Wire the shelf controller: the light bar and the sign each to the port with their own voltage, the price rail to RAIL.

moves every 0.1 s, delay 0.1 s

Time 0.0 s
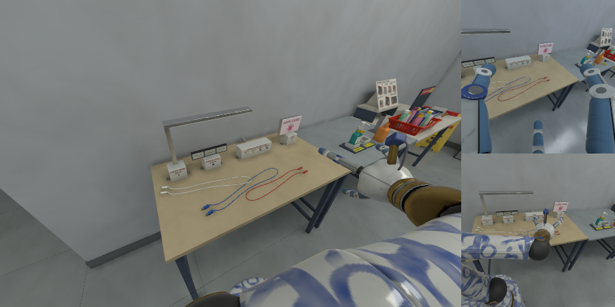C535 R582567334509532594590537479142t500418647i571541647m429541647e499546251

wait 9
R500499500
R500496500t500506500i495497500m505497500
R500493500t500512500i490494500m510494500
R500495500i490494500m510494500
Rt500509499i491495499m509495499
Rt500506500i491495500m509495500
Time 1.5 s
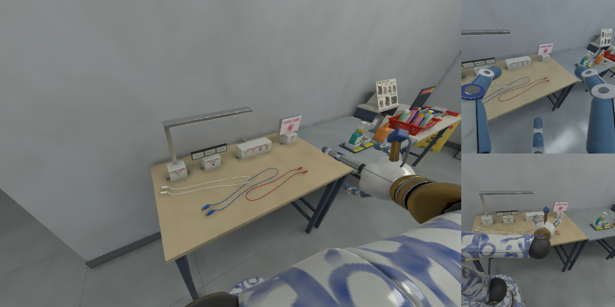C535 R582565334509533594590537479124t500430647i561535647m439535647e499546251

Rt500506500i490495500m510495500
Rt500506500i490494500m510494500
Rt500507500i490494500m510494500 B503497504
Rt500507500i490494500m510494500 B511491514
Rt500508500i490494500m510494500 B521483525
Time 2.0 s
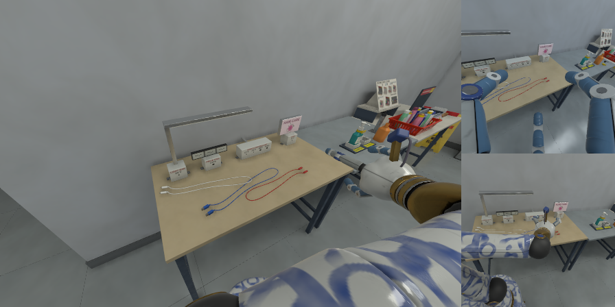C535 R582565334509532594590537479094t500440647i545526647m455526647e499546251

Rt500508500i490494496m510494496 B531476536
Rt500509500i490494492m510494492 B538470545
Rt500509500i490494488m510494488 B542467550
Rt500509498i490494489m510494489 B545465554
Rt500511493i490494493m510494493 B545465553
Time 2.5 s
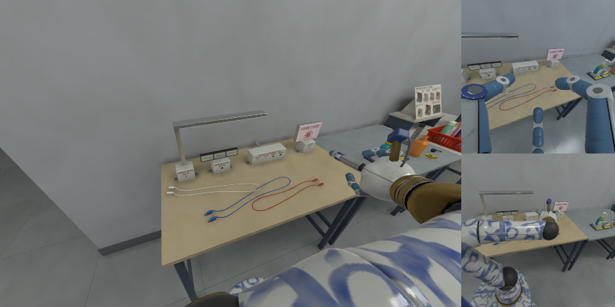C535 R582566334509532594590537479063t500452647i531518638m469518638e500546252

Rt500512489i490495497m510495497 B544466551
Rt500513488i494497499m506497499 B539470545
Rt500511492i495497500m505497500 B531475536
Rt500508496i496497500m504497500 B521483525
Rt500506499 B511491514
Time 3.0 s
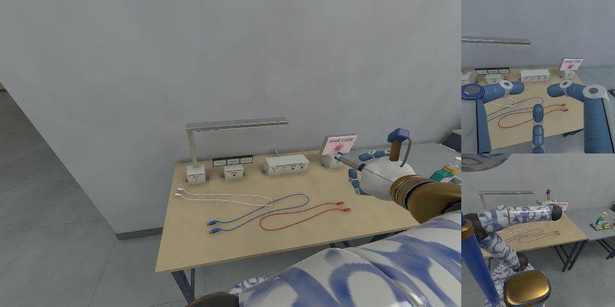C535 R582566334509533594590537479033t500472633i520511633m480511633e498546250

Rt500505500
Rt500505500
Rt500502500
Rt500504498i495497497m505497497
Rt500502500i499500500m501500500
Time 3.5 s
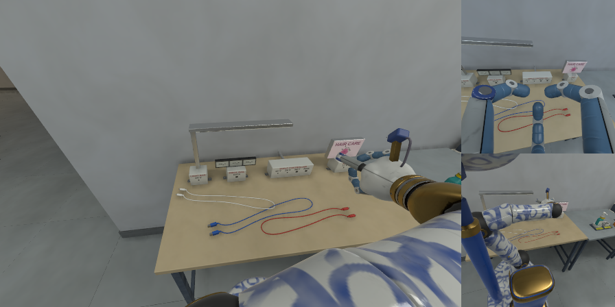C535 R582566334509532594590537479026t500477633i517510633m483510633e499546250

Rt500503499i496498498m504498498
Rt500501501i502502501m498502501
Ri502501501m498501501
hold
hold
R501500500
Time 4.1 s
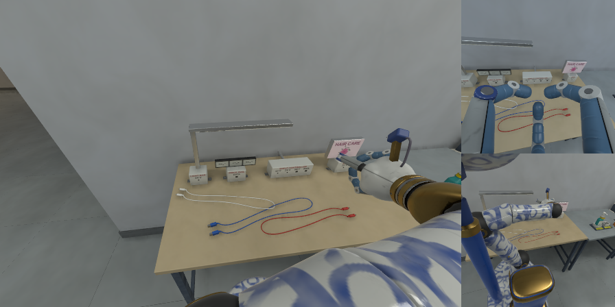C535 R582565334509532594590537479023t500480633i517510633m483510633e499546250

R506498500500503500500
R515496501500507501500
R525493501499512501500
R534490501499516501500e504497504
R541486502500519499500e508496503
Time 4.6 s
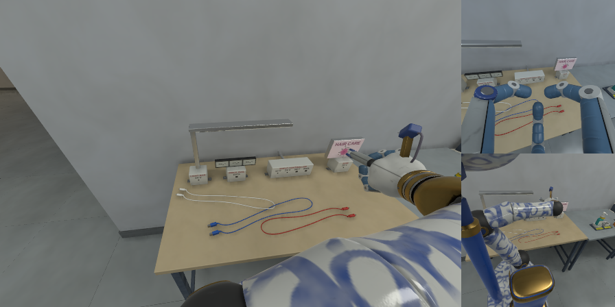C535 R593563334524534591585538464023t500480633i517510633m483510633e500545252

R542485513498515495500e519492503
R523494535492499488500e532488501
R494510552485480482500e540487501
R471522561483468479500e544489505
R457528564483462477500e545491511
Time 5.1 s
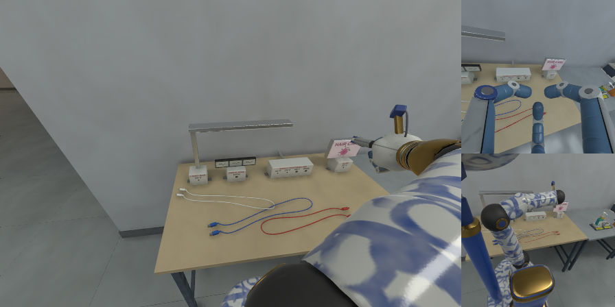C535 R598564354520544587596510473023t500480633i517510633m483510633e518539254

R446533566484457474500e545493521
R436537564486453473500e541495530
R425541561488450472500e536499540
R417544554491448472500
R407548547493445473500
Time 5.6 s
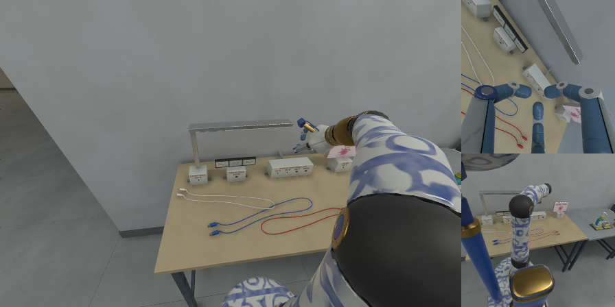C535 R557588390474571566566463565023t500480633i517510633m483510633e539537272

R402550537496445474500e506510555
R397552527499444475500e492514556
R395553516500444476500e482517554
R398552506502445478500e475520549
R403550496503448481500e468521542
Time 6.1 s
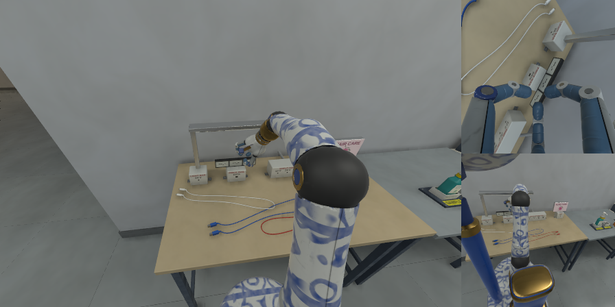C535 R507614400461587530470457585023t500480633i517510633m483510633e534546301

R409548488503451484500e464522535
R417545481503454486500e461523528
R427540478503459488500e461522520
R437535476503464490500e464520513
R448531477503470492500e468517508
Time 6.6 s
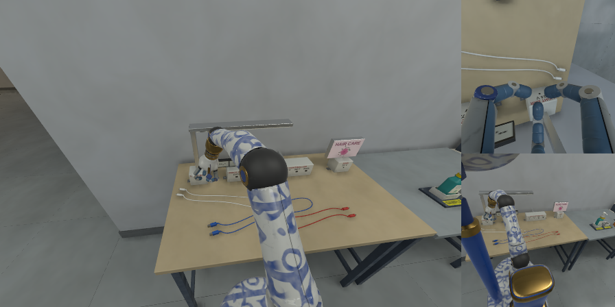C535 R465638391472596505409471530023t500480633i517510633m483510633e514558315

R458526479502475494500e473515505
R469518483502481495500
R480512487501487497500
R490506493501494499500
R497502498500498500500
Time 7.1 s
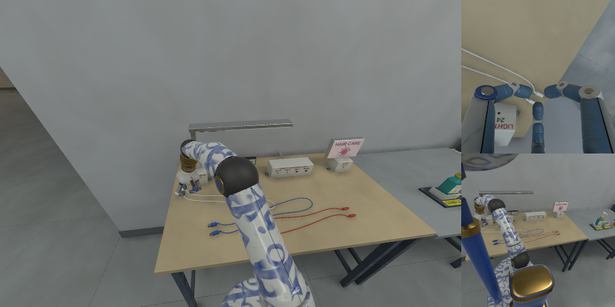C535 R449648383479598500402479498023t500480633i517510633m483510633e504563317

hold
hold
Rt500508505
Rt500519503
R500500500t500525494
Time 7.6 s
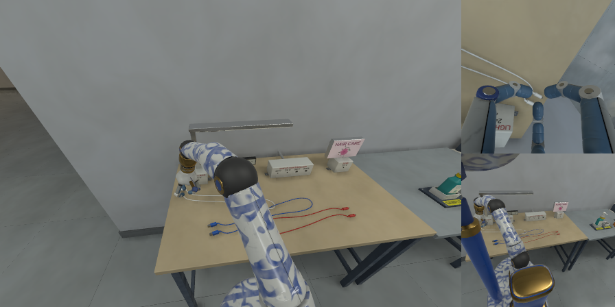C535 R449648383479598499402479498019t500487637i517510633m483510633e504564317

Rt500530478
Rt500528473
Rt500523474
hold
hold
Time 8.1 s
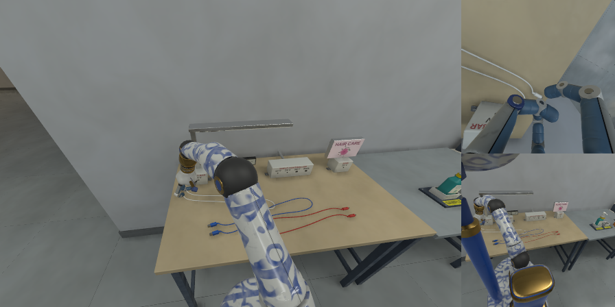C535 R449648383479598499402479498028t500526605i517510633m483510633e504564317

hold
R497503504
R493507510
R487512518
R482516524501499500500
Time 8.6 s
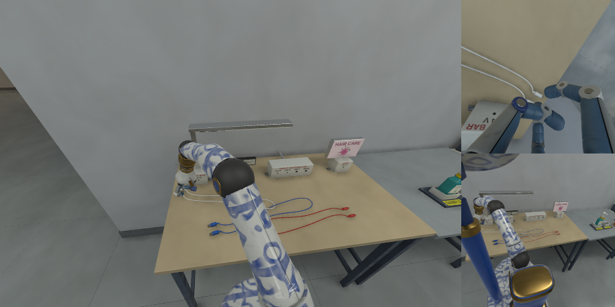C535 R446651387479598499402479498029t500528602i517510633m483510633e501569321

R480518527
R481518526501499500500
R485514521
R491509514
R496504506
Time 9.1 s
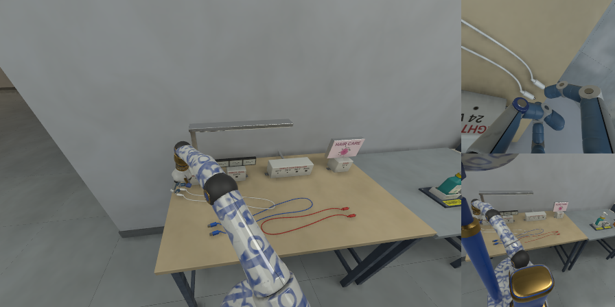C535 R438659399480598499402480496029t500528602i517510633m483510633e494590331

hold
hold
hold
hold
R501503500
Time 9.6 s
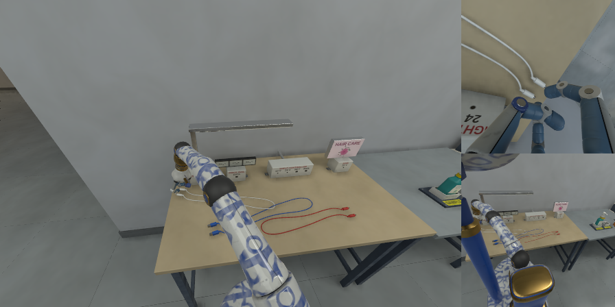C535 R437659399479598500402479496029t500528602i517510633m483510633e494591331

R502507500
R504513499
R506517499500501500500t500500498
R506518499t500499497
R505517499
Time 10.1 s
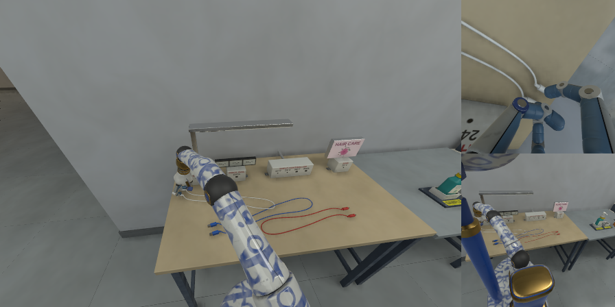C535 R440667399479598500402479497029t500528600i517510633m483510633e495590331

R503515499t500500499
R501510499
R500507500t500500501
R500504500t500500502
hold
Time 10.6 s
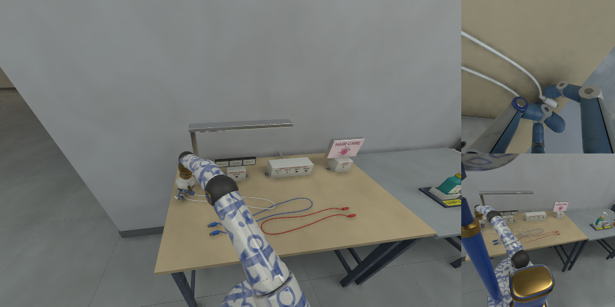C535 R440672399480598500402480497029t500528600i517510633m483510633e495591332

Rt500501502
hold
Rt500500498
R500500500
hold
Ri493496502m507496502
hold
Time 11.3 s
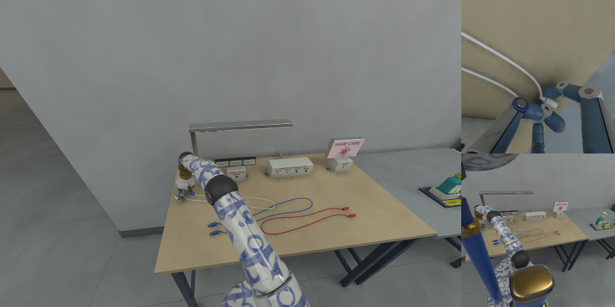C535 R440672399480598500402480497025t500528600i515508634m485508634e495591332

Rt500500501i492495499m508495499
Ri490494496m510495496
Rt500500502i490494495m511494494
Ri490495495m511495494
Ri488497493m512496492
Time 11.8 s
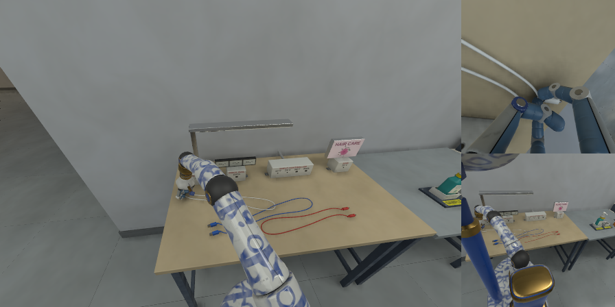C535 R440672399479598500402480497014t500528602i509502633m492503633e495591332

Rt500500498
hold
hold
R500496500
R500492500
R500487500499500501500
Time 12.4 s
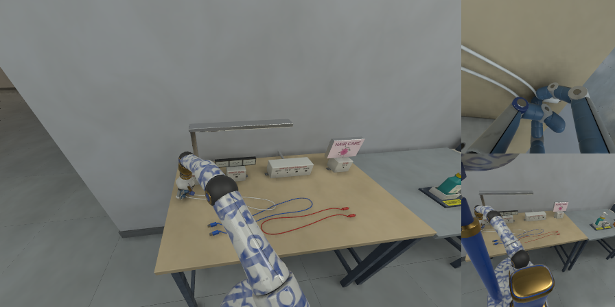C535 R440670399479598500402479497014t500528600i508501633m492502633e495590332

R500483500
R501480500
R501480499
R500485500
R500491500
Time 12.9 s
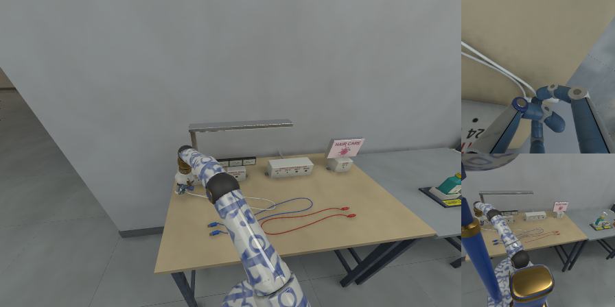C535 R440661399479598499402479498014t500528600i508501633m492502633e496587331

R500496500
hold
hold
R506494500500503500500
R514487500500506500500
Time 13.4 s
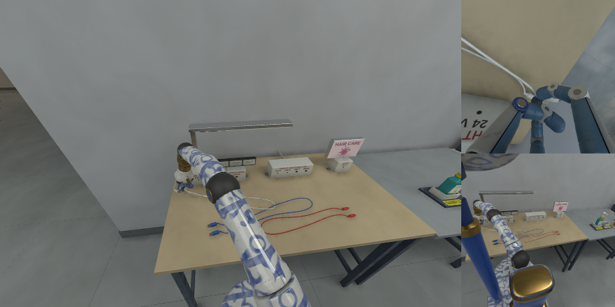C535 R441659398479598499402479499014t500528600i508501633m492502633e497586330

R525477501500509500500
R534471502499512500500
R542470501499514500500
R547476501499515500500
R551486501499515500500e521472486
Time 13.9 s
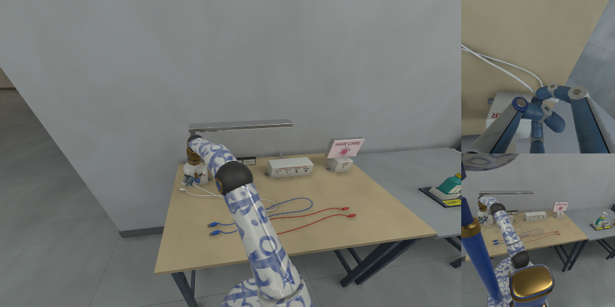C535 R461646399478598504405478522014t500528600i508501633m492502633e508569324

R554494502499515500500e520477487
R556497503500515500500
R557499503500515499500
R556500502499515499500
R555500502499515500500
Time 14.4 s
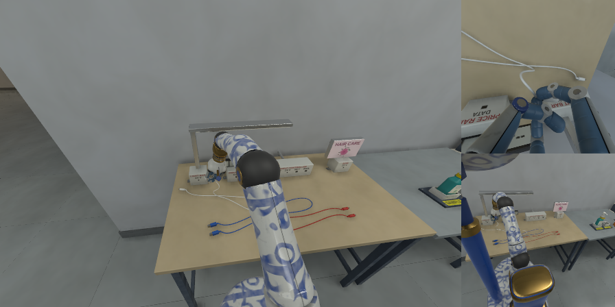C535 R491644400480597510415478548014t500528600i508501633m492502633e520558318

R555499503499515500500
R555499503499515499500
R555500503499515500500
R555500503500515500500
R555499504500515499500
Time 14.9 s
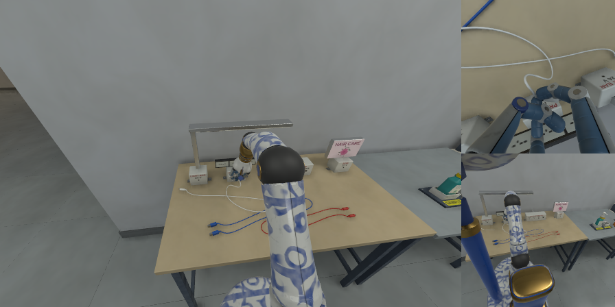C535 R521644401482597515433477570014t500528600i508501633m492502633e530555316

R554500503499515499500
R553500503499515500500
R554500504500515500500
R555500504500515500500
R553500504500515500500
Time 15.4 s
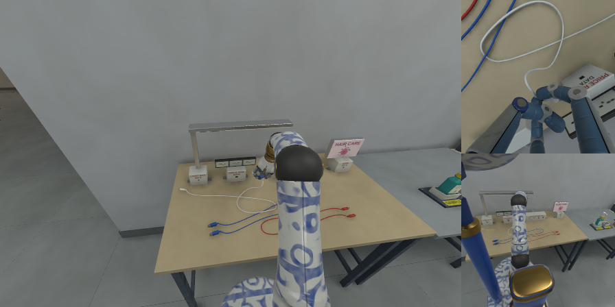C535 R549644403486597518453478586014t500528600i508501633m492502633e539556318

R551503505500516500500
R549506506500515500500
R545513508500515499500e512516514
R539520510500515499500e510519517
R532524512500515500500e510521518
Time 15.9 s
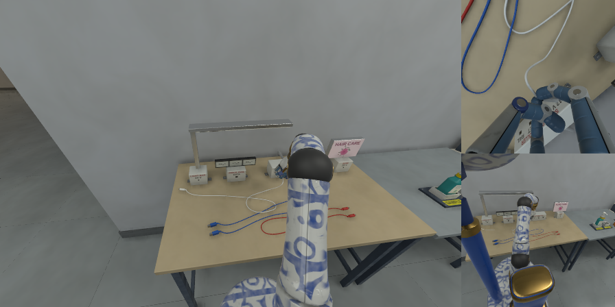C535 R575648406492598520480479596014t500528600i508501633m492502633e547564324

R525524514500515500500
R513522517501515500500
R503518518501514499500
R498512515500511499500
R497507510500507500500
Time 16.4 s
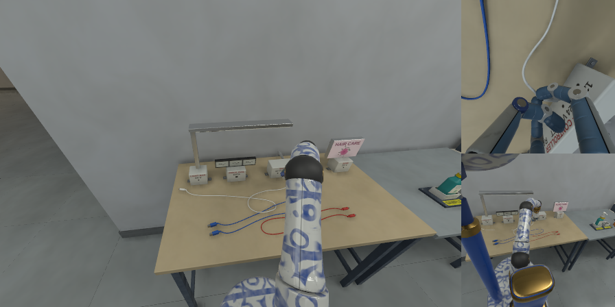C535 R584660414498598521507479598014t500528600i508501633m492502633e549575333

R498504505501503500500
hold
R499499500
hold
hold
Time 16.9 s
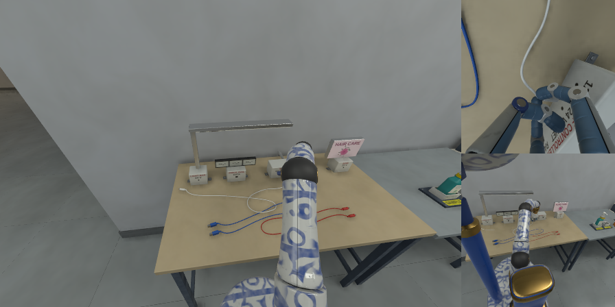C535 R584661416498598522510479597014t500528600i508500633m492502633e548576333

R502501502501500500500
R505503504502499500500
R509506507503498500500
R511508509504498501500
R509507508504498501500
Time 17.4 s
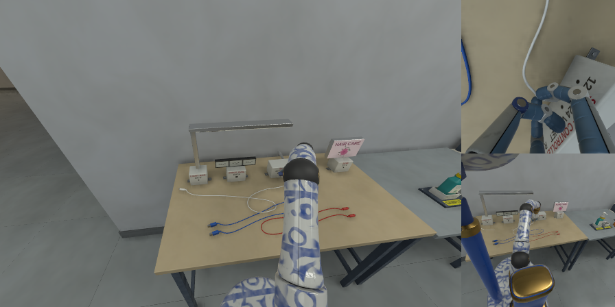C535 R587664419497597526508474596014t500528600i508500633m492502633e552579335

R506504505503498500500
R503501502
hold
hold
hold
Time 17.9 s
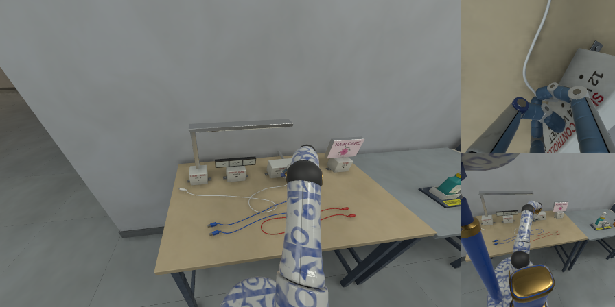C535 R589665420497596528506472596014t500528600i508500633m492502633e553580335

hold
R502499501
R503498501
R504497502
R505497503
R504498505
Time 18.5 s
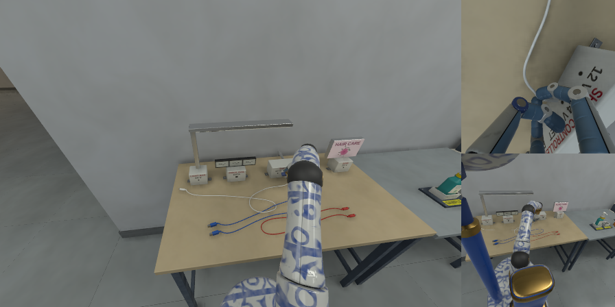C535 R590664421497596528506472596014t500528600i508500633m492502633e554581335

R501499506
R499499507
R499499507
R499500506
R499500506t500500499
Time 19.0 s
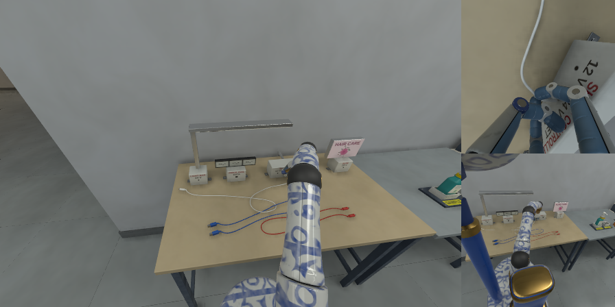C535 R590664424497596528506473596014t500528600i508497631m491499632e555584337

hold
Ri490504496m512502494
Rt500500501
hold
Rt500500502
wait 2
R499500505
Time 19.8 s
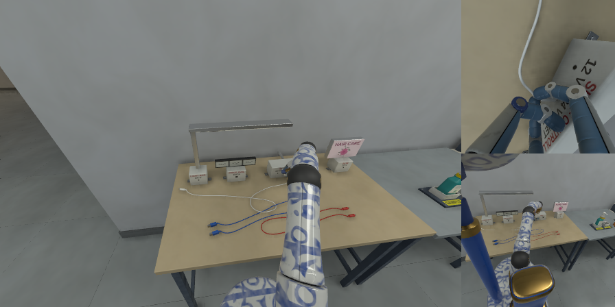C535 R591664425497596528506472596014t500528601i508497631m491498631e555585337

R498500507
R498501510
R497501512
R496502512t500500499
R496501511i493507498m510504496
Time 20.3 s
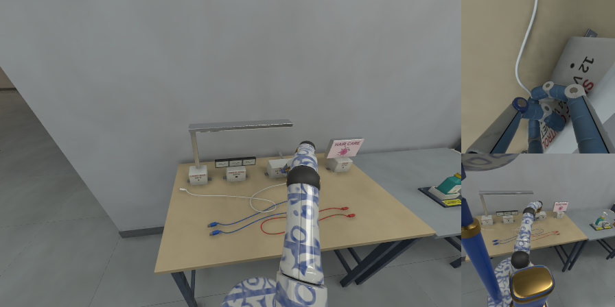C535 R590664428497596527506473596016t500528600i507493629m491496630e556589339

R497501509t500499498
R498501509t500499496i492507499
R498501508t500499495
R498501505t500501494
R498500501
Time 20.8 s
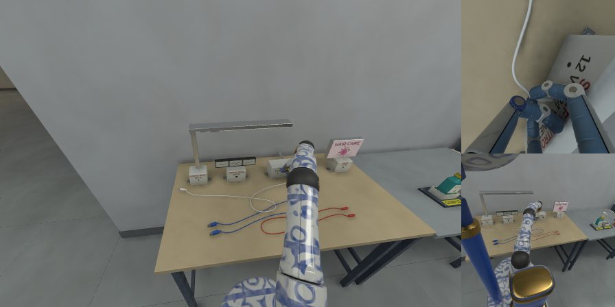C535 R590664428497596528506472596016t500526595i507490628m491494629e556590339

R499500497t500501503m509505498
R500500495m509504497
R500500495i492505498
R500500496i491503496m509499494
Rt500501502
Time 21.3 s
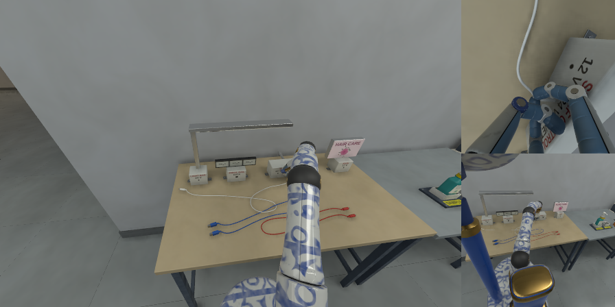C535 R590664425497596528506472596013t500527598i507497632m491500632e556586337

Rm510498494
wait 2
Rt500500503i510505504m491505502
Rt500500502i512510508m487509508
Rt500500499i511512508m488510508
Ri511514507m487509506
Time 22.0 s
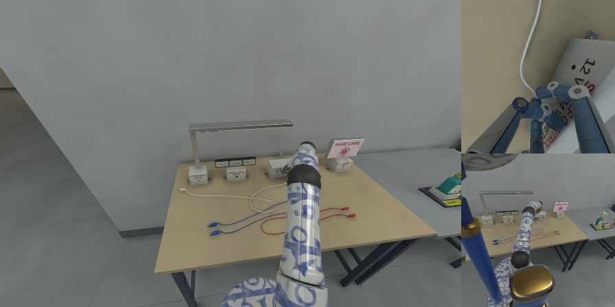C535 R590664425497596528506472596024t500528602i515503637m484506637e556586337

Ri509509506m494504505
Ri502502503m501501503
Ri496497502m505499502
Rt500500501i494495502m503499503
Ri496497502m501500503
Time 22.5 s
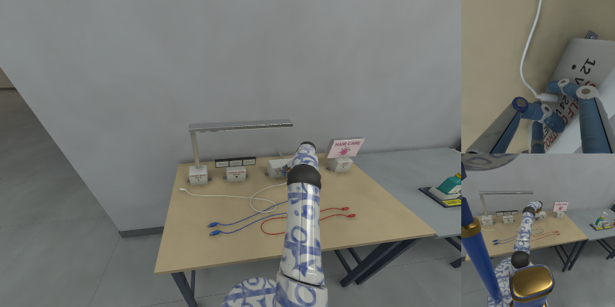C535 R590664425497596528506472596033t500528600i520511644m480511643e556586337

R500500500t500500502i500500503m500500503
Rt500500502i501502502
Rm501500501
R500499500
R500496499
R501492496
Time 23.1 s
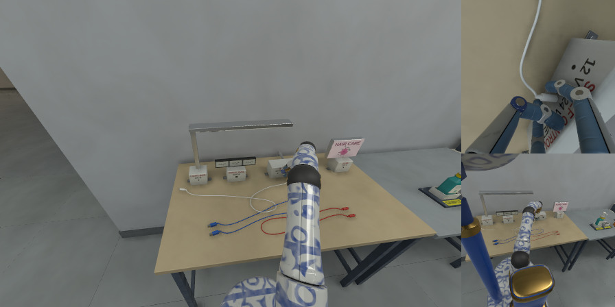C535 R590663425497596528506472596033t500528602i519511646m480511647e556585337

R501485493
R501479490
R501473489
R501470489
R501475491
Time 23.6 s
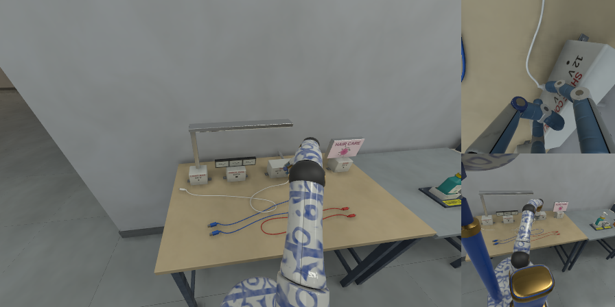C535 R591653421497596528506472596033t500528602i519511646m480511647e554576332

R501483494
R501492497
hold
hold
hold
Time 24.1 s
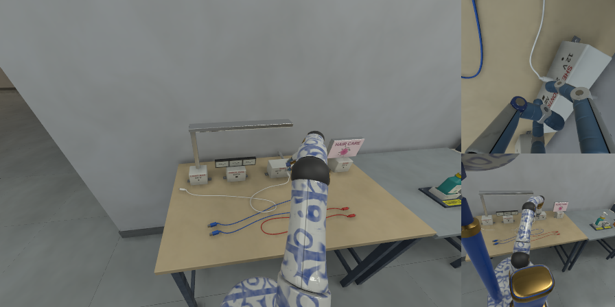C535 R591647418497596528506472596033t500528602i519511646m480511647e554574331

B500503500
B501514500
B502527499
B502538499
B502543499
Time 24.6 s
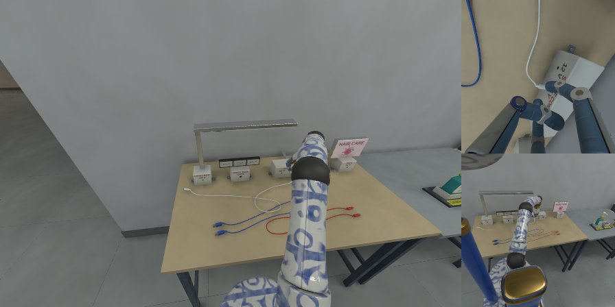C535 R591647418496596528506472596033t500528602i519511646m480511647e554574331

B502541499
B502535499
B501523500
B500511500
hold
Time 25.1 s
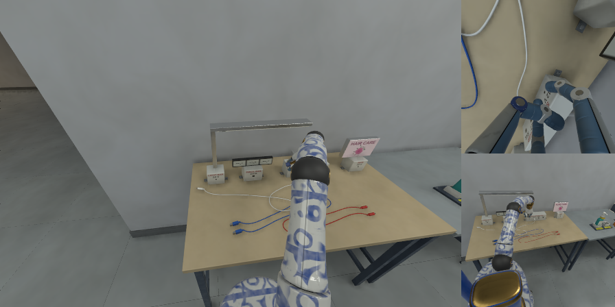C535 R591647418497596528506472596033t500528602i519511646m480511647e555574331

hold
hold
hold
hold
R493500496500497500500t500488513i515508497m486508497
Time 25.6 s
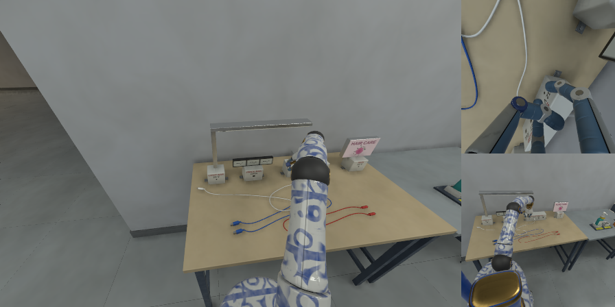C535 R591647418497596528506472596033t500528602i520511646m480511647e554574331

R484499491500494499500t500460528i511506489m490506489
R472498484499490499500t500454528i507504486m494504486
R462498479499486499500i499500489m501500489
R454498480499483499500i493496495m506497495
R449498483499483498500t500490502i491495499m509495499
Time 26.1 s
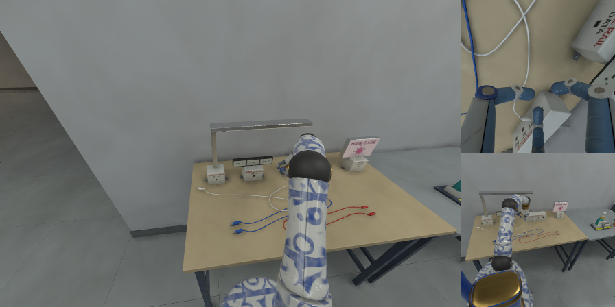C535 R575646410493596527485473595036t500482632i526515633m474515633e546562323

R446499488498482498500i494496500m505497500
R446499491498482499500t500497500i495497500m505497500
R444500493498482499500t500501500i497498500m504498500
R444500493498482498500t500505499i498499499m502499499
R444499494499483499500t500509496i492496494m508495494
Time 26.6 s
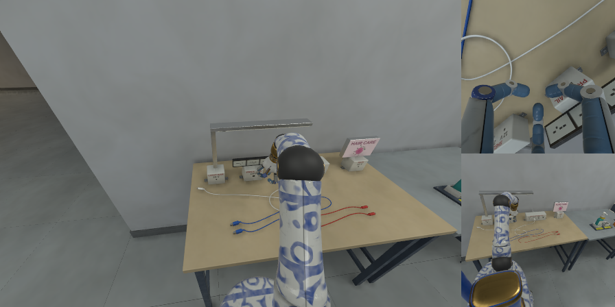C535 R544646405489597521453476585027t500478633i518510633m482511633e536557318

R444499494499483499500t500500499i498499499m502499499
R445500493499483499500t500504498i492495496m508495496
R445500494499482499500t500497502i503502503m497502503
R445499494499482499500
R444500493498482499500t500498502e478505503
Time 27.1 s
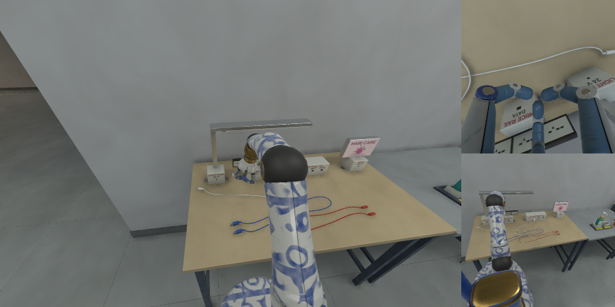C535 R510646402485598514425479563021t500480632i516509632m484509632e527556317

R444500494499483498500m498501501e477507504
R444500495499483498500e480509505
R447503497499482499500e481513509
R451507501499482499500
R456513508499483499500
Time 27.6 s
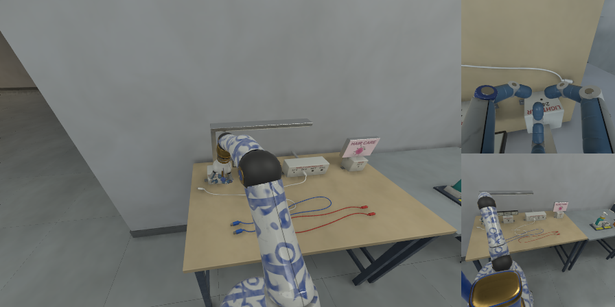C535 R484648401485599507409483538023t500480633i517510632m483510632e515563322

R461518514499483499500
R466521517500483500500
R470521517500484500500
R477517514500489500500
R485511510500493500500
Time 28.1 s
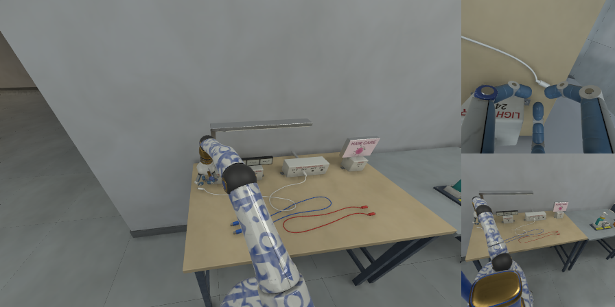C535 R466658409486599501401486510023t500480633i517510632m483510632e506584334

R493505504501496500500
hold
hold
hold
Rt500503504
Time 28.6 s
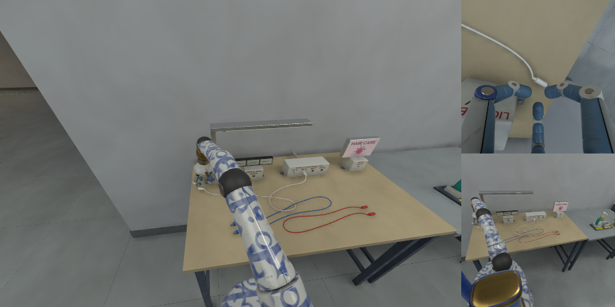C535 R464659410486599501401486507023t500480633i517510632m483510632e505587335

Rt500518504
Rt500524495
Rt500530481
Rt500529474
Rt500525473
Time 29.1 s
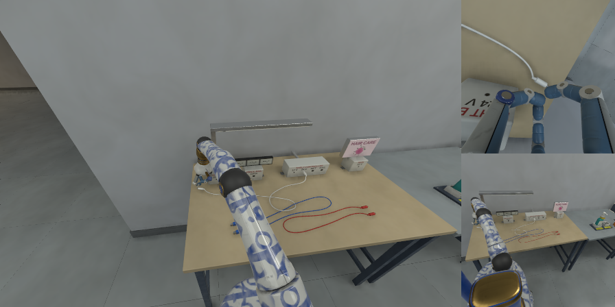C535 R464659410486599501401486507022t500517616i517510632m483510632e505587335

hold
hold
hold
R501503500t500500498
R503507499t500500499
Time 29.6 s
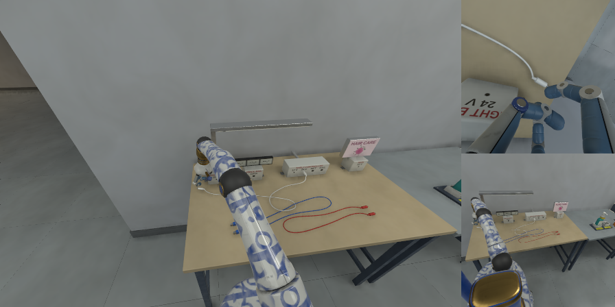C535 R464660410486599501401486507029t500529602i517510632m483510632e505587335

R505512499
R507517498t500500501
R506519499
R505517499t500500498
R503514499499501500500
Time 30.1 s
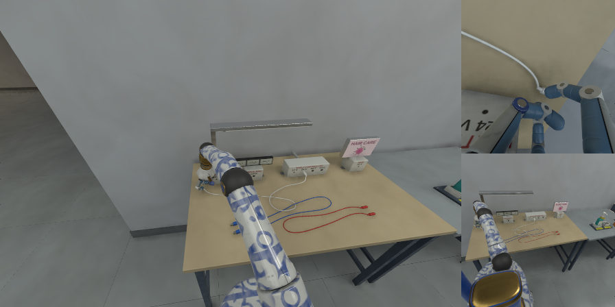C535 R467669409486599501401486507029t500528602i517510632m483510632e506587336

R502510500
R501507500500500500500
R500504500
Rt500500501
Rt500500502
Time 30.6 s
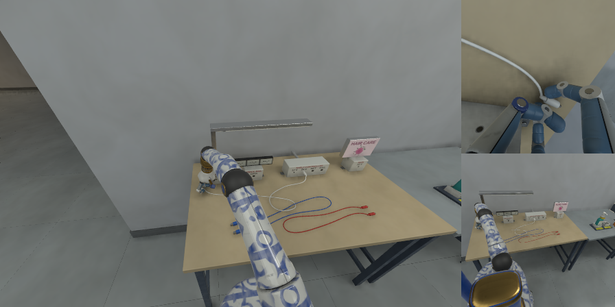C535 R468672409486599501401486508029t500528600i517510632m483510632e506589336

Rt500500502
hold
hold
Rt500500498i493496502m507496502
Rt500499498i493496501m507496501
Ri492495500m508495500
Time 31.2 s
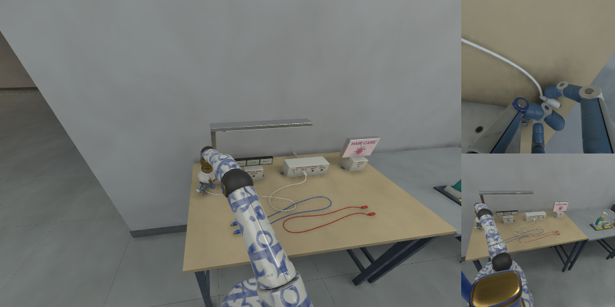C535 R468672409486599501401486508023t500528601i513508634m487508634e506589336

Ri491494496m510495496
Ri490494495m510494495
Ri490495495m510495494
Rt500501501i489496494m511496493
Rt500501502i490498495
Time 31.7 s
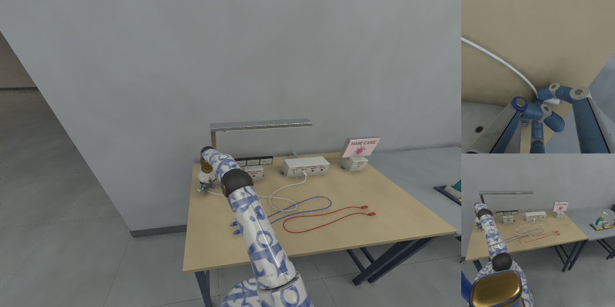C535 R468672409486599501401486508014t500527600i509502633m491502633e506589336

Ri490499495
hold
Rt500500498
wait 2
R500497500
R500493500
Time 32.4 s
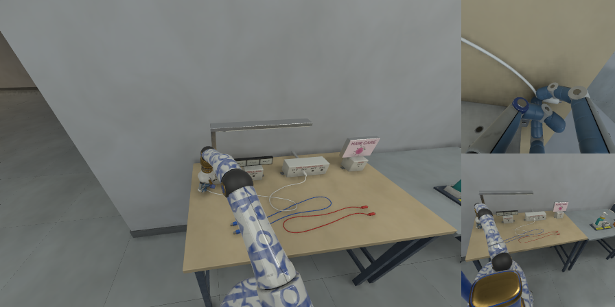C535 R468672409486599501401486508014t500528600i508501633m492502633e506589336

R501487500
R501482500
R500480499
R500480500
R500485500
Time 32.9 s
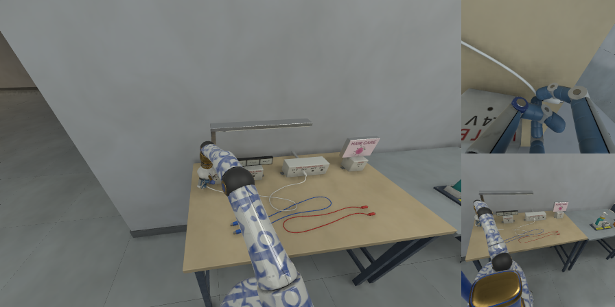C535 R468662410486599501401486508014t500528600i508501633m492502633e507585335

R500491500
R500496500
hold
hold
R502498497500502500500
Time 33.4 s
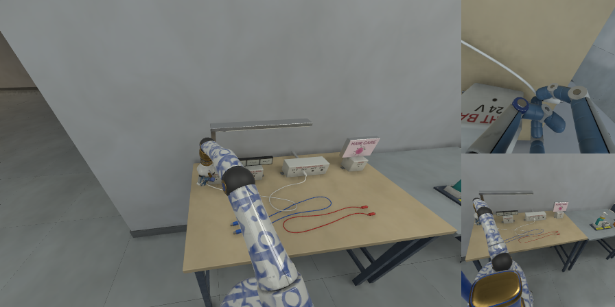C535 R468660409486599501401486508014t500528600i508501633m492502633e507585335

R503497494500506500500
R505494490500510500500
R507493486500514499500
R509491483499516499500
R510490482499517500500
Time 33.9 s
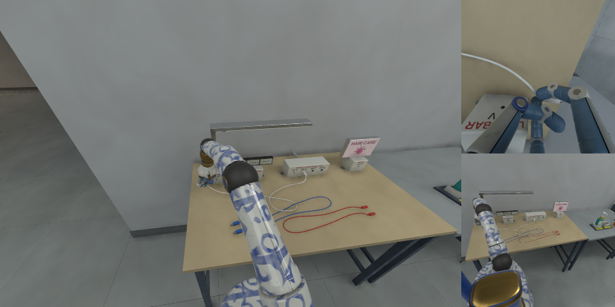C535 R471657404487599503405486528014t500528600i508501633m492502633e508574328

R509491483499518500500
R509492484499518499500
R510494488499518499500
R512496491499518500500
R513498495499518500500
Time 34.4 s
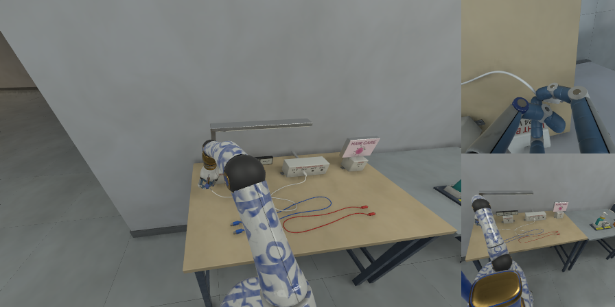C535 R476654396488599507420486559014t500528600i508501633m492502633e510563320

R514500499499518499500
R512502502499517499500
R510503504500517500500
R507505504500518500500
R504505504500518499500e490504499
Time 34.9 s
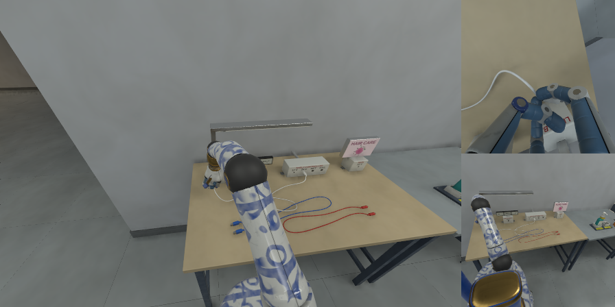C535 R482655397491599510444487582014t500528600i508501633m492502633e509562319

R501505505500518499500
R498505505500518500500
R496505505500518500500
R494505505500517500500
R494506505500518500500
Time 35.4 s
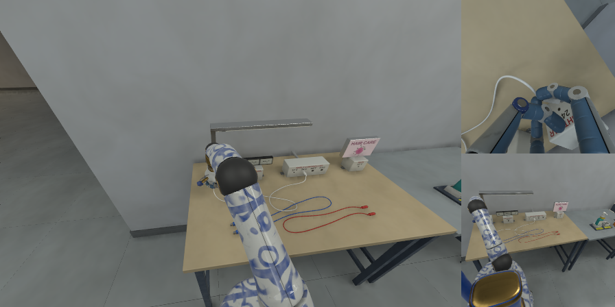C535 R481658400495599511475488596014t500528600i508501633m492502633e503566319

R494505505500518500500
R495505505499517500500
R495504506500515500500
R496504505500511500500
R497502502500507500500
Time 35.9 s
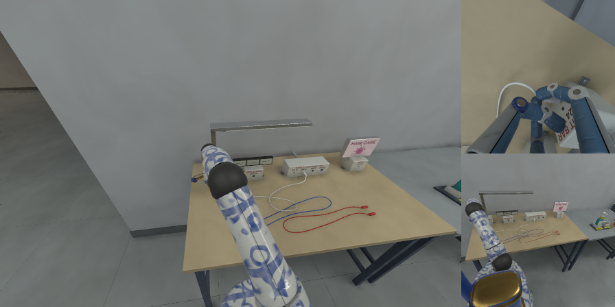C535 R479660403499599511504489599014t500528600i508501633m492502633e499571321

R499501501500504500500
hold
hold
R500499500
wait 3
R502502502
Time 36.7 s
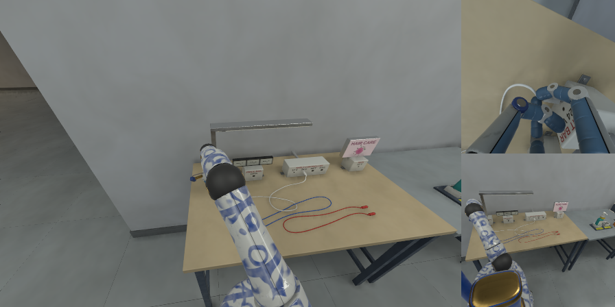C535 R478661403499599511507489599014t500528600i508501633m492502633e498572321

R505504504500501500500
R508507507
R510508509499501500500
R509507508499502501500
R507506506
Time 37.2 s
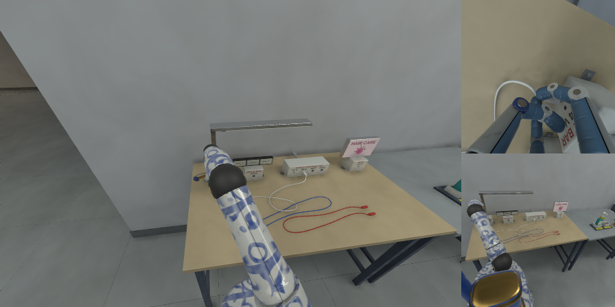C535 R482664406499599510510490599014t500528600i508501633m492502633e500575325

hold
hold
hold
hold
hold
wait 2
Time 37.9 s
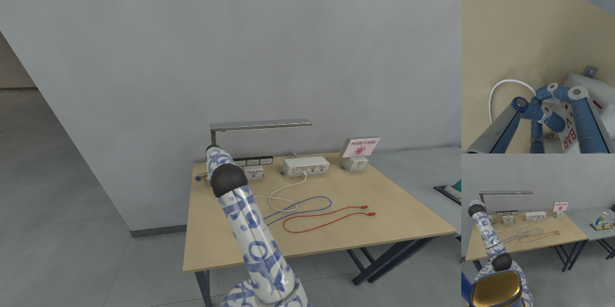C535 R483665407498599510510490599014t500528600i508501633m492502633e500575326

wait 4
R501498501
R502497502501499499500
R503496503
R502496504
R502497505500499500500
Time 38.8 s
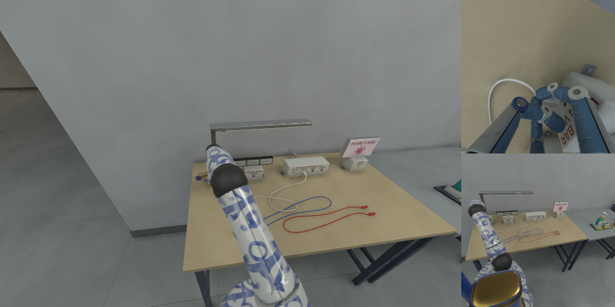C535 R484664408499599511509489599014t500528600i508501633m492502633e501576326

R500499505
R499500505
R499500505501500500500
R500499505505500500500
R500500504509501500500
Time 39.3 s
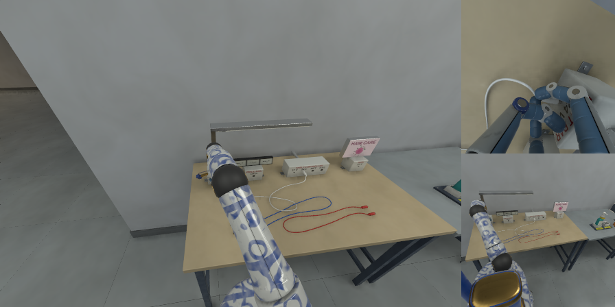C535 R484663411499599514508486599014t500528600i508498632m491499632e500576326

R499500504510501500500
R499500504509500499500
R500499503506500499500
R500499503
hold
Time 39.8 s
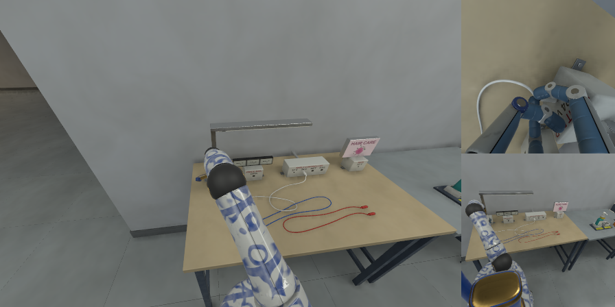C535 R484663412501597525509475596015t500528600i508497632m491498632e499572322

R500499503
hold
hold
R500500505
R500500508
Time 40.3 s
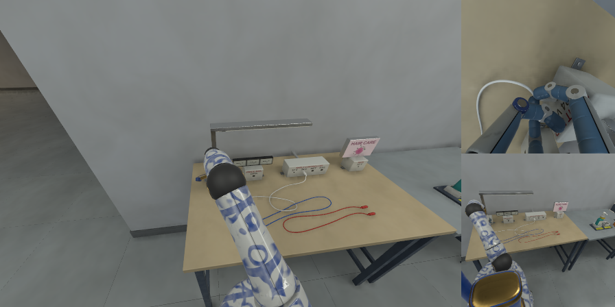C535 R484663412501597525509475596015t500528600i508496632m491497632e499572322

R499500510
R499499512t500500501
R499500512i492508498
R499500512t500500502i493507499m510504497
R500500510t500500501m510503496
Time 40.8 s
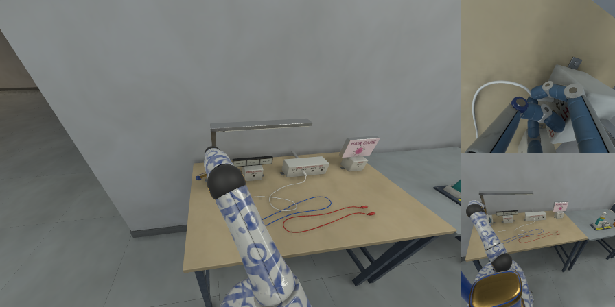C535 R483664415501597526508474596016t500527600i507493630m491495631e498574325

R501500510t500501499
R501500509t500500495
R500500507
R500500503
R501499498
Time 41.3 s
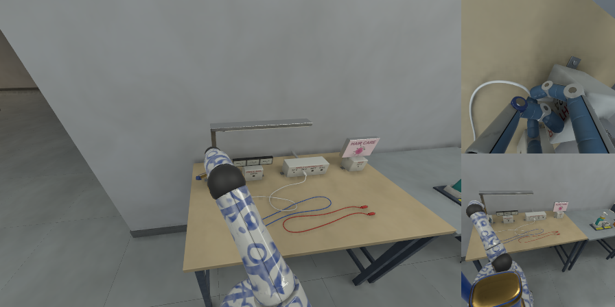C535 R483664415500596527508473596016t500526596i507492630m491494631e499574324

R501499495t500501502m509504497
R501499495t500501504i492505498m509501496
R501500497i491502496m509499494
Rt500501503m509497493
Rt500501503i492501495m509497493
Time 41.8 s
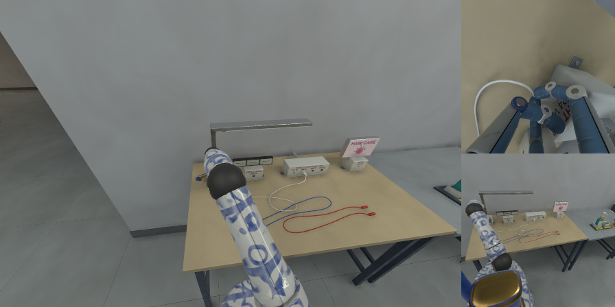C535 R484663412501597526509474596014t500528599i508497632m492499633e499572322

hold
hold
Rt500499498i510505504m491505502
Ri512510508m488509508
R500499499i511512508m488510508
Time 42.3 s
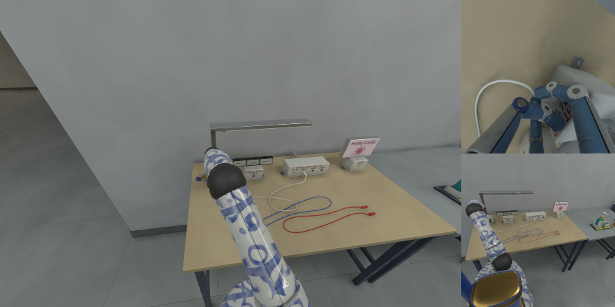C535 R484663412501597526509474596024t500528600i516503637m484505637e499572322

Ri512512507m487510507
Rt500500501i506507505m495505505
Ri504507505
Rt500501502i501506504m501500502
Rt500501502i499505503
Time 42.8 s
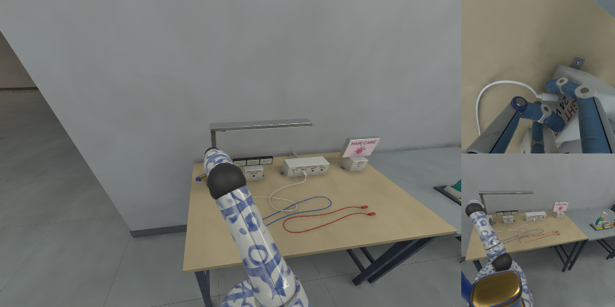C535 R484663412501597526508474596037t500528601i523511644m477512643e499572322

Ri498504503m501499500
Ri497502501
Ri496499499
Ri496496496
Rt500489512i513508498m488509499
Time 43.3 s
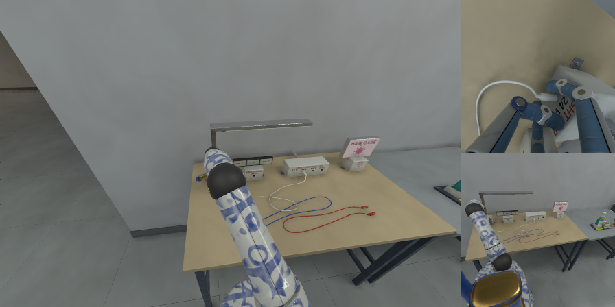C535 R484663412501597526508474596034t500528603i520510644m478511643e499572322

R500497499t500463527i511507492m492507492
R500493497t500453528i507506489m497504489
R500487495500499500500i499502490m504498491
R500482493500496500500i494499495m507496496
R501480492500492499500i492496499m508495499
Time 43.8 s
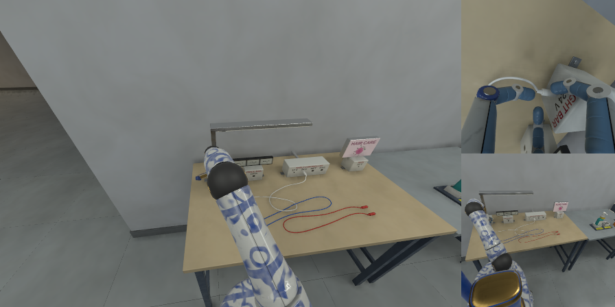C535 R484658410500596527505473596035t500482632i525514633m475515633e500568319

R502481492500488499500t500495500i495497499m505497499
R502481493500484499500t500500501i495497499m505497499
R502482493500482499500t500503499i498499498m502499498
R504485492501482498500t500509497i492496495m507496495
R506489489501481498500t500500499i498499499m502499499
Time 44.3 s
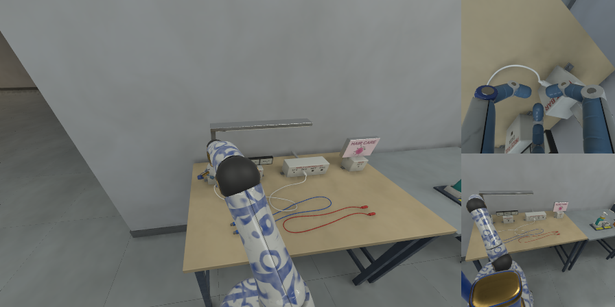C535 R485649406495596527477472593023t500482632i518510631m482510631e506560314

R508494484501481499500t500504497i491495496m509495496
R511500480500482499500t500496502i502501503m498501503
R512503478500482498500e513487488
R513503479501482498500e513488488
R512503478501481499500e515488488
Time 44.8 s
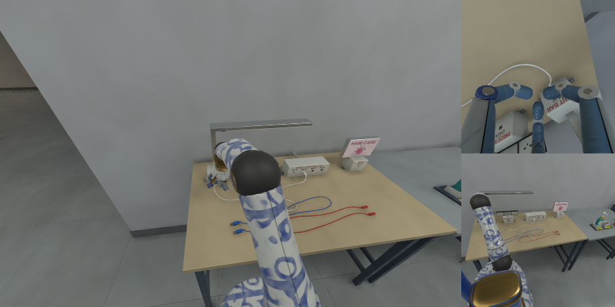C535 R490648395488596526445472579022t500481632i516509632m483510632e515552308

R513503477500481499500
R513502477500482498500
R513501477500482498500
R513499477500481499500
R513499477500481499500
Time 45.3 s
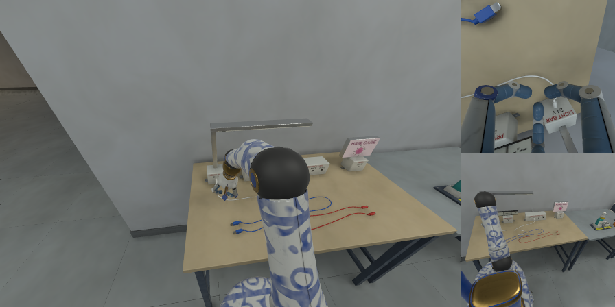C535 R498649381482596522418473551023t500480632i517510632m483510632e523546301

R513500477501482498500
R512500477501482498500
R512499477500481498500
R513500477500481499500
R512501478500482499500
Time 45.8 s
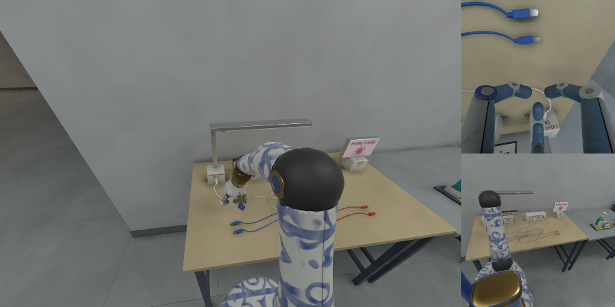C535 R504649368478596517405475519023t500480632i517510632m483510632e530542293

R511502479500482498500
R510504481500481498500
R509507483501481499500
R509509484501482499500
R508510485501482498500
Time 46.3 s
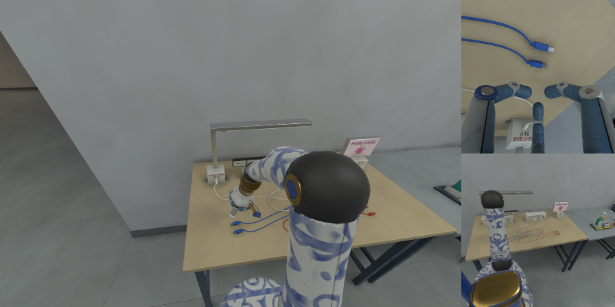C535 R509653358476597510404478485023t500480632i517510632m483510632e533541289

R508511485500481498500
R508511485500482498500
R507510486501483498500
R506509486501484499500
R505507489500487499500
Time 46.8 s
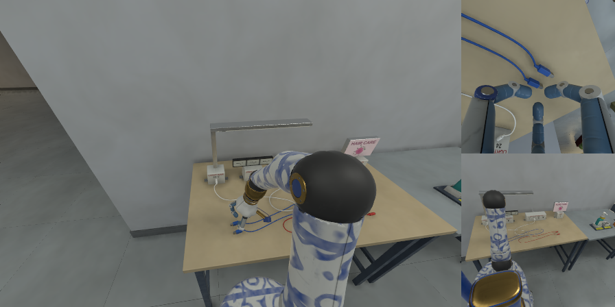C535 R513658350476597504413481454023t500480632i517510632m483510632e534541290

R504504494500492499500
R502502497
hold
hold
hold
Rt500513506
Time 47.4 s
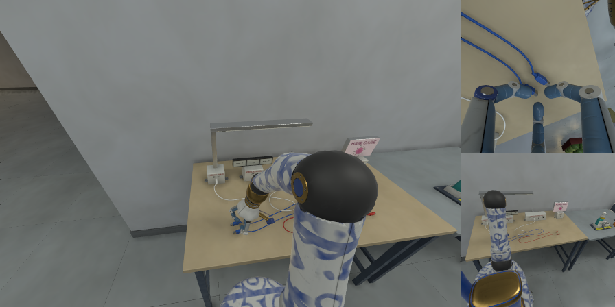C535 R514659349477597503415482450023t500480632i517510632m483510632e535541290

Rt500520501
Rt500526490
Rt500530475
Rt500527472
Rt500521477
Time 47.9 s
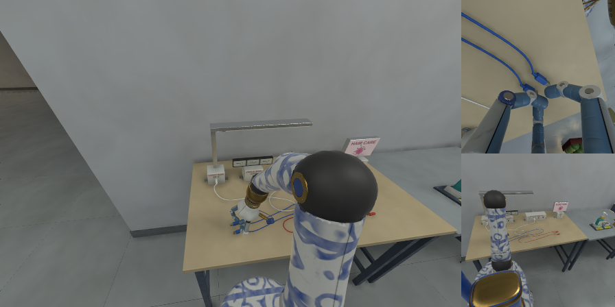C535 R514659349477597503415482450022t500517615i517510632m483510632e535541290

Rt500511487
hold
hold
R501503500t500500497
R503507501t500500498
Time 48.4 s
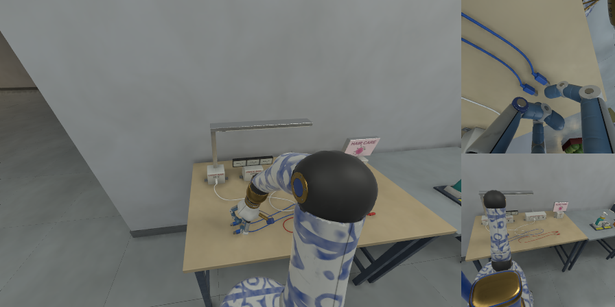C535 R514660349477597503415481450029t500528602i517510632m483510632e535541290

R506513501500499500500t500500499
R508517502t500500501
R507518502t500500502
R505517501t500500501
R503514500t500499498
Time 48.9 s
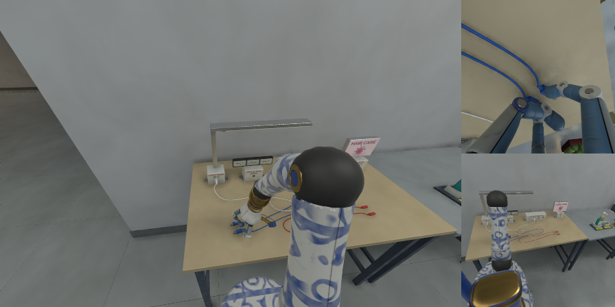C535 R517669350477597502416481449029t500528602i517510632m483510632e536544298

R502510500
R501506500
R500504500t500500499
hold
hold
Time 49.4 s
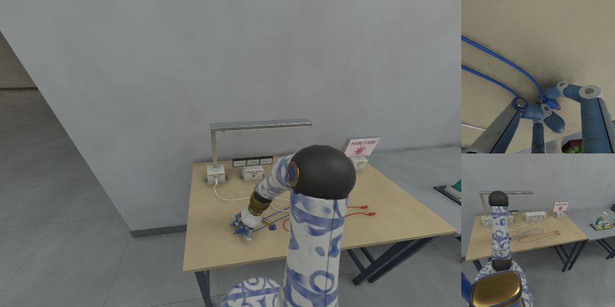C535 R517672350477597502416481449029t500528599i517510632m483510632e537545300

R500500500t500500501
Rt500500502
Rt500500502
hold
Rt500500498i495497501m505497501
hold
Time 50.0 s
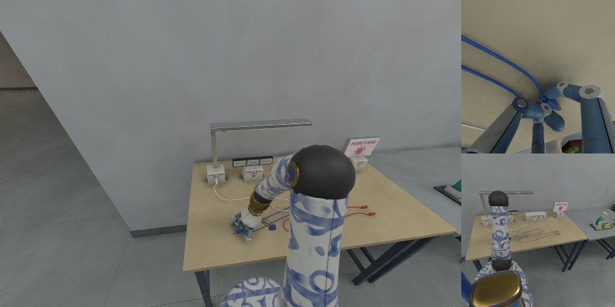C535 R517672350477597503416482449027t500528600i516509633m484509633e537545300

Ri495497502m505497502
Ri494496500m506497501
Ri493496499m506497501
Rt500500501i493496498m506497500
Ri492496497m506497500
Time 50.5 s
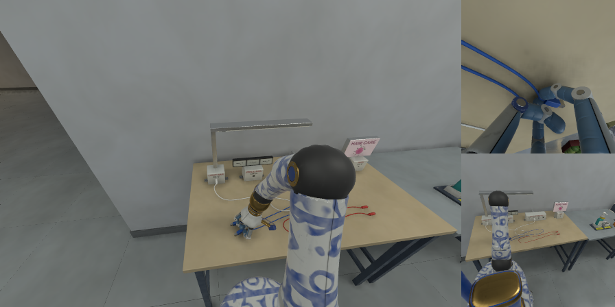C535 R517672350477597503416482449017t500528599i509505634m490505635e537545300

Rt500500502i491496496m506497500
Rt500500502i491497495m507497499
Rm509498498
Rt500500498
hold
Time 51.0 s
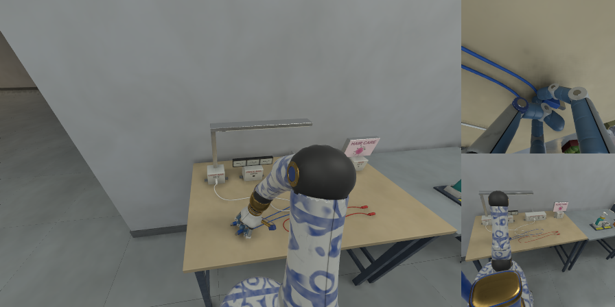C535 R517672350477597503416482449014t500528601i508503635m491503637e537545300

hold
R500498500
R500494500
R500488500500500501500
R501483500
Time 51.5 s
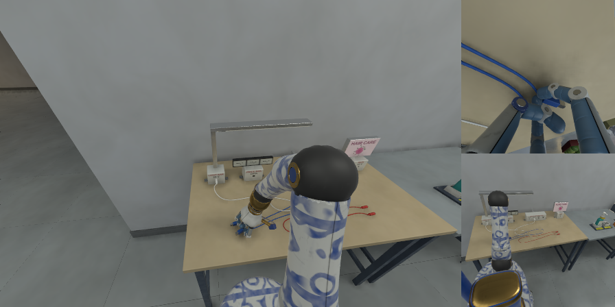C535 R517669350477597503416481449014t500528599i509502635m492503638e537544298

R501481500
R500482500
R500486500499500500500
R500491500
R500496500
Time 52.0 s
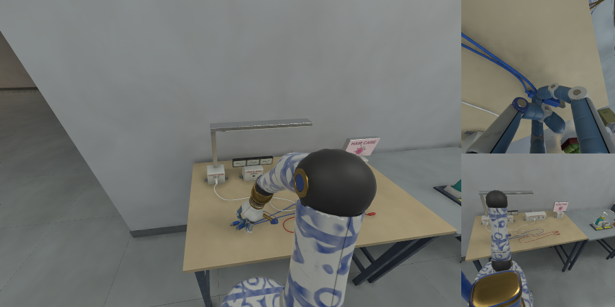C535 R518661350476597502416481450014t500528599i509502635m492503638e536542292

hold
hold
hold
R500499500 B500497500
B500492500
B500486500
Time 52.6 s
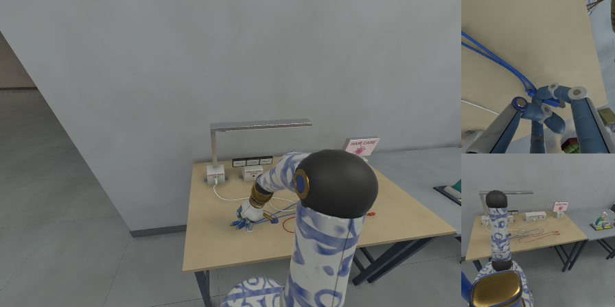C535 R518660350476597502416481450014t500528599i509502635m492503638e536541291

B500479500
B500473500
B500469500
B500464501
B500459501
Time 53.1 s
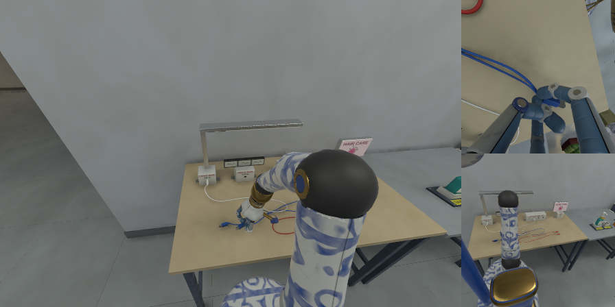C535 R518660350476597502416481450014t500528599i509502635m492503638e537541291

B500454500
B500450500
B500447500
B500444501
B500442501
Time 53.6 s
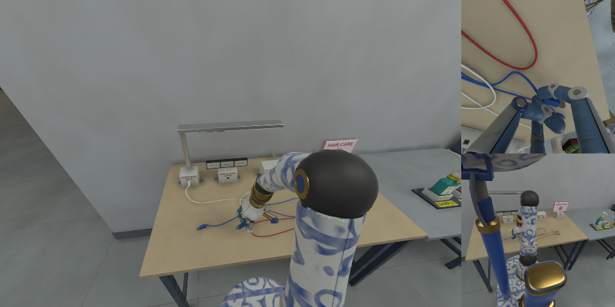C535 R518660350476597502416481450014t500528599i509502635m492503638e536541291

B500441500
B500440500
B501440501
B501441501
B500442500
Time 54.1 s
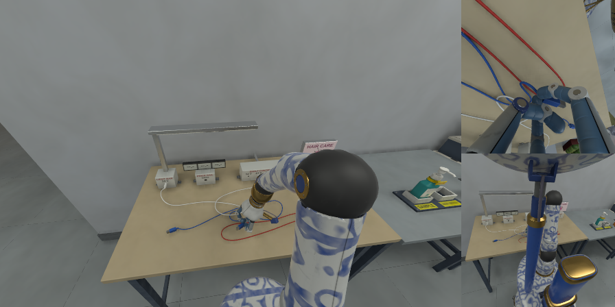C535 R518660350476597502416481450014t500528599i509502635m492503638e536541291

B500443500
R500500500 B500444501
B500448501
B500452500
B500456500
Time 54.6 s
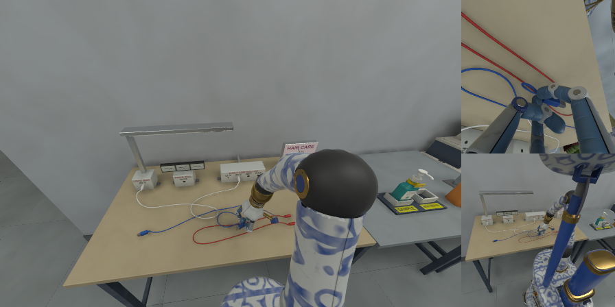C535 R518660350476597502416481450014t500528599i509502635m492503638e536542292

B500460500
B500465500
B500470500
B500476500
B500482501
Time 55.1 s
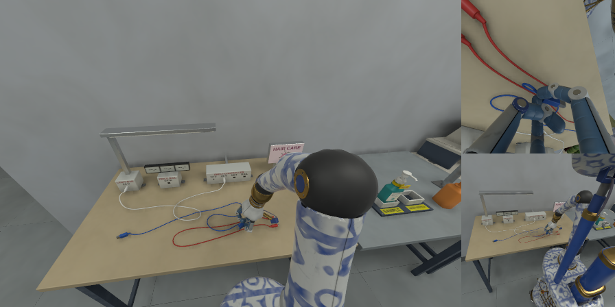C535 R517660350476597502416480450014t500528599i509502635m492503638e536542291

B500487501
B500493500
hold
hold
hold
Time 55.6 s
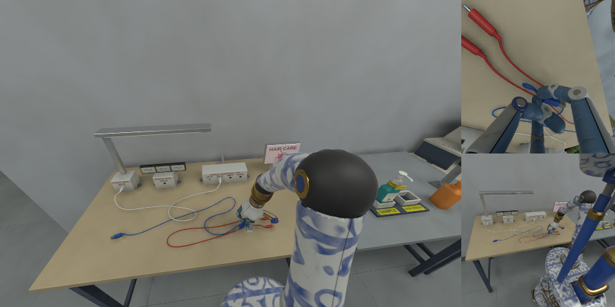C535 R518660350476597502416481450014t500528599i509502635m492503638e536542291

hold
Rt500500502
Rt500499500
R501499502499501501500t500499499
R502497504497503501500
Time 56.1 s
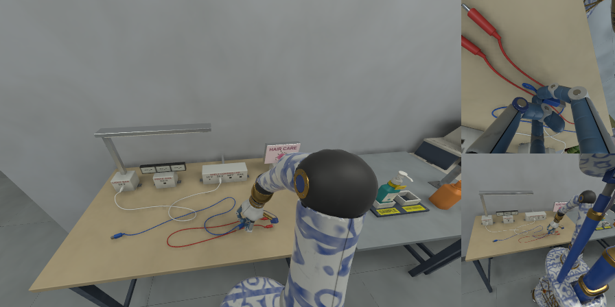C535 R518660350476597502416480450014t500527599i509502635m492503638e536542292

R503495508493507502500t500500499
R503493511490510504500
R504491514488511505500
R505490515487512505500
R505490515487513505500
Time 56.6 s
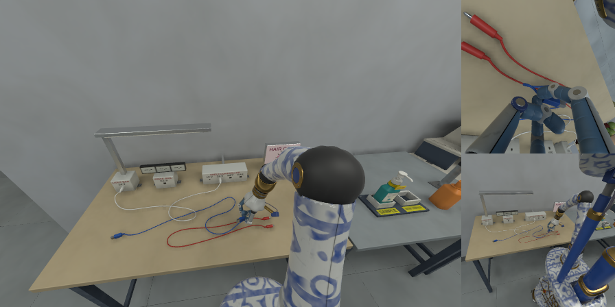C535 R520656356468594489410466471014t500527598i509502635m492503638e539545300

R505490515487513506500
R504491514487513506500
R504492515487513505500
R504494516487513505500
R503497517487513506500
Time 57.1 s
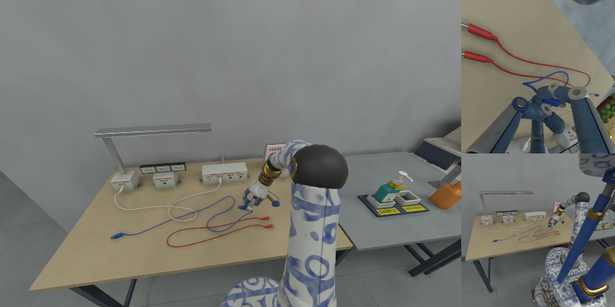C535 R522651365453585475412453507014t500527598i509502635m492503638e542552311

R503500518487513506500
R504502519487513505500
R504502519487513505500
R503502519487513506500
R502501518487513506500
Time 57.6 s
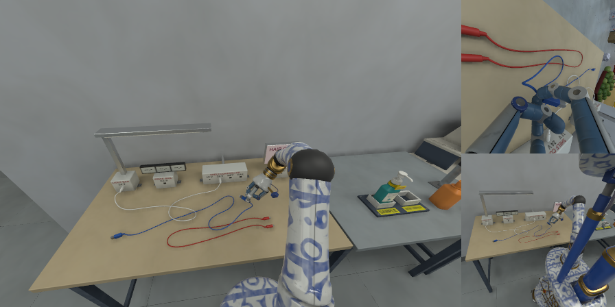C535 R523651375438572469422451539014t500527598i509502635m492503638e548564324

R502501518487513506500
R502500519487513506500
R502500519487513505500
R502501518488513505500
R502503517488513506500
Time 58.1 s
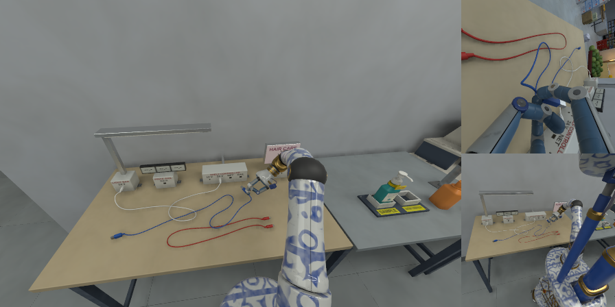C535 R524651384426559469438456565014t500527598i509502635m492503638e553577333

R501504516487513506500
R500505515487514505500
R500506515487514505500
R501505515487513506500
R500505516487513506500
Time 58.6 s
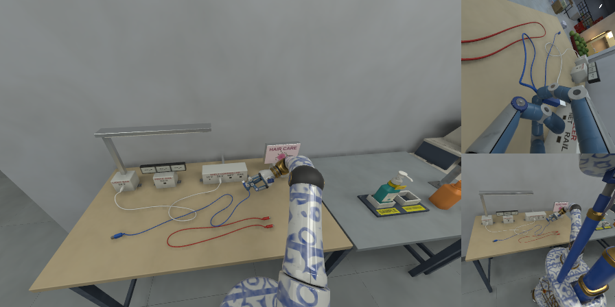C535 R524654393412542477463472589014t500527598i509502635m492503638e558589338

R499505516488513505500
R499504515488514505500
R498503513487514505500
R497502512487513506500
R495501511487513506500
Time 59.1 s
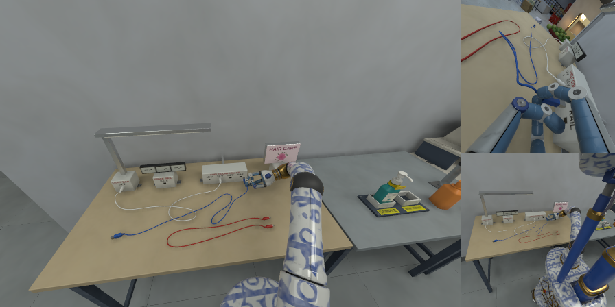C535 R523655401405531489486491599014t500527598i509502635m492503638e561596340

R495500510488513505500
R496499509488513504500
R497499507490510504500
R497500505494506503500
R498500503497504501500
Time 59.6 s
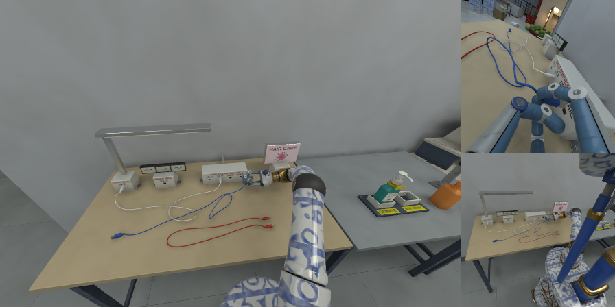C535 R521655406402522503505510599014t500527598i509502635m492503638e563596339

hold
hold
hold
hold
R497500501
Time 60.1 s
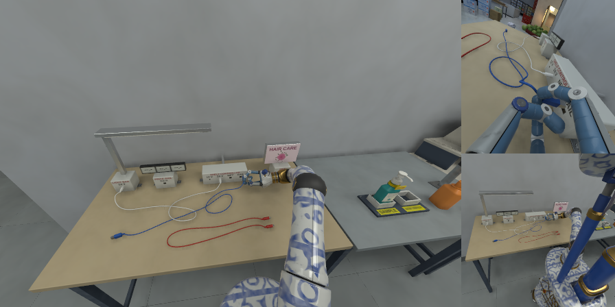C535 R521655406403522505507511599014t500527598i509502635m492503638e563595339

R495499502
R494499502
R494499502
hold
hold
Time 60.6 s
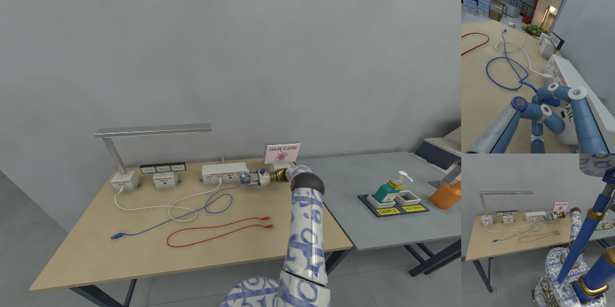C535 R518654407403522505507511599014t500527598i509502635m492503638e561595339

hold
hold
hold
R500502501499500501500
R500505503498499502500
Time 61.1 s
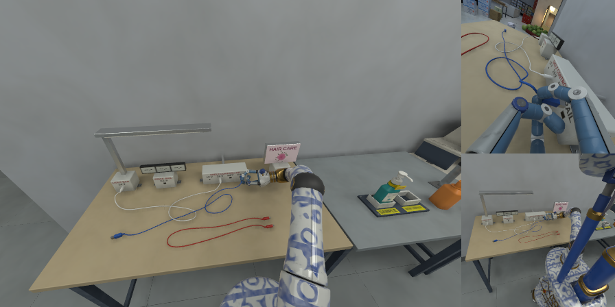C535 R518655407402521504507512599014t500527598i509502635m492503638e561596340

R500510505495499502500
R500512506494499502500
R500510505495499502500
R500507504497499502500
R499503502498500501500
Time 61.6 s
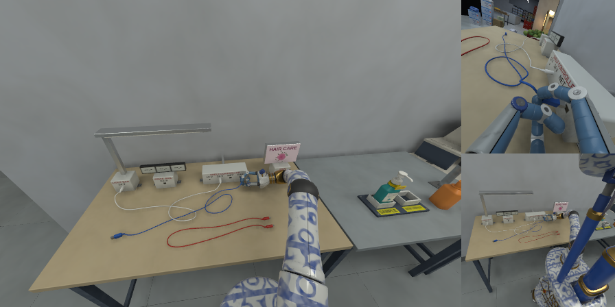C535 R518660410402518500504520598014t500527598i509502635m492503638e562606342

hold
hold
hold
hold
R501500501
R502500503500500499500
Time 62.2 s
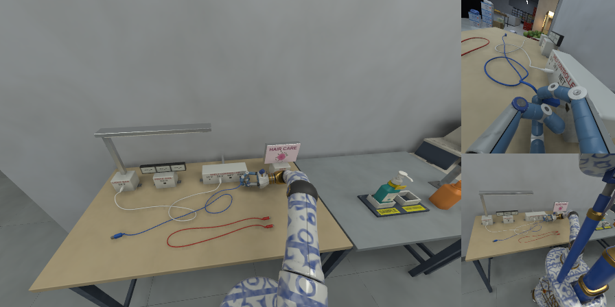C535 R518660410402518501504521598014t500527598i509502635m492503638e561607342

R502501504
R500502504500500499500
R498504503
R497504503
R497503502
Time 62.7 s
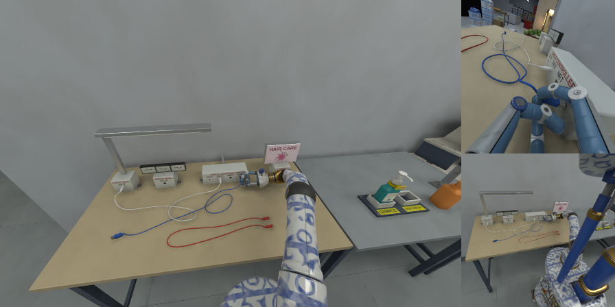C535 R518661412402519500504520598013t500527598i509502635m492503638e561610343

R497504502t500501502
R498504503t500501500m505500497
R498504503500500500500t500500499m505500497
R499503503501500497500t500499499
R500502503501499494500
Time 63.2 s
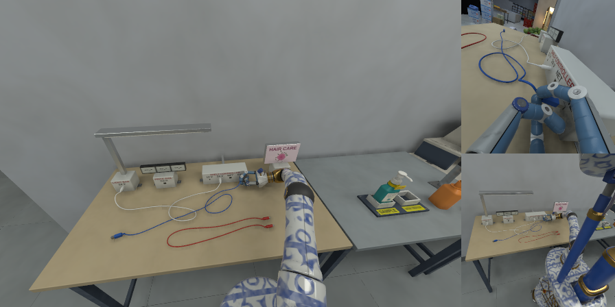C535 R517662413403524501506519598013t500527598i509500635m493501638e560609344

R501501503502498493500t500500501m505502498
R501501502503499493500
R501501501504500496500t500501501
R501500502505501498500t500501502m506501498
R503500502507504500500e500487497
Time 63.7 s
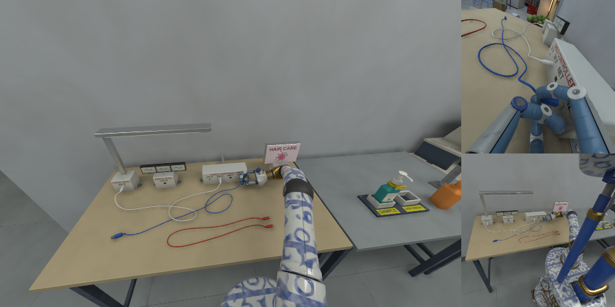C535 R518663414405532503507512599014t500528600i508499634m491500638e558605343

R503500502509507501500m506501497
R503500502508508501500t500499498
R503500502506507501500
R502500502504504500500
hold
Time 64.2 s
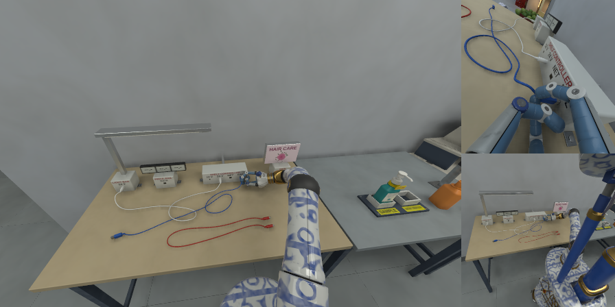C535 R519663415406529516517501599014t500527599i508499634m491500637e560597341

R501500501
hold
hold
R500500503
R500500506
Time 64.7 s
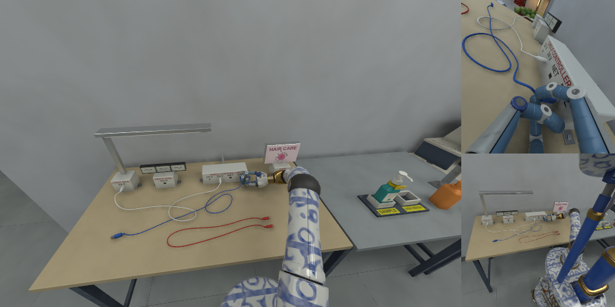C535 R519663415406530516517501599014t500527599i508498634m491499637e560598341

R499500509
R498500511
R498500511
R498500511
R499500508
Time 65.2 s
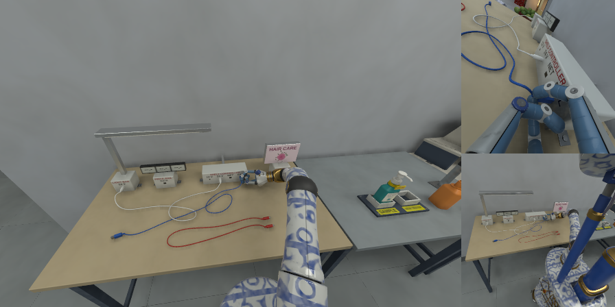C535 R518663419406530516517501599016t500527599i508494632m490494635e559601343

R499501507i494506499m505506500
Rt500500501i494507499
R499500504500501499500
R500500500501500495500t500501502
R501499496501500492500
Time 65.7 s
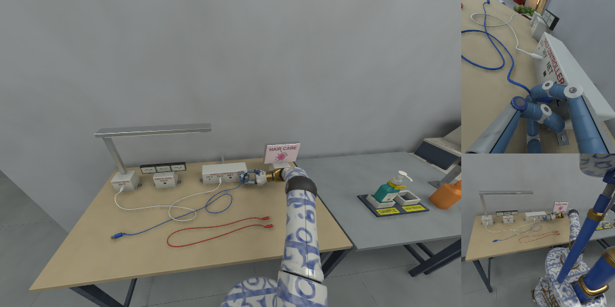C535 R518663418408534517517499598016t500528600i508494632m490495635e558599342

R501499494501500490500
R501499494501500491500t500500499m506504499
R501499496501500494500t500499498i493501496m506501498
R501500498i492500495
Rm506499497
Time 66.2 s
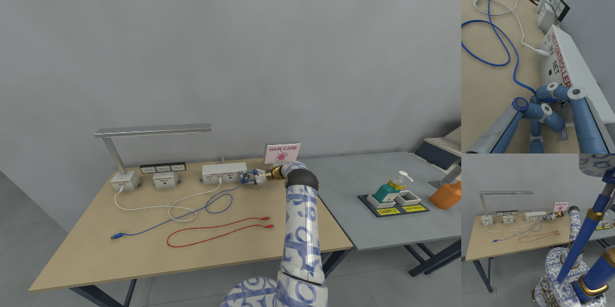C535 R519663416412543518518496598014t500527599i508500634m490501638e556591339

Ri492500495m506500497
Rt500500501
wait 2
Rt500501502i507504501m494504500
Ri510508506m492507503
Rt500500499i510509507m490509506
Ri509510506m490509506
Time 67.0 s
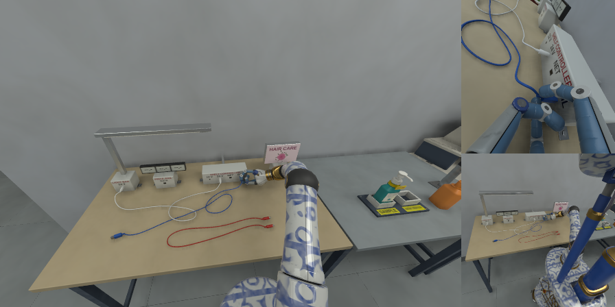C535 R519663416412544517518496598025t500528601i516505638m484507640e556591340

Ri510511505m494504504
Ri505504503m500500502
Ri499499503m504498502
Ri495496502
Rt500500501m503499502
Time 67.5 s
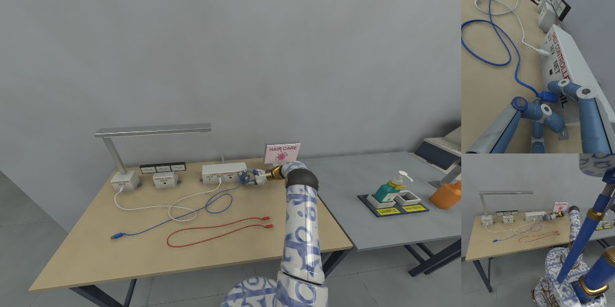C535 R519663416412544518518496598032t500527599i521512644m482510645e556591340

Ri499499502
Rt500501502m501500501
Rt500501502i501501502
Rt500490513i513508499m488508499
R502498499500499497500t500463528i511507491m486508490
R504497498500499494500t500453529i506504486m491506486
R507495496501500490500t500463519i500500488m497502488
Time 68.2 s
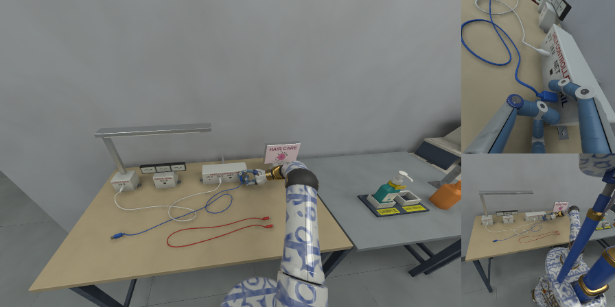C535 R519662416413546517517496598030t500508620i528516641m474515642e555589339

R511493495502500486500i494496494m504498494
R514487492503497486500t500489502i492495499m508495499
R514482491505494488500t500494500i491495500m505497500
R509478489507490490500t500499500i495497500m505497500
R499476485507487492500i500500499m501499499
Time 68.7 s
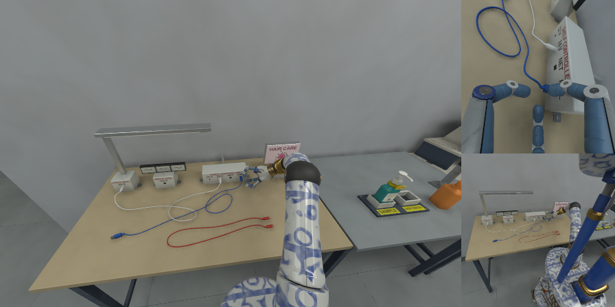C535 R526655411425564515507484599030t500477632i519511633m479512633e551576333

R483478482507486493500t500508497i495497495m507496495
R468481480508486494500t500501500i498499500m502499500
R459485478508485494500t500502499i495497498m505497498e475477486
R456490477507485494500t500507496i488493493m512493493
R453495477507486495500t500501500i499499500m502499500
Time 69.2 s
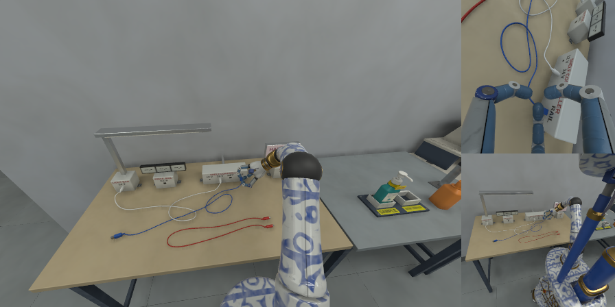C535 R512647401430571507481472594021t500481632i515509631m484509631e540564325

R453499477507486495500t500498502i504502503m497502503
R452500477508485494500
R451500478508485494500
R452500477507486494500
R452499477507486494500
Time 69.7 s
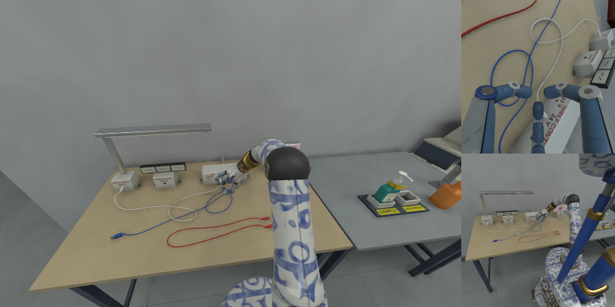C535 R483647388438578499451462579023t500480633i517510632m483510633e529557318

R452499477508486494500
R451500478508486495500
R452500478508486495500
R451500477508485494500
R452499477508486494500e473500489
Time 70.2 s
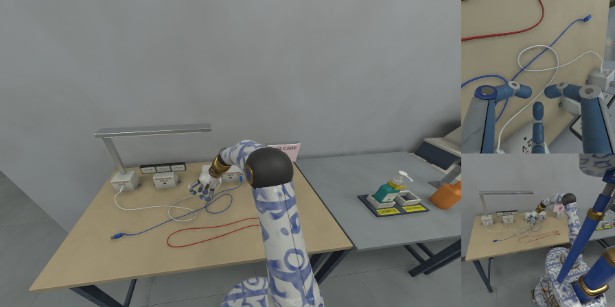C535 R459647377447584496430459559023t500480633i517510632m483510633e517555313

R452500478508486495500e472502489
R451499478508486495500
R452499478508486494500
R451500478508486494500
R451500478508486495500
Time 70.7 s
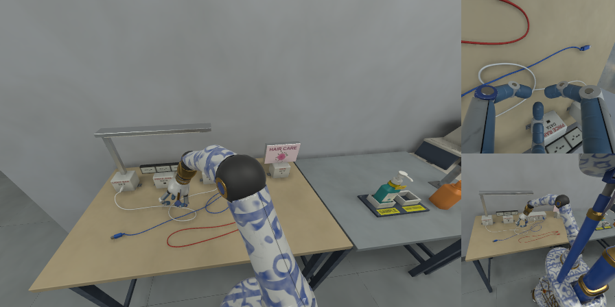C535 R432647365458591496413461531023t500480633i517510632m483510633e501558308

R451499478508486495500
R452500478508486495500
R453503478509486495500
R455506479509486495500
R460512482508487495500
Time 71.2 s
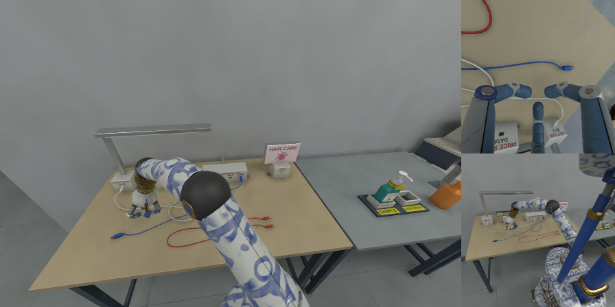C535 R406648354469595500405469501023t500480633i517510632m483510633e484567304

R464518484508487495500
R468522486508487496500
R472522488507487496500
R480516491505491497500
R487511494504495498500
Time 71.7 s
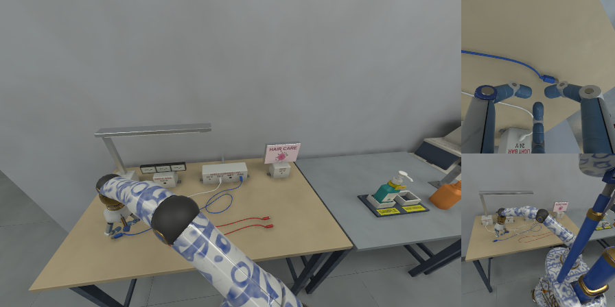C535 R388658346478597506406480474023t500480633i517510632m483510633e470582301

R494505497502497500500
hold
R501499501
hold
hold
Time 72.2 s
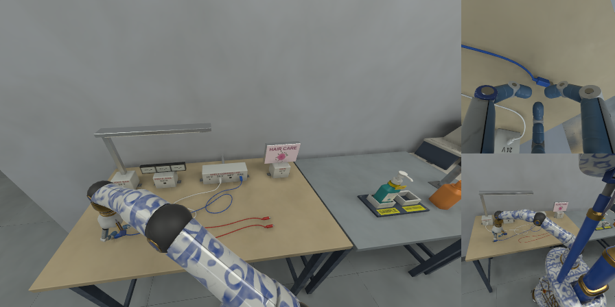C535 R386660346478597507407481470023t500480633i517510632m483510633e469583301

hold
hold
hold
R501499501
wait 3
Rt500513506
Rt500521501
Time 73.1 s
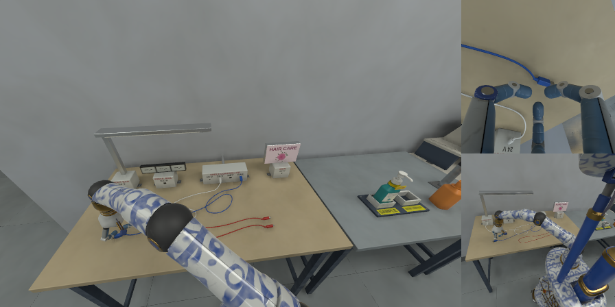C535 R386660346478597507407481470022t500482634i517510632m483510633e469583301

Rt500526490
Rt500530475
Rt500527472
Rt500520477
hold
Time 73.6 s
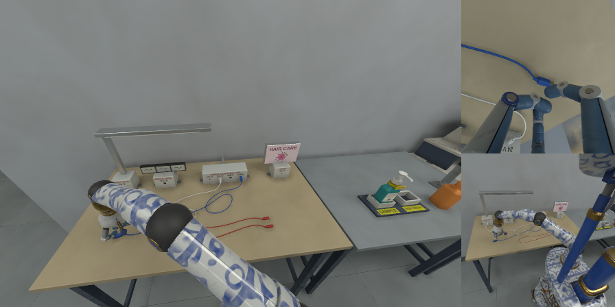C535 R386660346478597507407481470024t500521612i517510632m483510633e469583301

hold
hold
R500503500501499500500t500500497
R501507501501498500500t500500498
R503512503500496500500t500500499
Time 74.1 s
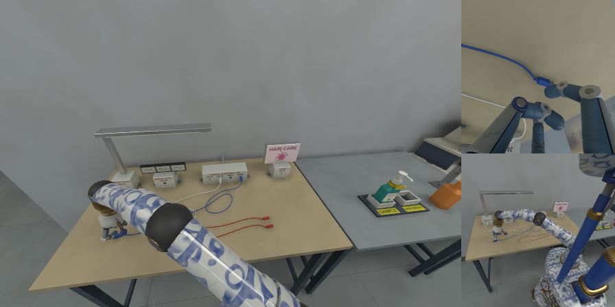C535 R386661346478597508407481469029t500528601i517510632m483510633e469583301

R503516504500494500500t500500501
R503517503500495500500
R502516502500496500500
R502513502t500500498
R501509501t500500497
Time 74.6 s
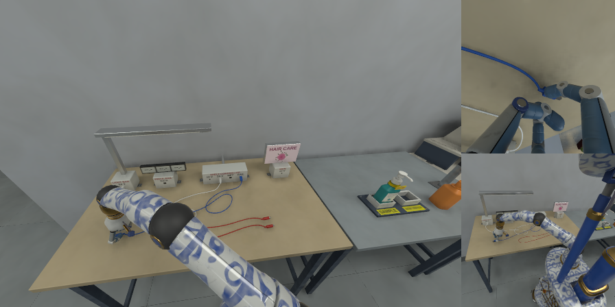C535 R388669347478597506410482461029t500528602i517510632m483510633e469586304

R500506500
R500504500
hold
Rt500500501
Rt500500502
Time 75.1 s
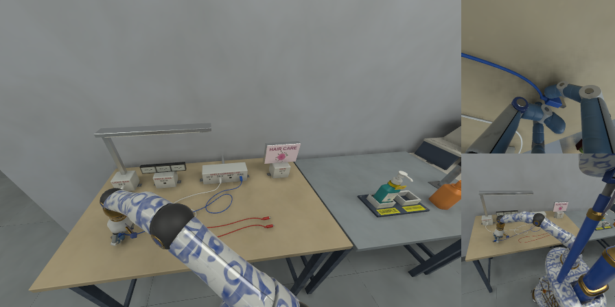C535 R388672348478597506410482461029t500528600i517510632m483510633e469587304

Rt500500502
Rt500500502
hold
Rt500500498i494497501m505497501
hold
Ri494497502m505497502
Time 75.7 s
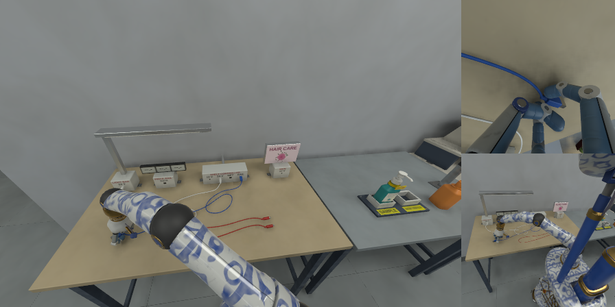C535 R388672348478597506410482461024t500528600i514508633m486508634e469587304

Ri494496500m505497501
Ri493496499m506497501
Rt500500501i493496499m506496500
Ri492496497m506496500
Rt500500502i492496496m507497499
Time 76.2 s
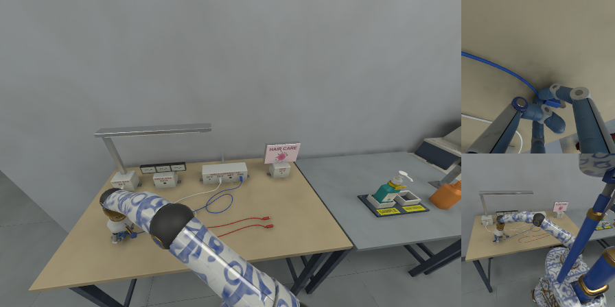C535 R388672348477597506410482461016t500528600i508504635m490504636e468587304

R500501500t500500502m509497497
hold
Rt500500498m508499497
Rt500499497
Ri492499496
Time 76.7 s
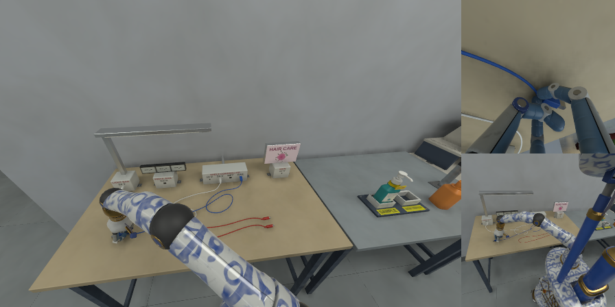C535 R387672348477597506410481461014t500528599i508502635m491503637e468587304

hold
R501498500
R501494500
R500488500
R500483500
R500480499
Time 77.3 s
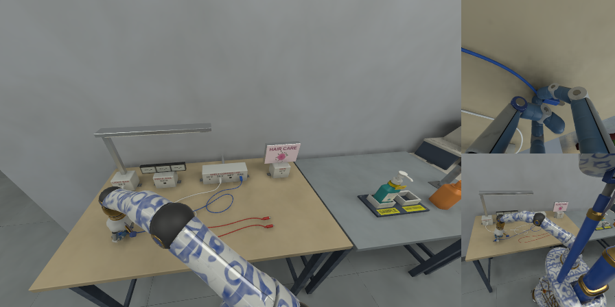C535 R388667347477597506410482461014t500527599i508502635m491503637e469585303

R500481499
R500485500
R501491500
R500496500
hold
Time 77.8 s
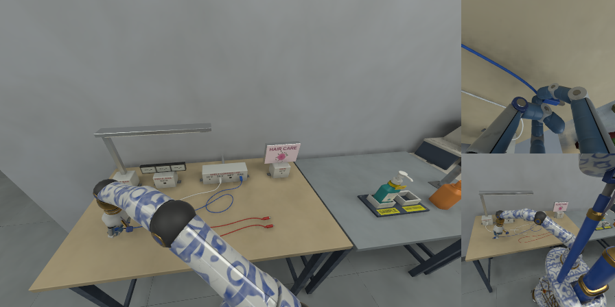C535 R388660347477597506410482461014t500527598i508502635m491503637e470583303

R500500500
hold
hold
R502498502498502501500
R504496504495504502500
R507493507492507503500
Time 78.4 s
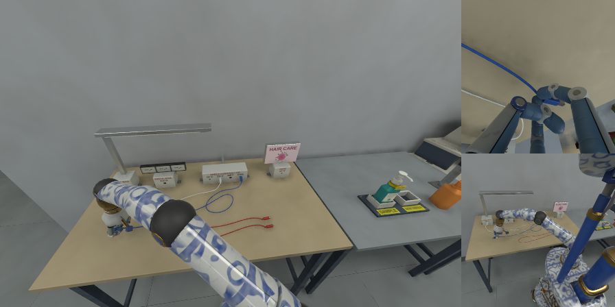C535 R389660348476597503409479464014t500527599i508502635m491503638e471583304

R509491510490509504500
R510490511488511504500
R511490511487512505500
R511490512486512505500
R511489512486512505500e511499513
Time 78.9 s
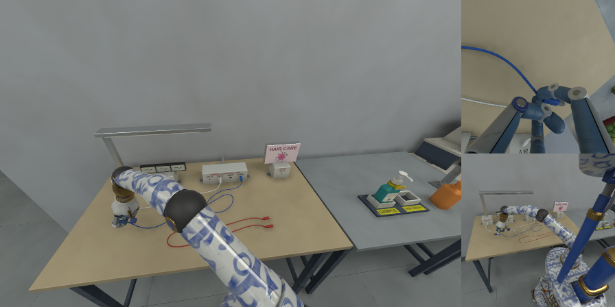C535 R393655353468594490406467487014t500527598i508502635m491503638e478581312

R511489512486512505500e512499512
R511490511487512505500e514499514
R511493512487512505500
R511496513487512505500
R512499514486513505500
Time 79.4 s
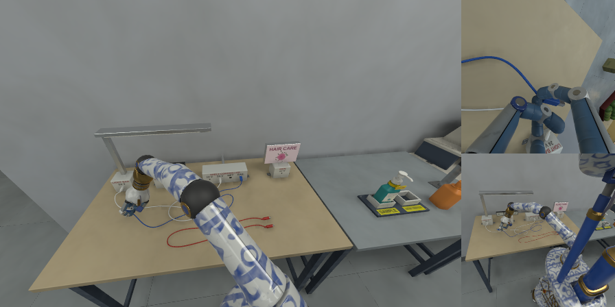C535 R399650359454585475411459521014t500527599i508502635m491503638e485581319

R512500515486512505500
R512500516487512505500
R512501515487512505500
R512501515487512504500
R511501515487512504500
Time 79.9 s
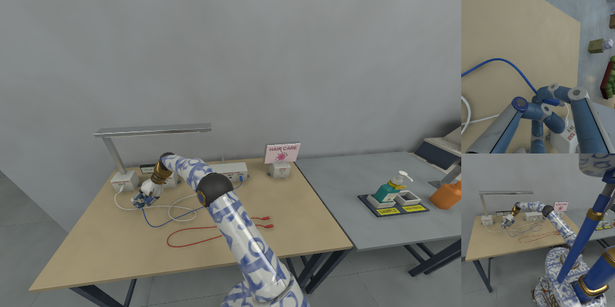C535 R405650367440573468424460551014t500527598i508502635m491503638e493584327

R511500515487512505500
R511500515487512505500
R511499515487513505500
R510500515487513505500
R510500514487512506500
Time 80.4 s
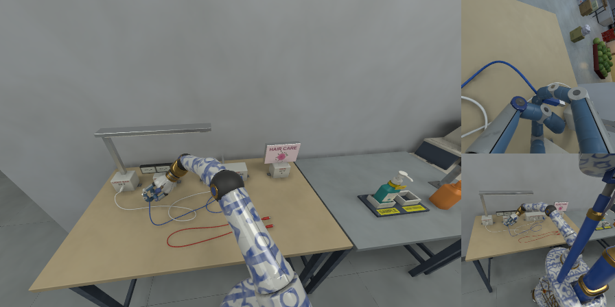C535 R411650375428561467440468573014t500527599i508502635m491503638e502586333

R509501514487512505500
R509501514487512505500
R508501513487512505500
R508502513487513505500
R508501514487513505500
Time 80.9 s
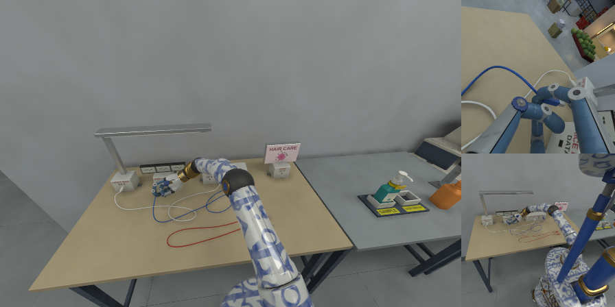C535 R415650383414544473464486592014t500527598i508502635m491503638e509589337

R508501514487512505500
R507501514487512505500
R503501512487512505500
R501500511487512505500
R498500510487513505500
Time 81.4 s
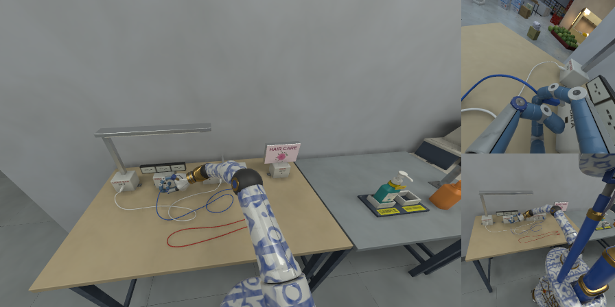C535 R418650390406530485487508599014t500527599i508502635m491503638e515592340

R496500510487513505500
R496500510488512504500
R497500510489511504500
R497499507491508503500
R498499504494505502500
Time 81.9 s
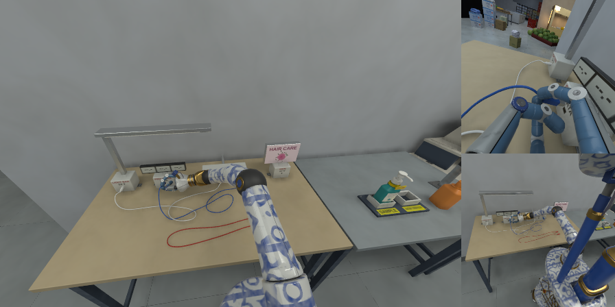C535 R416650396402521499504527596014t500527598i508502635m491503638e518593342

R499500502498503501500
hold
hold
hold
hold
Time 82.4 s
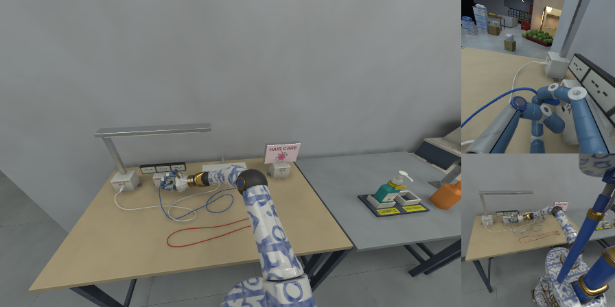C535 R415650397402520502508530595014t500527599i508502635m491503638e518593342

R498498500
R496497501
R495496502
R495497502
R497498501500501500500
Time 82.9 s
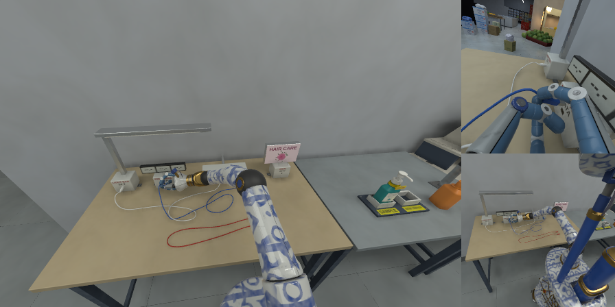C535 R414649397402520501508530595014t500527598i508502635m491503638e517594341

hold
hold
hold
hold
R499502500501500500500
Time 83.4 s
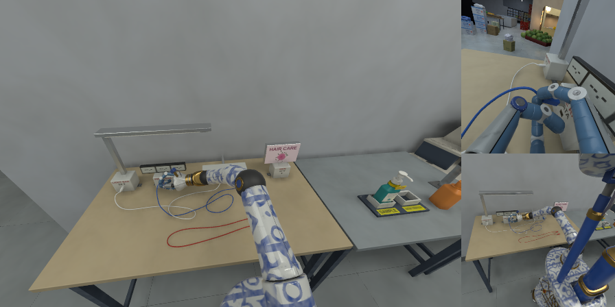C535 R413649397402520502508530595014t500527599i508502635m491503638e517593341

R498506501
R497511502502500500500
R497515503503499499500
R496517503504499499500
R496517503503500499500
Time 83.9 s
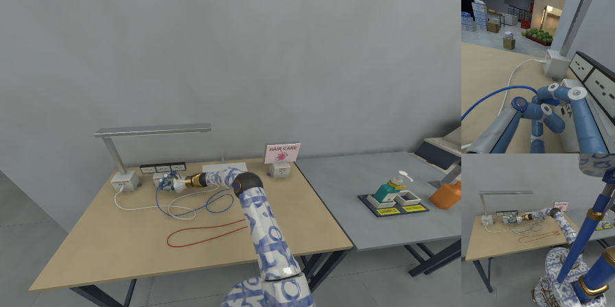C535 R411656399402521502508525596014t500527598i508502635m491503638e515599343

R497512503502501499500
R498508501502500499500
hold
R500501500
hold
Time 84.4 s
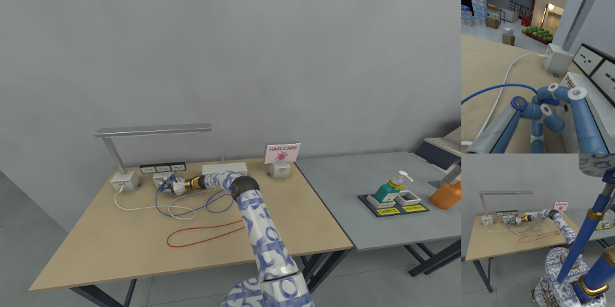C535 R411659399402522503508523597014t500527599i508502635m491503638e513602343

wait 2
R502500501
R503501502
R503503503
R502504504500501499500
R500504504
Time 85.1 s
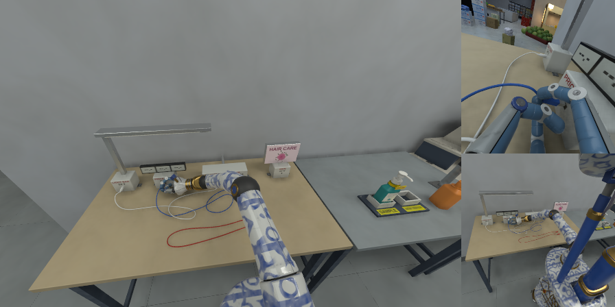C535 R412660401403522503508523597014t500527598i508502635m491503638e514603343

R498503503
R497503502
R497503502
R498503503
R498504504
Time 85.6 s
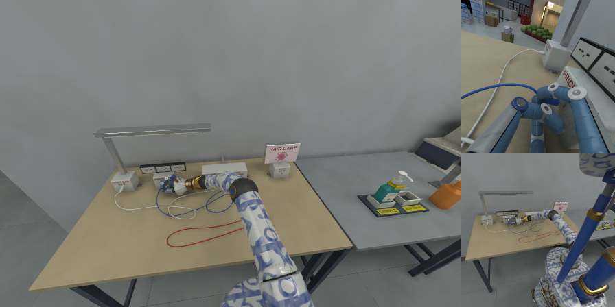C535 R411661402403523503509523597013t500527599i508501635m492502637e512605344

R498503504500500498500m506501497
R499503504500499496500
R500502503501499493500
R501501503502499491500t500501501
R501500503504499494500i493502497
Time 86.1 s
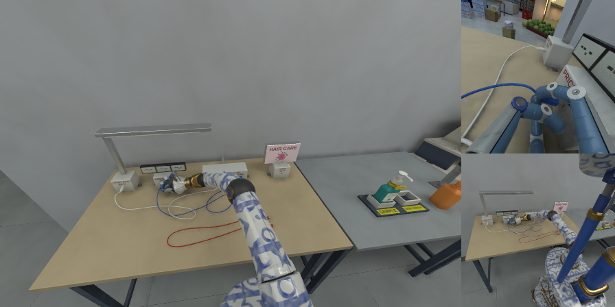C535 R410662403406533502510521597013t500527599i508500634m491501637e509603342

R502500503506500498500t500501502
R503500503507503500500
R503500504509506500500e506489500
R503500504509507501500e507488499
R502501502507506501500e508492500
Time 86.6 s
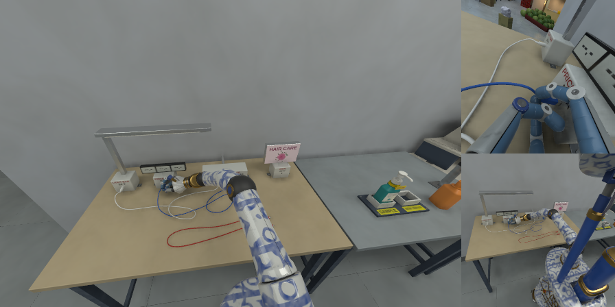C535 R411663404406533513516507598014t500528601i508499634m491500637e511598342

R502500502
R502500502
hold
hold
hold
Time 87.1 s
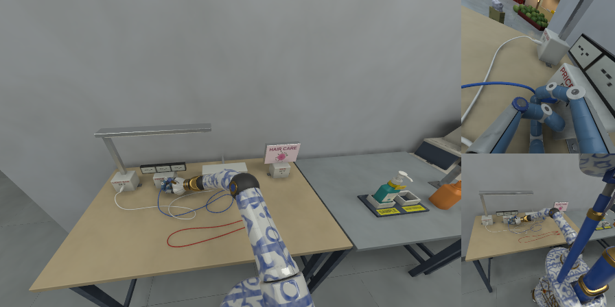C535 R412663404407532516518504598014t500528601i508499634m491500637e513597342

R500500505
R500500507
R500500510
R500500513
R499500514t500499498
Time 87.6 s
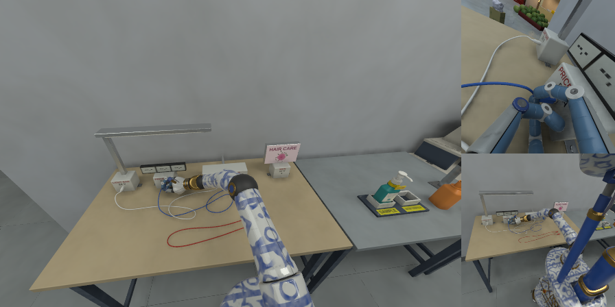C535 R411663407407532516518504598016t500528601i507495633m490497636e511599342

R499500513
R500500510i495506500
R500501510t500499498m507506500
Rt500499498i496507501
R500500507500501499500t500499497
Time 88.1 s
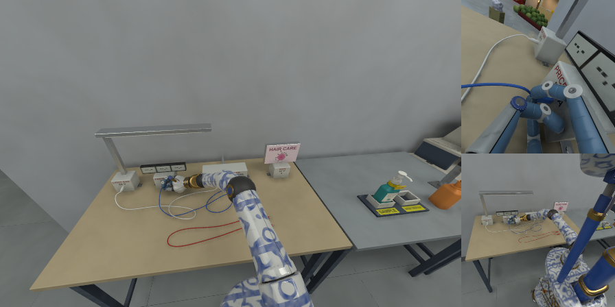C535 R411663409407532516518504598017t500526599i507492631m490493634e510601343

R500499503501501495500
R501499498501500491500t500503503
R501499496501500489500i497506501
R501499496501500490500t500501501i496503499m507505499
R501499497501500494500i494501497m507503497
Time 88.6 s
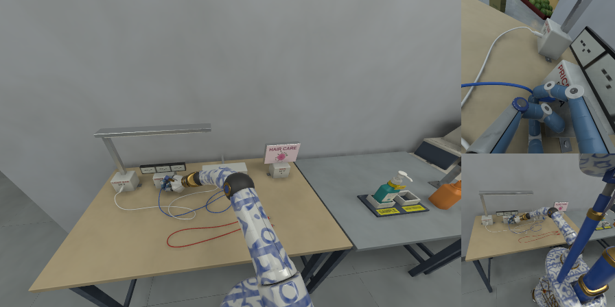C535 R412663406413546517519500598015t500528599i509497634m491498637e507593339

Ri494499497
Ri494499496m507501497
hold
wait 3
R499500498
hold
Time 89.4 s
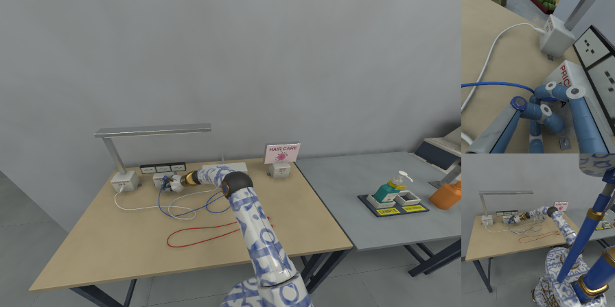C535 R411663405413546517519499598013t500527598i509498634m491500637e507592338

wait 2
Ri507504502m493504501
Ri509508506m491507504
Ri509510507m491509506
Rt500501501i510509506m489509506
Rt500501502i511508505m494504504
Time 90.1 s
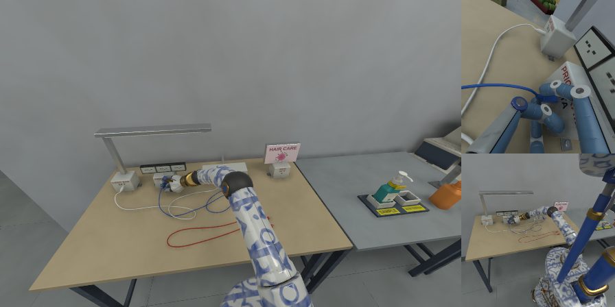C535 R411663405413546517519499598028t500527598i518507640m482508642e507592338

Rt500501502i504503504m499501503
Rt500501503i498501503m504499502
hold
Ri497500502m503500501
Rt500500501i499501502
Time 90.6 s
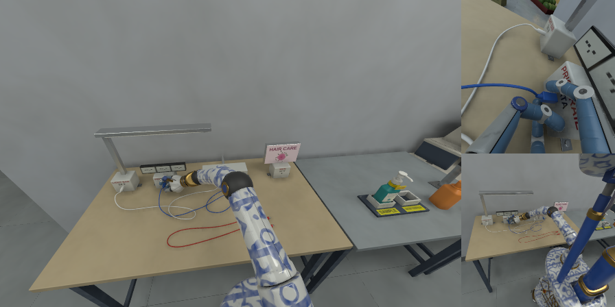C535 R411663405413546517519499598031t500529602i520511645m483509646e507592338

Ri500501502
Rm501500501
hold
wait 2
R501499501
hold
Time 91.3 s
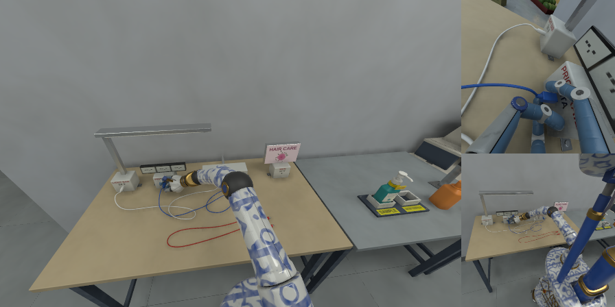C535 R412663405413546517519499598031t500528602i520511646m483509647e507592338

hold
hold
R501499499500500497500t500477521i495497486m502499486
R504497498501500494500t500454530i497499486m499501486
R507495496501500490500m498501488
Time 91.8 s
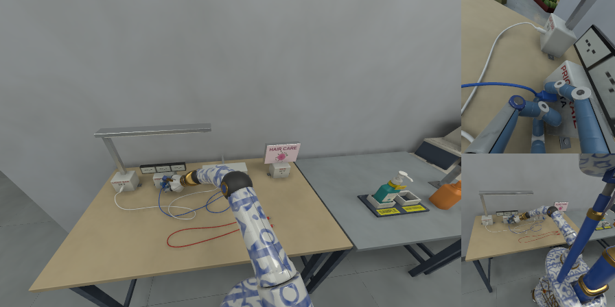C535 R412663405415550517519498598014t500510620i516509637m485508637e506590337

R511492495501501486500t500471513m497502495
R513486492500502485500t500488503
R516481491499504486500i501500500
R522477489497507488500
R528474487496510490500
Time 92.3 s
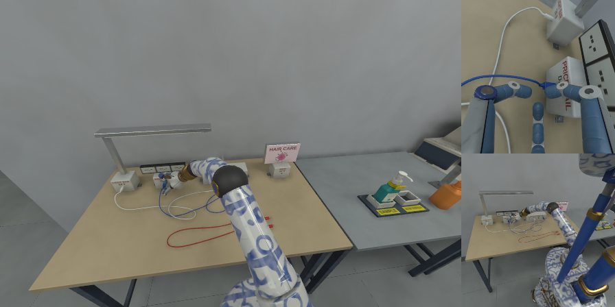C535 R421655401431569521524495597024t500480633i517510633m483510632e501574325

R535475485495511490500
R541480485495511491500
R546485485495511491500
R549490484495511491500
R550495483494510491500
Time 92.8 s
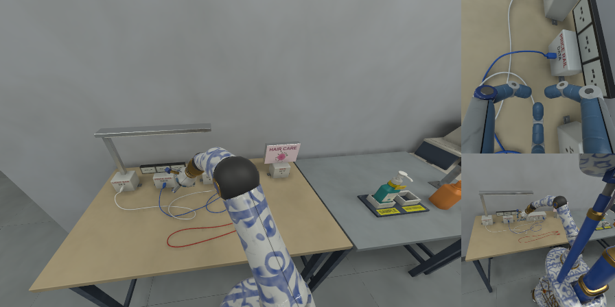C535 R447645392449581528545498589024t500480633i517510633m482510632e505557309

R551498483494510490500
R551500483494511490500
R552500482495511491500
R552500483495511491500
R553500483494511490500
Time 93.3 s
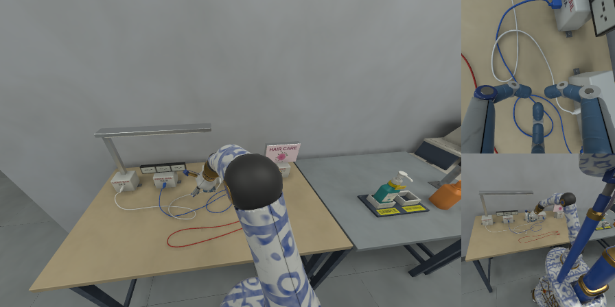C535 R472645383466589529561497580024t500480633i517510633m482510632e511547297

R552501483494511490500
R551501483495511491500
R552500483495511491500
R552500483494511491500
R553501483494511491500e505496489
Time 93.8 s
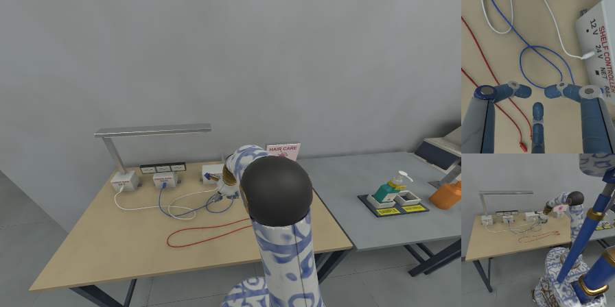C535 R501645374485596525575494566024t500480633i517510633m482510632e517543289

R552501484494511490500
R550503483494511490500
R548507485495512491500
R544514486495512491500
R538520488495511490500
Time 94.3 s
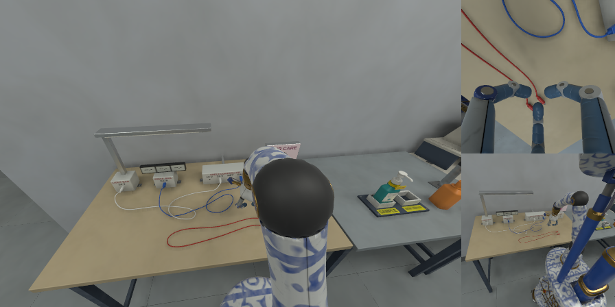C535 R527649365505598517586487550024t500480633i517510633m482510632e519541287

R533523489495510491500
R530523491495510492500
R522518493496508494500
R514511496498505496500
R507505497
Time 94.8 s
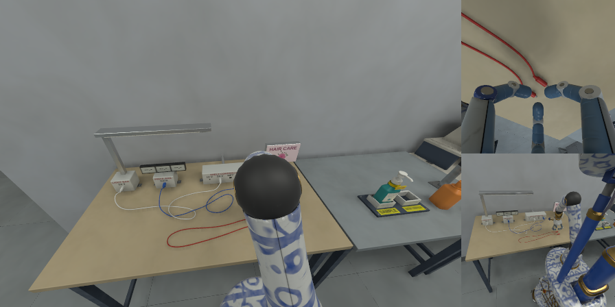C535 R542659360519598508591480537024t500480633i517510633m482510632e514545294

hold
hold
hold
Rt500514505
Rt500521501
Rt500526490
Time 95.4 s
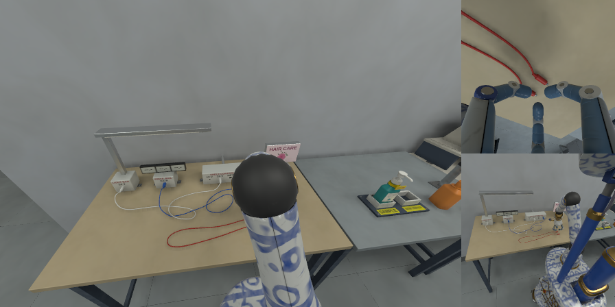C535 R542659360519598508591479537017t500490637i517510633m482510632e513546294

Rt500530475
Rt500527472
Rt500521477
Rt500511487
hold
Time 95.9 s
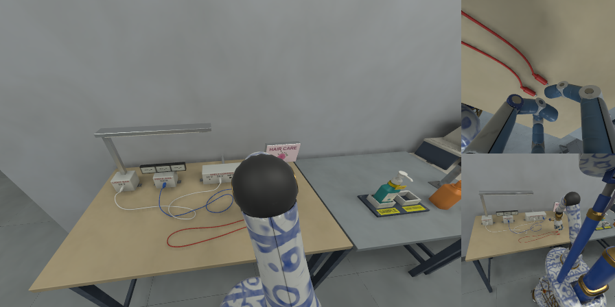C535 R542659360519598508591480537029t500527604i517510633m482510632e513546294

hold
R499503501t500500498
R497507502t500500499
R494513503500500499500
R492517503t500500501
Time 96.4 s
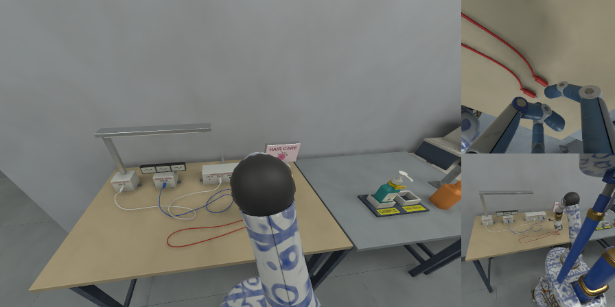C535 R540663360519598508590479537030t500528601i517510633m482510632e511547297

R492518502500499500500
R494517502
R497514501t500500498
R499511500500500500500
R500507500t500499498
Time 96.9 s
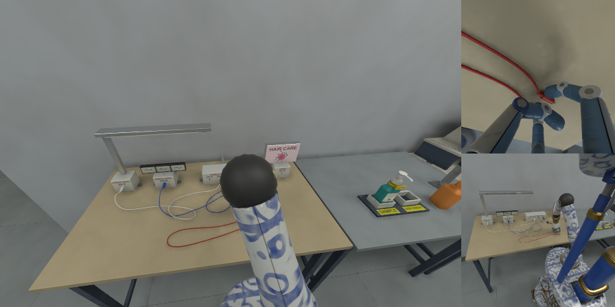C535 R538671361520598508590479538030t500528601i517510633m482510632e508551303

R500504500
R500502500
Rt500500501
hold
Rt500501502
hold
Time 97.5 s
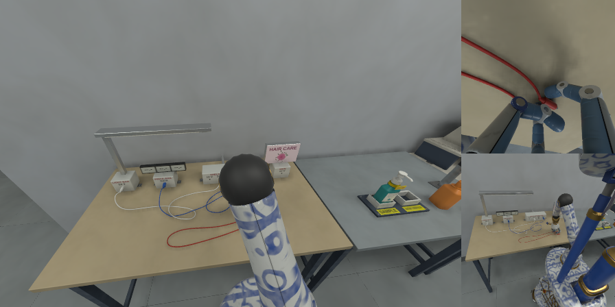C535 R538672361520598508590479538029t500528601i517510633m482510632e508552303

hold
Rt500500499i493496502m507496502
Rt500499498i492496501m507496501
Ri492495499m508496500
Ri491494497m509495497
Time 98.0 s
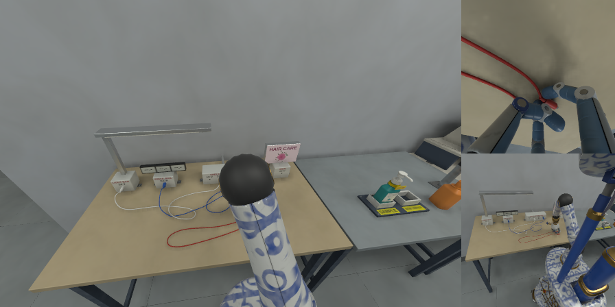C535 R538672361520598508590479538020t500528600i511506634m488507634e508552303

Ri491494496m510495496
Rt500500501i490495496m510495496
Rt500501501i489496494m510495494
Rt500501502i489498494m510497494
Ri490499494
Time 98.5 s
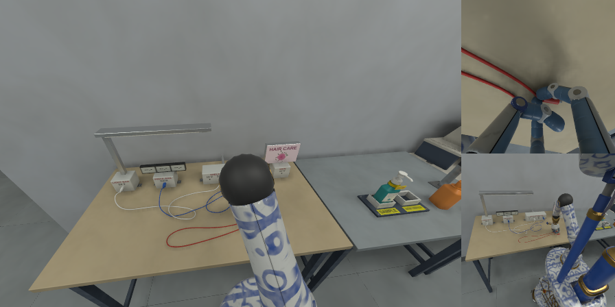C535 R538672361520598508590479538014t500528601i508501633m491502633e508552303

hold
Rt500499498
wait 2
R500497500
R500493500
R500487500
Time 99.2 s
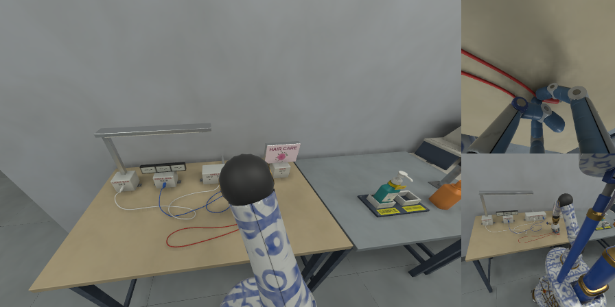C535 R538671361520598508590479538013t500527600i508501633m491502633e508551302

R500482500
R500480500
R500481500
R500486500
R500491500
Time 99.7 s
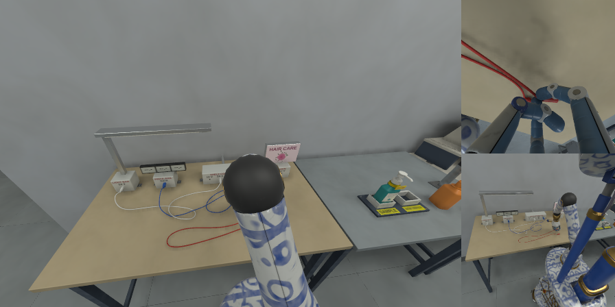C535 R538661361519598508590479538013t500527600i508501633m491502633e511547296

R500496500
hold
hold
R495494502500498500500
R489487504500495500500
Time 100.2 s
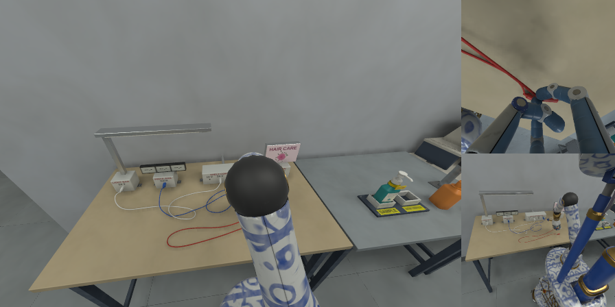C535 R538660361520598508590479538013t500527600i508501633m491502633e511547295

R481479508501491500500
R474473511501488500500
R468472514501486501500
R463476516501484501500
R459485518501484500500
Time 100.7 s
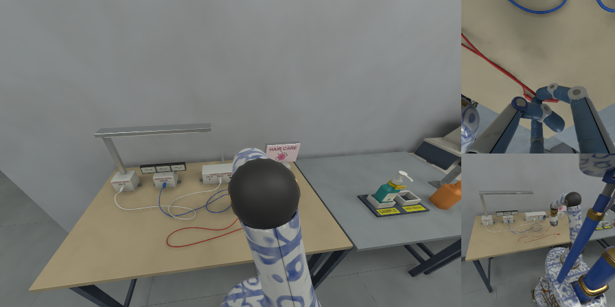C535 R524647367517598513580479556013t500527600i508501633m491502633e512544289

R455493520501484500500
R453498521501484500500
R454500521501485501500
R455500522501485501500
R455501522502484501500
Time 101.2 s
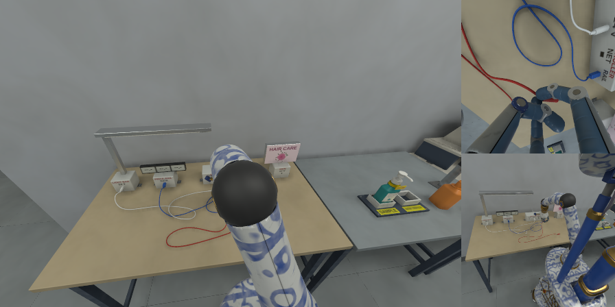C535 R499644379512597519560477576013t500527600i508501633m491502633e503550295

R456505521502484501500
R458509521501485501500
R462517520501485501500
R467523518502484501500
R473526518502484501500
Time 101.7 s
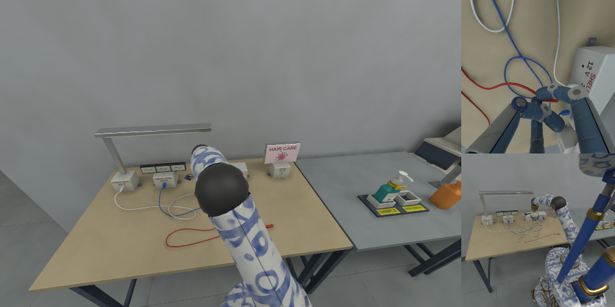C535 R475651391505597524533476591013t500527600i508501633m491502633e495559305

R479526519502485501500
R488522520502485501500
R496518520502486501500e501514517
R501513516501489501500e503510513
R501508511501493501500
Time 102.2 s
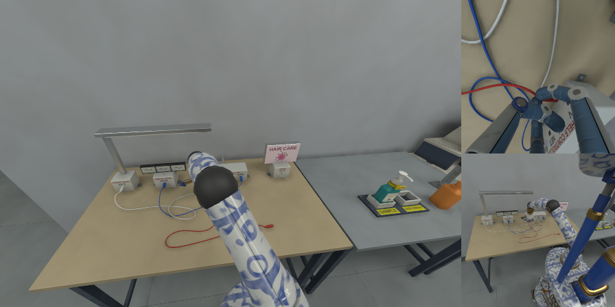C535 R469661401499597526510474596013t500527600i508501633m491502633e493568315

R501503505
hold
hold
hold
hold
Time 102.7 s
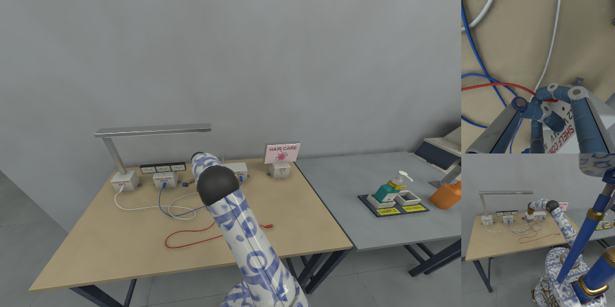C535 R469663403497596527506474596013t500527600i508501633m491502633e494569316

R502501502
R503501504501500501500
R506502507502500501500
R508503509
R507503508501500500500
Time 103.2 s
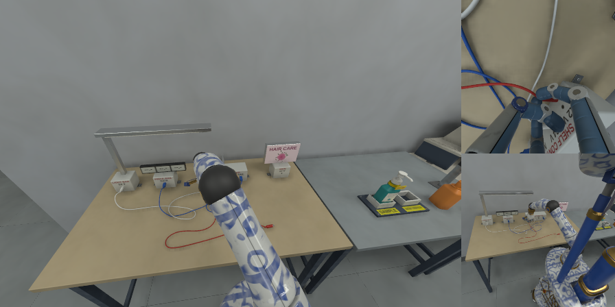C535 R471664406497596528506472596013t500527600i508501633m491502633e495569318

R504502506
R502500503501500500500
hold
hold
hold
hold
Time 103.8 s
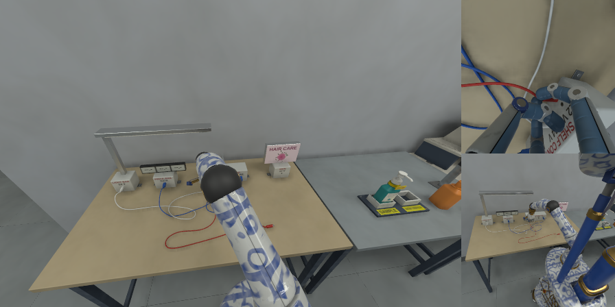C535 R472664407497596529506471595013t500527600i508501633m491502633e496570318

R501499500
R503498501
R504497502
R505497504
R503498505
R501499506
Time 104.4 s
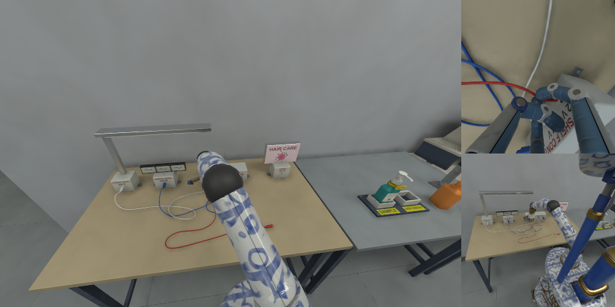C535 R474663409497596529506471595013t500527600i508501633m491502633e497570319

R499499507
R499500507501500500500
R500500507
R500500506
hold
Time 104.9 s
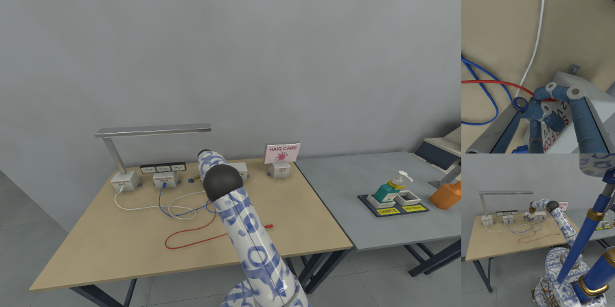C535 R474663412497595530506470595014t500527600i507497631m491498632e497572321

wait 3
Rt500501501
Rt500501502
hold
hold
R500500505t500500498
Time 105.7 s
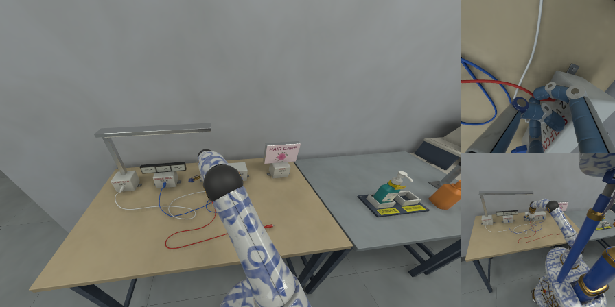C535 R474663412497595530506470595014t500528602i507497631m491498632e497572321

R500501508
R499501511
R499501512
R499501512
R499501512t500500501
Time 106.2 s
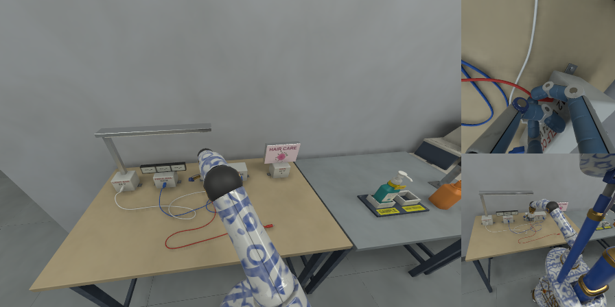C535 R474664415497596529506471595016t500528599i507493629m491495630e497575323

R500501509t500499501
R501501509t500499500i493507499m509505498
Rt500498500
R500501506t500498499i493507499
R500500502t500498497
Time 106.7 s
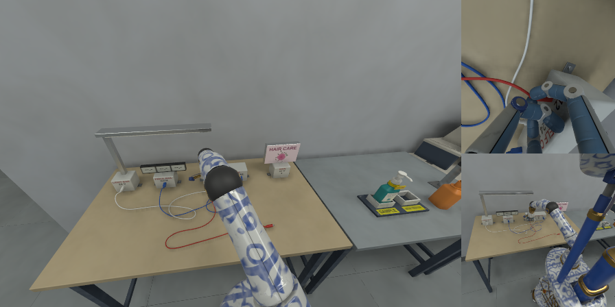C535 R474664415497595530506470595016t500526599i507491629m491494630e497575324

R501500497t500501499
R501500495
R501500495i492505497m509503497
R501500497t500501502i491502496
Rt500501502
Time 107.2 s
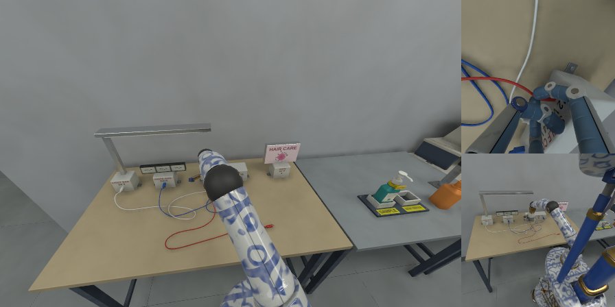C535 R474664412497595530506470595013t500527599i508498632m492500633e497572321

Rt500501502i490501495m509499495
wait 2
Rt500501502i510505504m491505502
Ri512510508m487509508
Rt500500499i511512508m488510508
Ri511513507m487510507
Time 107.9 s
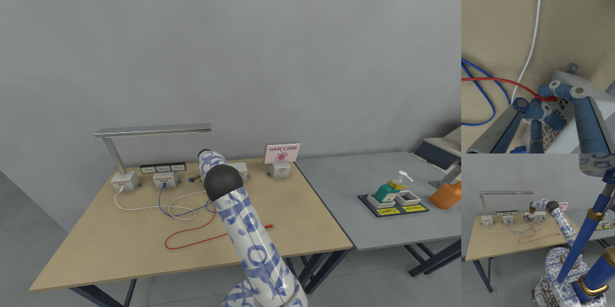C535 R474664412497595530506470595028t500529602i517506638m482507639e497572321

Ri508507505m494505505
Ri501502503m500501503
Ri497498502m505499502
Rt500500501i493497502m504499503
Ri497499503
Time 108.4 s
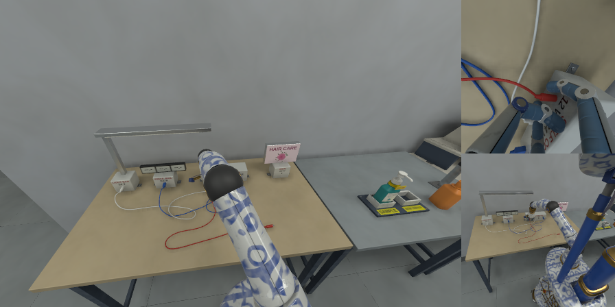C535 R474664412497595530506470595032t500528600i519510644m480511645e497572321

Rt500500502i500501503
Rt500500502
hold
R500499499t500490512i513508499m488508499
R500496498t500463528i511507491m489507491
R501492496t500453528i506504486m494504486
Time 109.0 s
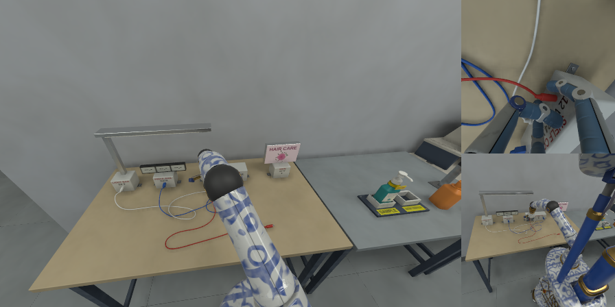C535 R474662412497595530506470595031t500509621i527515642m472516642e497572321

R501485494500501500500i501501488m500500488
R501479490499503500500t500481506i495497494m506497494
R502473487499507500500t500489501i492495498m508495498
R505471485499511500500t500494501i495497500m505497500
R514476481498514499500t500499500i495497500m504497500
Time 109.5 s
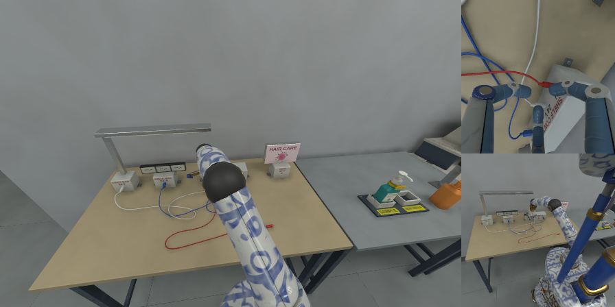C535 R476650405500596530518471594032t500476633i521512633m479512633e498564314

R524483476498516499500t500501500i499500500m500500499
R533491471498516500500t500508497i492495495m508496495
R540497468498515500500t500501500i498499500m502499500
R544500467497516499500t500502498i495497497m505497498
R545500466497516499500t500509495i487492492m513492493
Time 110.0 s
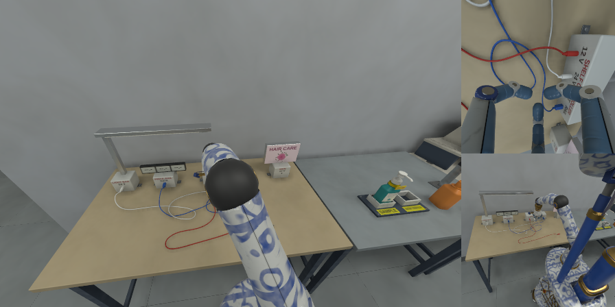C535 R494646390507596526543474586023t500480631i516509631m483510631e503552301

R544500466498516500500t500501500i498499500m502499500
R545500466498516500500t500506498i492496496m508496496
R545500466497516499500t500494504i508505506m492504506
R544500467497516499500
R543502468498516499500t500495503
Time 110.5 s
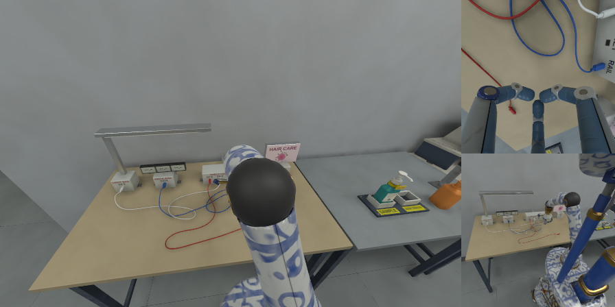C535 R518646371513597520567477571017t500482631i513508631m486508631e514544289

R543505469498516499500
R539511472497516499500m499501500
R534517475497516499500e502499499
R530522478498515499500e496502504
R526522481498514500500
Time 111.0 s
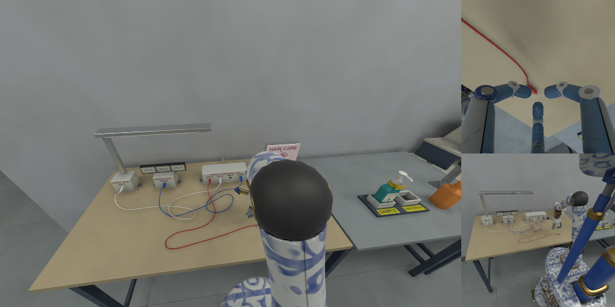C535 R537654356518598512584478549023t500480633i517510633m483510632e518541286

R520517486499511500500
R513511491499507499500
R506506495
hold
R500500500500500500500
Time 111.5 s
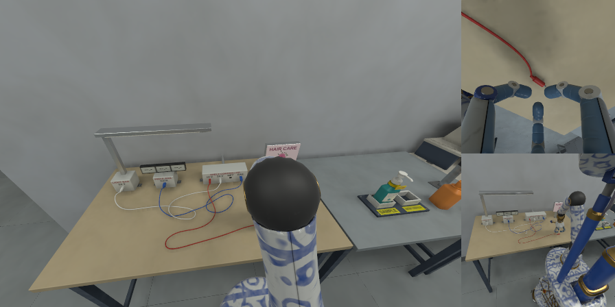C535 R544660351519598508589479539023t500480633i517510633m483510632e517542288

hold
Rt500504504
Rt500518504
Rt500524496
Rt500530482
Rt500529474
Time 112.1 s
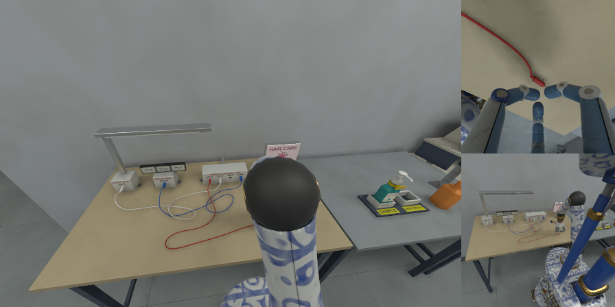C535 R544659351519598508589479539016t500508625i517510633m483510632e517542288

Rt500525472
hold
Rt500507490
hold
hold
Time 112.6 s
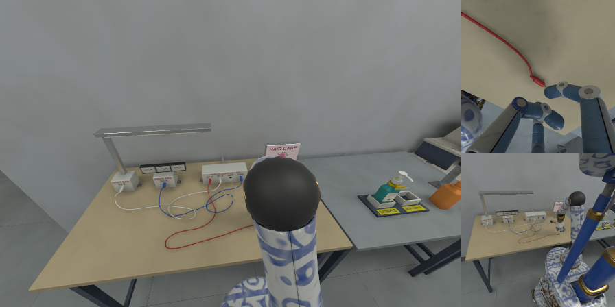C535 R544659351519598508589479539029t500528602i517510633m483510632e517542288

R499503500
R497507500
R495513499500501500500
R493517499
R493518499500501501500t500500498
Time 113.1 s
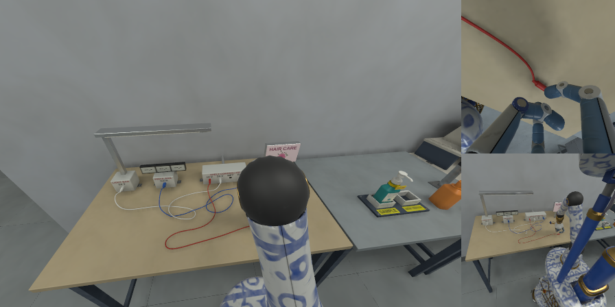C535 R541665351520598508590479539029t500528602i517510633m483510632e514544292

R494517499500501501500
R497514499
R499510499
R500507500
R500504500t500500501
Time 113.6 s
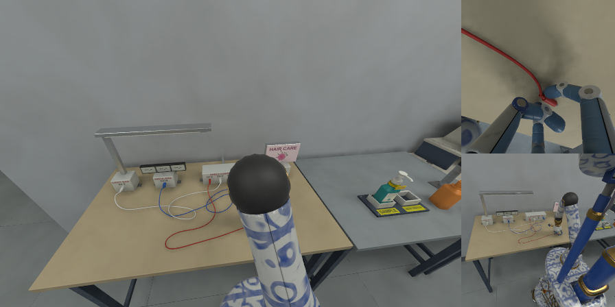C535 R540672351519598508590479538029t500528600i517510633m483510632e511547297

hold
R500500500t500500502
R500500500
hold
Rt500500498
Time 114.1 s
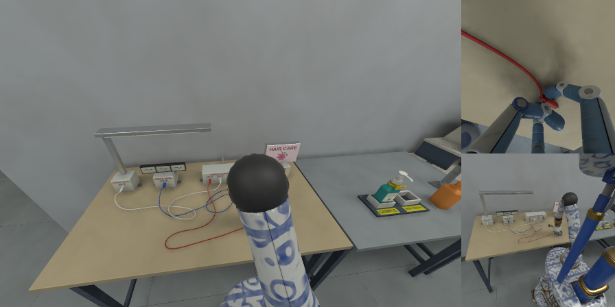C535 R540672351519598508590480538029t500528601i517510633m483510632e511547298

hold
Ri493496502m507496502
hold
Ri492495499m508496499
Rt500500501i491494496m510495496
Ri490494494m510494494
Rt500500502i490495494m510494494
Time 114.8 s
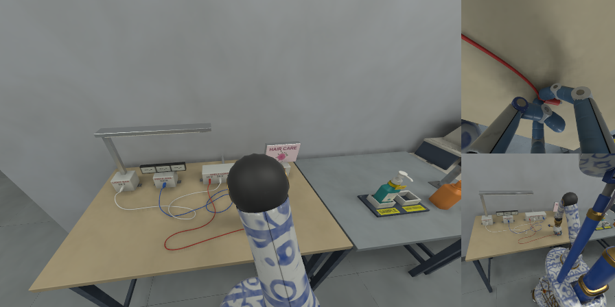C535 R540672351519598508590480538015t500528601i509502633m491503633e512547297

Ri489497494m511495494
Rm511497494
Rt500500498
Rm510499494
Rt500499498
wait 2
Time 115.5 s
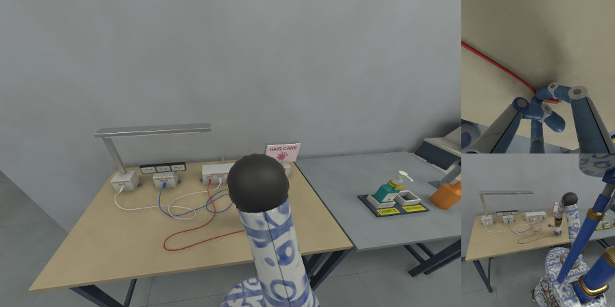C535 R540672351519598508590480538014t500528600i508501633m492502633e511547297

R500497500
R500493500
R500487500
R500482500
R500480500
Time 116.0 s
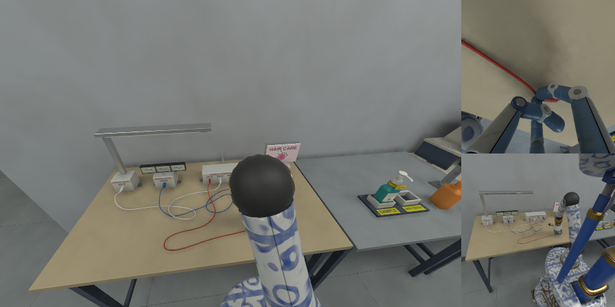C535 R540667351519598508590480538013t500527600i508501633m492502633e513545293

R500481500
R500486500
R500491500500501499500
hold
R500499500
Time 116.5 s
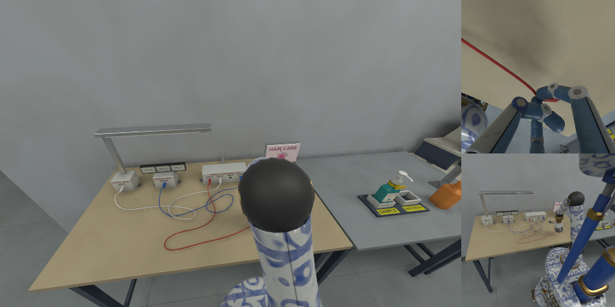C535 R540660351519598508590479537013t500527600i508501633m492502633e515543288

hold
hold
R503496504500497500500
R506490510500494500500
R511483518500490500500
R515478525501487500500
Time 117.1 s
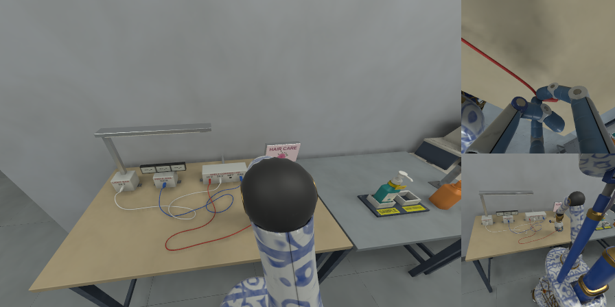C535 R542656355519598510587479545013t500527600i508501633m492502633e518542288

R519477530502484500500
R522479534502483500500
R524487539501483500500
R525494541501482500500
R526498543502482500500
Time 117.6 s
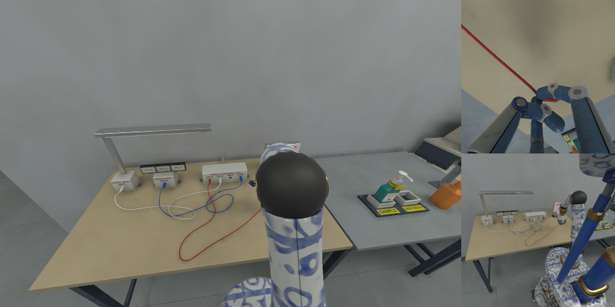C535 R555647375514598517568478570013t500527600i508501633m492502633e523545298

R526501543503482500500
R525506542503482500500
R525510541502483501500
R524515538502483501500
R522520535503482500500
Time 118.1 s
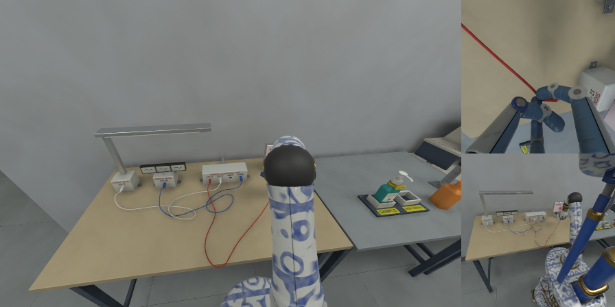C535 R567650395508597522545477586013t500527600i508501633m492502633e533555316

R518522532503482500500
R514522529503483500500
R509519525503483500500
R505515520503485500500
R502511514502489500500
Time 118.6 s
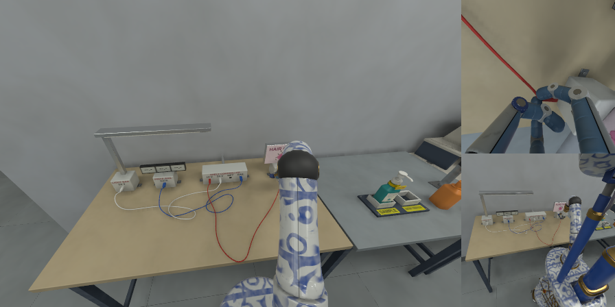C535 R576662412499596527512474596013t500527600i508501633m492502633e545567328

R500507509501493500500
R500503504501497500500
hold
hold
hold
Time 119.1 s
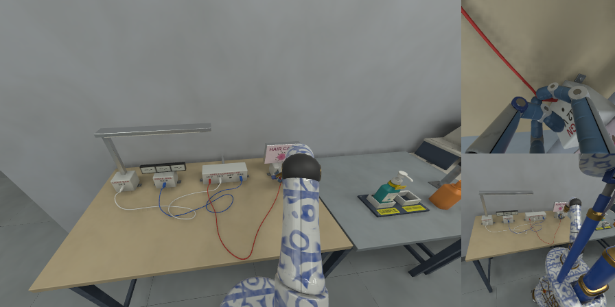C535 R576664414498596527506473596013t500527600i508501633m492502633e546570330

hold
R502500502501499501500
R504501505
R507501507501499500500
R508501509502498500500
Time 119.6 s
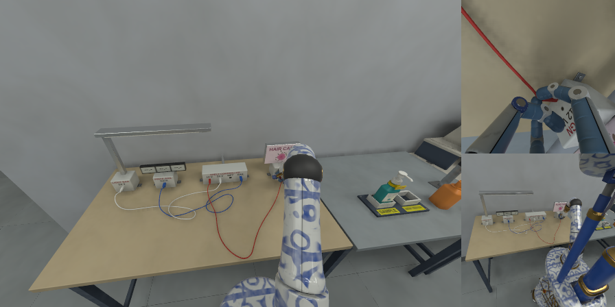C535 R578664417497596529505471596013t500527600i508501633m492502633e548571330

R507502508502498500500
R505501506502499500500
hold
hold
hold
hold
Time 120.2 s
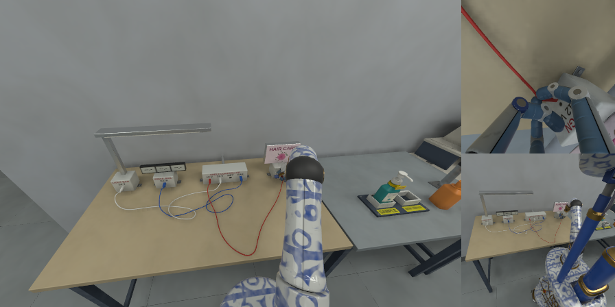C535 R580664419496595531503469595013t500527600i508501633m492502633e550573331

hold
R501499501501500499500
R503498501502499499500
R504498502502498499500
R504497503503497499500
R502498504
R501499505
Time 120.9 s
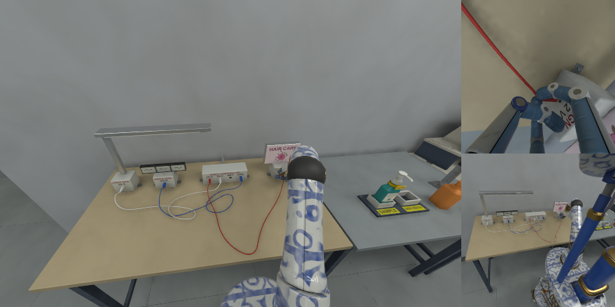C535 R581663420497594534500466594013t500527600i508501633m492502633e551573331

R500500507
R499500507
R498499507
R499499506
R499500504
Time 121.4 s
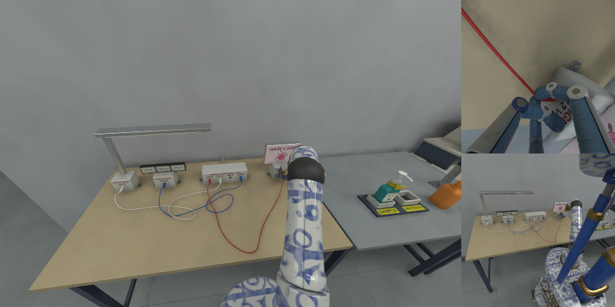C535 R581663423497594534500466594014t500527600i508497631m491498632e552575333

hold
hold
R499500503t500501501
Rt500501502
Rt500501502
hold
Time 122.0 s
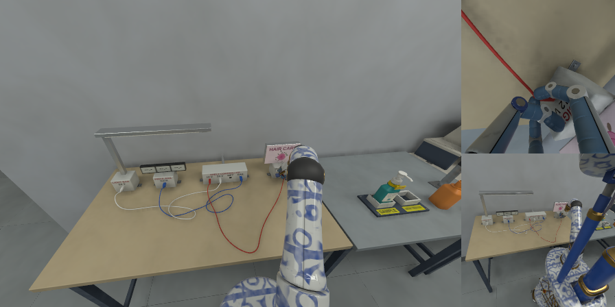C535 R581663423497594534500466594014t500528602i508497631m491498631e552575333

hold
R498500505
R498501508
R497501510
R496502512
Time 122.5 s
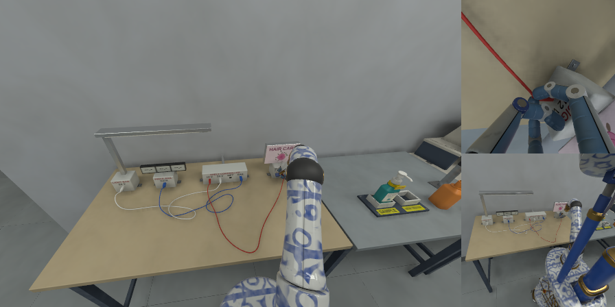C535 R581664424497594534500466594016t500529602i508494630m491496630e552577334

R496501512
R496501512
R497501509
R498501509t500499498i492506499m509506498
R498501508t500499497
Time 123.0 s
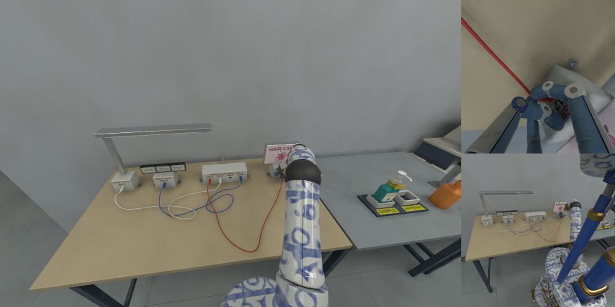C535 R581664427497594534500466594017t500527602i507492629m491493629e552579335

R498501506t500498498i492507499
R499500502t500497499
R500500497
R500500495
R500500495
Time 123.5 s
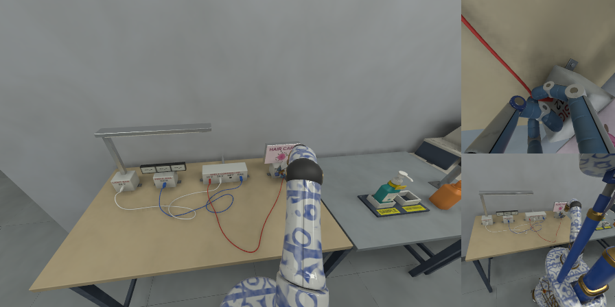C535 R581664424497594535500465594012t500524600i507496631m491497631e552576333

R500500497t500503500
R500500499
Rt500503501i491502496m509501496
Rt500502502i491503496m510502496
hold
Rm510502496
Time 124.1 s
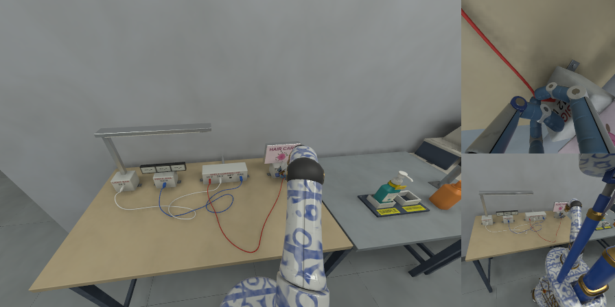C535 R581664424497594534500466594013t500528602i508499632m491500633e552576333

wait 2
Rt500499498i510505504m491505502
Ri512510508m488509508
Rt500500499i511511508m488510508
Ri511513507m487510507
Ri507507505m494505505
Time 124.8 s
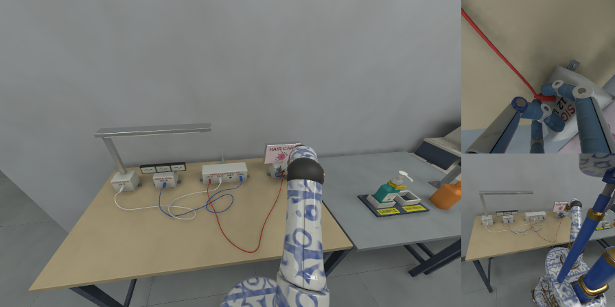C535 R581664424497594534500466594030t500528600i518508639m481509640e552576333

Rt500500501i501501503m500501503
Rt500500502i497498503m505498503
Ri496497502m504498502
Ri498499503m502500503
hold
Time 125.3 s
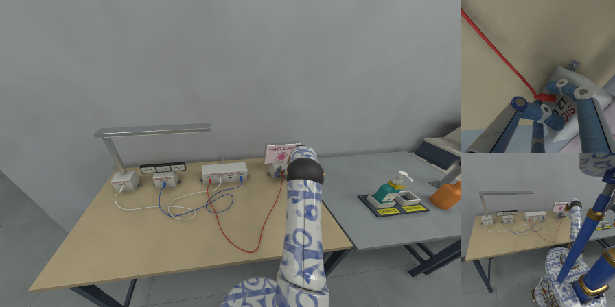C535 R581664424497594534500466594033t500528602i520511645m480511645e552576333

hold
R500497498t500477520i504503487m496502487
R500493496t500449529i509505488m491505488
R501486493t500443531i514508496m486508496e495490494
R502480490t500451525i517510509m483510509
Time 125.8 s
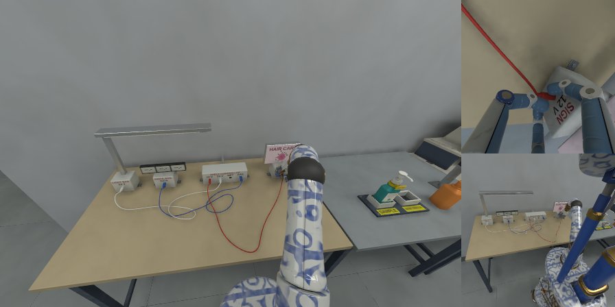C535 R581660422497594535500465594033t500487631i526515636m474515636e551573331

R501475487500499500500t500463516i517510510m483510510
R502469485500498499500t500475509i514508506m487508506
R503468481500498499500i508505502
R503468475499498499500m496502501
R504470468499498499500
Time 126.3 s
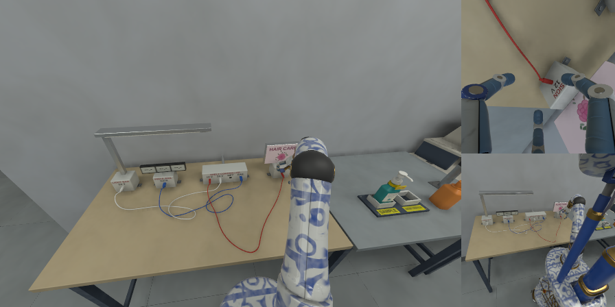C535 R582645412497594535496465594087t500448647i545526646m456526646e549561321

R504472464499498499500
R505472461499497500500
R505472461499498500500
R505474463499498499500
R504477466499498499500
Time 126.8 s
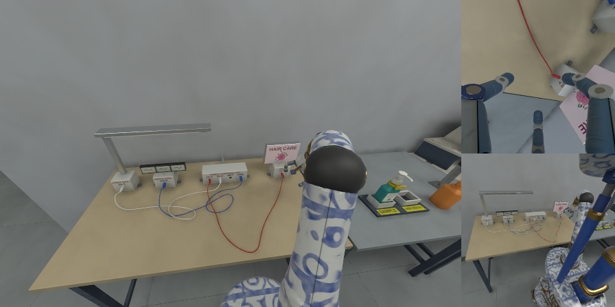C535 R585628390497594535492465593089t500447646i545526646m455526647e547547303

R503482475
R502488484499499500500
R501495493
hold
R501500500
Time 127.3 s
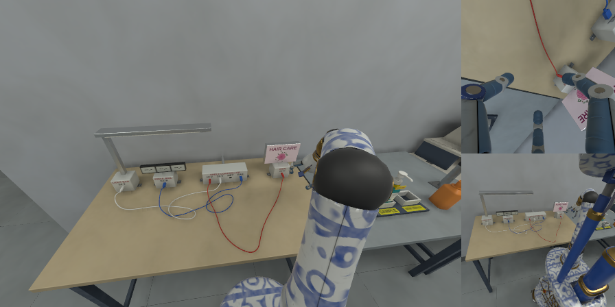C535 R585624384497594534491465593089t500447646i545526646m455526647e546544296

hold
hold
hold
hold
hold
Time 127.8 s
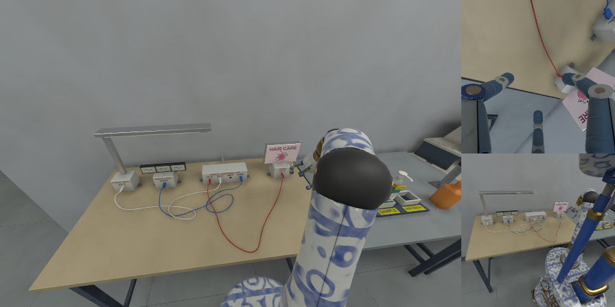C535 R585624384497594534491466593089t500447646i545526646m455526647e546544296

hold
hold
hold
hold
hold
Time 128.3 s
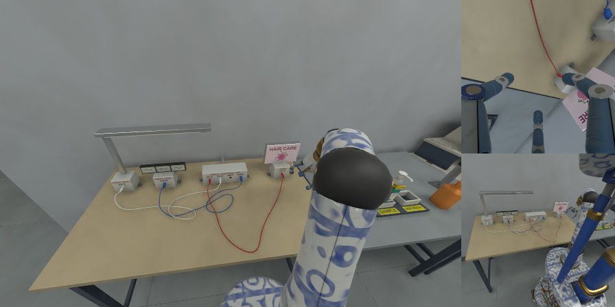C535 R585624384497594534491466593089t500447646i545526646m455526647e546544296

done
